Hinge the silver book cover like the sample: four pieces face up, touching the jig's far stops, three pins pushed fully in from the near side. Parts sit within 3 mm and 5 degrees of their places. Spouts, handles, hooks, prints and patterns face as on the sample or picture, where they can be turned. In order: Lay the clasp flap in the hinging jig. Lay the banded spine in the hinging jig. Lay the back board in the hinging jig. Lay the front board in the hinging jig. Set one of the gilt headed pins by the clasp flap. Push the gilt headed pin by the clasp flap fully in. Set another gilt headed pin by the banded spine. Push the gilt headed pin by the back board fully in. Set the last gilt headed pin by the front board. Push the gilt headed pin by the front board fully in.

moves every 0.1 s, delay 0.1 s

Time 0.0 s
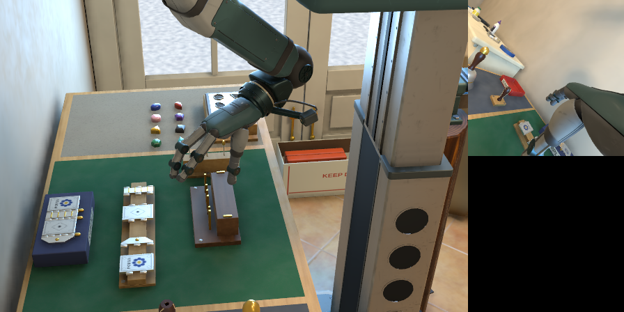C534 R489652460465588468430453446096t515488623i521606624m504606625e477555456

hold
B499500496
B498500485
B496500469
R500500501 B494500453
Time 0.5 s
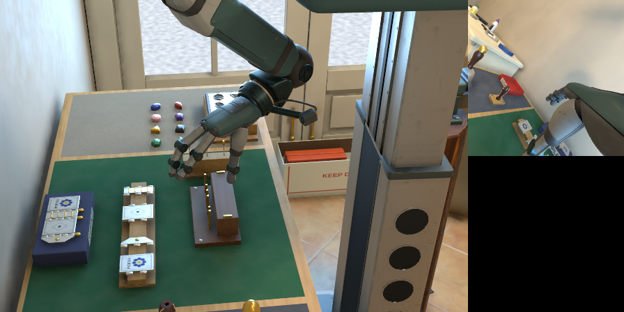C534 R488652462465588469429453448096t515488623i521606624m504606625e477555457

B492500441
R500500501 B490501431
B489501425
B489501424
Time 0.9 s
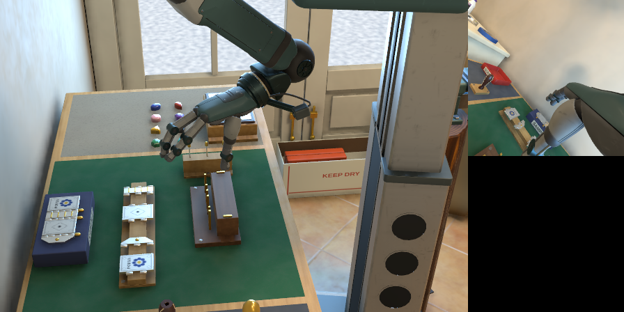C534 R484652475460588475421453461096t515488623i521606624m504606625e472556470

B490501427
B490501432
B491501440
B493500452
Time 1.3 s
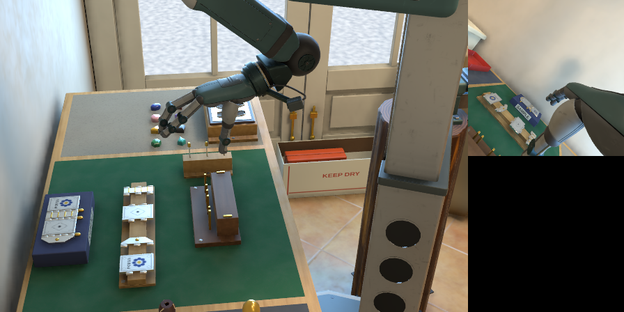C534 R483652490455588484415453478096t515488623i521606624m504606625e470556489

B496500465
B498500481
B496500495
R500500499 B488500508
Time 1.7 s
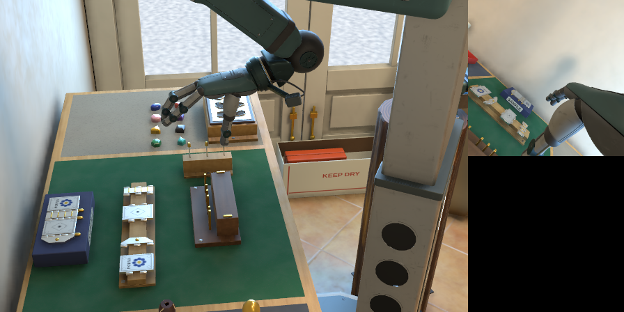C534 R483652497454588488413453486096t515488623i521606624m504606625e470556498

B475500517
B461499525
B450499531
B442498536
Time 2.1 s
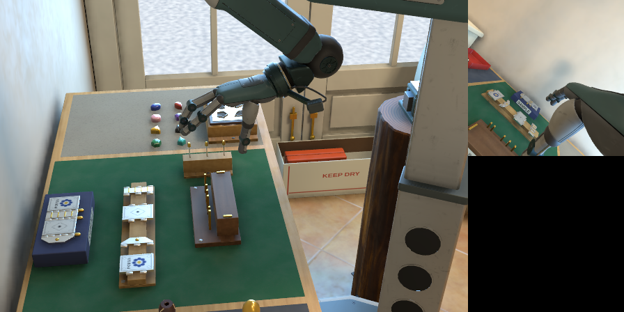C534 R495652488455588486414453481096t515488623i521606624m504606625e479555491

B437498539
B434498540
B435498538
B439498537
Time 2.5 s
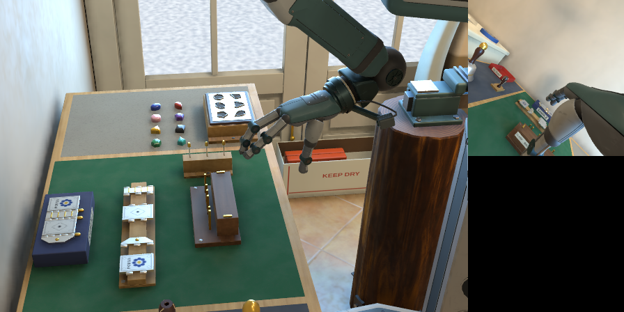C534 R522652470457588481416453472096t515488623i521606624m504606625e505555472

B446498533
B455499527
B467499519
B481499512
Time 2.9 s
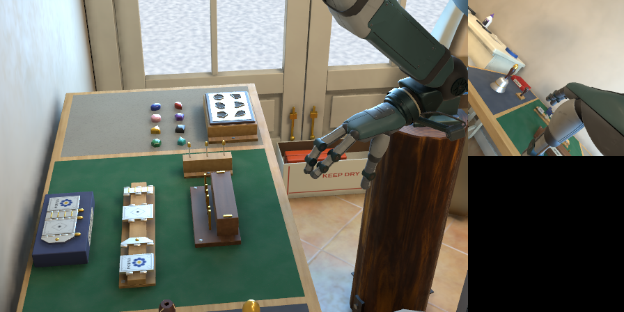C534 R546652459458588477419453465096t515488623i521606624m504606625e530556458

hold
hold
hold
hold
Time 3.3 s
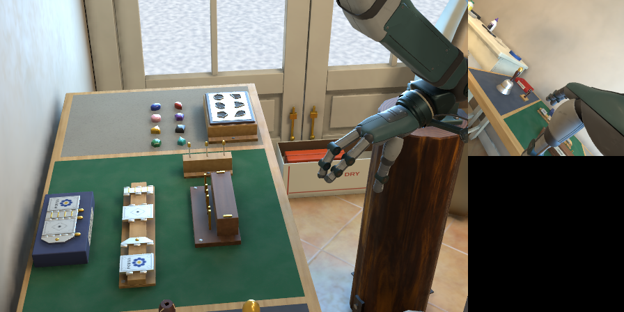C534 R548652457459588476420453463096t515488623i521606624m504606625e536556455

hold
B500500500
Ri498500500m500487500
Ri496500500m500461491
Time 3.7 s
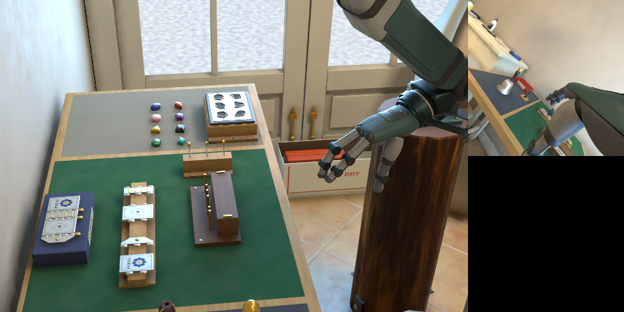C534 R549652457459588476420453463096t515488623i521606624m504606625e536556455

Ri495500500m501444468
Rm502455454
Ri498500500m502478461
Rm501495480
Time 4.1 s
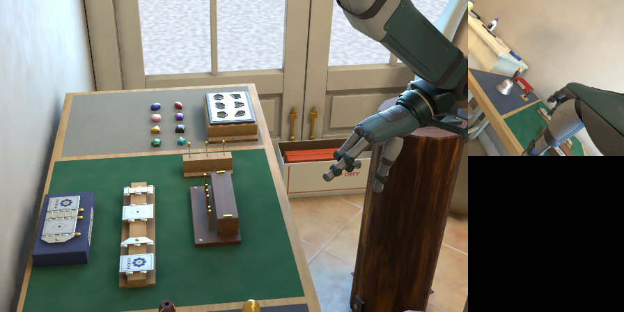C534 R549652457459588476420453463072t515488623i516604624m505546587e536556455

hold
Rm500500498
R497500500t500509501i500491501
R490501500500502499500t500511501i500489501
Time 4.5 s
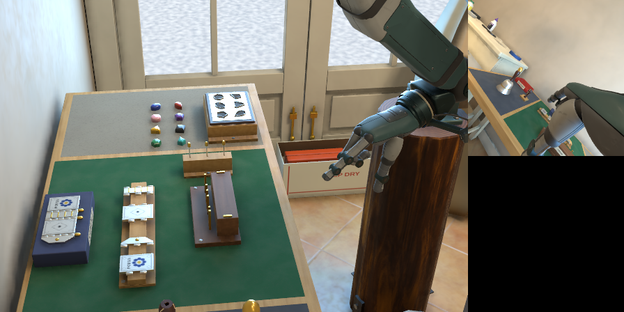C534 R549652457459588476420453463071t515488623i516605624m506544575e536556455

R480503500501504497500t500514501i500486501
R467505499501506494500t500504501i500496501
R454507499502507493500t500513501i500487501m500500498
R442509499502508491500t500504500i500496500m500499500
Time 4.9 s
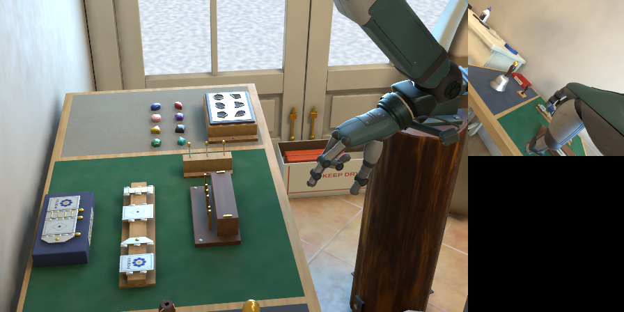C534 R539654457463590480415458468052t515501625i516591626m506544574e533549458

R433510500502509490500t500501499i500499499m500500501
R429510500502509489500i500501499m500500501
R428510501502508489500t500511500i500488500m500500498
R428511501502507489500t500501500i500501500m500500499
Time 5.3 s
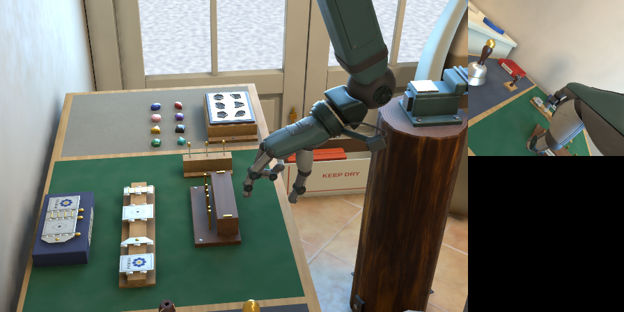C534 R511658457474595486407471478045t515505624i516586625m506543574e529533466

R429511501502506489500m500500501
R429511501502506489500m500500501
R429511501502505489500
R430513501501505489500
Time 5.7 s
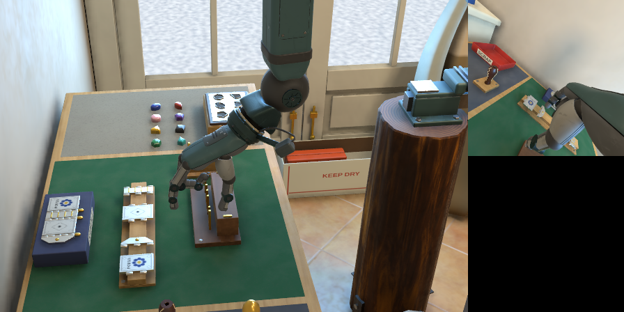C534 R482663457488599490402486486044t515506625i516587625m506543574e528528472

R439517501501505490500
R454526502501503493500
R472531502501502496500
R488528501
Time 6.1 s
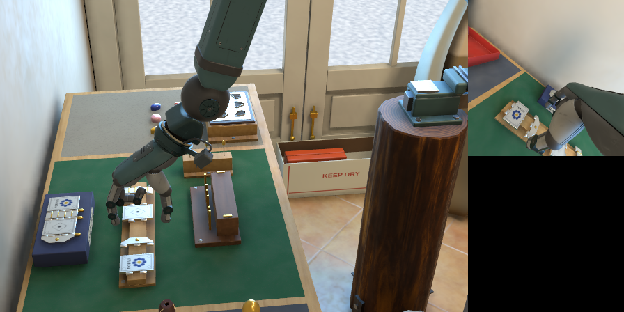C534 R459672457500600491400499491045t515506625i516588625m506543574e527539476

R497519501500500500500
R501510501
hold
hold
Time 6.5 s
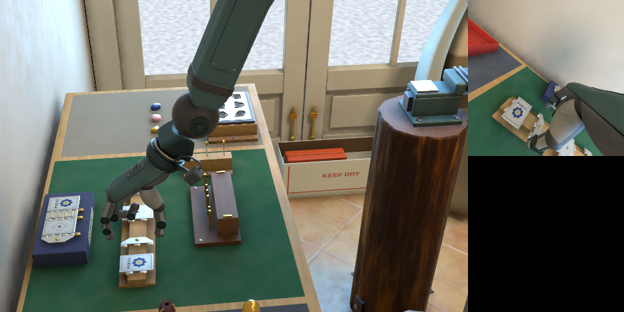C534 R458679457501600491400500492045t515506625i516588625m506543574e527549476

hold
R501506501
R502511501
R502514501
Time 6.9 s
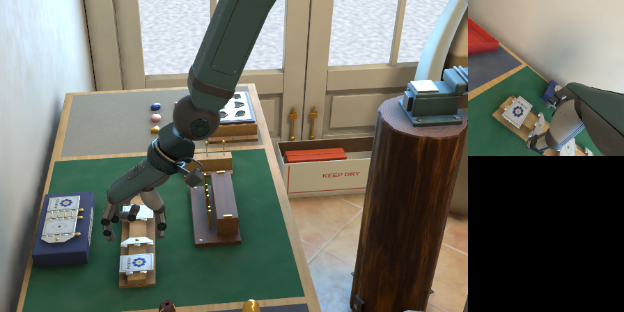C534 R458680458501600492400500492045t515506625i516588625m506543574e528550476

R500512501
R500508501
R500503501
hold
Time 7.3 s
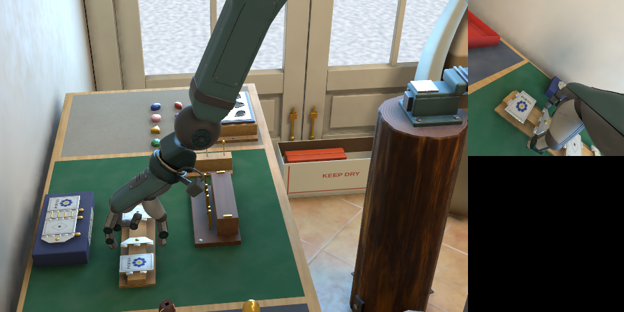C534 R458684458501600492400500492045t515506625i516588625m506543574e528555477

hold
Rt500505500i500495500
hold
Rt500505500i500495500
Rt500504500i500495500
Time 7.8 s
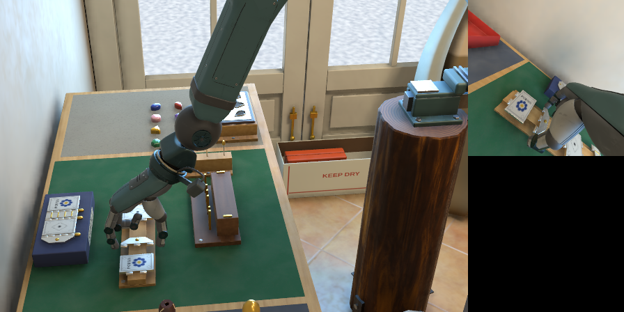C534 R458684458501600492400500492040t515509625i516584625m506543574e529556477

Rt500503500i500495500
Rt500503500i500495500
Rt500501500i500498500
Rt500505500i500495500m500500498
Rt500510499i500491499m500500497
Rm500500497
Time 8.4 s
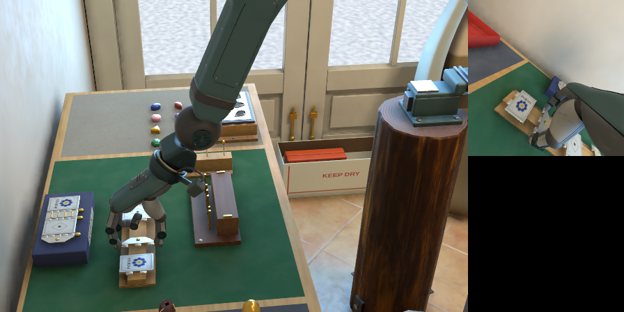C534 R458684458501600492400500492035t515512625i515580626m506543574e529555477

Rt501512499i501489499m500500497
Ri501488499m500500497
Rm500500497
Rm500500497
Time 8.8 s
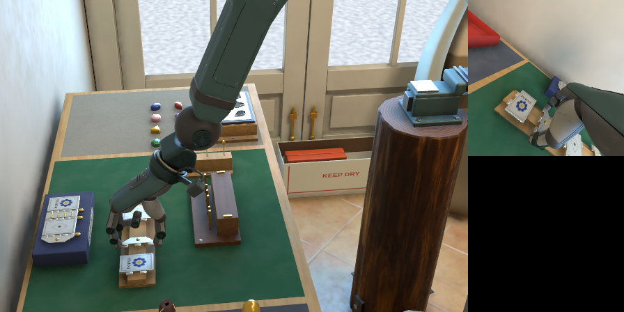C534 R458684458501600492400500492033t515513625i515579626m506543569e529556477

hold
R500499500m500500497
R500492500
R500483500t500512499m500500497
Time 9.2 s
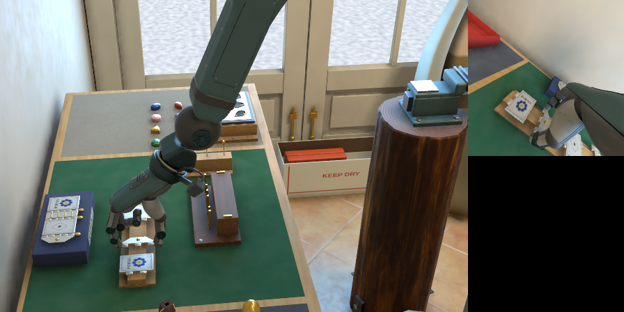C534 R458684458501600492400500492034t515513625i515579626m506544566e528555477

R500470500
R501461500502497499500
R505460500509488496500m500501499
R511467500517477493500
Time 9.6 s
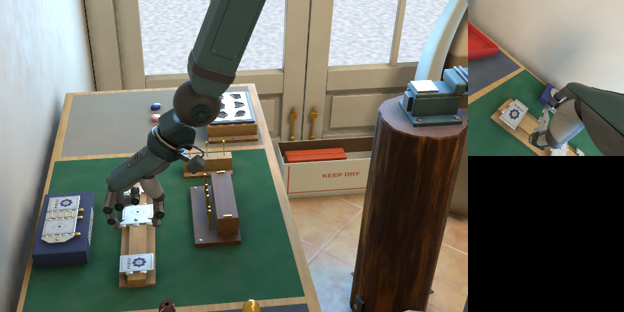C534 R458671458501600494401501489034t515513625i515579626m506544563e527543476

R515481501522468491500
R517493501523462489500
R518500501522460488500
R518501501520459488500
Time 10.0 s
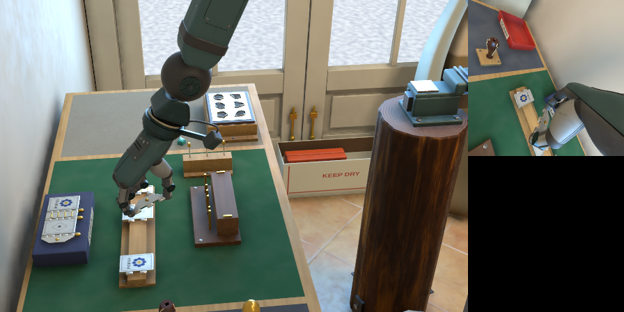C534 R465664460509596527417522448034t515513625i515579626m506544563e527532474

R520502503518458488500
R520501504516457488500
R520501504514457487500
R520501505511458487500
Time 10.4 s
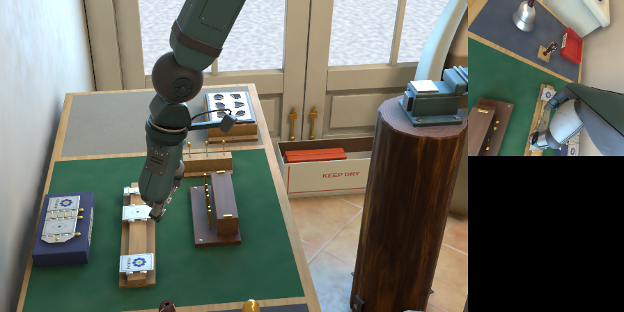C534 R473664462500585553465549420034t515513625i515579626m506544563e528532471

R521501506509457487500
R521500507507457486500
R521500508505457485500
R520500508503458484500
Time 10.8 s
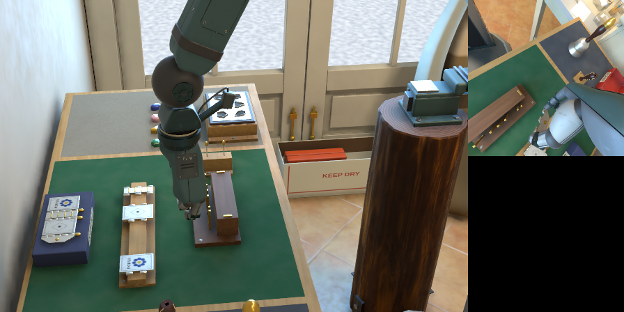C534 R481665465480580557526560424034t515513625i515579626m506544563e528533469

R520499509501459484500
R519499509498459483500
R518499510496460482500
R517499510494461482500
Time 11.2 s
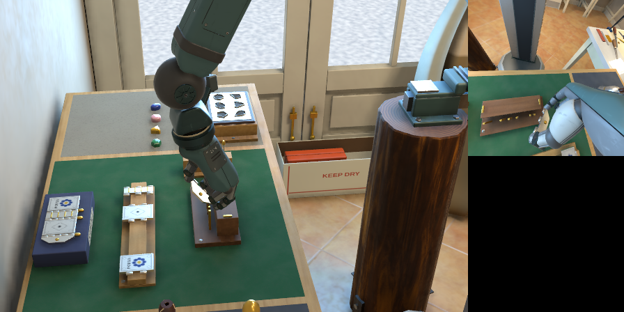C534 R488665468470586541576548456034t515513625i515579626m506544563e528533469

R517498510492463482500
R517500510490466482500
R513510508491473485500
R509521505492481489500
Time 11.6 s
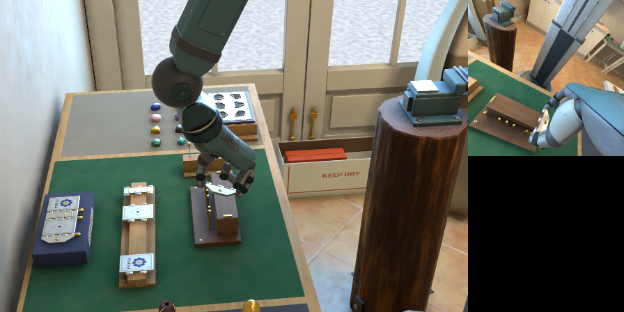C534 R496665471478596515597522497034t515513625i515579626m506544563e527535472

R504524502496490494500
R501520500
R500511499
R501504500500500500500
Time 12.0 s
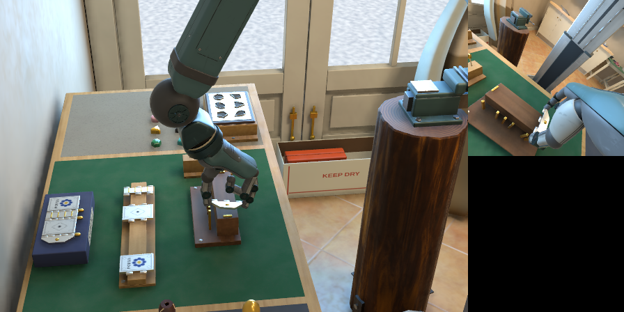C534 R497674472485598508599515508034t515513625i515579626m506544563e528545473

R500500500
hold
hold
hold
R500502500
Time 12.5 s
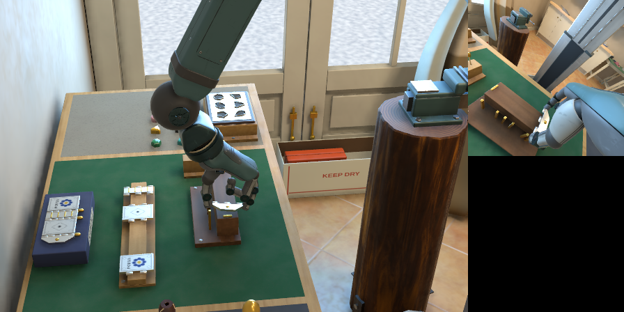C534 R498674472485599508599515508034t515513625i515579626m506544563e528546473

R500504500499499501500
R500504500
R500503500
R500502500
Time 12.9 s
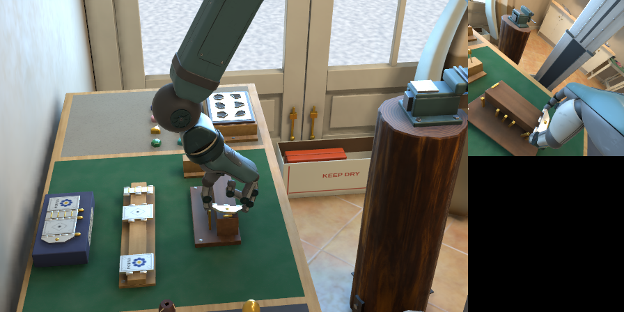C534 R497675471484598507598516509034t515513625i515579626m506544563e528547473

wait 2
Rt500506500i501494500
Rt500501500i500500501
Rt500498500i500502500
Rt500496500i500504500
Rt500492500i500509499m500499503
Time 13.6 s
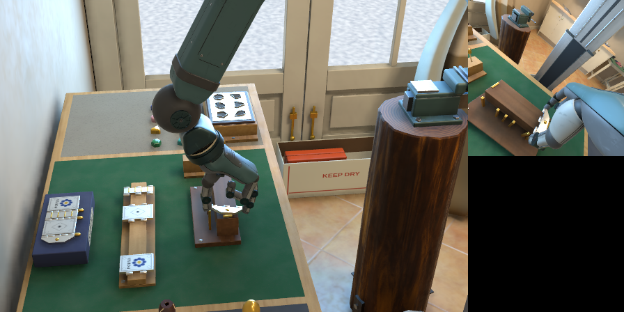C534 R497676471484598507598516509037t515511625i515581626m506544563e528547473

Rm500500506
Rt500497500i500504500m500500506
Rm500500506
Rt500501500i500499500m500500505
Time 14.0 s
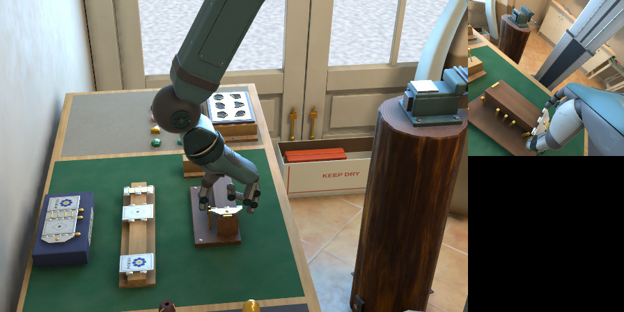C534 R497676471484598507598516509047t515504625i515589626m506544569e528548473

Rm500500504
hold
hold
R500492500m500500501
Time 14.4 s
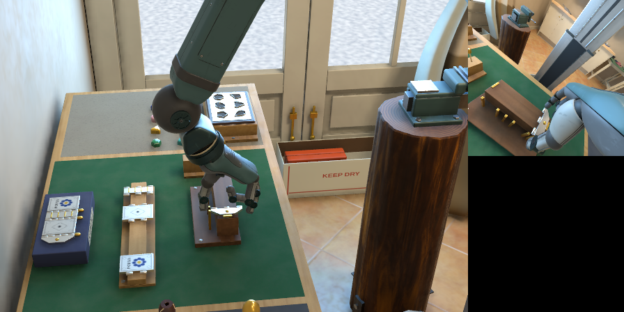C534 R497676471484598507598516509046t515505625i515588626m506544573e528548473

R500483500501501500500
R497473501502505503500
R494469503504512506500
R488479506508524512500
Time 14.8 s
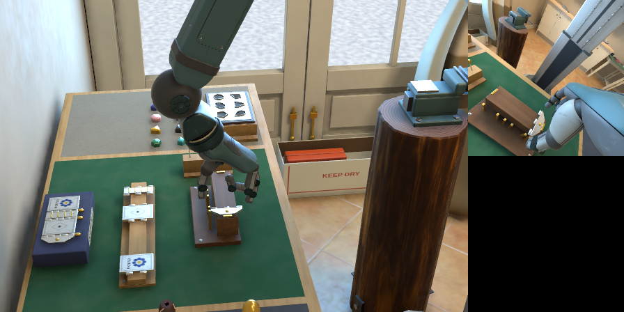C534 R497668472481598510598519505046t515505625i515588626m506544574e527541473

R482494508510535517500
R479503509510542520500
R477504509508545520500
R476504510506546520500
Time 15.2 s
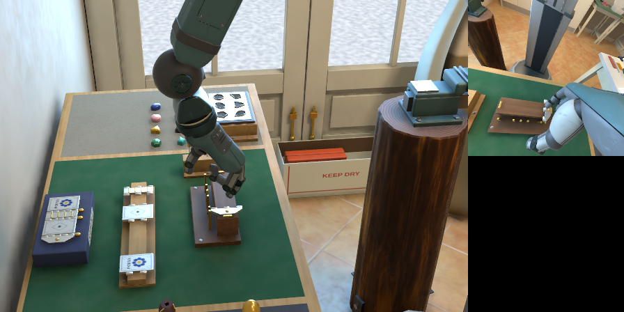C534 R489665476470589536582543462046t515505625i515588626m506544574e527533475

R475504511503547519500
R474504512500548519500
R474504512498549518500
R474503512495549518500
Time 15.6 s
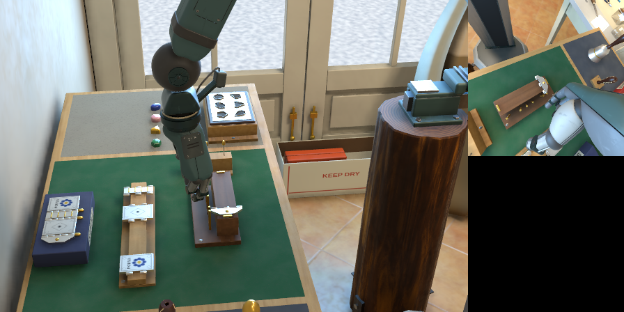C534 R479666481480580557527560425046t515505625i515588626m506544574e526533479

R474503513493549518500
R474502514490548518500
R474502515488548517500
R474502516485548517500
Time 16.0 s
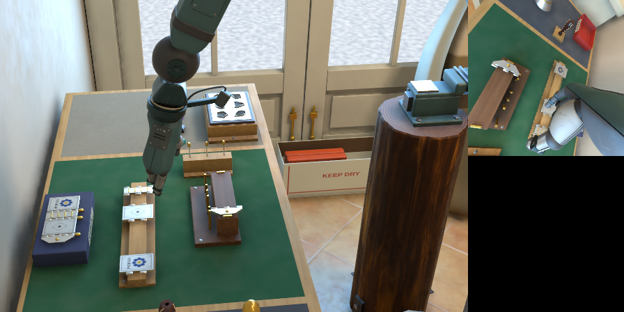C534 R468667487500584554457549424046t515505625i515588626m506544574e525534485

R475502517483547518500
R477502517481545518500
R479505517480542517500
R483516514482533514500
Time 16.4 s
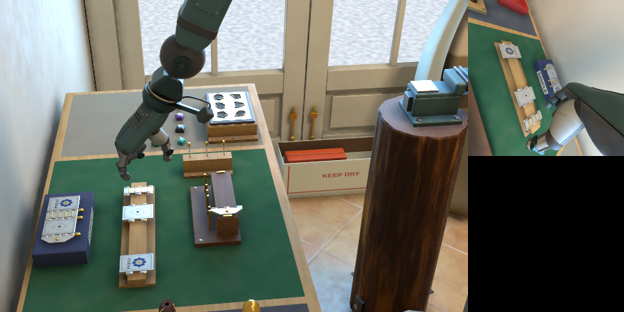C534 R458669493506596528409517463046t515505625i515588626m506544574e525536492

R488527510486523511500
R495529506492513507500
R499523503
R500512500
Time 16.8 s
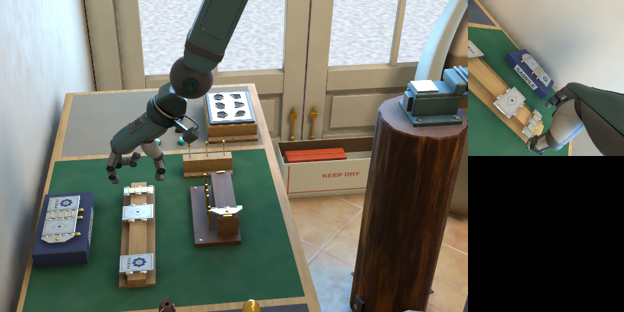C534 R454678496499599510401500490046t515505625i515588625m506544574e526547496

hold
R500501500
hold
R501501500
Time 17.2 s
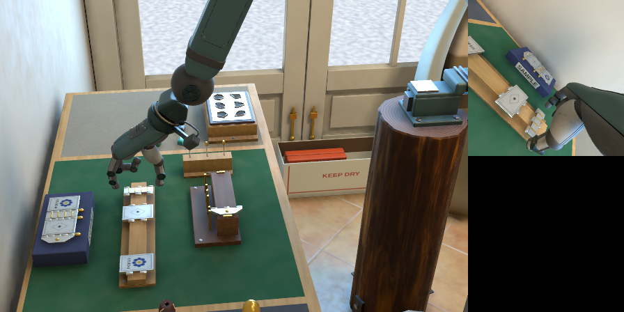C534 R454680496499599510401500490046t515505625i515588625m506544574e526551496

R501504500
R500508500
R500509500
R500509500
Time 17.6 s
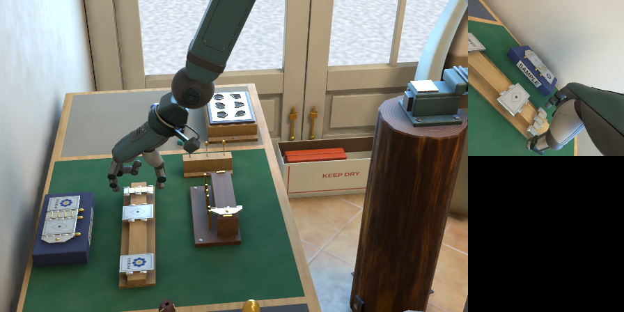C534 R454683496499599510401500490046t515505625i515588626m506544574e526553496

R500506500
hold
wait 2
Rt500503500i500496500
hold
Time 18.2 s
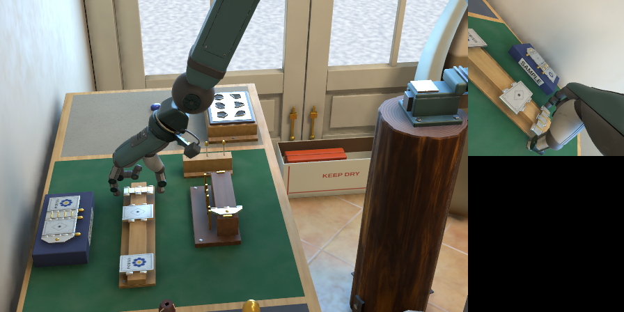C534 R454685496499599510401500490045t515505625i515587625m506544574e527556496

Rt500503500i500496500
Rt500503500i500495500
Rt500503500i500495500
Rt500503500i500495500
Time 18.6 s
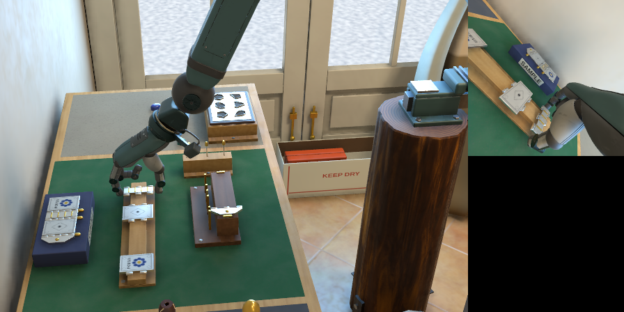C534 R454685496499599510401500490039t515509625i515581626m506544574e527556496

Rt500503500i500495500
Rt500499500i500499500
Rt501503500i501496500m500500499
Rt501508499i501492499m500500497
Rt501511499i501490498
Rt500510499m500500497
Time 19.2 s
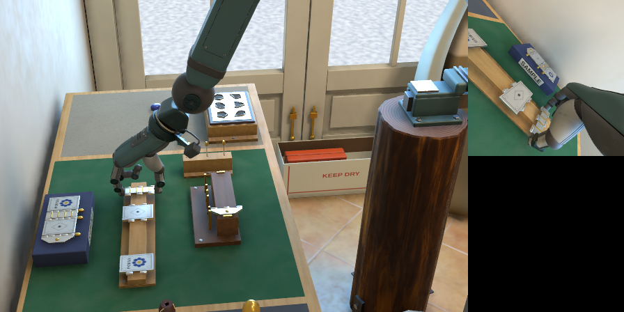C534 R454685496499599510401500490035t515510625i515578626m506544573e527556496

Rt500512499i501489499m500500497
Rm500500497
Rm500500497
Rm500500497
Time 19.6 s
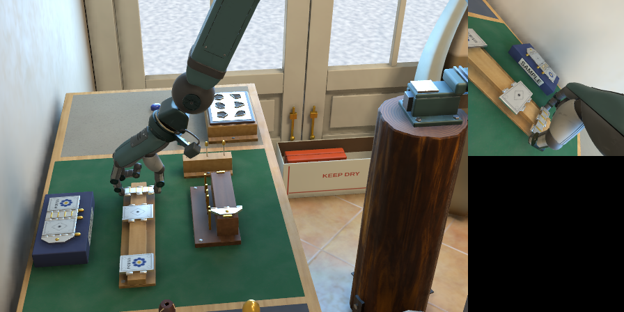C534 R454685496499599510401500490034t515511624i515577625m506544569e527556496

hold
R500496500m500500497
R500490500
R501480500
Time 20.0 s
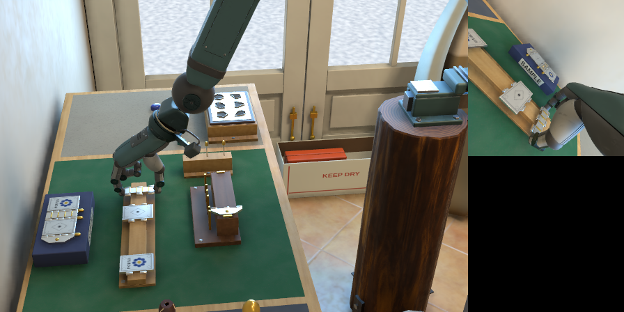C534 R454684496499599510401500490034t515511624i515577626m506544566e527555496

R503469500m500501498
R513465498500500501500
R529468494499500503500
R545478490498501504500
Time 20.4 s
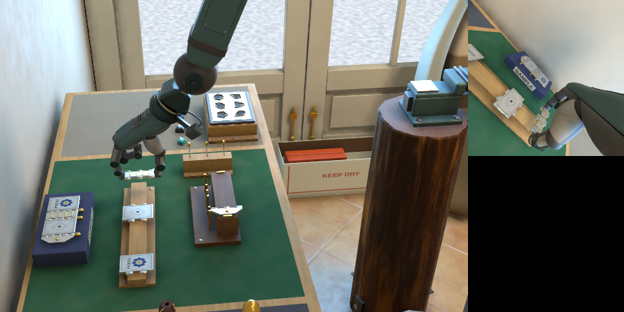C534 R456673496498599510401499489035t515511624i515577626m506545563e525542496

R556490488498501505500
R560498487498500505500
R560501487498500505500
R554504488498499505500
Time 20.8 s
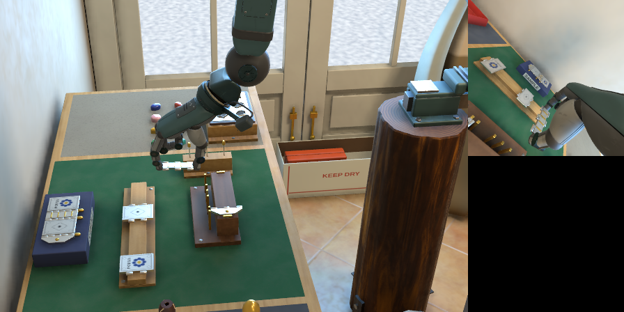C534 R477667491490599508401491490035t515511624i515577626m506545563e525530493

R544510490498499504500
R530516493
R514518497
R504514499
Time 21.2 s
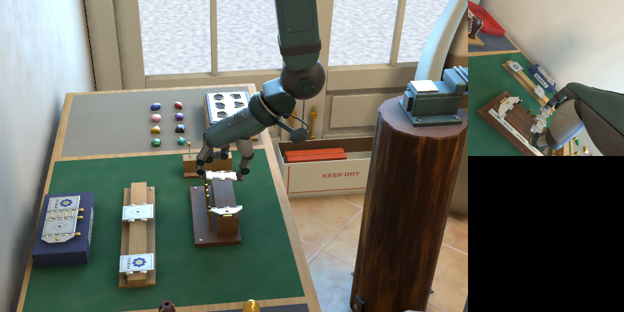C534 R495670487485599505402485490035t515511624i515577626m506545563e525534490

hold
hold
hold
hold
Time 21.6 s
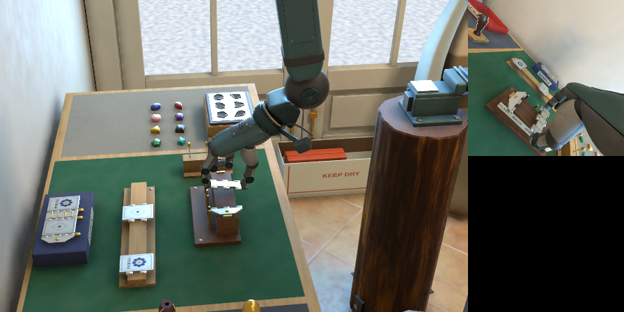C534 R496674486485599505402486490035t515511624i515577626m506545563e525538490

R499502500499500503500
R498504500499501504500
R499505500499500504500
R499505500500500502500
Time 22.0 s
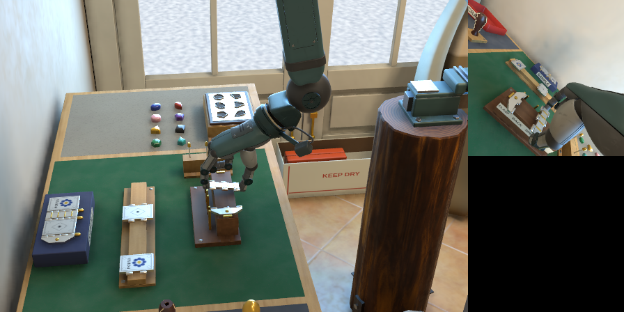C534 R495675486481598504402482490035t515511624i515577626m506545563e525540490

hold
hold
hold
Rt501508500i500491499
Rt500503500i500497500
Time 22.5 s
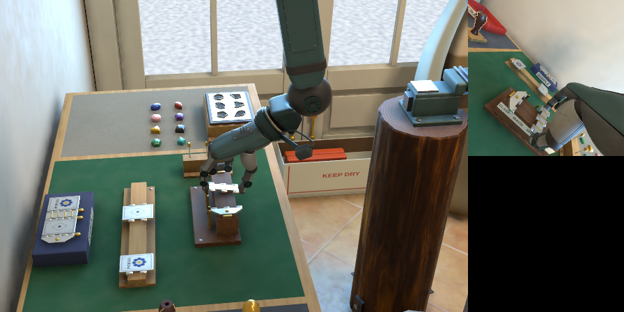C534 R495676486480598504402481490035t515511624i515577626m506545563e525542490

Rt500499500i500501500
Rt500497500i501503500
Rt500495500i500505500
Rt500492500i500510500m500499505
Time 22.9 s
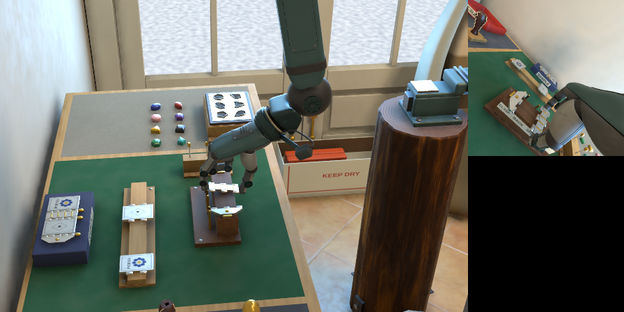C534 R495676486480598504402481490038t515509624i515579626m506545563e525542490

Rt500497500m500499506
Ri500504500m500500506
Rt500502500m500500506
Rm500499505
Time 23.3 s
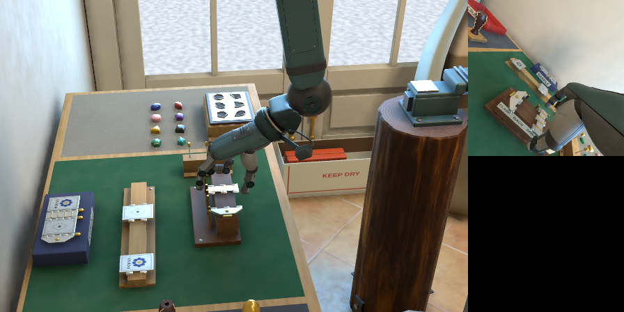C534 R495676486480598504402481490047t515504624i515589626m506544569e525542490

hold
Rm500500502
hold
R500499500
R500493500
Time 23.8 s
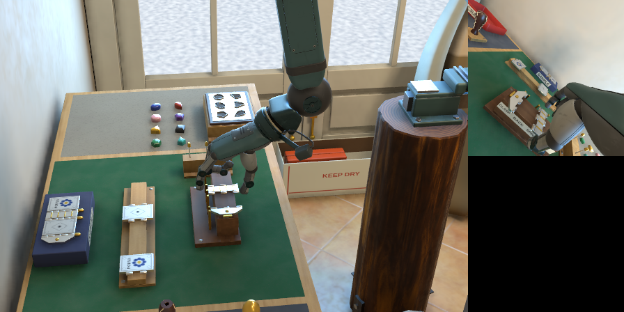C534 R495676486480598504402481490045t515506624i515588626m506544574e525542490

R498486500
R487482498500500498500
R472483495500500496500
R453490492499499494500
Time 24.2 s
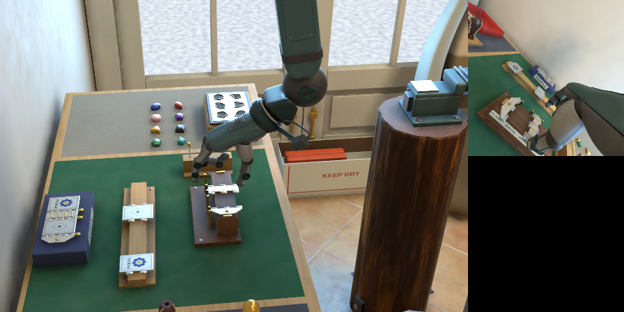C534 R492670486482598504402482490045t515506624i515588626m506544574e525537490

R440497489499499492500
R435502488499500490500
R436505488499500491500
R451515491500500493500
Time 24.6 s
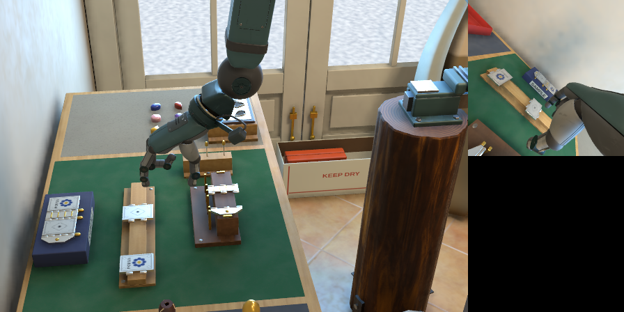C534 R468670481494600503401494490045t515506624i515588626m506544574e525534488

R468525494500499495500
R485526497
R495521499500500500500
R500511500
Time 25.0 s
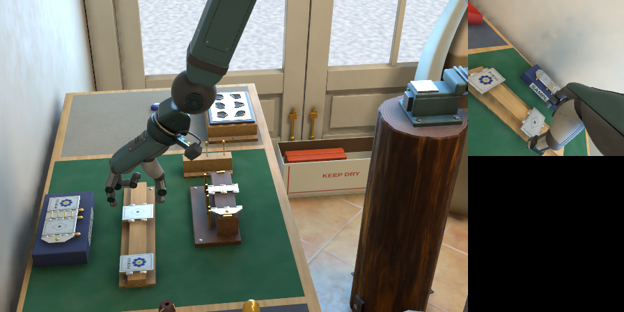C534 R456679479500600503401501489045t515506624i515588626m506544574e526547487

R500504500
hold
hold
R501504500
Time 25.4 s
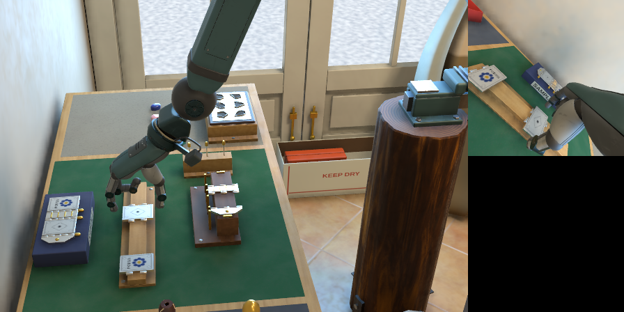C534 R456681479500600503401500489045t515506624i515588626m506544574e526551487

R501507500
R501509500
R500509500
R500506500
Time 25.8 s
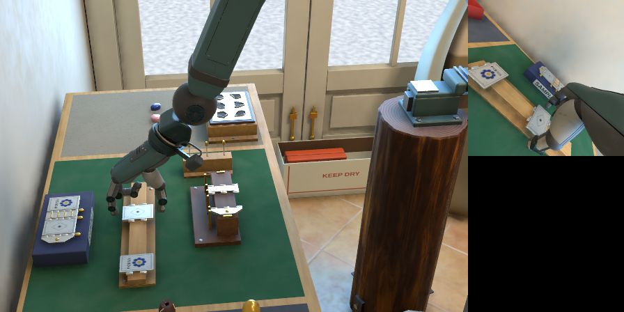C534 R456683479500600503401500489045t515506624i515588626m506544574e527553487

R500502500
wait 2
Rt500504500i500497500
hold
Rt500504500i500497500
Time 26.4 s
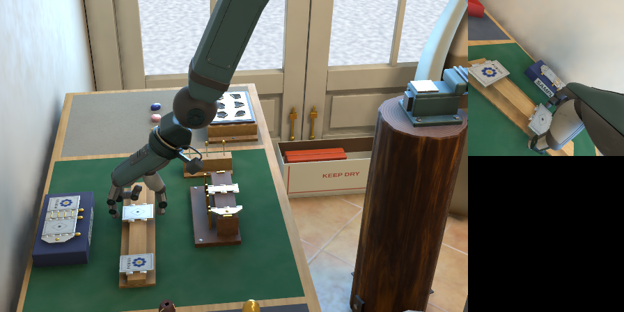C534 R456685479500600503401500489043t515508624i515587626m506544574e527555487

Rt500504500i500497500
Ri500497500
Rt500503500i500496500
Rt500503500i500496500
Rt501503500i500496500
Rt501500500i500499500
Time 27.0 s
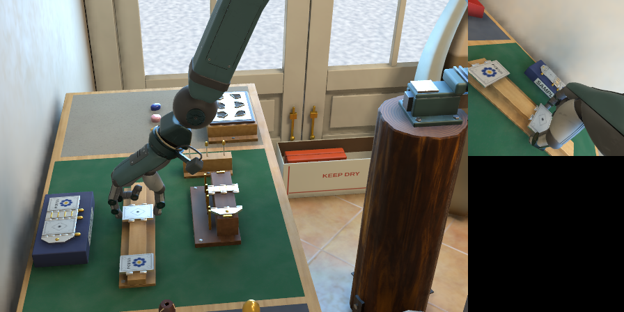C534 R456685479500600503401500489035t515512624i515581626m506544574e527555487

Rt500505499i500496499m500500499
Rt500509499i501492499m500500497
Rt500510499i501491499
Rt500511499i501489499m500500497
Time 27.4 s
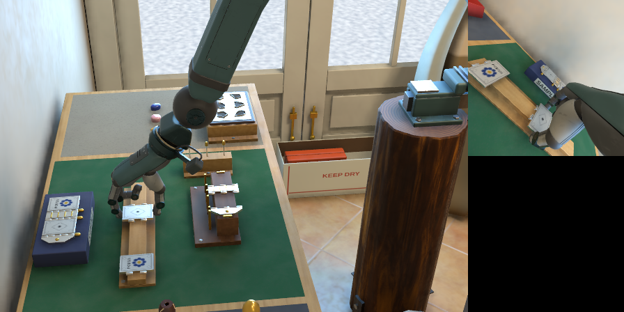C534 R456685479500600503401500489034t515514624i515580625m506544572e527555487

Rm500500497
Rm500500497
Rm500500497
hold
R500499500t501511499m500500497
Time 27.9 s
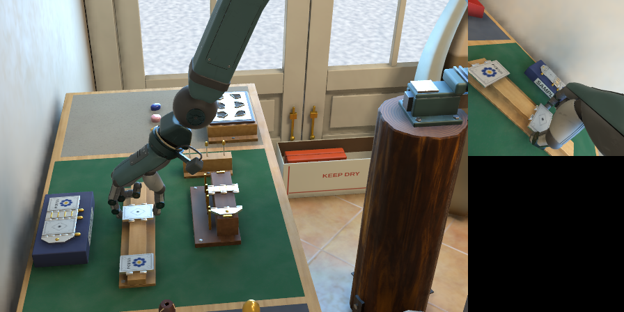C534 R456685479500600503401500489033t515514624i516580625m506544568e527555487

R500493500
R500486500m500500497
R501475500
R506468500
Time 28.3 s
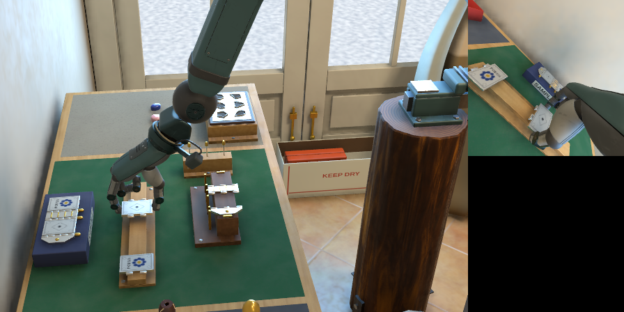C534 R456681479500600503401500489033t515514624i516580625m506544564e526552487

R519466500m500501499
R535471500
R549482499499500499500
R557493499
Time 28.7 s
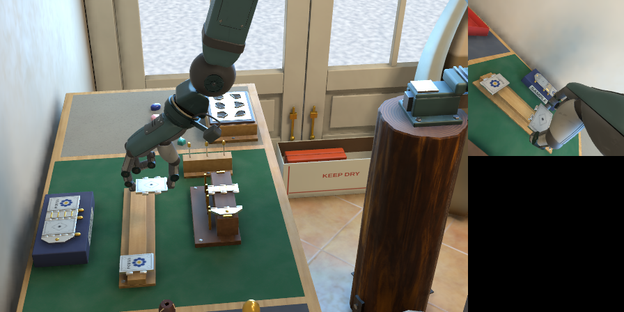C534 R466668479499600503401499489034t515514624i516580625m506545563e525535487

R559500499499500499500
R556502498
R546508498499500500500
R534514499
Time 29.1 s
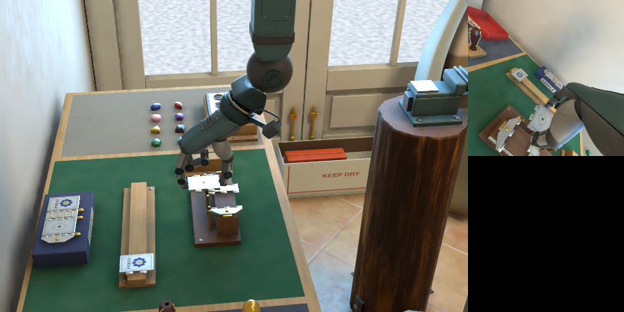C534 R489668478500600501401500489034t515514624i516580625m506545563e526527485

R519517500
R507515500500500499500
R501509500
hold
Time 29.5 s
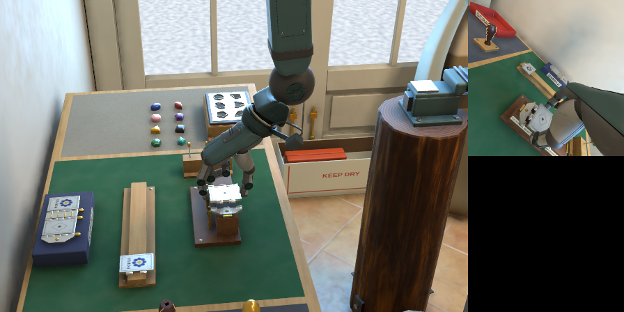C534 R496674478500600501401500489034t515514624i516580625m506545563e525532485

hold
hold
R499502499
R499504499
R500505500
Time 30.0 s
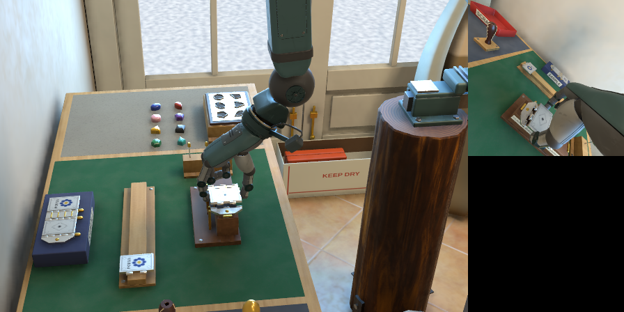C534 R496674478500600501401500489034t515514624i516580625m506545563e525534485

R501504501
R501504500
R500504500
hold
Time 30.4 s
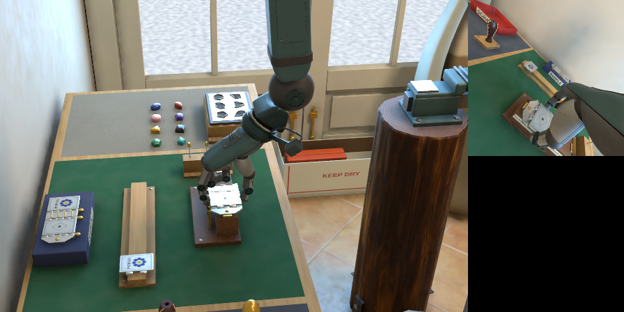C534 R496676478500600501401500489034t515514624i516580625m506545563e525535485

hold
R499500500
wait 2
R499501500t501508499i500492499
Rt500503500i500497500
Rt500499500i500501500
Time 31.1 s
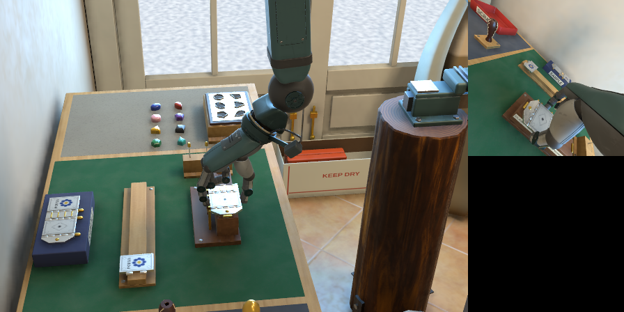C534 R496677478500600501401500489034t515513624i515579625m506545563e525536485

Rt500497500i500504500
Rt500496500i500506500
R500500500t500493500i500507500m500499505
Rt500495500m500498507
Ri500502500m500499507
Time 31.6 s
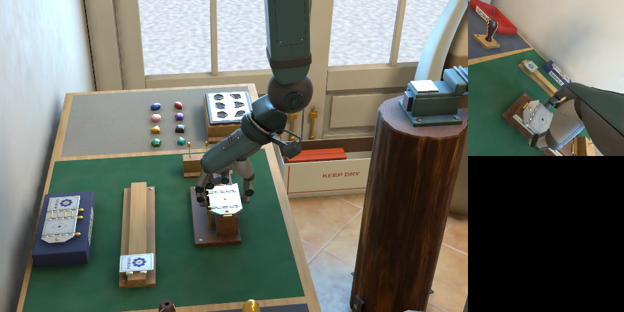C534 R496677478500600501401500489042t515508624i515586625m506544564e525536485

Rm500500506
hold
Rt500501500
Rm500500501
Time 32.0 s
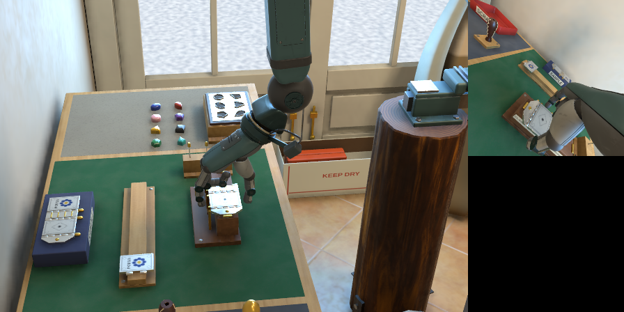C534 R496677478500600501401500489046t515505624i515588625m506543573e525536485

R500499500m500500501
R500493500
R499487499499501501500
R492482493499500501500
R483483485498499500500
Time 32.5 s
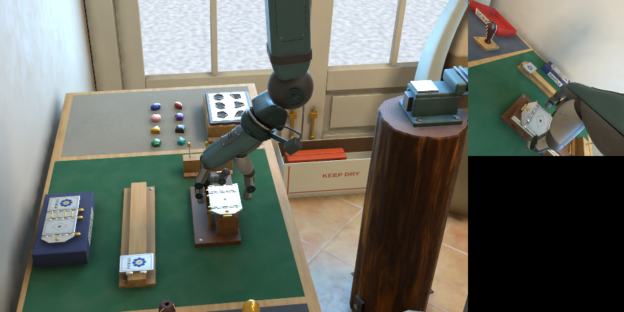C534 R495674478499600500401499490045t515506624i515588625m506543574e525534484

R469488473497499499500
R459495464496499499500
R453499459495499499500
R452500457495500499500
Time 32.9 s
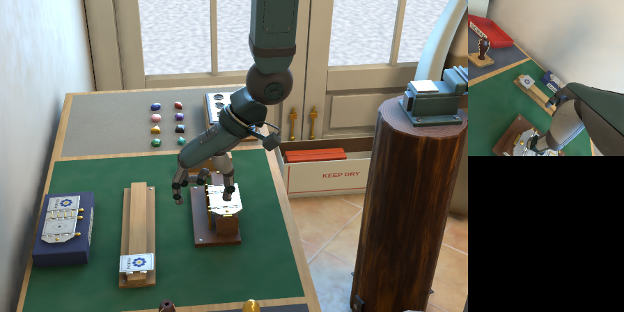C534 R484669468500600496401500488045t515506624i515588625m506543574e526530479

R454502458495500500500
R456505461495501500500
R468516471
R480525481498500500500
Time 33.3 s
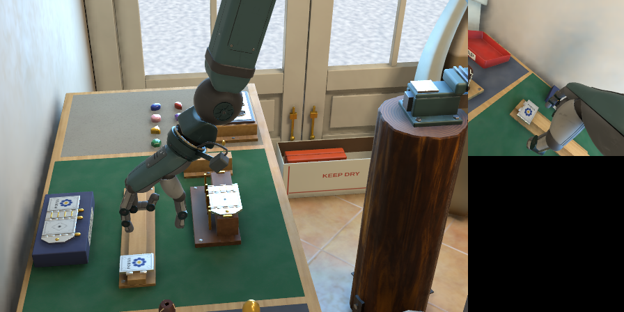C534 R465670451501599490401500489045t515506624i515588625m506543574e527538472

R491525491
R497519497
R500510500
hold
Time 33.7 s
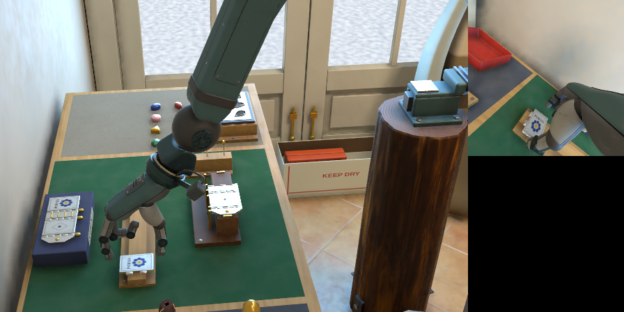C534 R459679445502599488401501489045t515506624i515588625m506543574e529551470

hold
hold
hold
R500504501
R500508501
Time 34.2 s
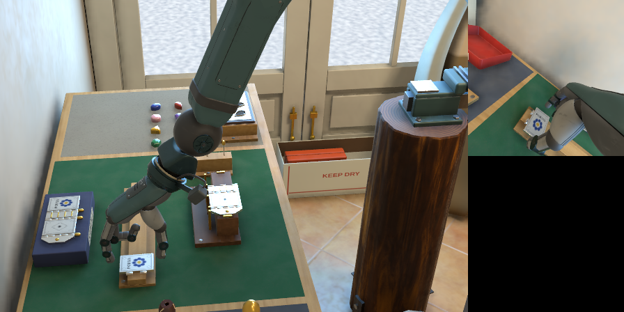C534 R459680446501599488401500489045t515506624i515588625m506543574e529552471

R500510501
R500509501
R501506501
R500502500
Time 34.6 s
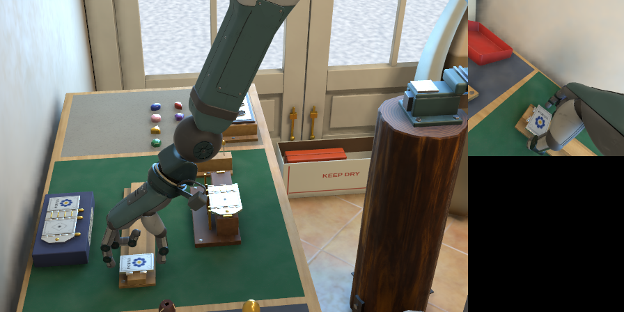C534 R459684446501599488401500489045t515506624i515588625m506543574e530556471

hold
hold
Rt500505500i500495500
hold
Rt500505500i500495500
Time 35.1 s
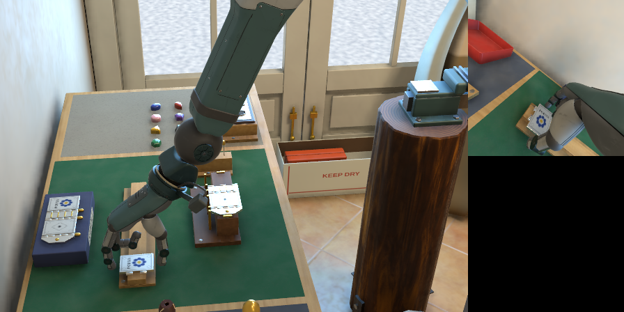C534 R459685446501599488401500489043t515507624i515587625m506543574e530557471

Rt500504500i500495500
Rt500504500i500495500
Ri500495500
Rt500501500i500498500
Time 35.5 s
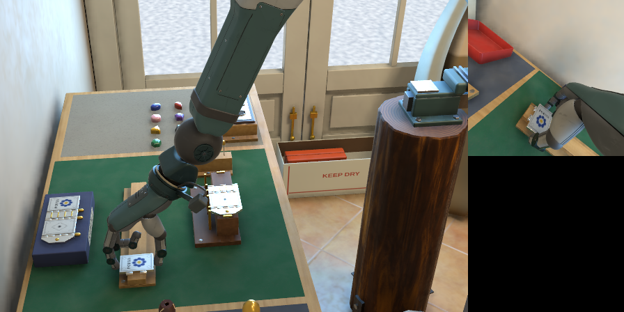C534 R459685446501599488401500489035t515512624i515580625m506543574e530557471

Rt501506500i501494500m500500498
Rt501510499i501491499m500500497
Ri501490499m500500497
Rt500512499i500489499m500500497
Rm500500497
Rm500500497
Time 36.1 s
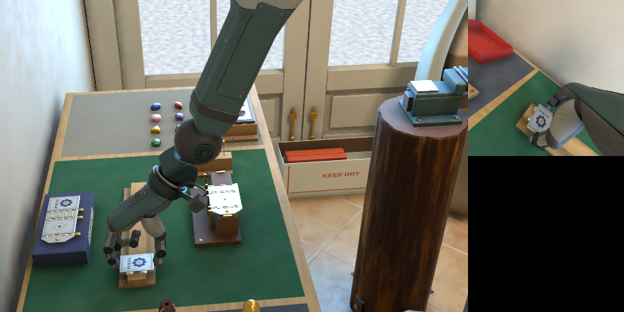C534 R459685446501599488401500489033t515513624i515579625m506543570e530557471

Rt501511499m500500497
hold
R500499500m500500497
R500493500
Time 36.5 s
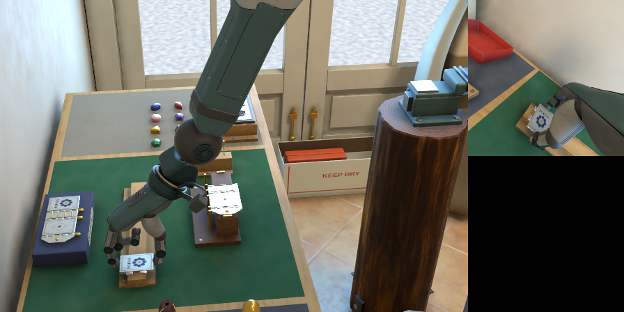C534 R459685446501599488401500489033t515513624i515579626m506544567e530557471

R500484501m500500497
R501472502
R505464507
R514466520502500500500t500511499m500502499
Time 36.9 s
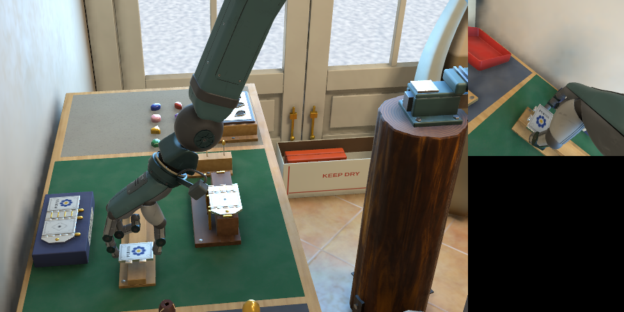C534 R460676446501599488401500489033t515513624i515579626m506544563e529550471

R525474534504499501500
R532486544506499501500
R536495549507499501500
R537500551507499500500
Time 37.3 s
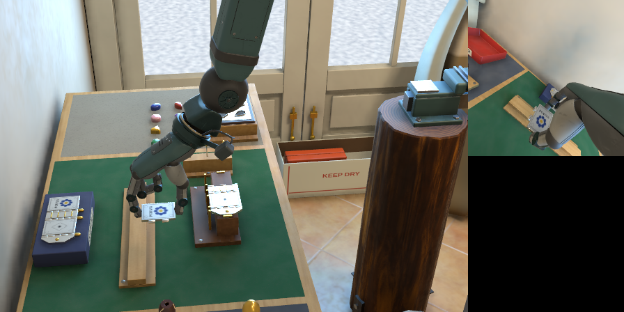C534 R470667461499600494401499488034t515513624i515579626m506545563e527533475

R537500552507500500500
R536500552507500500500
R536502551507501500500
R531505544506501500500
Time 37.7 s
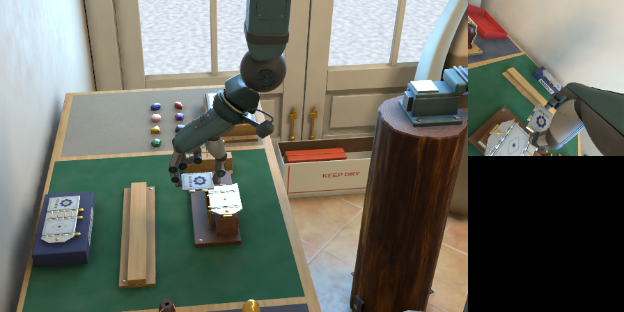C534 R486667482499600504401499488034t515513624i515579626m506545563e526528486

R524509535505501500500
R514513522503501499500
R506515511
R501510504
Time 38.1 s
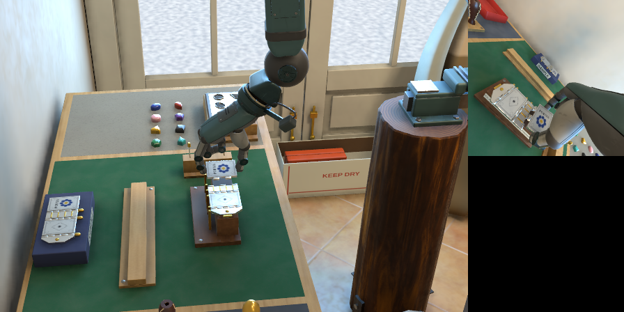C534 R494671494499599510401500489034t515513624i515579626m506545563e525530495

hold
hold
hold
R500502499501499501500
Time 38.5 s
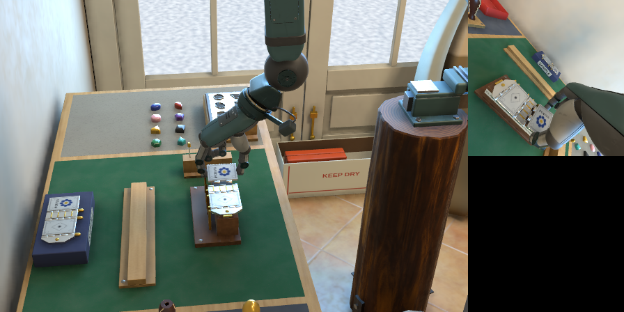C534 R494673495499599510401500490034t515513624i515579626m506545563e525532496

R500505499
R500506499501499501500
R500506499
R500506499
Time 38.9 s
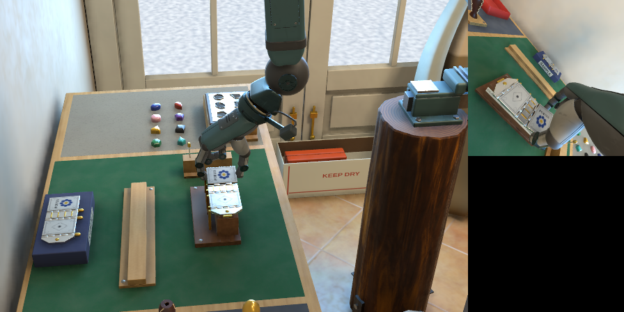C534 R494675494498599511401499488034t515513624i515579626m506545563e525534496

R500505500
R500503500
hold
hold
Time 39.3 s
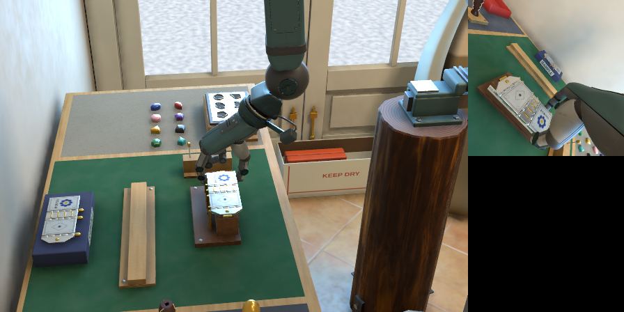C534 R494677494498599511401499488034t514513624i515579626m506545563e525536496

R499500500
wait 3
Rt500505500i501494500
Rt500501500i500500501
Rt500498500i500502500
Rt500496500i500504500
R500501500500500500500t500493500i500508499m500499503
Rm500499506
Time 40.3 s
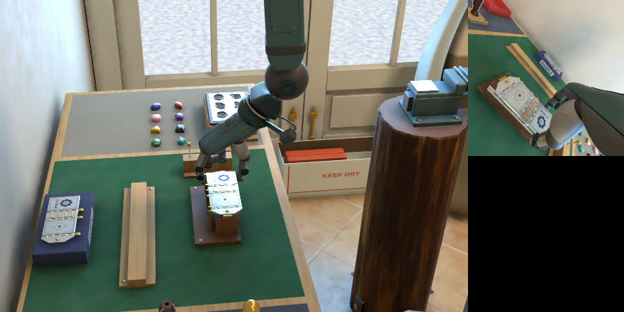C534 R494677494498599511401499488038t514510624i515581626m506545563e525536495

R500500500t501497500
Ri500501500m500500506
Rm500500505
Rm500499505
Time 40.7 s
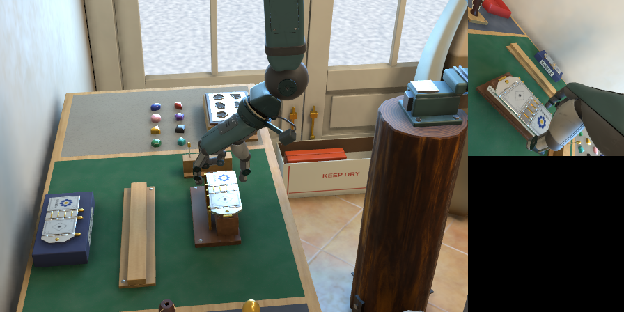C534 R494677494498599511401499488046t515505624i515588625m506544569e525536495

Rt500501500
hold
R500497500
R500493500
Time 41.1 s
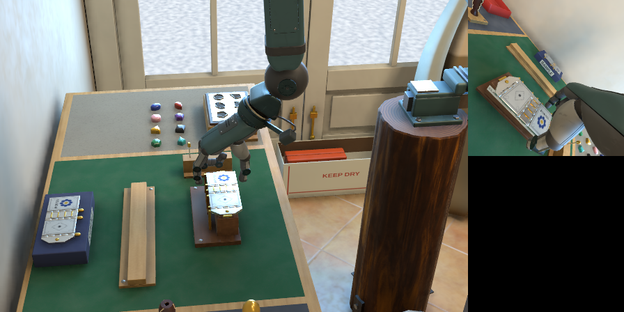C534 R494677494498599511401499488045t515506624i515588625m506543574e525536495

R500487500
R500480500
R500479500
R500483500
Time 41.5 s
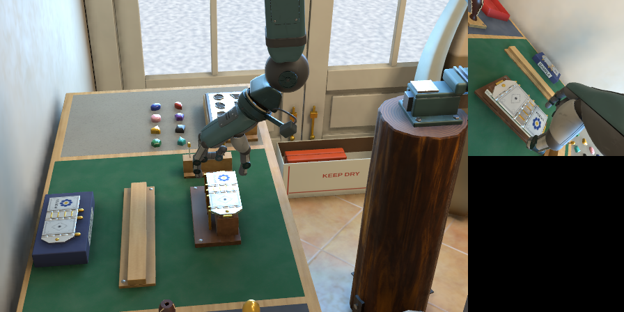C534 R494672494498599511401499488045t515506624i515588625m506543574e525531495

R500490500
hold
hold
R500500501
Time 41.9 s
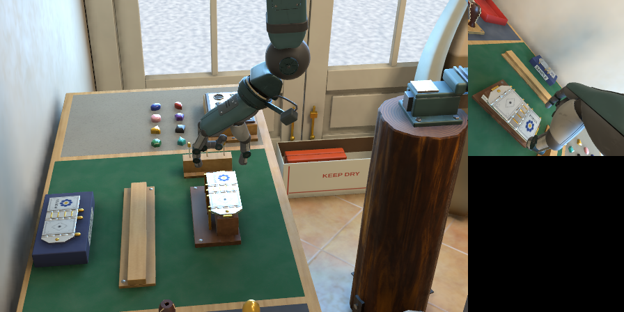C534 R494667494498599511401499488045t515506624i515588625m506543574e526526495

hold
hold
R500498506501500501500t500505500i501494500
R501497514502501501500t500511500i501488500
R501496522503501502500t500511500i500488500
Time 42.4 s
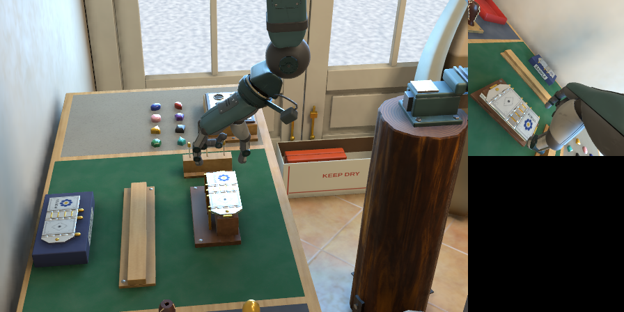C534 R494666496497599512401499488041t515508624i515584625m506543574e526526496

R502495526504501502500t500510500i500488500
R502494528504502502500t500509500i500488500
R501494529504502502500t500509500i500489500
R501494530505502502500t500510500i500494500
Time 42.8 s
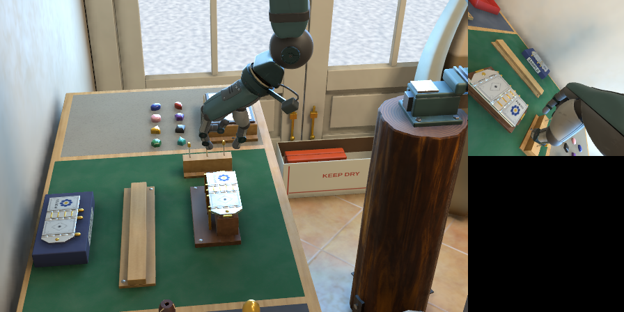C534 R495664506495598517401496491020t515521625i515569626m506543574e526525503

R501495529505501502500t500501499i500497499
R501500526505501501500t500505498i500493498m500500498
R501506522504501501500t500501500i500498500m500501500
R501511515t500505500i500496500m500500499
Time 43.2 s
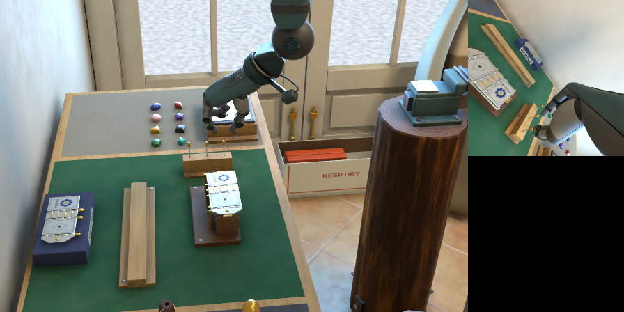C534 R495663518493597524400495492010t515528623i516561624m506543573e528524510

R501514508t501507499i501494499m500500497
R501515503t500501500i500503500m500500501
R500513502500500500500
R500508501t499497501
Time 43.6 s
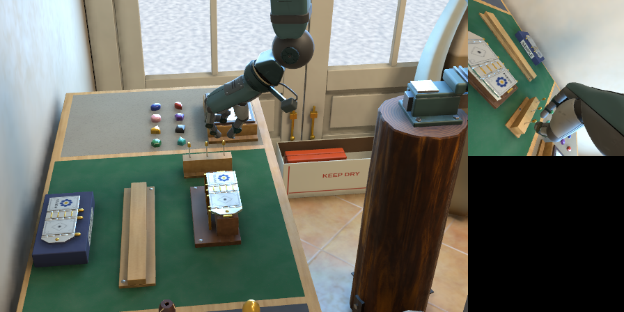C534 R495669521493596526400495493005t516532623i516560625m506544573e528530513

hold
hold
R500500500
R500501500
R500504500
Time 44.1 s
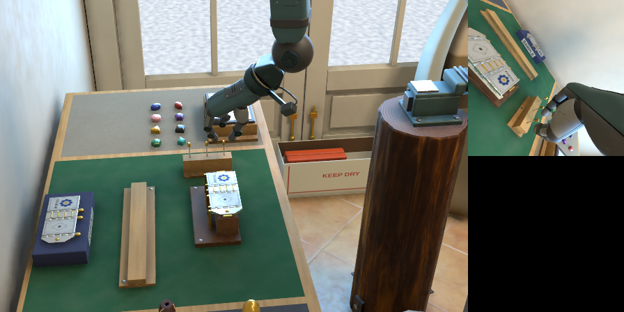C534 R495670521493596526400495493010t515529624i516564625m506544574e527532513

R500507499
R500506499
hold
hold
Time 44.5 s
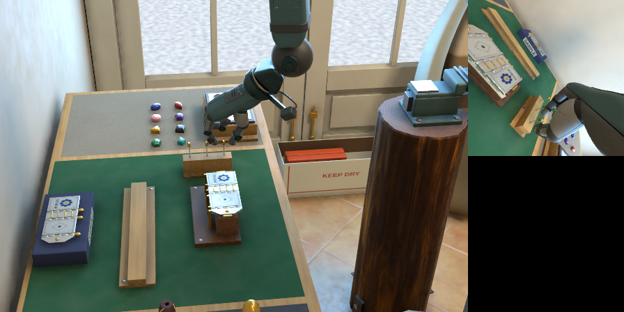C534 R495673521493596526400495493010t515529624i516564625m506544574e527534513

hold
Rt500505500i500497500
hold
Rt500505500i500497500
Rt500504500i500497500
Rt500504500i500497500
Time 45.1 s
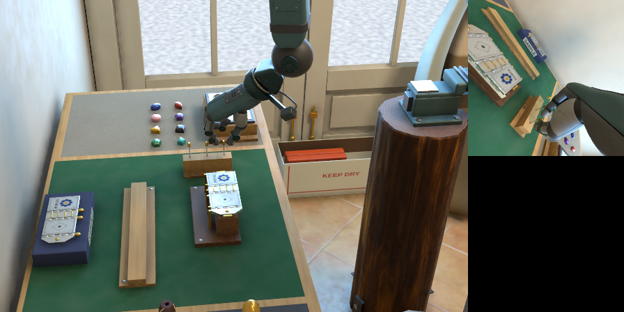C534 R495673521493596526400495493004t515534624i516561625m506544574e527534513

Rt500504500i500496500
Rt500504500i500496500
Rt500499500i500496500
Ri501496501
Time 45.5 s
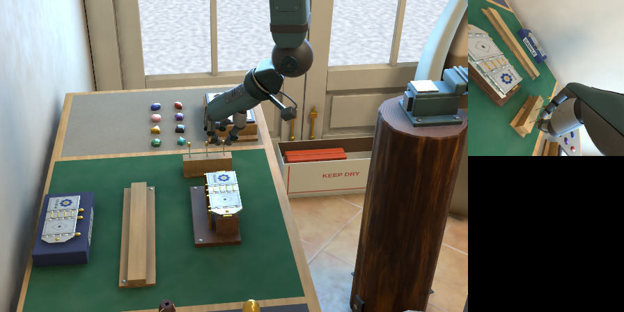C534 R495673521493596526400495493000t515538625i516557625m506544574e527534513

Rt500505499i500498499
Rt501510497i501495497m500500497
Rt501512496i501493496
Rt501510497m500500497
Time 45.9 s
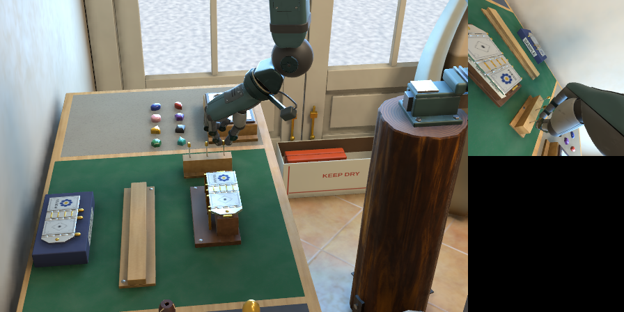C534 R495673521493596526400495493000t515538624i516556625m506544573e527534513

Ri501492497m500500497
Rm500500497
Rm500500497
hold
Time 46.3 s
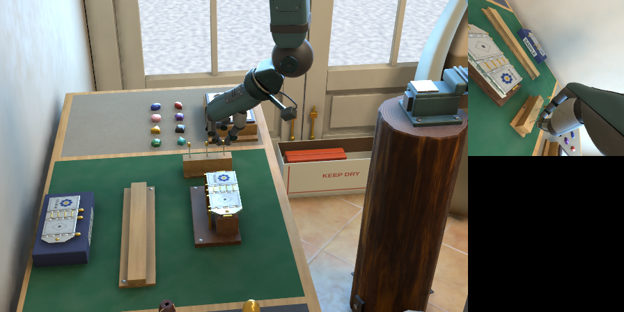C534 R495673521493596526400495493000t515539624i516556625m506544569e527534513

R500496500m500500497
R500489501
R500480501
R500474500m500500497
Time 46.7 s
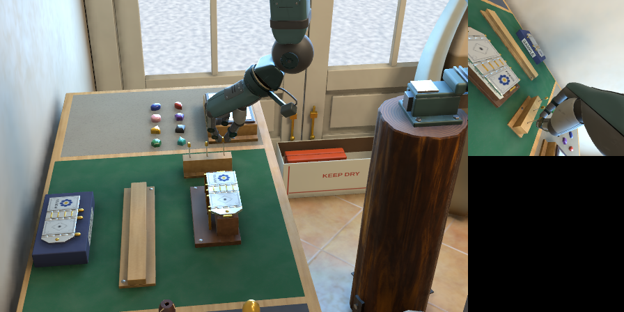C534 R495670521493596526400495493000t515539624i516556625m507544566e527532513

R502471499497503501500
R505469497493508502500
R509476493486516504500
R513488489478525506500
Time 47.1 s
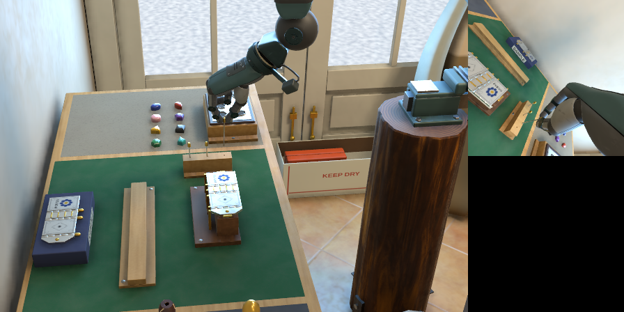C534 R496657520492598520400492501000t515540624i516556625m507544563e529521513

R516498487472530507500
R518501486471532507500
R518502486470532508500
R519502485470531508500
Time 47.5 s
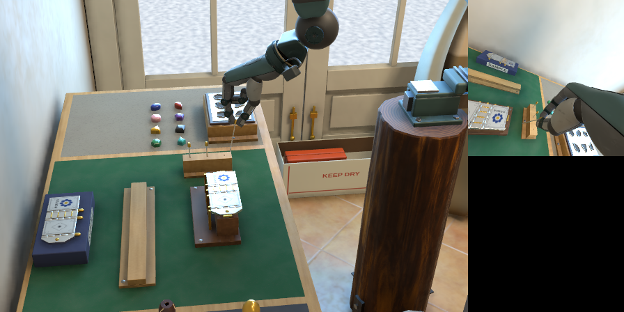C534 R503656513483598486411491545000t515540624i516556625m507544563e529520513

R519503484470530508500
R519503484470529507500
R519504483470529507500
R519506482470528507500
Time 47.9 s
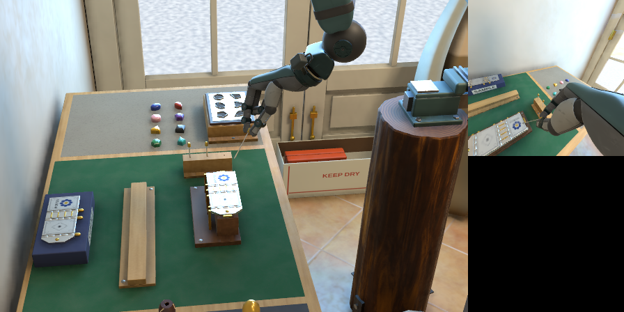C534 R509657505461582459439510578000t515540624i516556625m507544563e527526511

R519509480470526506500
R518511478469525505500
R518514477469523505500
R518517475469522504500
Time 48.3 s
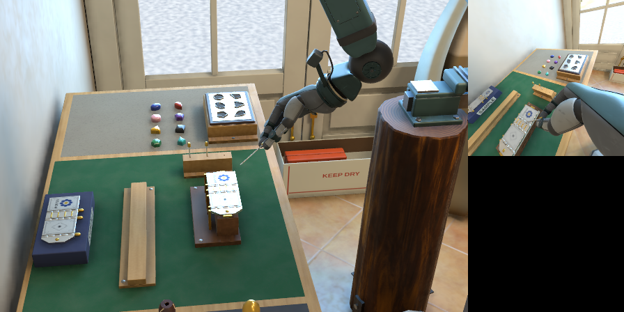C534 R516659496437557447468543584000t515540624i516556625m507544563e526537505

R517519474468521502500
R516519473468520501500
R516520472469518500500
R517520472469517498500
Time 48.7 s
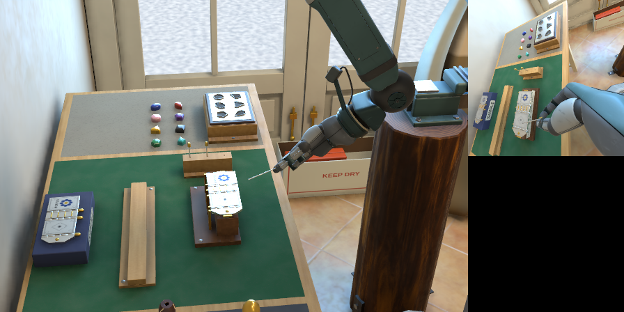C534 R522666485420530449488576564000t515540624i516556625m507544563e526551492

R511519475471516497500
R502519480474515497500
R495518486479513497500
R491515492485510497500
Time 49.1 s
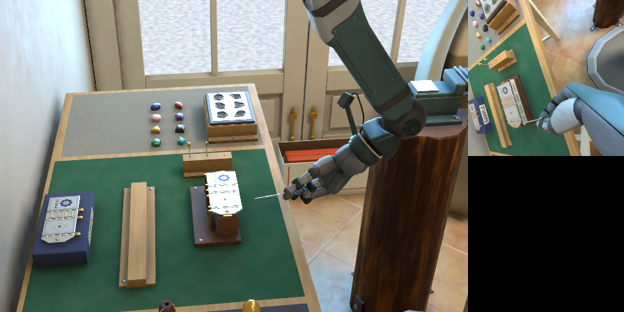C534 R525674476410514459501595531000t515540624i516556625m507544563e530562478

R492510497492507497500
hold
hold
R500500500500500500500
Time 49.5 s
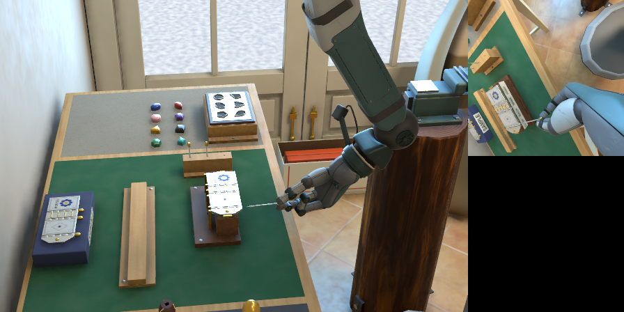C534 R522677475407513465506598520000t515540624i516556625m507544563e531564476

hold
R499500499499500501500
R497500499498501501500
R495501499498501501500
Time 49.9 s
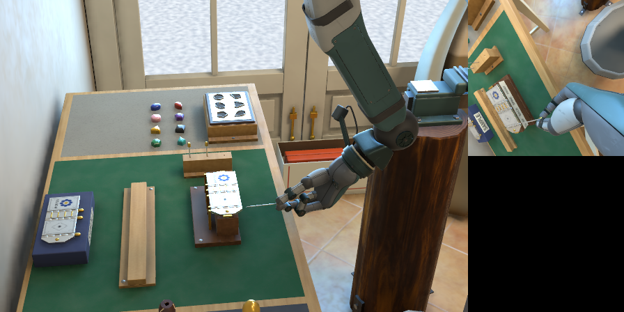C534 R522677475407512465505598519000t515540624i516556625m507544563e531564475

R494501499498501501500
R495500499
R496500499
R497500499
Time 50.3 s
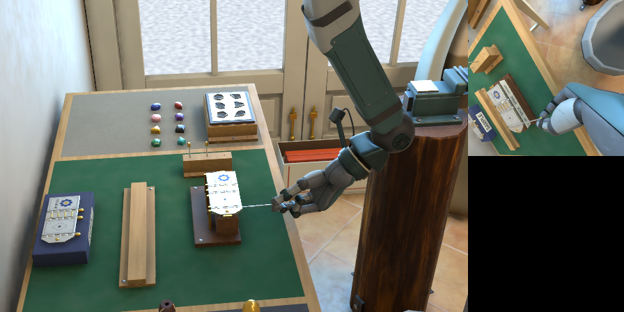C534 R520677475406510467504598517000t515540624i516556625m507544563e531564475

R498500500
hold
Rt502508497m500501499
hold
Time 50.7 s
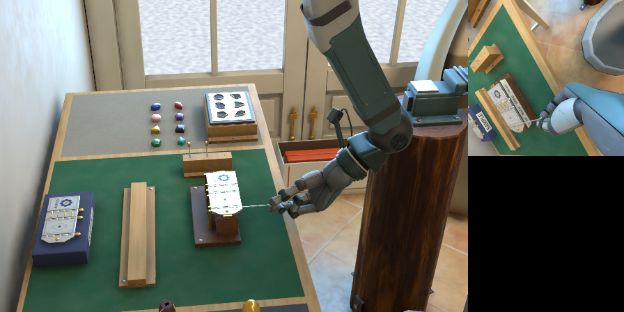C534 R519677474406510467504598517000t515540624i516556625m507544563e531564475

R499500500t502509497i501490497
R497500500i502490497
R496500500501500499500
R496500500
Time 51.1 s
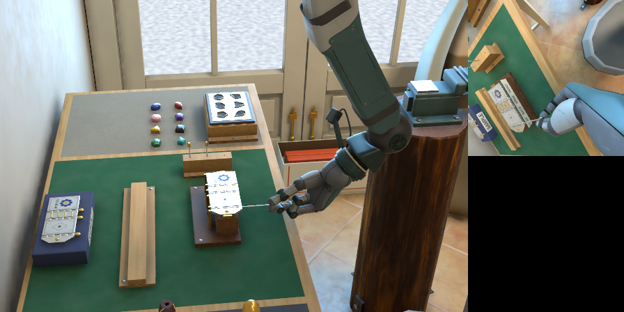C534 R518677474406510467505598517000t516540624i516556625m507545562e531564475

R496500499
R495500499
R496500499500500501500
R498500500
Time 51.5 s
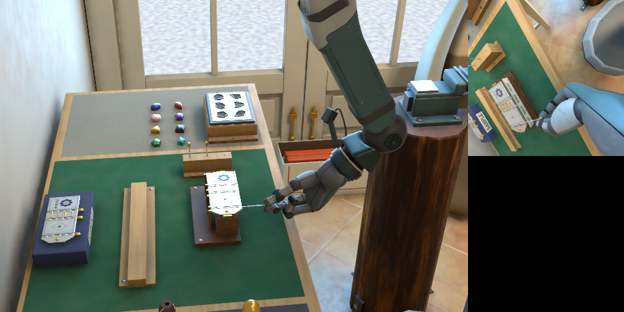C534 R517677474406511467505598518000t516540624i517556625m507545562e531562475

hold
hold
R502500500
R503500500
hold
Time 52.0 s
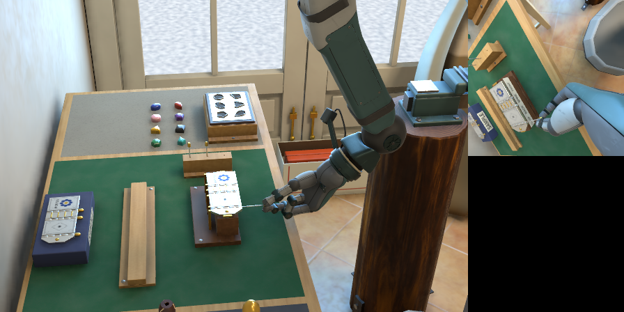C534 R516677474406510467505598518000t516539624i517556625m507545562e531563475

hold
hold
R502500501
R503500501
hold
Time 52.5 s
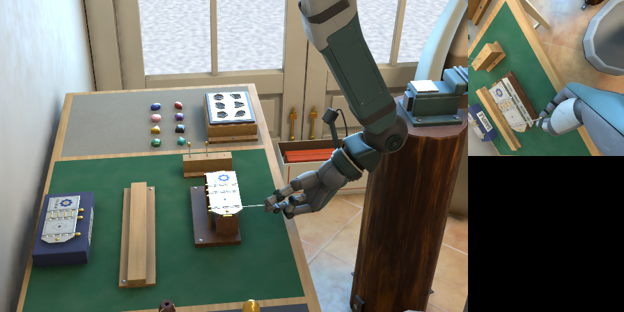C534 R517678474406510466505598518000t516539624i517556625m507545562e531563475

R501500500
hold
hold
R504500500
R507500501
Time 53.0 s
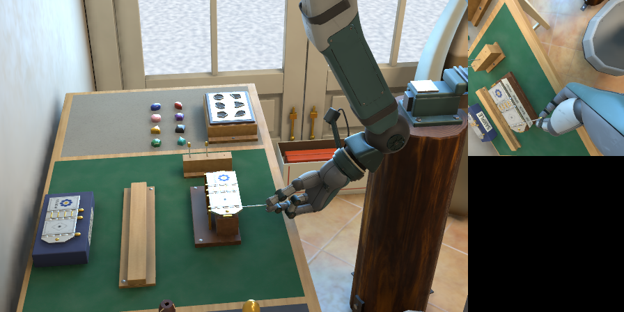C534 R518678474406510466504598518000t516539624i517556625m507545562e531563475

R509500501500499500500
R510500501
R513500502
R517498502
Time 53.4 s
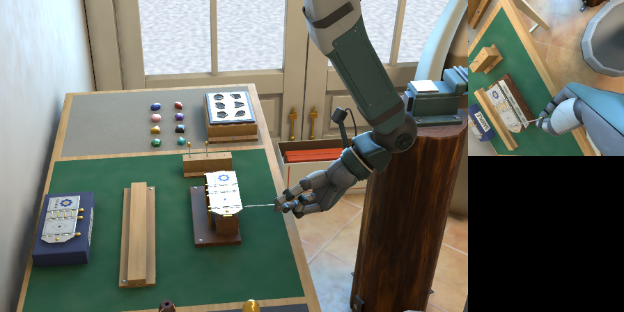C534 R522678475407510466504598518000t516539624i517556625m507545562e532565475

R521490503500499500500
R522479503
R516462502500499500500
R508449501
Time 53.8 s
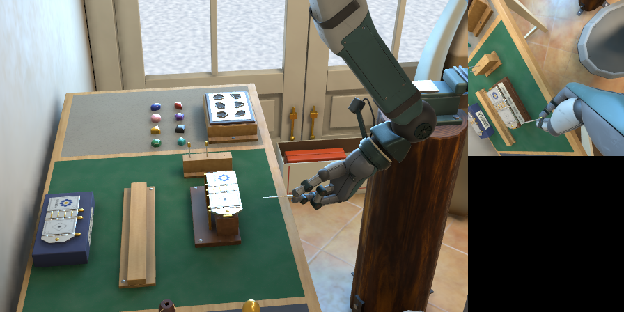C534 R530672476407511465505598518000t516540624i517556625m507545562e532565474

R504446500
R503451500
R503463500
R502476500
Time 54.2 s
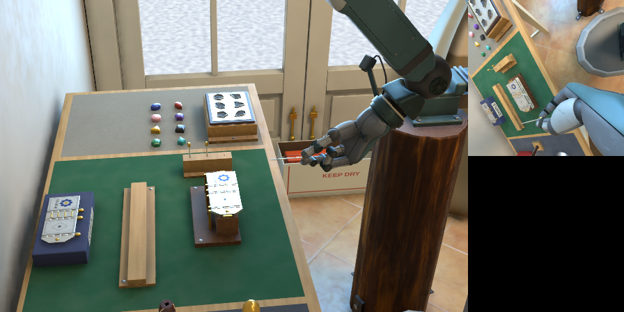C534 R532651476407511465505598518000t516539624i517556625m507545562e528548473

R500488500
hold
hold
R500500500
R500501500
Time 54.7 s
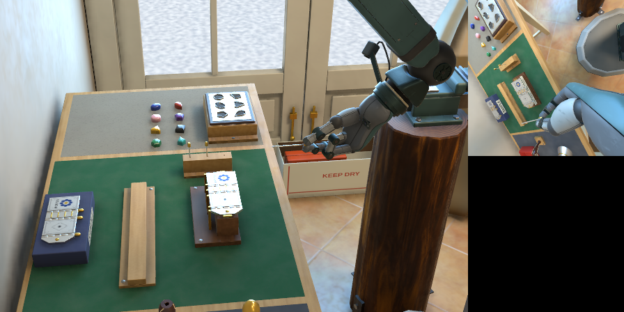C534 R533646476407511464505598518000t516540624i517556625m507545562e528543473

R499507500
R499515500
R498528500
R497539500
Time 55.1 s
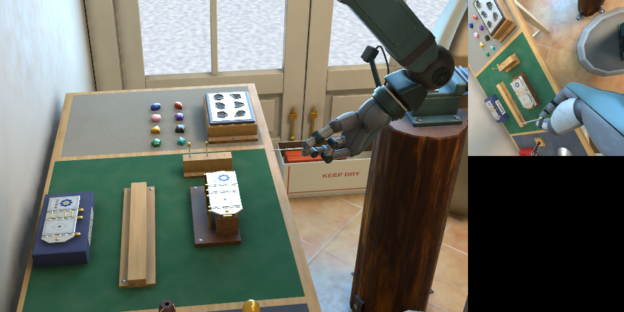C534 R532649476407511464504598518000t516540624i517556625m507545562e528546473

R496549500
R495552500
R490545499
R484533498500501499500
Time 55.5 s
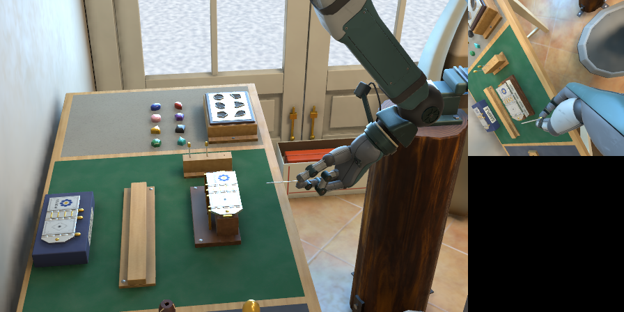C534 R531668476407510465504598518000t516540624i517556625m507545562e531561474

R481519498
R484508499
R490501499
hold
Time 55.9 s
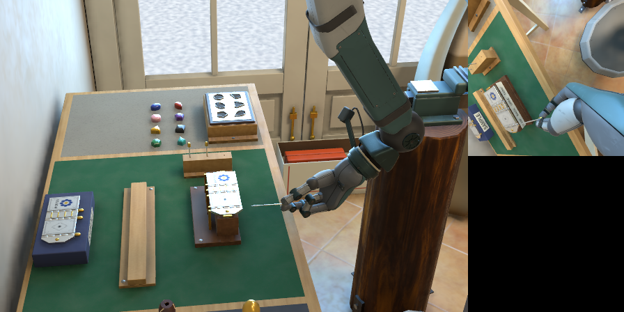C534 R524678475407510466504598518000t516540624i517556625m507545562e532566475

hold
hold
R497500500500501498500
R494499499499501497500
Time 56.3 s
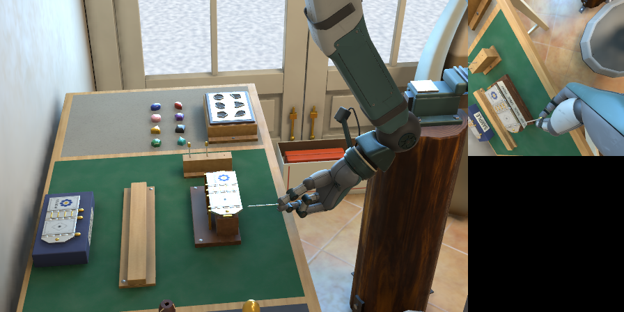C534 R523677475407511466505598518000t516540624i517556625m507545562e532565475

R495499499
hold
Rt502509498i501489496
hold
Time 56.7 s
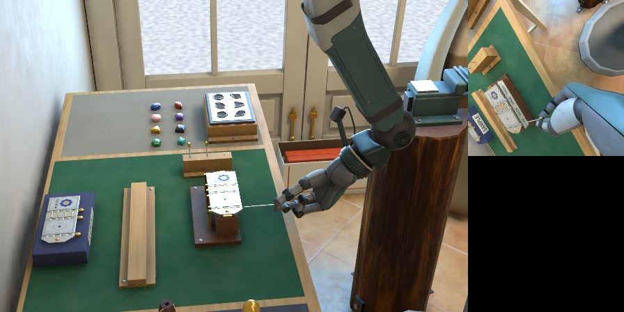C534 R521677474407513467507598517000t516540624i517556625m507545562e531563475

R499500500
R498500500
R496500500
R496500500
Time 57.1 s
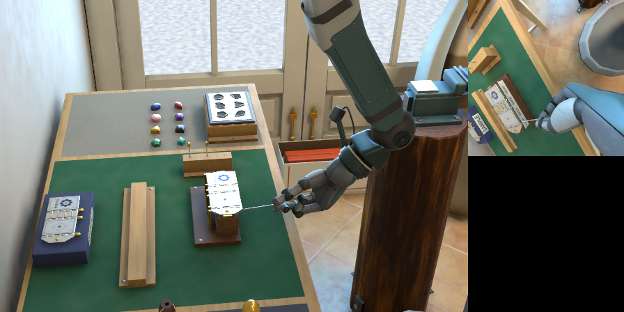C534 R521677474407513467507598517000t516539625i516555625m507545562e531563475

R496500500500500500500
hold
hold
hold
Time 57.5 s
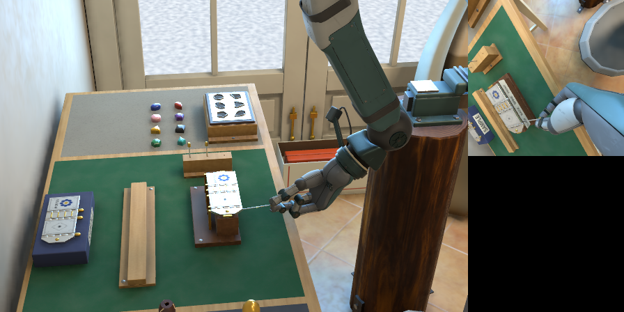C534 R519677474407513467507598517000t516539625i516555625m507545562e531562475

R501500500
R503500501
R504500501
R504500501
hold
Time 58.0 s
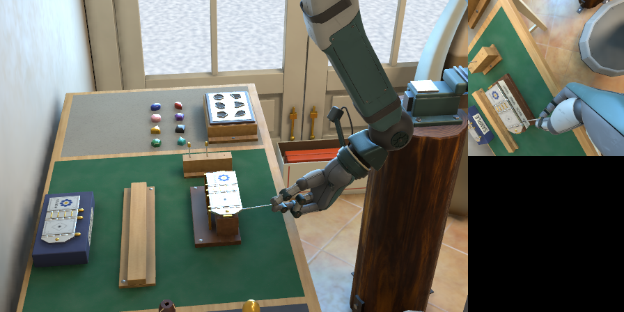C534 R520677475407513467507598517000t516539625i516555625m507545562e531563475

hold
hold
R501500500500499501500t501510496i502490496
R501500500500499503500
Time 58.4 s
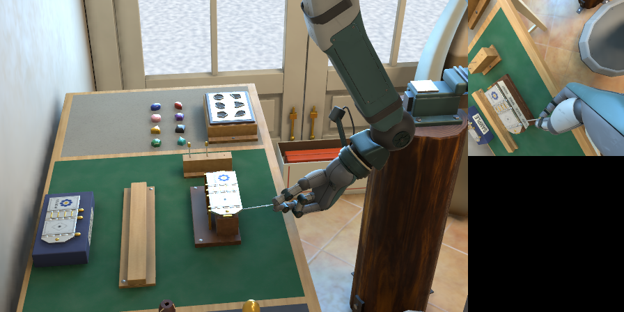C534 R521677475407513467507598517000t516539625i516555625m507545562e531563475

R501500500500499504500
R500500500500499505500
R501501500500499505500
R501501501500499504500
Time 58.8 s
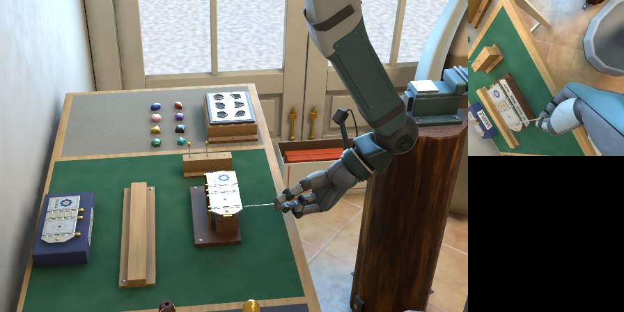C534 R521677474406507465501598518000t516539624i517555625m507545562e532566475

hold
R500500500500500501500
hold
Rt500510497
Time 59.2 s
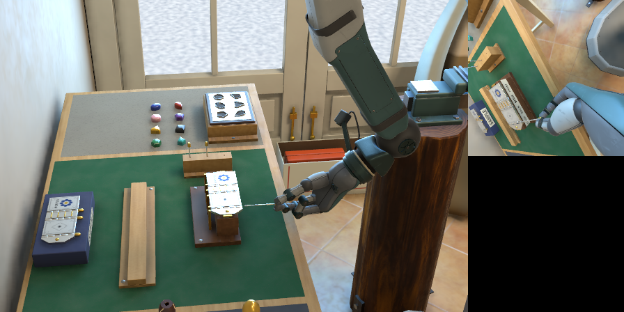C534 R521677475406505465498598518000t516539624i517555625m507545562e533568475

hold
R500500500501500499500
R499500500501499498500
R499500500501500498500
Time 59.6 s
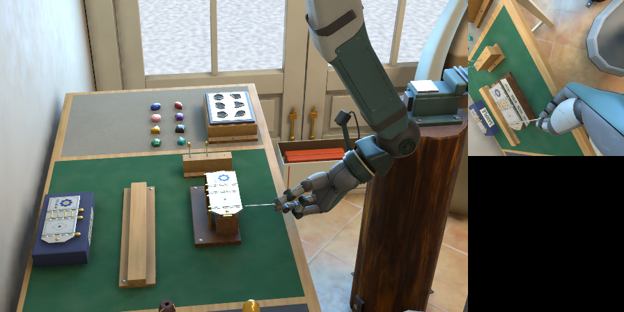C534 R521678474407506465499598519000t516539624i517555625m507545562e533568475

R500500500
hold
hold
R498500500501499500500
R496500500
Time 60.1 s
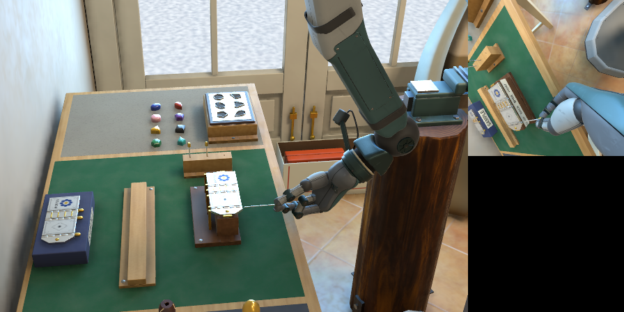C534 R521678474407507464500598519000t516539624i517555625m507545562e532567475

R495500500
R496500500
hold
hold
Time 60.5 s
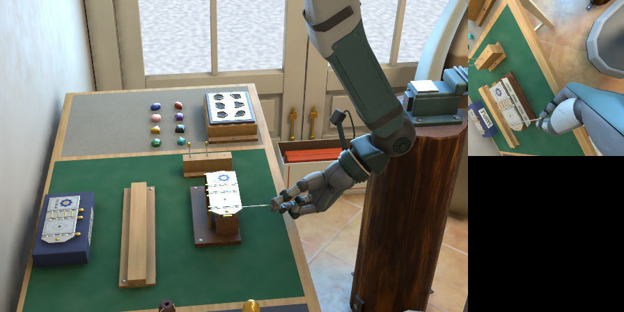C534 R520678474407507464500598520000t516539624i517555625m507545562e532566475

hold
R498500500501499500500
R496500500
R495500500501499499500
R495500499
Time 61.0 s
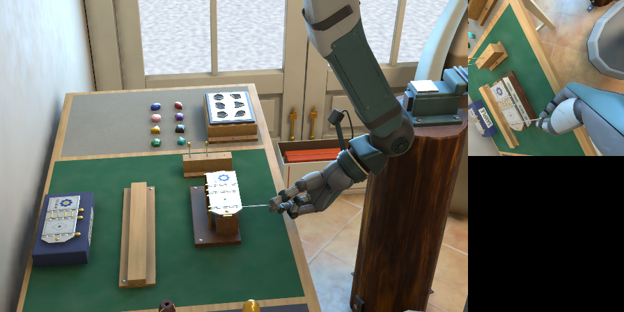C534 R519678474407508464500598521000t515539624i517555625m507545562e532566476

R496500499501500500500
hold
hold
R499500500500500500500
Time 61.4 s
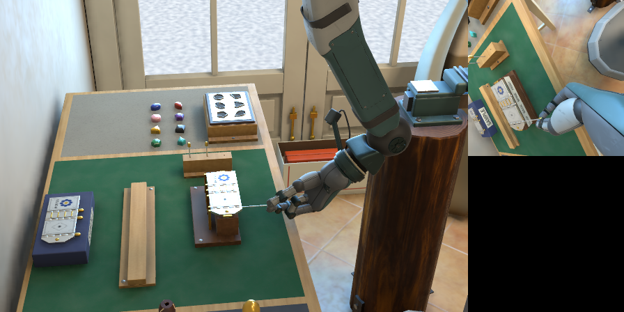C534 R518678474407509463500598522000t515539624i517555625m507545562e532565476

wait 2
R498500500501499500500
R497500500
R496500500502499499500
R496500500
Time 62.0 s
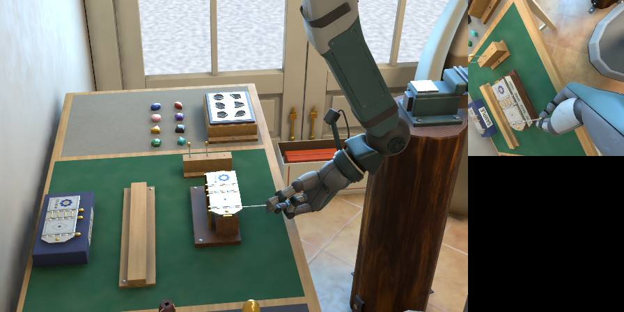C534 R518678474408509463500597523000t515539624i517555625m507545562e531565476

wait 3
R499500500t502507498i501494498
R500500500t500502500i500499500
Rt500498500i500501500
Rt500496500i500503500
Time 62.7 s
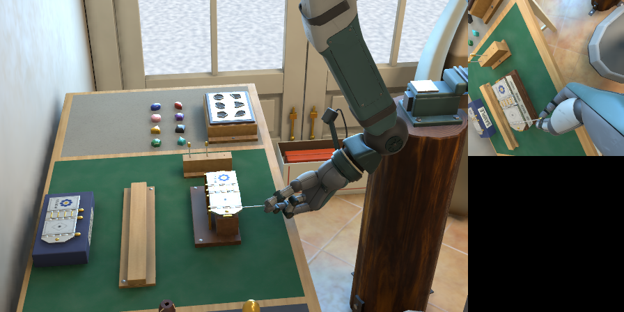C534 R517678474408510462501597524000t515538625i517556625m507545562e531564476

Rt500492500i499506500m500500501
Rt501492500i499509500m500499505
Rt500495500i499505500m500499504
R502500500m500499507
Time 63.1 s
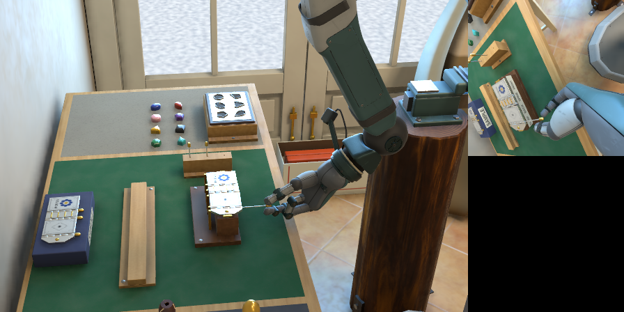C534 R517678474408510462501597524008t515530625i516563625m507544565e531564476

R506500501m500500504
R510499501m499501504
R511495501499501500500m499500502
R508492500497502499500m500500502
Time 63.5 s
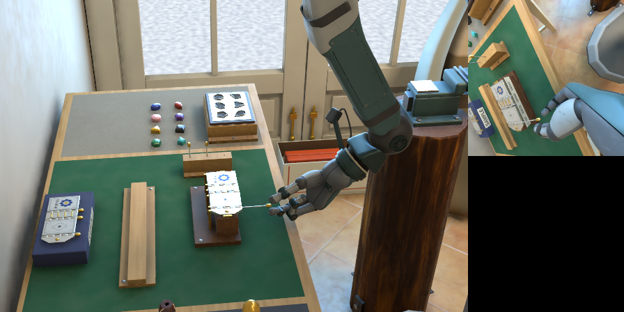C534 R520678474408510462501597524010t515530625i516564625m506544571e531565476

R503490499496503499500m500500502
R498490499496503499500m500500502
R496494499
R495498499m500500501
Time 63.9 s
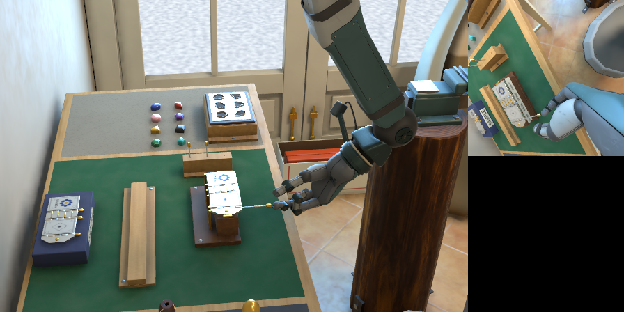C534 R520674474407510465503598519010t515529625i516564625m506544573e531562475

R495500499m500500501
R494501500
hold
hold
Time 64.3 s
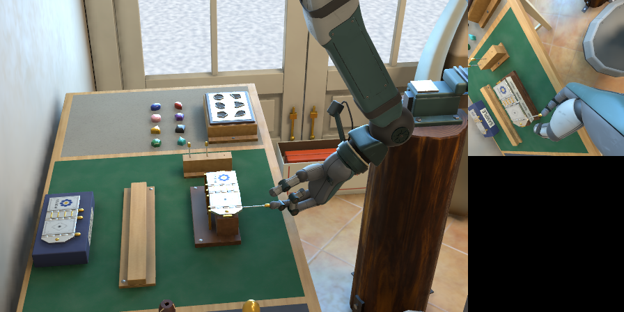C534 R519674474407510465504598519009t515529625i515564625m506544574e530561475

hold
R496499499i499500501
R493500499
R492500499
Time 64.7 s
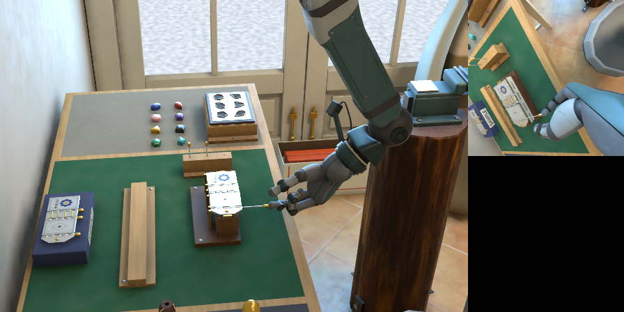C534 R518674474407510465504598519009t515529625i515564626m506544574e530561475

R492500499
R492500499
R492500499501500500500
Ri500500499
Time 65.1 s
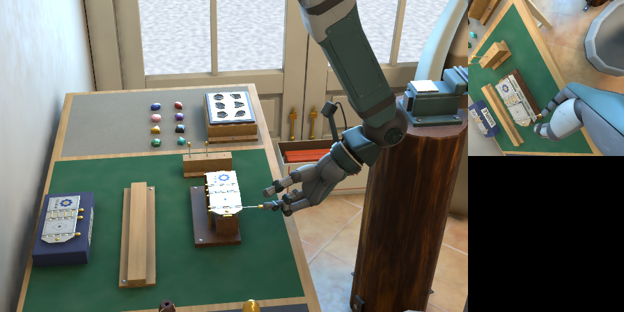C534 R516674474407510465504598519009t515529625i515564626m506544574e530560475

hold
R498500500500500501500
Ri500501500
hold
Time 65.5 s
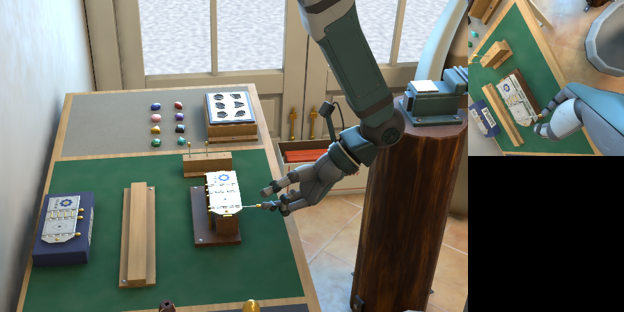C534 R515674474407510465504598520009t515529625i515563625m506544574e530559475

R498499500
R495499499i499502501
R492500499
R490500499
R490500499
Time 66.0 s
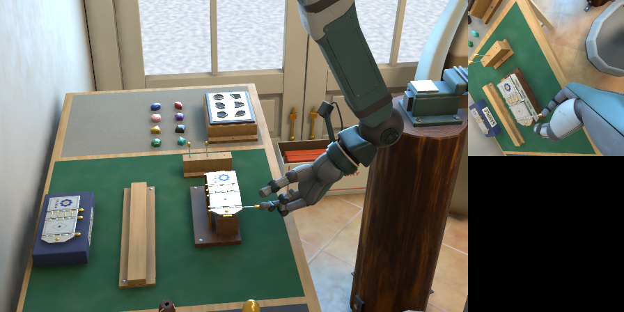C534 R514674474407510465503598520010t515529625i515564626m506544574e530559475

R490500499
R489500499
R489500499501500500500
R491500499
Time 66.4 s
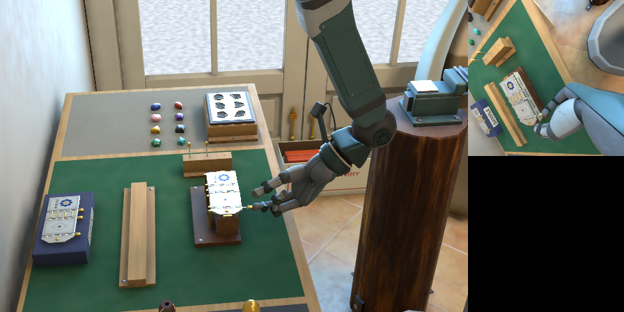C534 R511674473407510466503598520010t515529625i515564626m506544574e529558476

R494499499i500500499
R496499499
hold
hold
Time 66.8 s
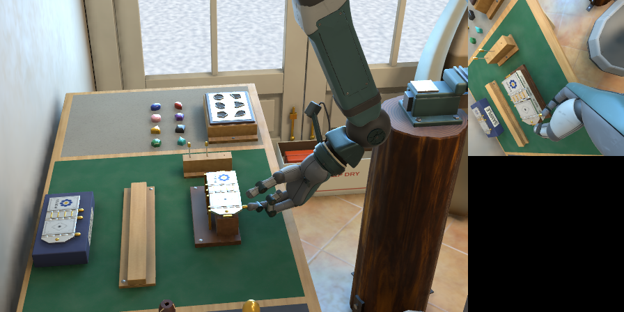C534 R509674473407511465504598520009t515529625i515564625m506544574e529557476

R498501501
Ri500500501
R497500501
hold
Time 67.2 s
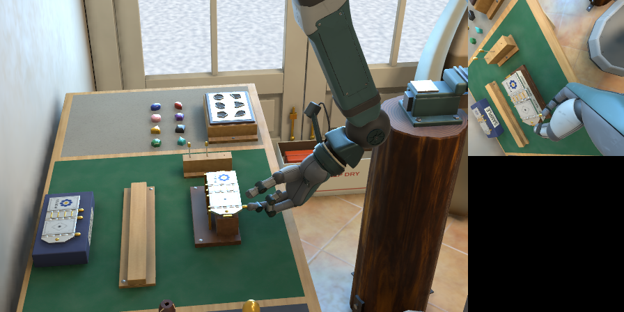C534 R509674473407511466504598521009t515529625i515564625m506544574e529557476

R497500500
hold
R498500500
R500498502502498501500
R502496504506496502500
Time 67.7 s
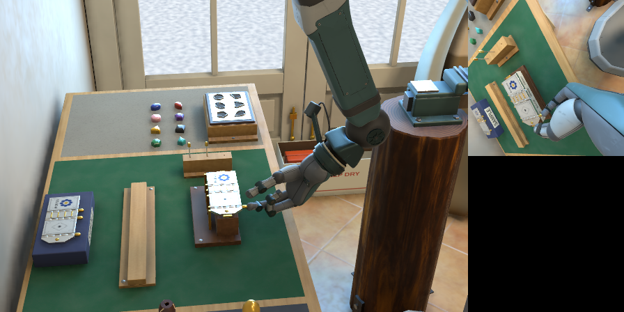C534 R509674474407511466504598521009t515529625i515563625m506544574e529557476

R500492509512493502500i500501500
R497487513518489502500
R494483517524485503500i499500500
R493480520528482502500i500499500
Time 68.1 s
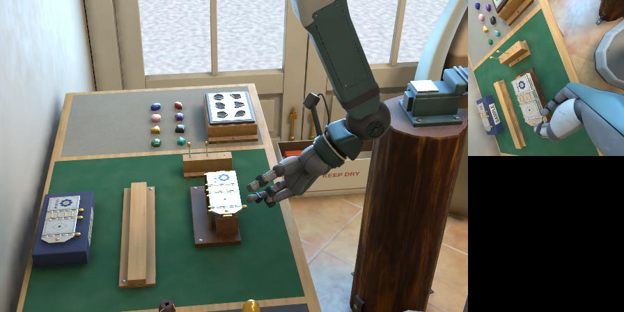C534 R509671476410515458499593536010t515529625i515564626m506544574e528554480

R491479521530480501500
R490480521531479501500
R489484522531479500500
R488489523530479499500
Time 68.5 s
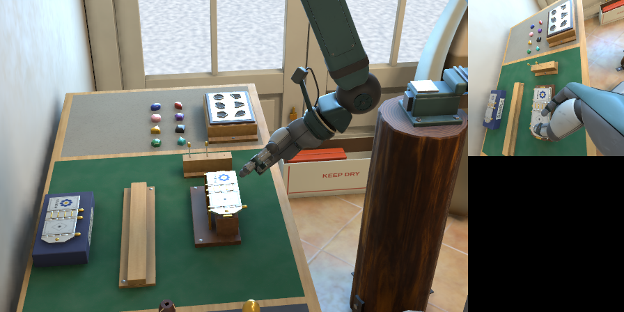C534 R506663484423534445482571569009t515529625i515564626m506544574e525543490

R486493523530478498500
R486495523530477497500
R485496523530476496500
R485496523530476495500
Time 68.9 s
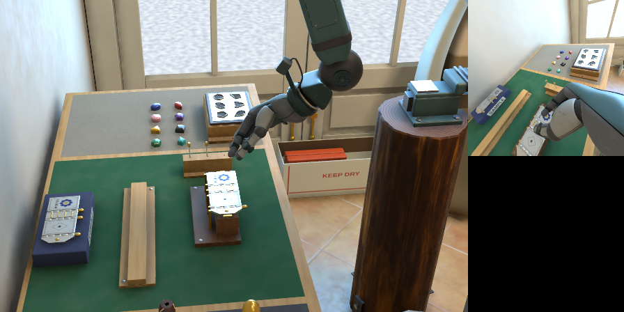C534 R501661493443561445459538583009t515529625i515564626m506544574e525535500

R485496522529475495500
R485497521529474494500
R484497521529473494500
R484497520529472493500
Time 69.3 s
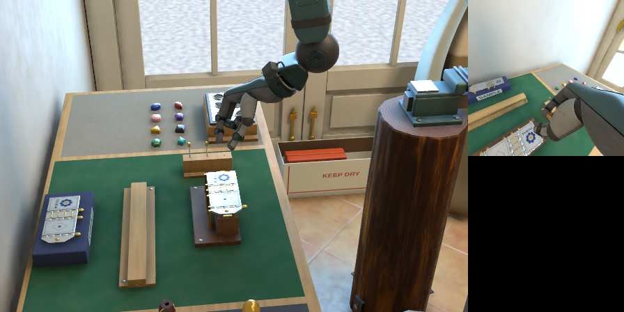C534 R496660503466585459432508573009t515529625i515564626m506544574e526527507

R485498520528471493500
R486499519528471493500
R486499519527470493500
R487502518526471493500
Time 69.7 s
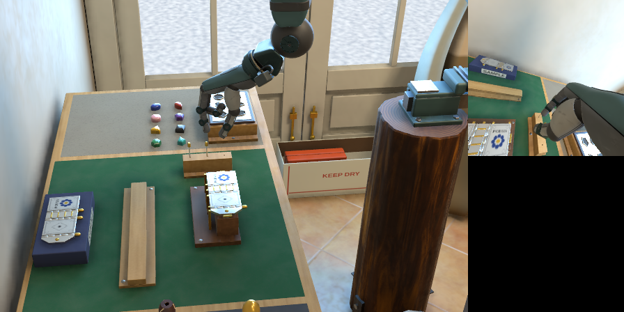C534 R490660512487598487409493540009t515529625i515564626m506544574e528523510

R490513514520477494500
R494524509514485496500
R498525505507492498500
R499520502
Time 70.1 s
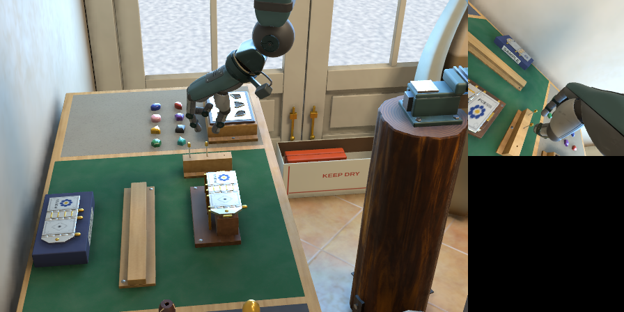C534 R487665519495599514400494506009t515529625i515564626m506544574e528527512

R500511500
hold
hold
hold
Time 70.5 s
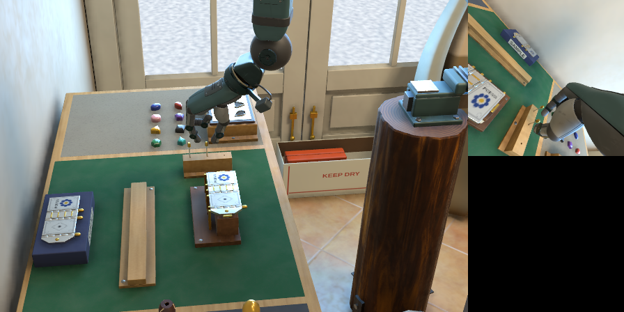C534 R486670520495599516400495503009t515529625i515564626m506544574e527532512

R500504500
R500507500
R500506500
hold
hold
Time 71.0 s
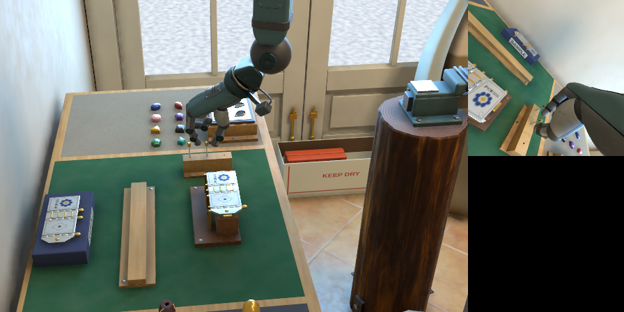C534 R486672520495599516400495503009t515529625i515564626m506544574e527534512

hold
Rt500506500i500495500
hold
Rt500506500i500494500
Rt501506500i501494500
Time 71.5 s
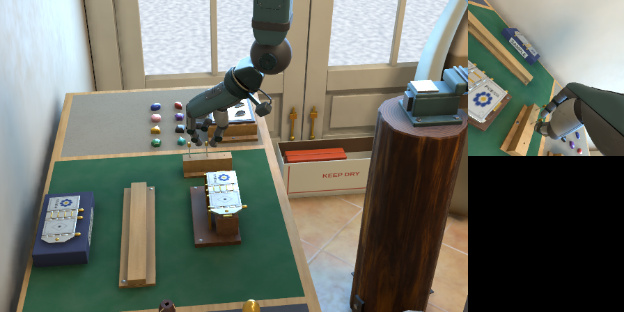C534 R486673520495599516400495503004t515533625i515560626m506544574e527534512

Rt500506500i501494500
Rt500506500i501494500
Rt500504498i500495498
Rt501508496i501492496m500500497
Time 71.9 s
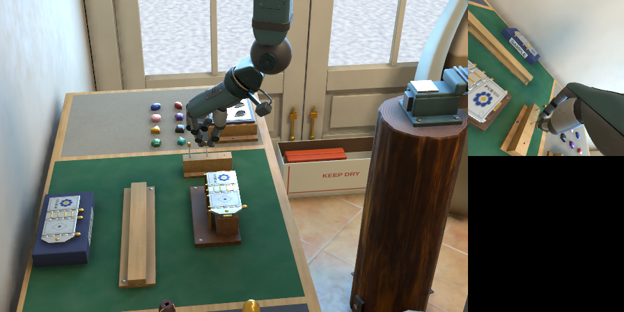C534 R486672520495599516400495503000t515538626i516556627m506544574e527534512

Rt502511496i502491496
Rt502511496m500500497
Rm500500497
R500496500m500500497
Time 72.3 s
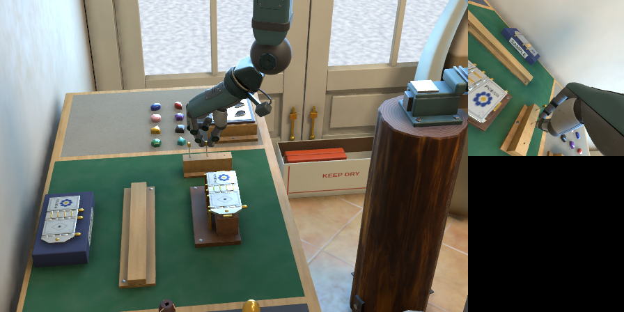C534 R486673520495599516400495503000t515538624i517555626m506544571e527534512

R500488500
R500479500t501509497m500500497
R500472500
R503470499497504501500m500500497
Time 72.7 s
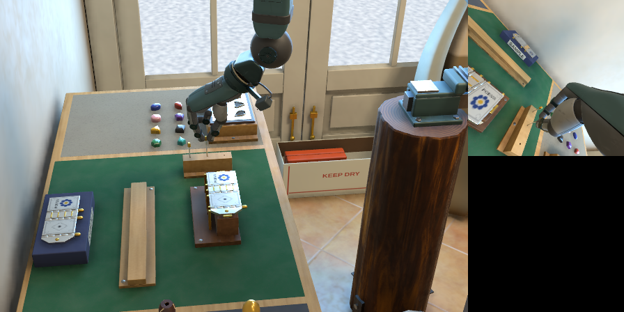C534 R486668520495599516400495503000t515539624i517555626m506544568e527529512

R506470497491511503500
R512477495484520505500t502509497m500500497
R518489493477528506500
R522499491473533508500
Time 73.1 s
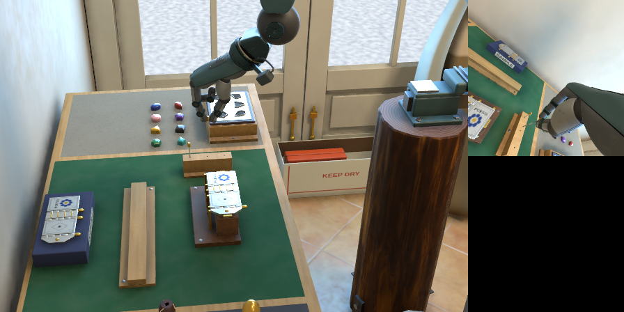C534 R489656518493600505402492519000t515539624i517555626m506544565e529518512

R524502490471534509500
R524503490470534509500
R524503490470533509500
R525504489470532508500
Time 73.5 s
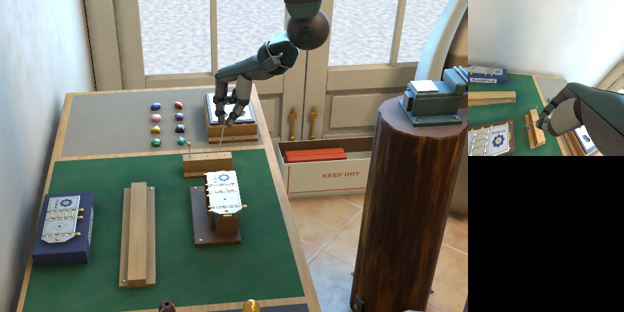C534 R498656513475593472423498564000t515539624i517555626m506544563e529521513

R525504487470531508500
R525507486469530508500
R525510484469529509500
R525514482469528508500
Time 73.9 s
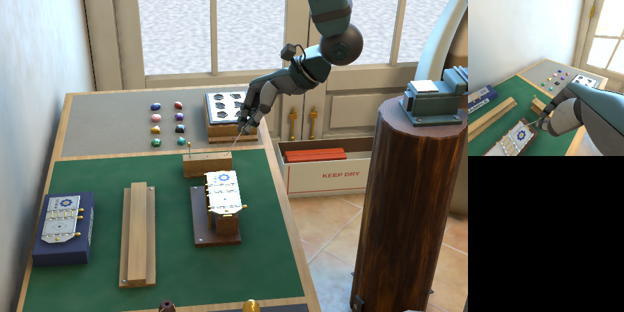C534 R507657507448572454457525587000t515539624i517555626m506544563e527529511

R525517481468526507500
R524519479468525506500
R524521478468523506500
R524522477468522504500
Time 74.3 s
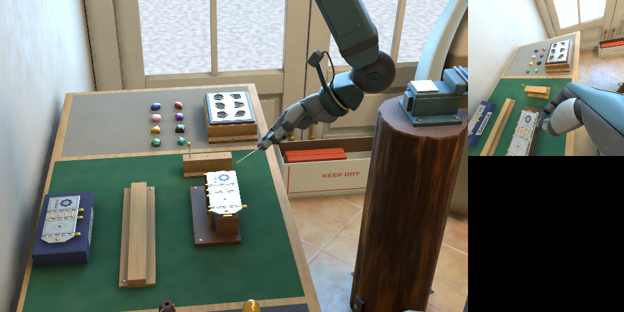C534 R516663499423543453485560579000t515539624i517555626m506544563e526545504

R523522477467521503500
R517522479469519502500
R507522483472517501500
R497520488478514500500
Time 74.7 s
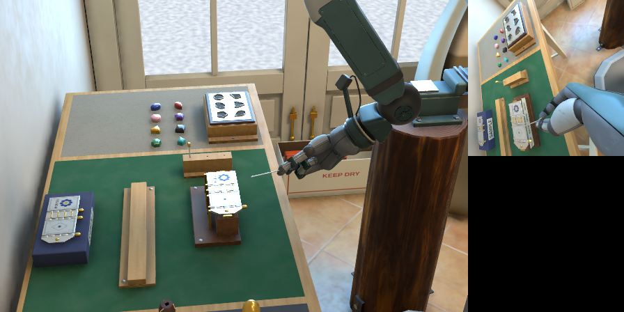C534 R524671490408518464500589546000t515539624i517555626m506544563e528561492

R492516493484510499500
R492510496491506499500
hold
R499501500
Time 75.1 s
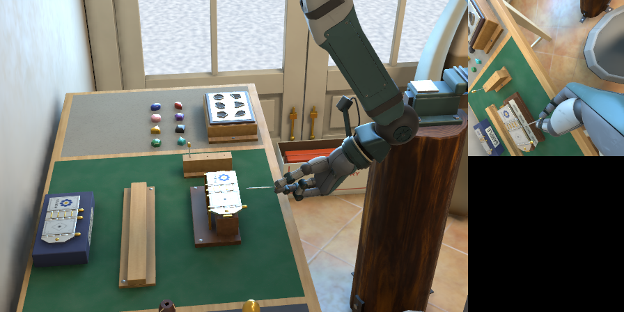C534 R522677487404511475505597523000t515539624i517555626m506544563e530566486

hold
hold
R498500499500500498500t503508497m500501499
R496499499499500497500
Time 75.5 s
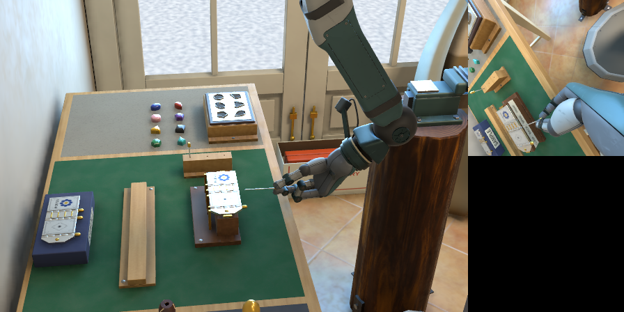C534 R522678487404511475506597522000t515539624i517555626m506544563e530566486

R495499498499501497500
R495499499499501496500
hold
R499500500
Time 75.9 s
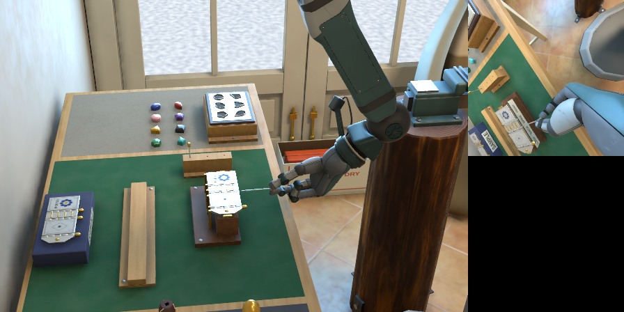C534 R520677486404516476511597521000t517538624i517555626m506545562e529563486

hold
hold
R500500499501499501500
R500500499502498502500
hold
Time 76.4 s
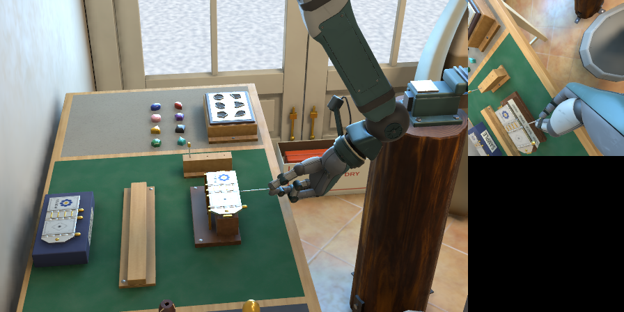C534 R520678486404515475510597522000t517538624i517555626m506545562e529562485

R501500500
hold
Rt500509498
R500500500
R498500500
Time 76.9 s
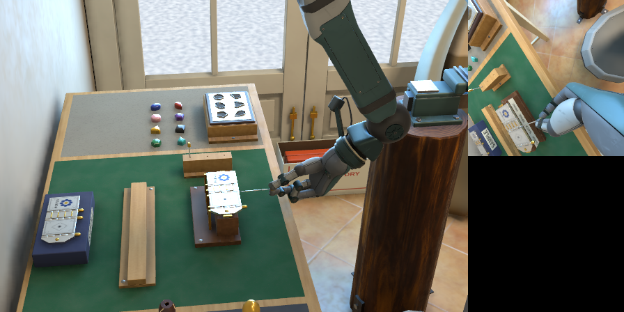C534 R520678486404515475509597523000t517538624i517555626m506545562e529563485

R497500500
R496500500
R496500500
hold
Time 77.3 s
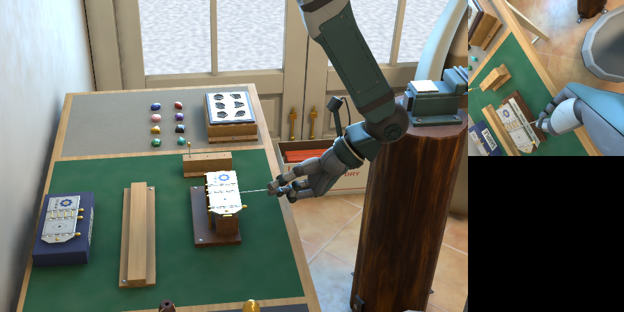C534 R519678486404515475509597523000t516538625i517555626m506545562e529563486

hold
R499500500
R501500500
R502500500
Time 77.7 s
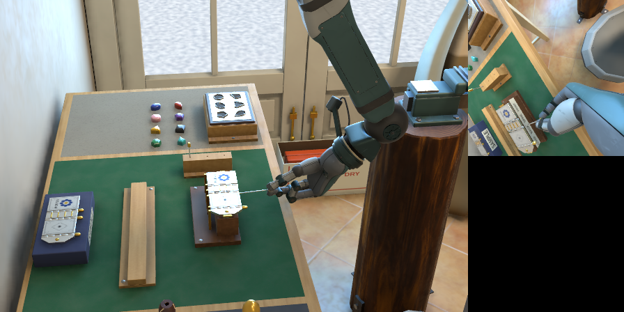C534 R519678486404515475509597523000t515538625i517555626m506545562e529563486

R502500500
R502500500
Rt503509497
hold
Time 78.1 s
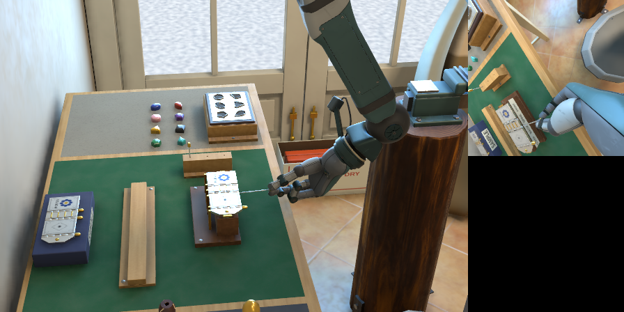C534 R520678486404515475509597523000t515538625i517555626m506545562e529563486

hold
R500500499499501501500
R501500499498501502500
hold
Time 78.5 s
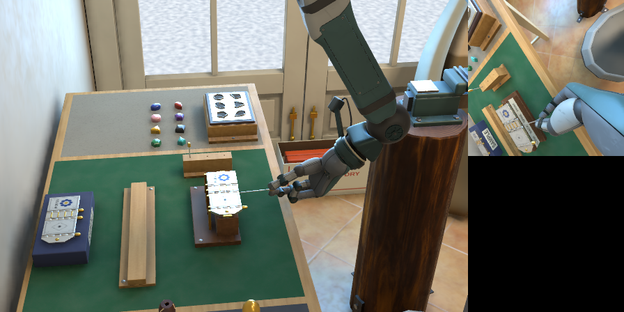C534 R520678486404513475508597522000t517538625i517555626m506545562e529563485

hold
hold
R499500500500500502500
R499500500501499503500
hold
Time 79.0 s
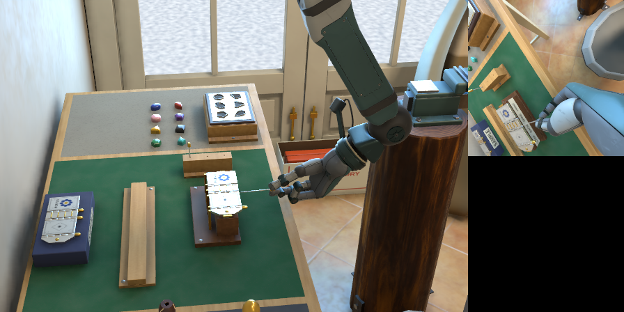C534 R520678486404512475506598521000t517538625i517555626m506545562e530564485

R500500500
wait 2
R499500500
R497500500
R496500499t500509497
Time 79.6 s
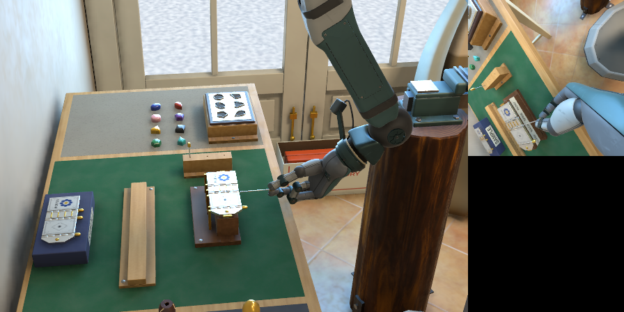C534 R519678486404510475505597522000t517538625i517555626m506545562e530565485

R496500499
hold
hold
hold
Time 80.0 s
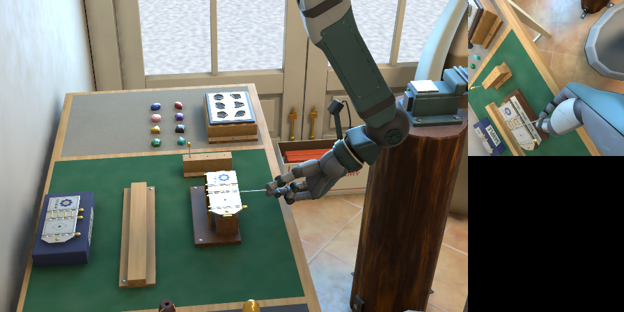C534 R518678485404510475505597522000t516538624i517555626m506545562e530565485

R498500500501499500500t502510497i501490496
R496500500502498500500
R495500500502498500500
R494500500502499501500
R494501500
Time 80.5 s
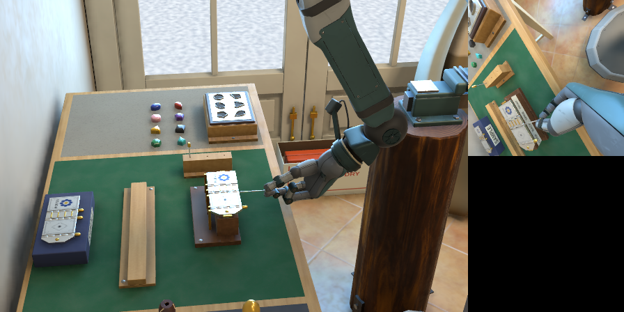C534 R517678485404511473504597524000t516538624i516554625m506545562e530564485

R494501500
hold
hold
hold
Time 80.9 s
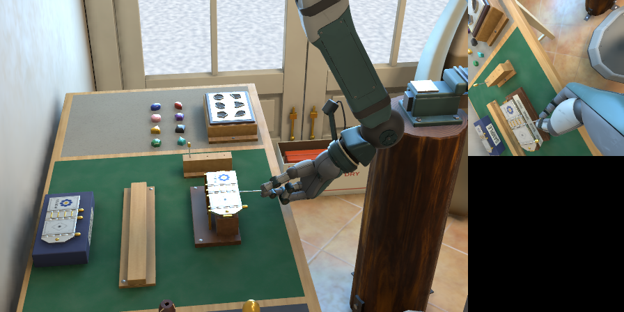C534 R516678485404510473504597525000t516538624i516554625m506545562e530564486

R499500500t501505498i501495498
R500500500t499500500i500499500
Rt500498500i500502500
Rt500496500i499504500
Rt500492500i499508500m500500502
Ri499508500m500497504
Rt500496500i500505500m500500505
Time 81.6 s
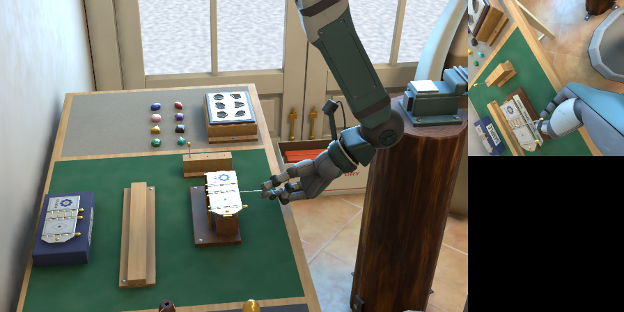C534 R516678485404510473503597525004t515534625i516559625m506545563e530564486

R502500500m500498505
R506500501m500500507
R510499501
R510495500499501501500m500501504
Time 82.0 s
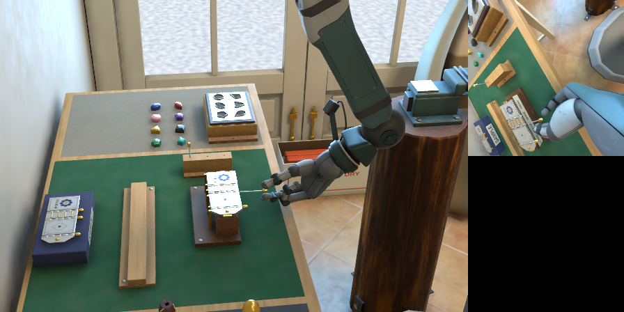C534 R517678486404510473504597525009t515530624i516564625m506543570e530565486

R508491499497502501500
R503490499496502501500
R498491498497502500500
R496495499498501500500
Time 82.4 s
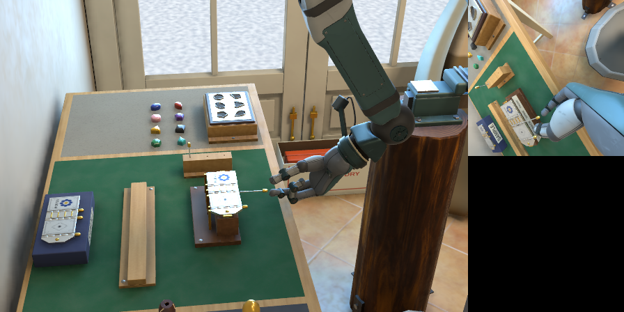C534 R520675485404509474503598522009t515530624i516564625m507544574e530564485

R495498500
R495500500
R494500500i499500500
Ri499500500
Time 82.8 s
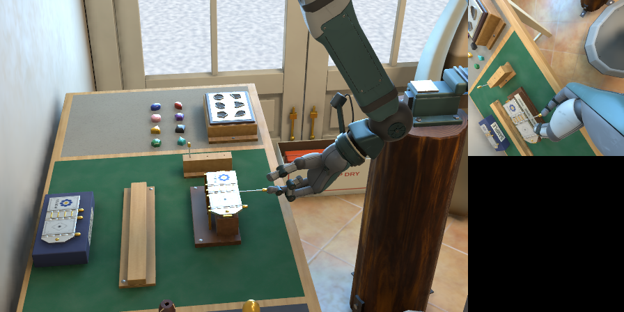C534 R519674485403509475504598520009t515530624i516564625m507544574e529562485

R496500500
hold
hold
R495500499
R493500499
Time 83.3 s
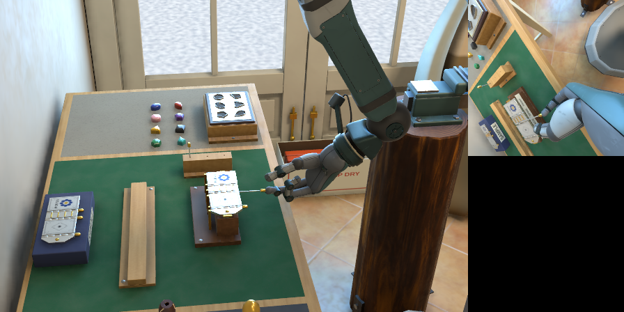C534 R518674485403509475504598520009t515530624i515564625m507544574e529562485

R491500499
R491499499
R492499499
R493500499
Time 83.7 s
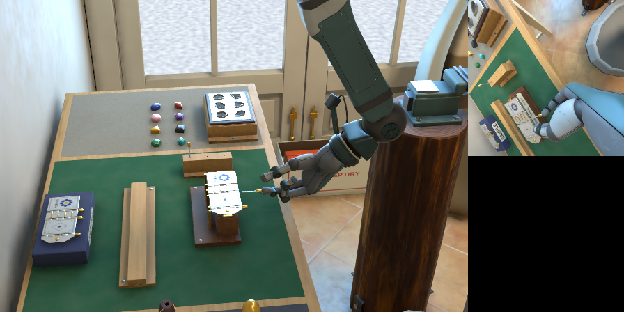C534 R516674485403509475504598520009t515530624i515564625m507544574e529561485

R494500500
hold
hold
hold
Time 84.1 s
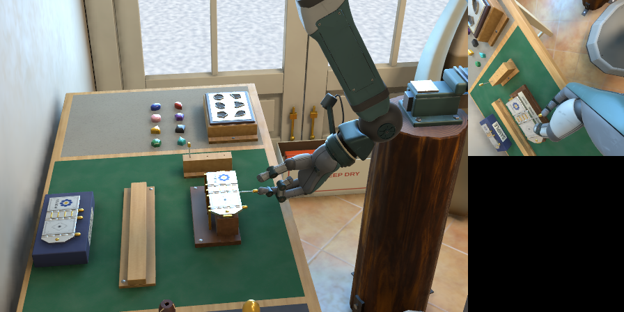C534 R514674485403509475504598520009t515530624i515564625m507544574e529561485

R495500499i500500501
R492500499
R490500499
R489500499
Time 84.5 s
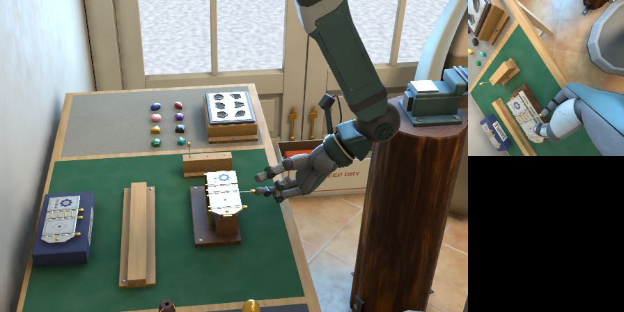C534 R513674485403509475504598520009t515530624i515564626m507544574e529560485

R489499499
R489499499
R489500499i500500499
R490500499
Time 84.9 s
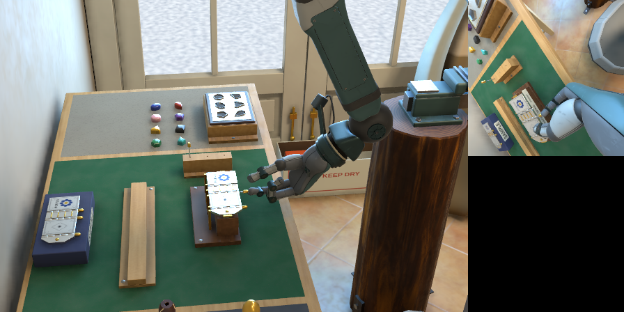C534 R510674484403509475504598520009t515530624i515563626m507544574e528559485

R492499499
Ri500501500
hold
hold
R497500500i500501501
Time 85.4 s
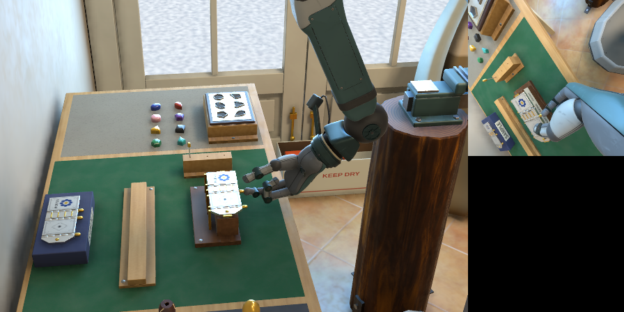C534 R508674484403509475504598520009t515530624i515563625m507544574e528558485

R497500501
R497500501500500501500
Ri500501500
hold
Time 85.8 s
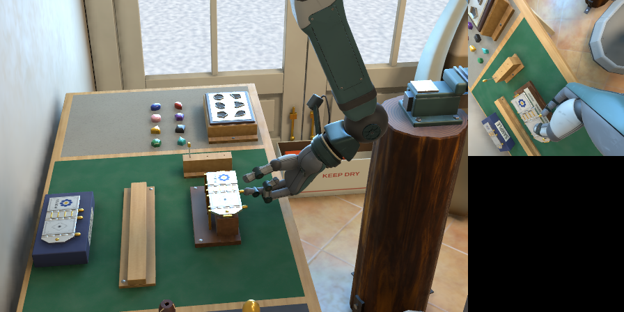C534 R508674484403509476504598520009t515530624i515564626m507544574e528558485

hold
R499498502503498500500
R501495505507496500500
R498490509514491501500
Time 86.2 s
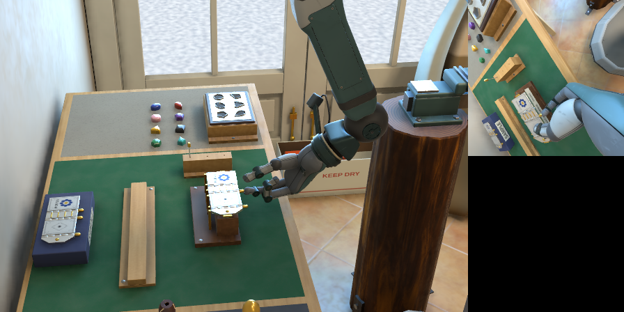C534 R508673485404509474503597523010t515530624i515564625m507544574e528558485

R494486512521487501500
R490481515527483500500
R489478517531480498500i500499500
R487478518533478498500
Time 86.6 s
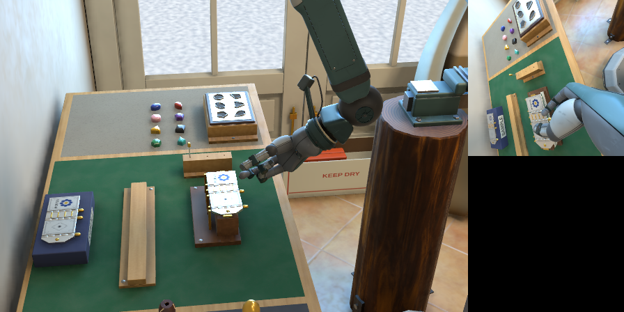C534 R505667489411520460496585552010t515530624i515564625m507544574e526552491

R486480518533477497500
R484485518533476496500
R481490519532475495500
R480494519532474494500
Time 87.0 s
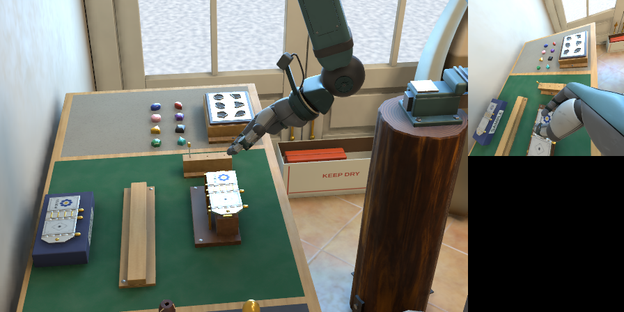C534 R500661496429547448476554581009t515530624i515564625m507544574e525539500

R479496519532473494500
R479496518531472494500
R480496517531472493500
R479496517531470492500
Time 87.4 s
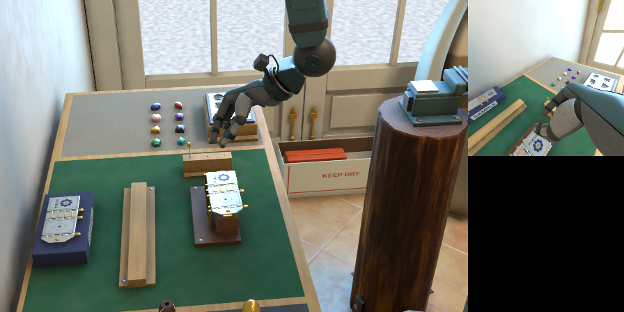C534 R492660504454575453447519583009t515530624i515564625m507544574e526531507

R479497516531469492500
R479497515530469492500
R480498515529468492500
R480498515529467492500
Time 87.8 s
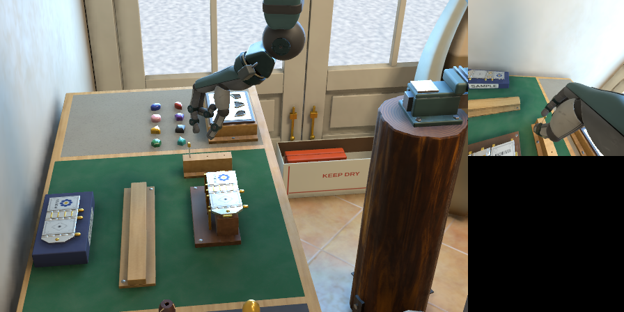C534 R485660512480595476416497555009t515530625i515564625m507544574e527525510

R481501514528468492500
R485512511523473494500
R490523507516481495500
R495526504509490497500
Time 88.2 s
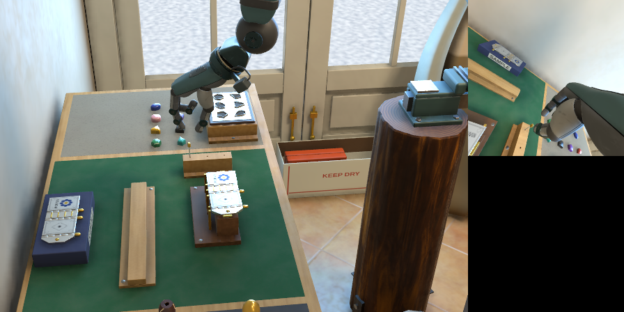C534 R479663518495600506401494514009t515530625i515564625m507544574e528525511

R498521501503496499500
R500511500
R501504500
hold
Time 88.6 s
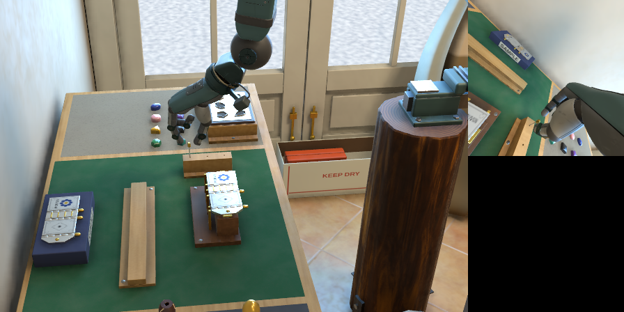C534 R477670519496599511400495508009t515530625i515564625m507544574e527533511

hold
R500503500
R500507500
R500506500
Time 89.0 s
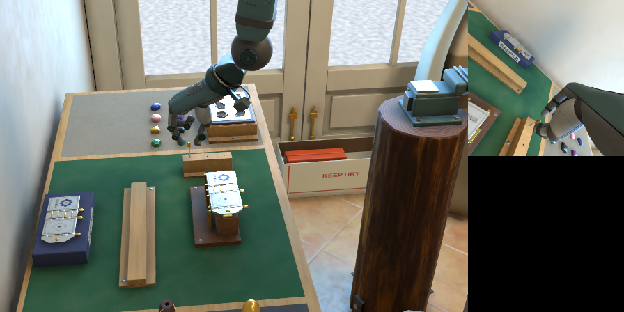C534 R478671519496599511400495508009t515530625i515564625m507544574e527534511

hold
hold
hold
Rt500505500i500495500
hold
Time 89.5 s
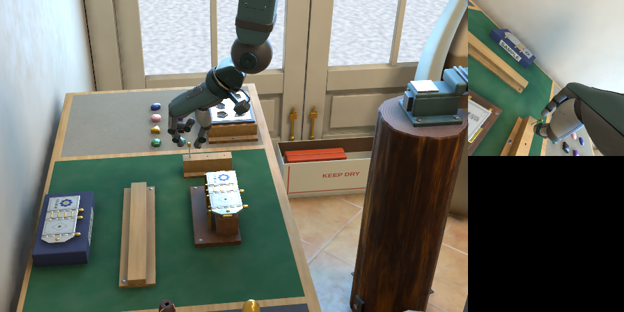C534 R478672519496599511400495508009t515530625i515563625m507544574e527535511

Rt500505500i501494500
Rt500505500i501494500
Rt500505500i501495500
Rt500505500i501494500
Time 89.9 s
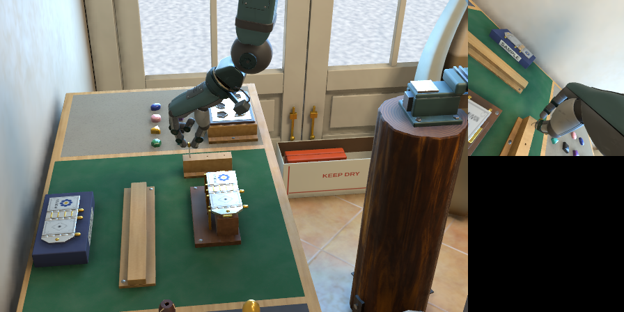C534 R478672519496599511400495508000t515536625i516556626m506544574e527535511

Rt500502499i500497499
Rt501505498i501493497m500500499
Rt501509496i502490495m500500497
Rt501512496i501494497
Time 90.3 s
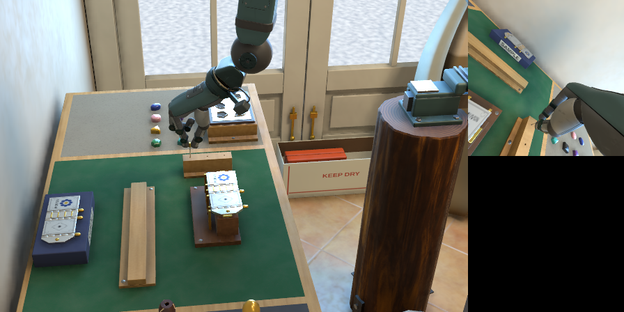C534 R478672519496599511400495508000t515535625i517552626m506544573e527535511

Rm500500497
Rt501509497i501492497m500500497
Rm500500497
hold
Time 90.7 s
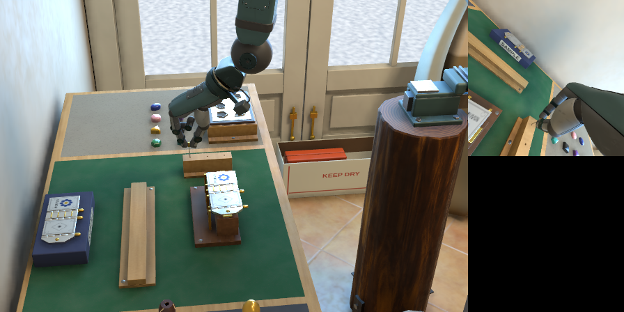C534 R478672519496599511400495508000t515538624i516555626m507544569e527535511

Rm500500497
Rt501504499i501495498m500500499
Rt500501500i500501500m500500501
Rt500498500i500502500
Rt500496500i499504500
Rt500492500i499508500m500500502
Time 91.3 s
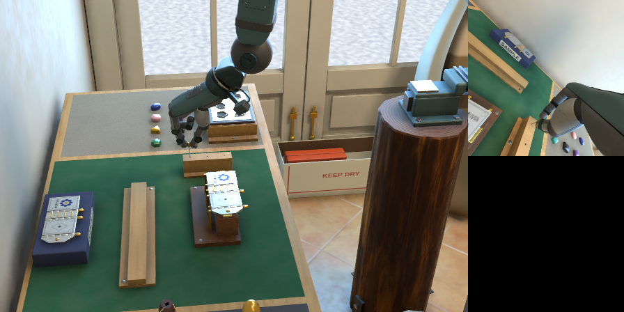C534 R478672519496599511400495508000t515537624i516556626m507544568e527535511

Rm500499503
Rt500496500m500499504
Rt500499500
Rm500500502
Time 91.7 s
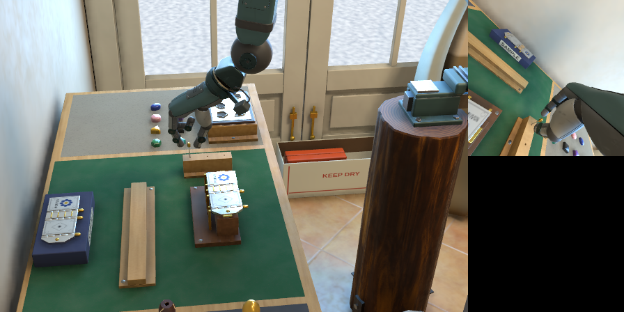C534 R478672519496599511400495508009t515530624i515564626m507543571e527535511

Rm500501502
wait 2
Rt500505500i500493499
hold
Ri501494500
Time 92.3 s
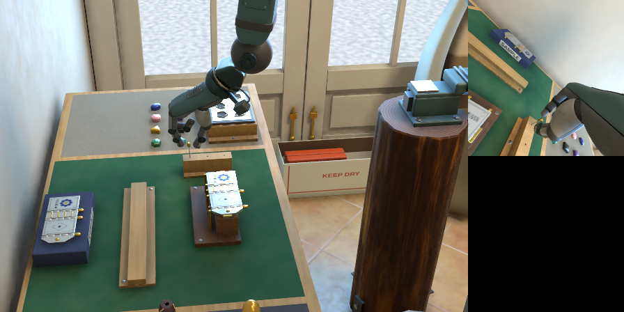C534 R478672519496599511400495508006t515532624i515561625m507544574e527535511

Rt500504500i500496500
Rt500504500i500496500
Rt500504500i501495500
hold
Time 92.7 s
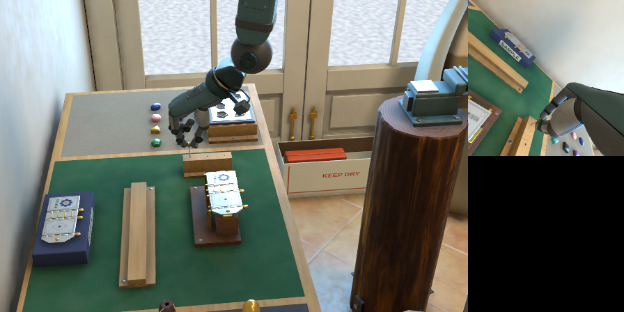C534 R478672519496599511400495508000t515536624i516556626m507544574e527535511

Rt501503499i501496499m500500499
Rt501507498i501493497m500500497
Rt501509497i501492496
Rt501511497i501491497m500500497
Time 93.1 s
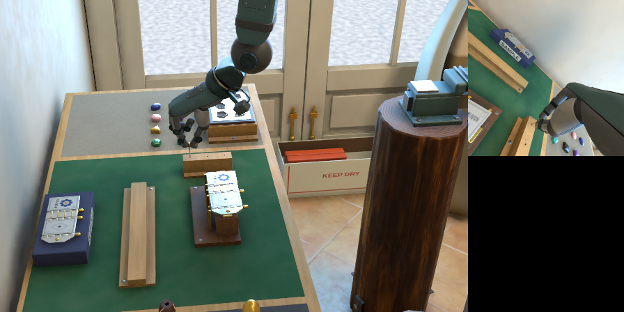C534 R478672519496599511400495508000t515537624i517554625m507544572e527535511

Rm500500497
Rt501510497m500500497
Rt501509497i502489496m500500497
hold
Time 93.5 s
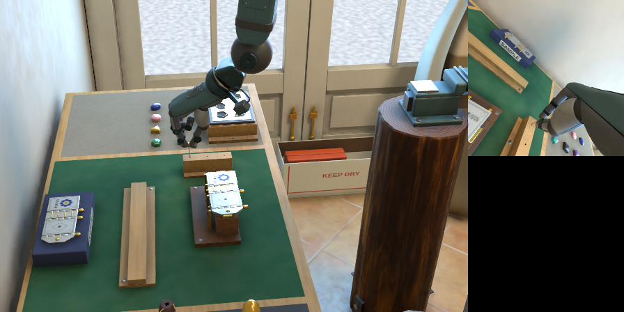C534 R478672519496599511400495508000t515538624i516555626m507544569e527535511

R500496500i502490496m500500497
R500489501
R500481501m500500497
R501474500
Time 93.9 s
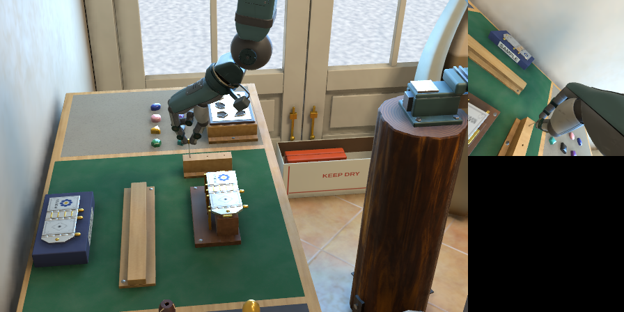C534 R478670519496599511400495508000t515538624i517554625m507544565e527533511

R503470499497504501500
R507469498492510502500m500501498
R514477497486518504500
R521489495479527506500
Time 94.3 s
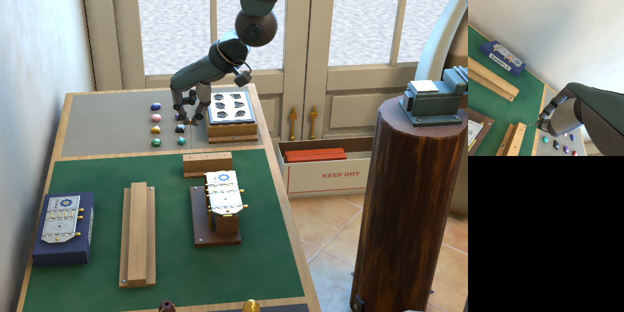C534 R479657518494600504402493518000t515538624i517554625m507545563e528522511

R526499493473533508500
R527502493472534509500
R528503492472534509500
R529503492471533508500
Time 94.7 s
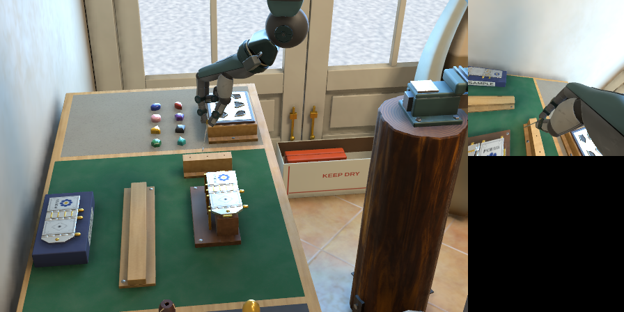C534 R489656514477594474421498561000t515538624i517554625m507545562e529520512

R530504491470533508500
R529505490470532509500
R529508488471530509500
R529510487470529509500
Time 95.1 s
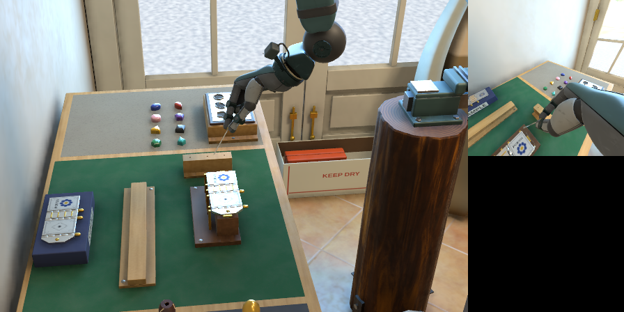C534 R500657509449573455455522586000t515538624i517554625m507545562e528526513

R530513485470528508500
R530516484469527508500
R529519482469525507500
R529522481469524507500
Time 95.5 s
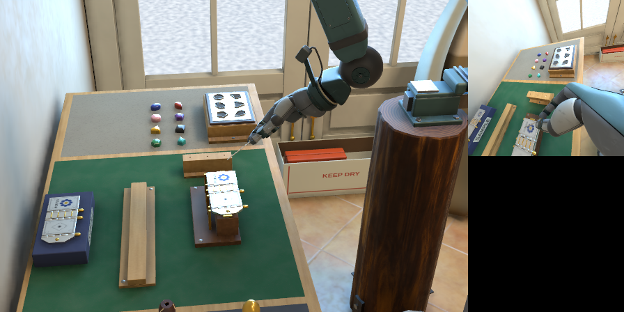C534 R512662503423545454484556581000t515538624i517554625m507545562e526540509

R529522481468523506500
R529522480467522505500
R521522482470519503500
R509522486473516502500
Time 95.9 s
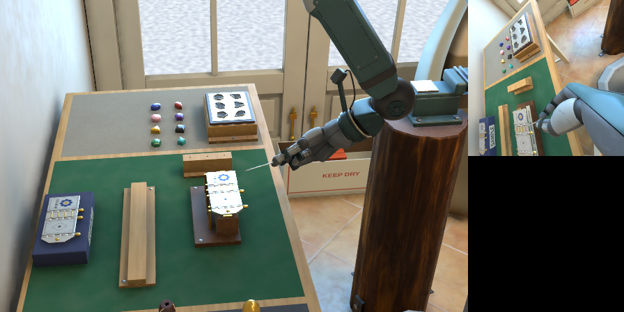C534 R523670495408519467500586550000t515538624i517554625m507545562e528557499

R499520490478513501500
R493515494485510500500
R492510497491506500500
hold
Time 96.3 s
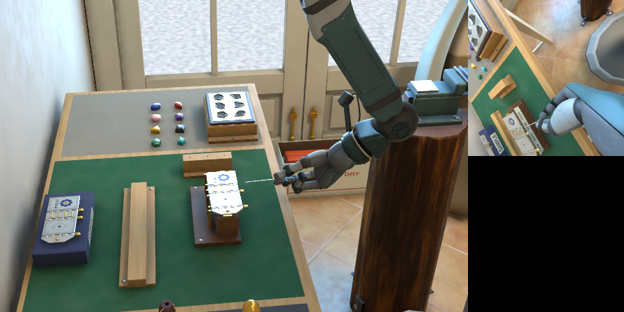C534 R522677492403510480505597525000t515538624i517554625m507545562e530566492

hold
hold
R496500499499501499500
R493500499498502499500
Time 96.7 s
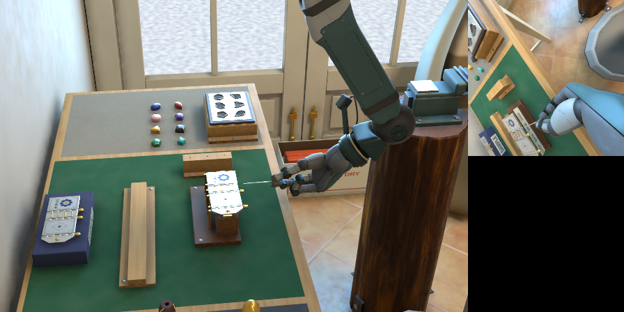C534 R521678492402510481505597523000t515538624i517554625m507545562e530566491

R494500499498501499500
hold
hold
Rt502510497i501491497
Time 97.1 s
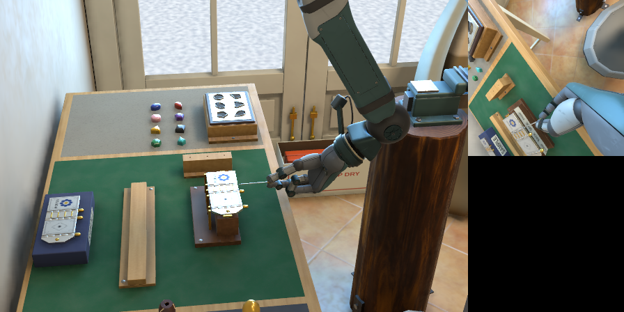C534 R519678492402510482507598520000t515538624i517554625m507545562e530565490

hold
R499500500
R497500500
R496500500
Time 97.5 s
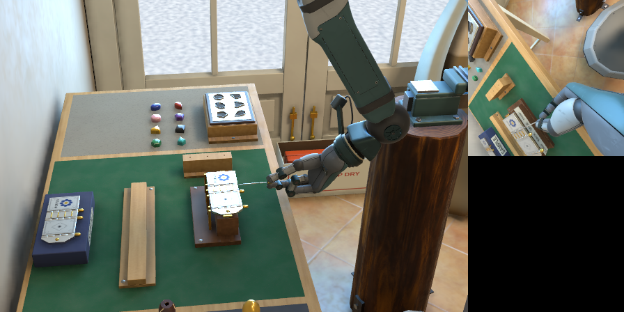C534 R519678492402510482507598520000t516538624i516555626m507545562e530565490

R497500500
R498500500
hold
hold
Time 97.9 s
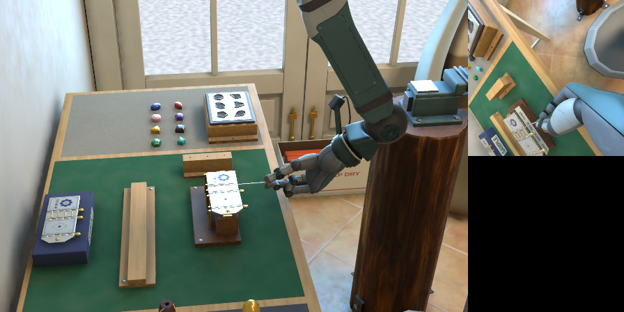C534 R518678492402510482507598520000t516538624i516555626m507545562e530565490

R497500500
R496500499i502489496
R495500499
R494500499
R493500500
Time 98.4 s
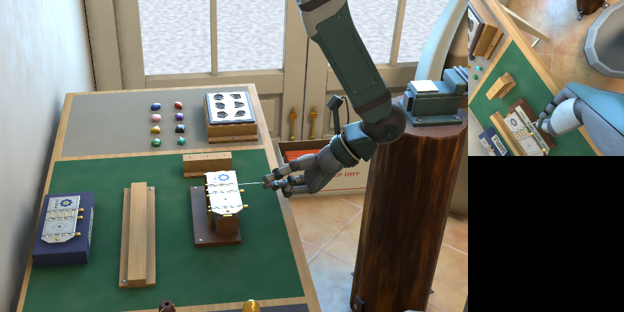C534 R517678491402511482507598520000t516538624i516554626m507545562e529564490

R494500500
R495501500
hold
hold
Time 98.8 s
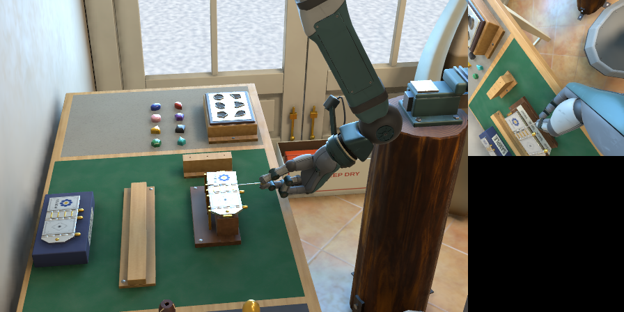C534 R516678491402511482507598520000t516538624i516554626m507545562e529564490

hold
R499500500t501505498i501494498
R500500500t501500500i500499500
Rt500498500i500502500
R500500500t500496500i500504500
Rt500492500i499509499m500500502
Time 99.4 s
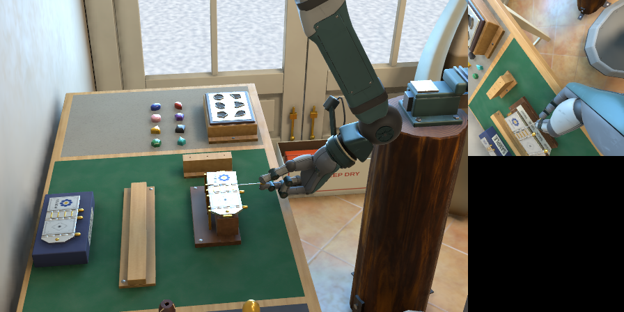C534 R516678491402510482507598520000t516537624i516556626m507545562e529564490

Rm500497504
Rt500496500m500499505
R501500500i499502500m500498505
R505500501m499500507
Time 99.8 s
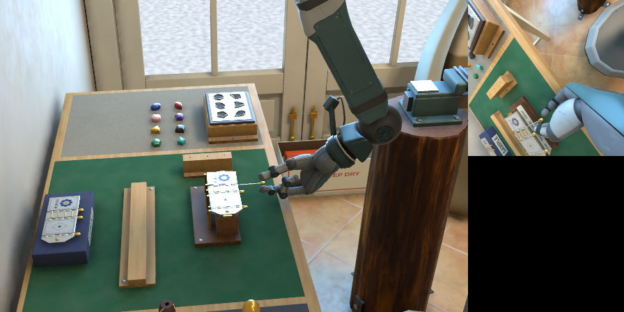C534 R515678491402510482507598520009t516529624i516564625m507543566e529564490

R509499501
R510495500500500501500i500499500m500501504
R508491500501499502500
R503490499501499503500
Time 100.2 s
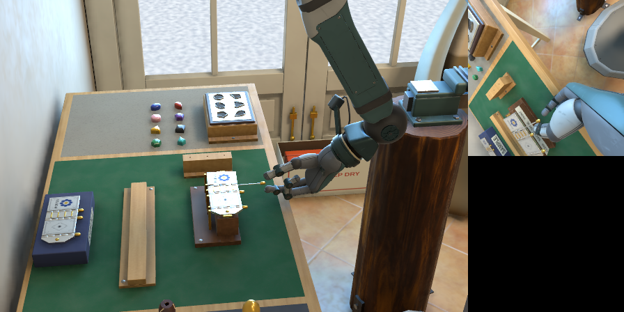C534 R518677491402510482506598520010t516529624i515565625m506543573e530565490

R498492499m500500501
R496495498
R495498498
R495500499
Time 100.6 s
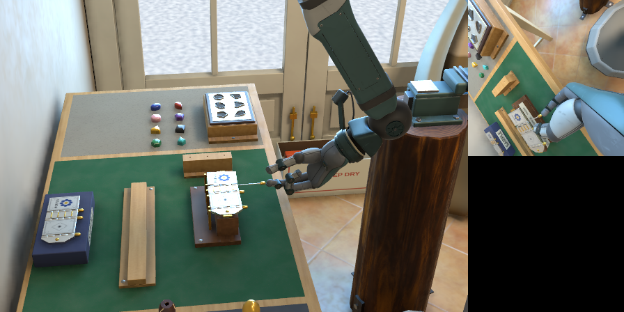C534 R518674491402508481503598521009t516529624i515564625m507543574e529563490

R495500499500500501500
R495500499
hold
hold
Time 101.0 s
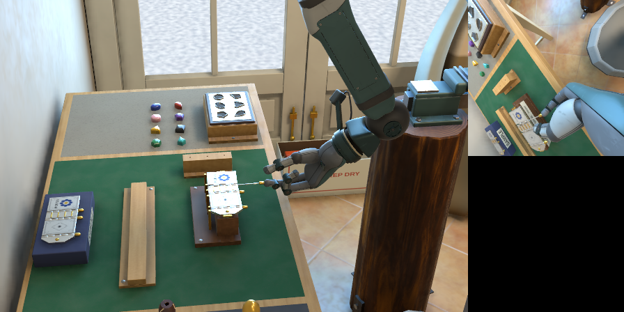C534 R517674491402507480503598521009t516529624i515563625m507543574e529563490

Ri500501501
hold
R496500500
R494500499
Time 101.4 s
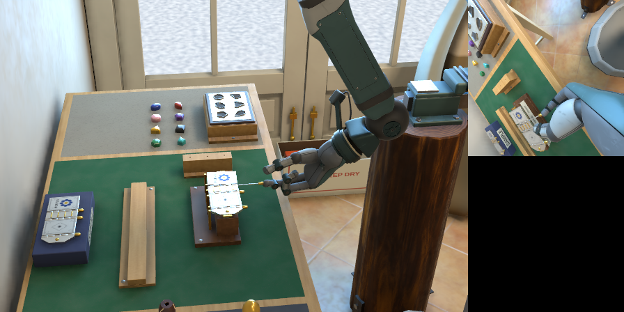C534 R517674490402507480503598521009t516529624i515564626m507543574e529563490

R492500499
R491500499
R491500499
R492500499
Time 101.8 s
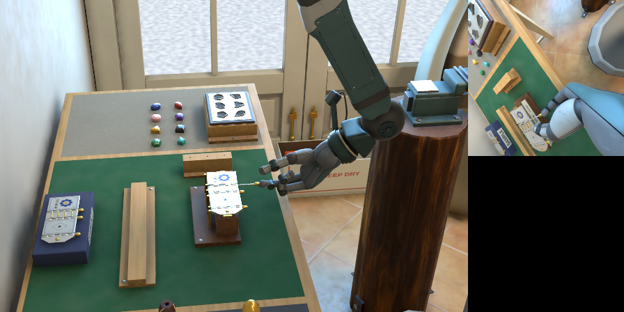C534 R515674490402507480503598521009t516529624i515564626m507543574e529562489

hold
R496500500500500500500
hold
hold
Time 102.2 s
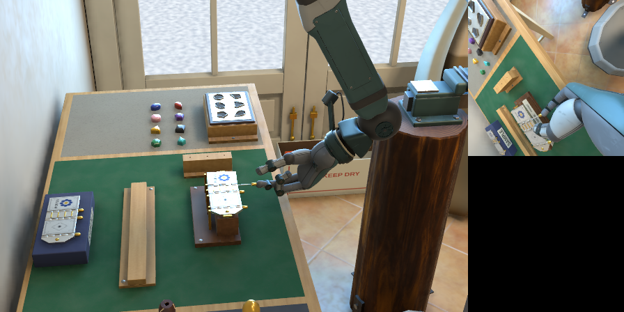C534 R514674490402508480503598521009t516529624i515564626m507543574e529561489

R494499499i500500499
R491499499
R489499499
R489500499
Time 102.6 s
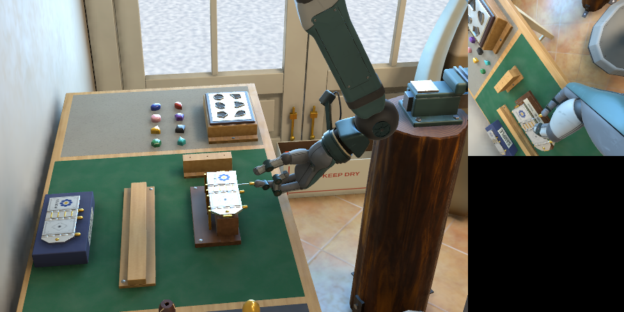C534 R512674490402508480503598521009t516529624i515563625m507543574e528561489

R489500499499500500500i500501501
R489500499
R489500499
R490500499
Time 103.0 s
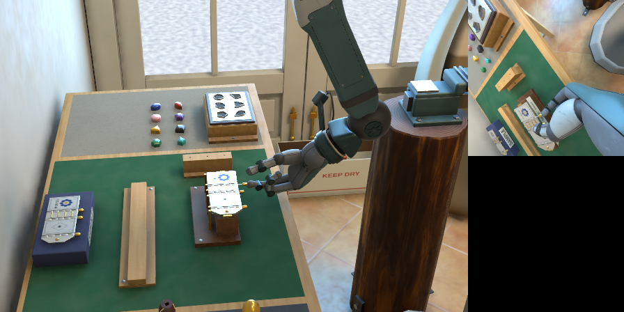C534 R509674490402508480504598520009t516529624i515563625m507543574e528559489

R492499499500500501500i499501501
hold
hold
Ri500501500
R498500500t500495500i500506500
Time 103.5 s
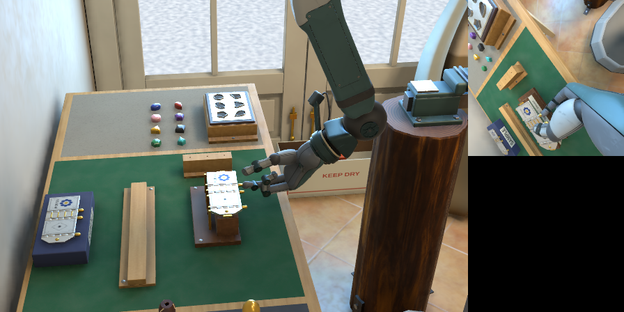C534 R507674490402508480504598520010t516529624i515564626m507543574e528559489

R502499500t500493500i500510499
R508496500i500511499
R513487501i500506500
R515478502i500500501
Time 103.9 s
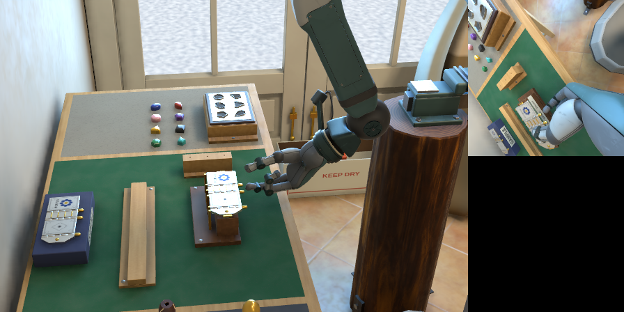C534 R509673490402507480503598520021t515523624i515574625m507543574e528559489

R515472502i500498500
R513472502i500497500
R510478501
R507485501
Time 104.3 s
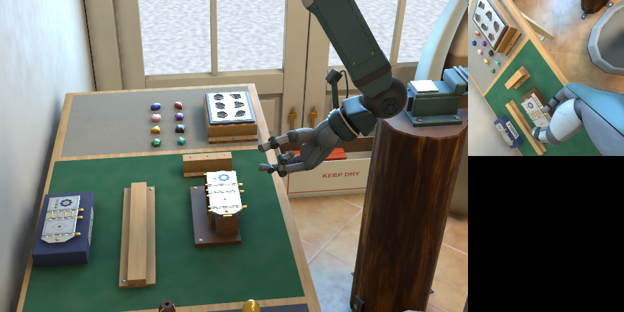C534 R515662490402508481504598520021t515522624i515572625m507543574e526552489

R504492500
hold
hold
hold
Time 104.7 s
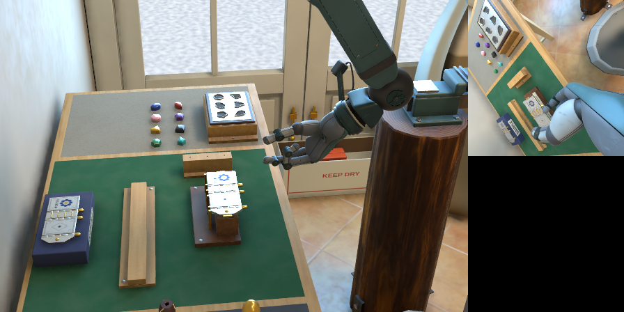C534 R517659490402507480503598520020t515522624i515572626m507543574e526549489

hold
hold
hold
hold
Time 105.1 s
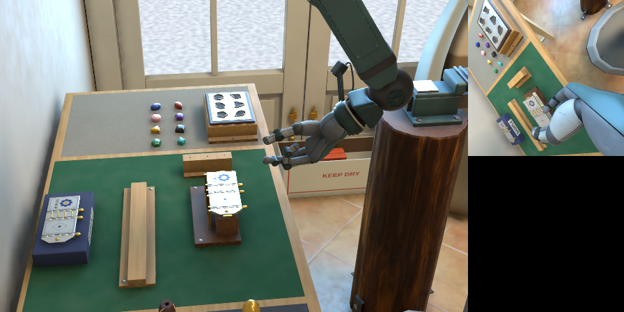C534 R517659490402507480503598520020t515522624i515572626m507543574e526549489

hold
hold
hold
hold
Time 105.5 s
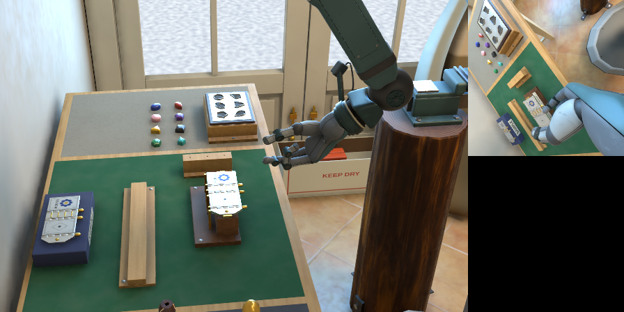C534 R517659490402507480503598520020t515522624i515572626m507543574e526549489

done
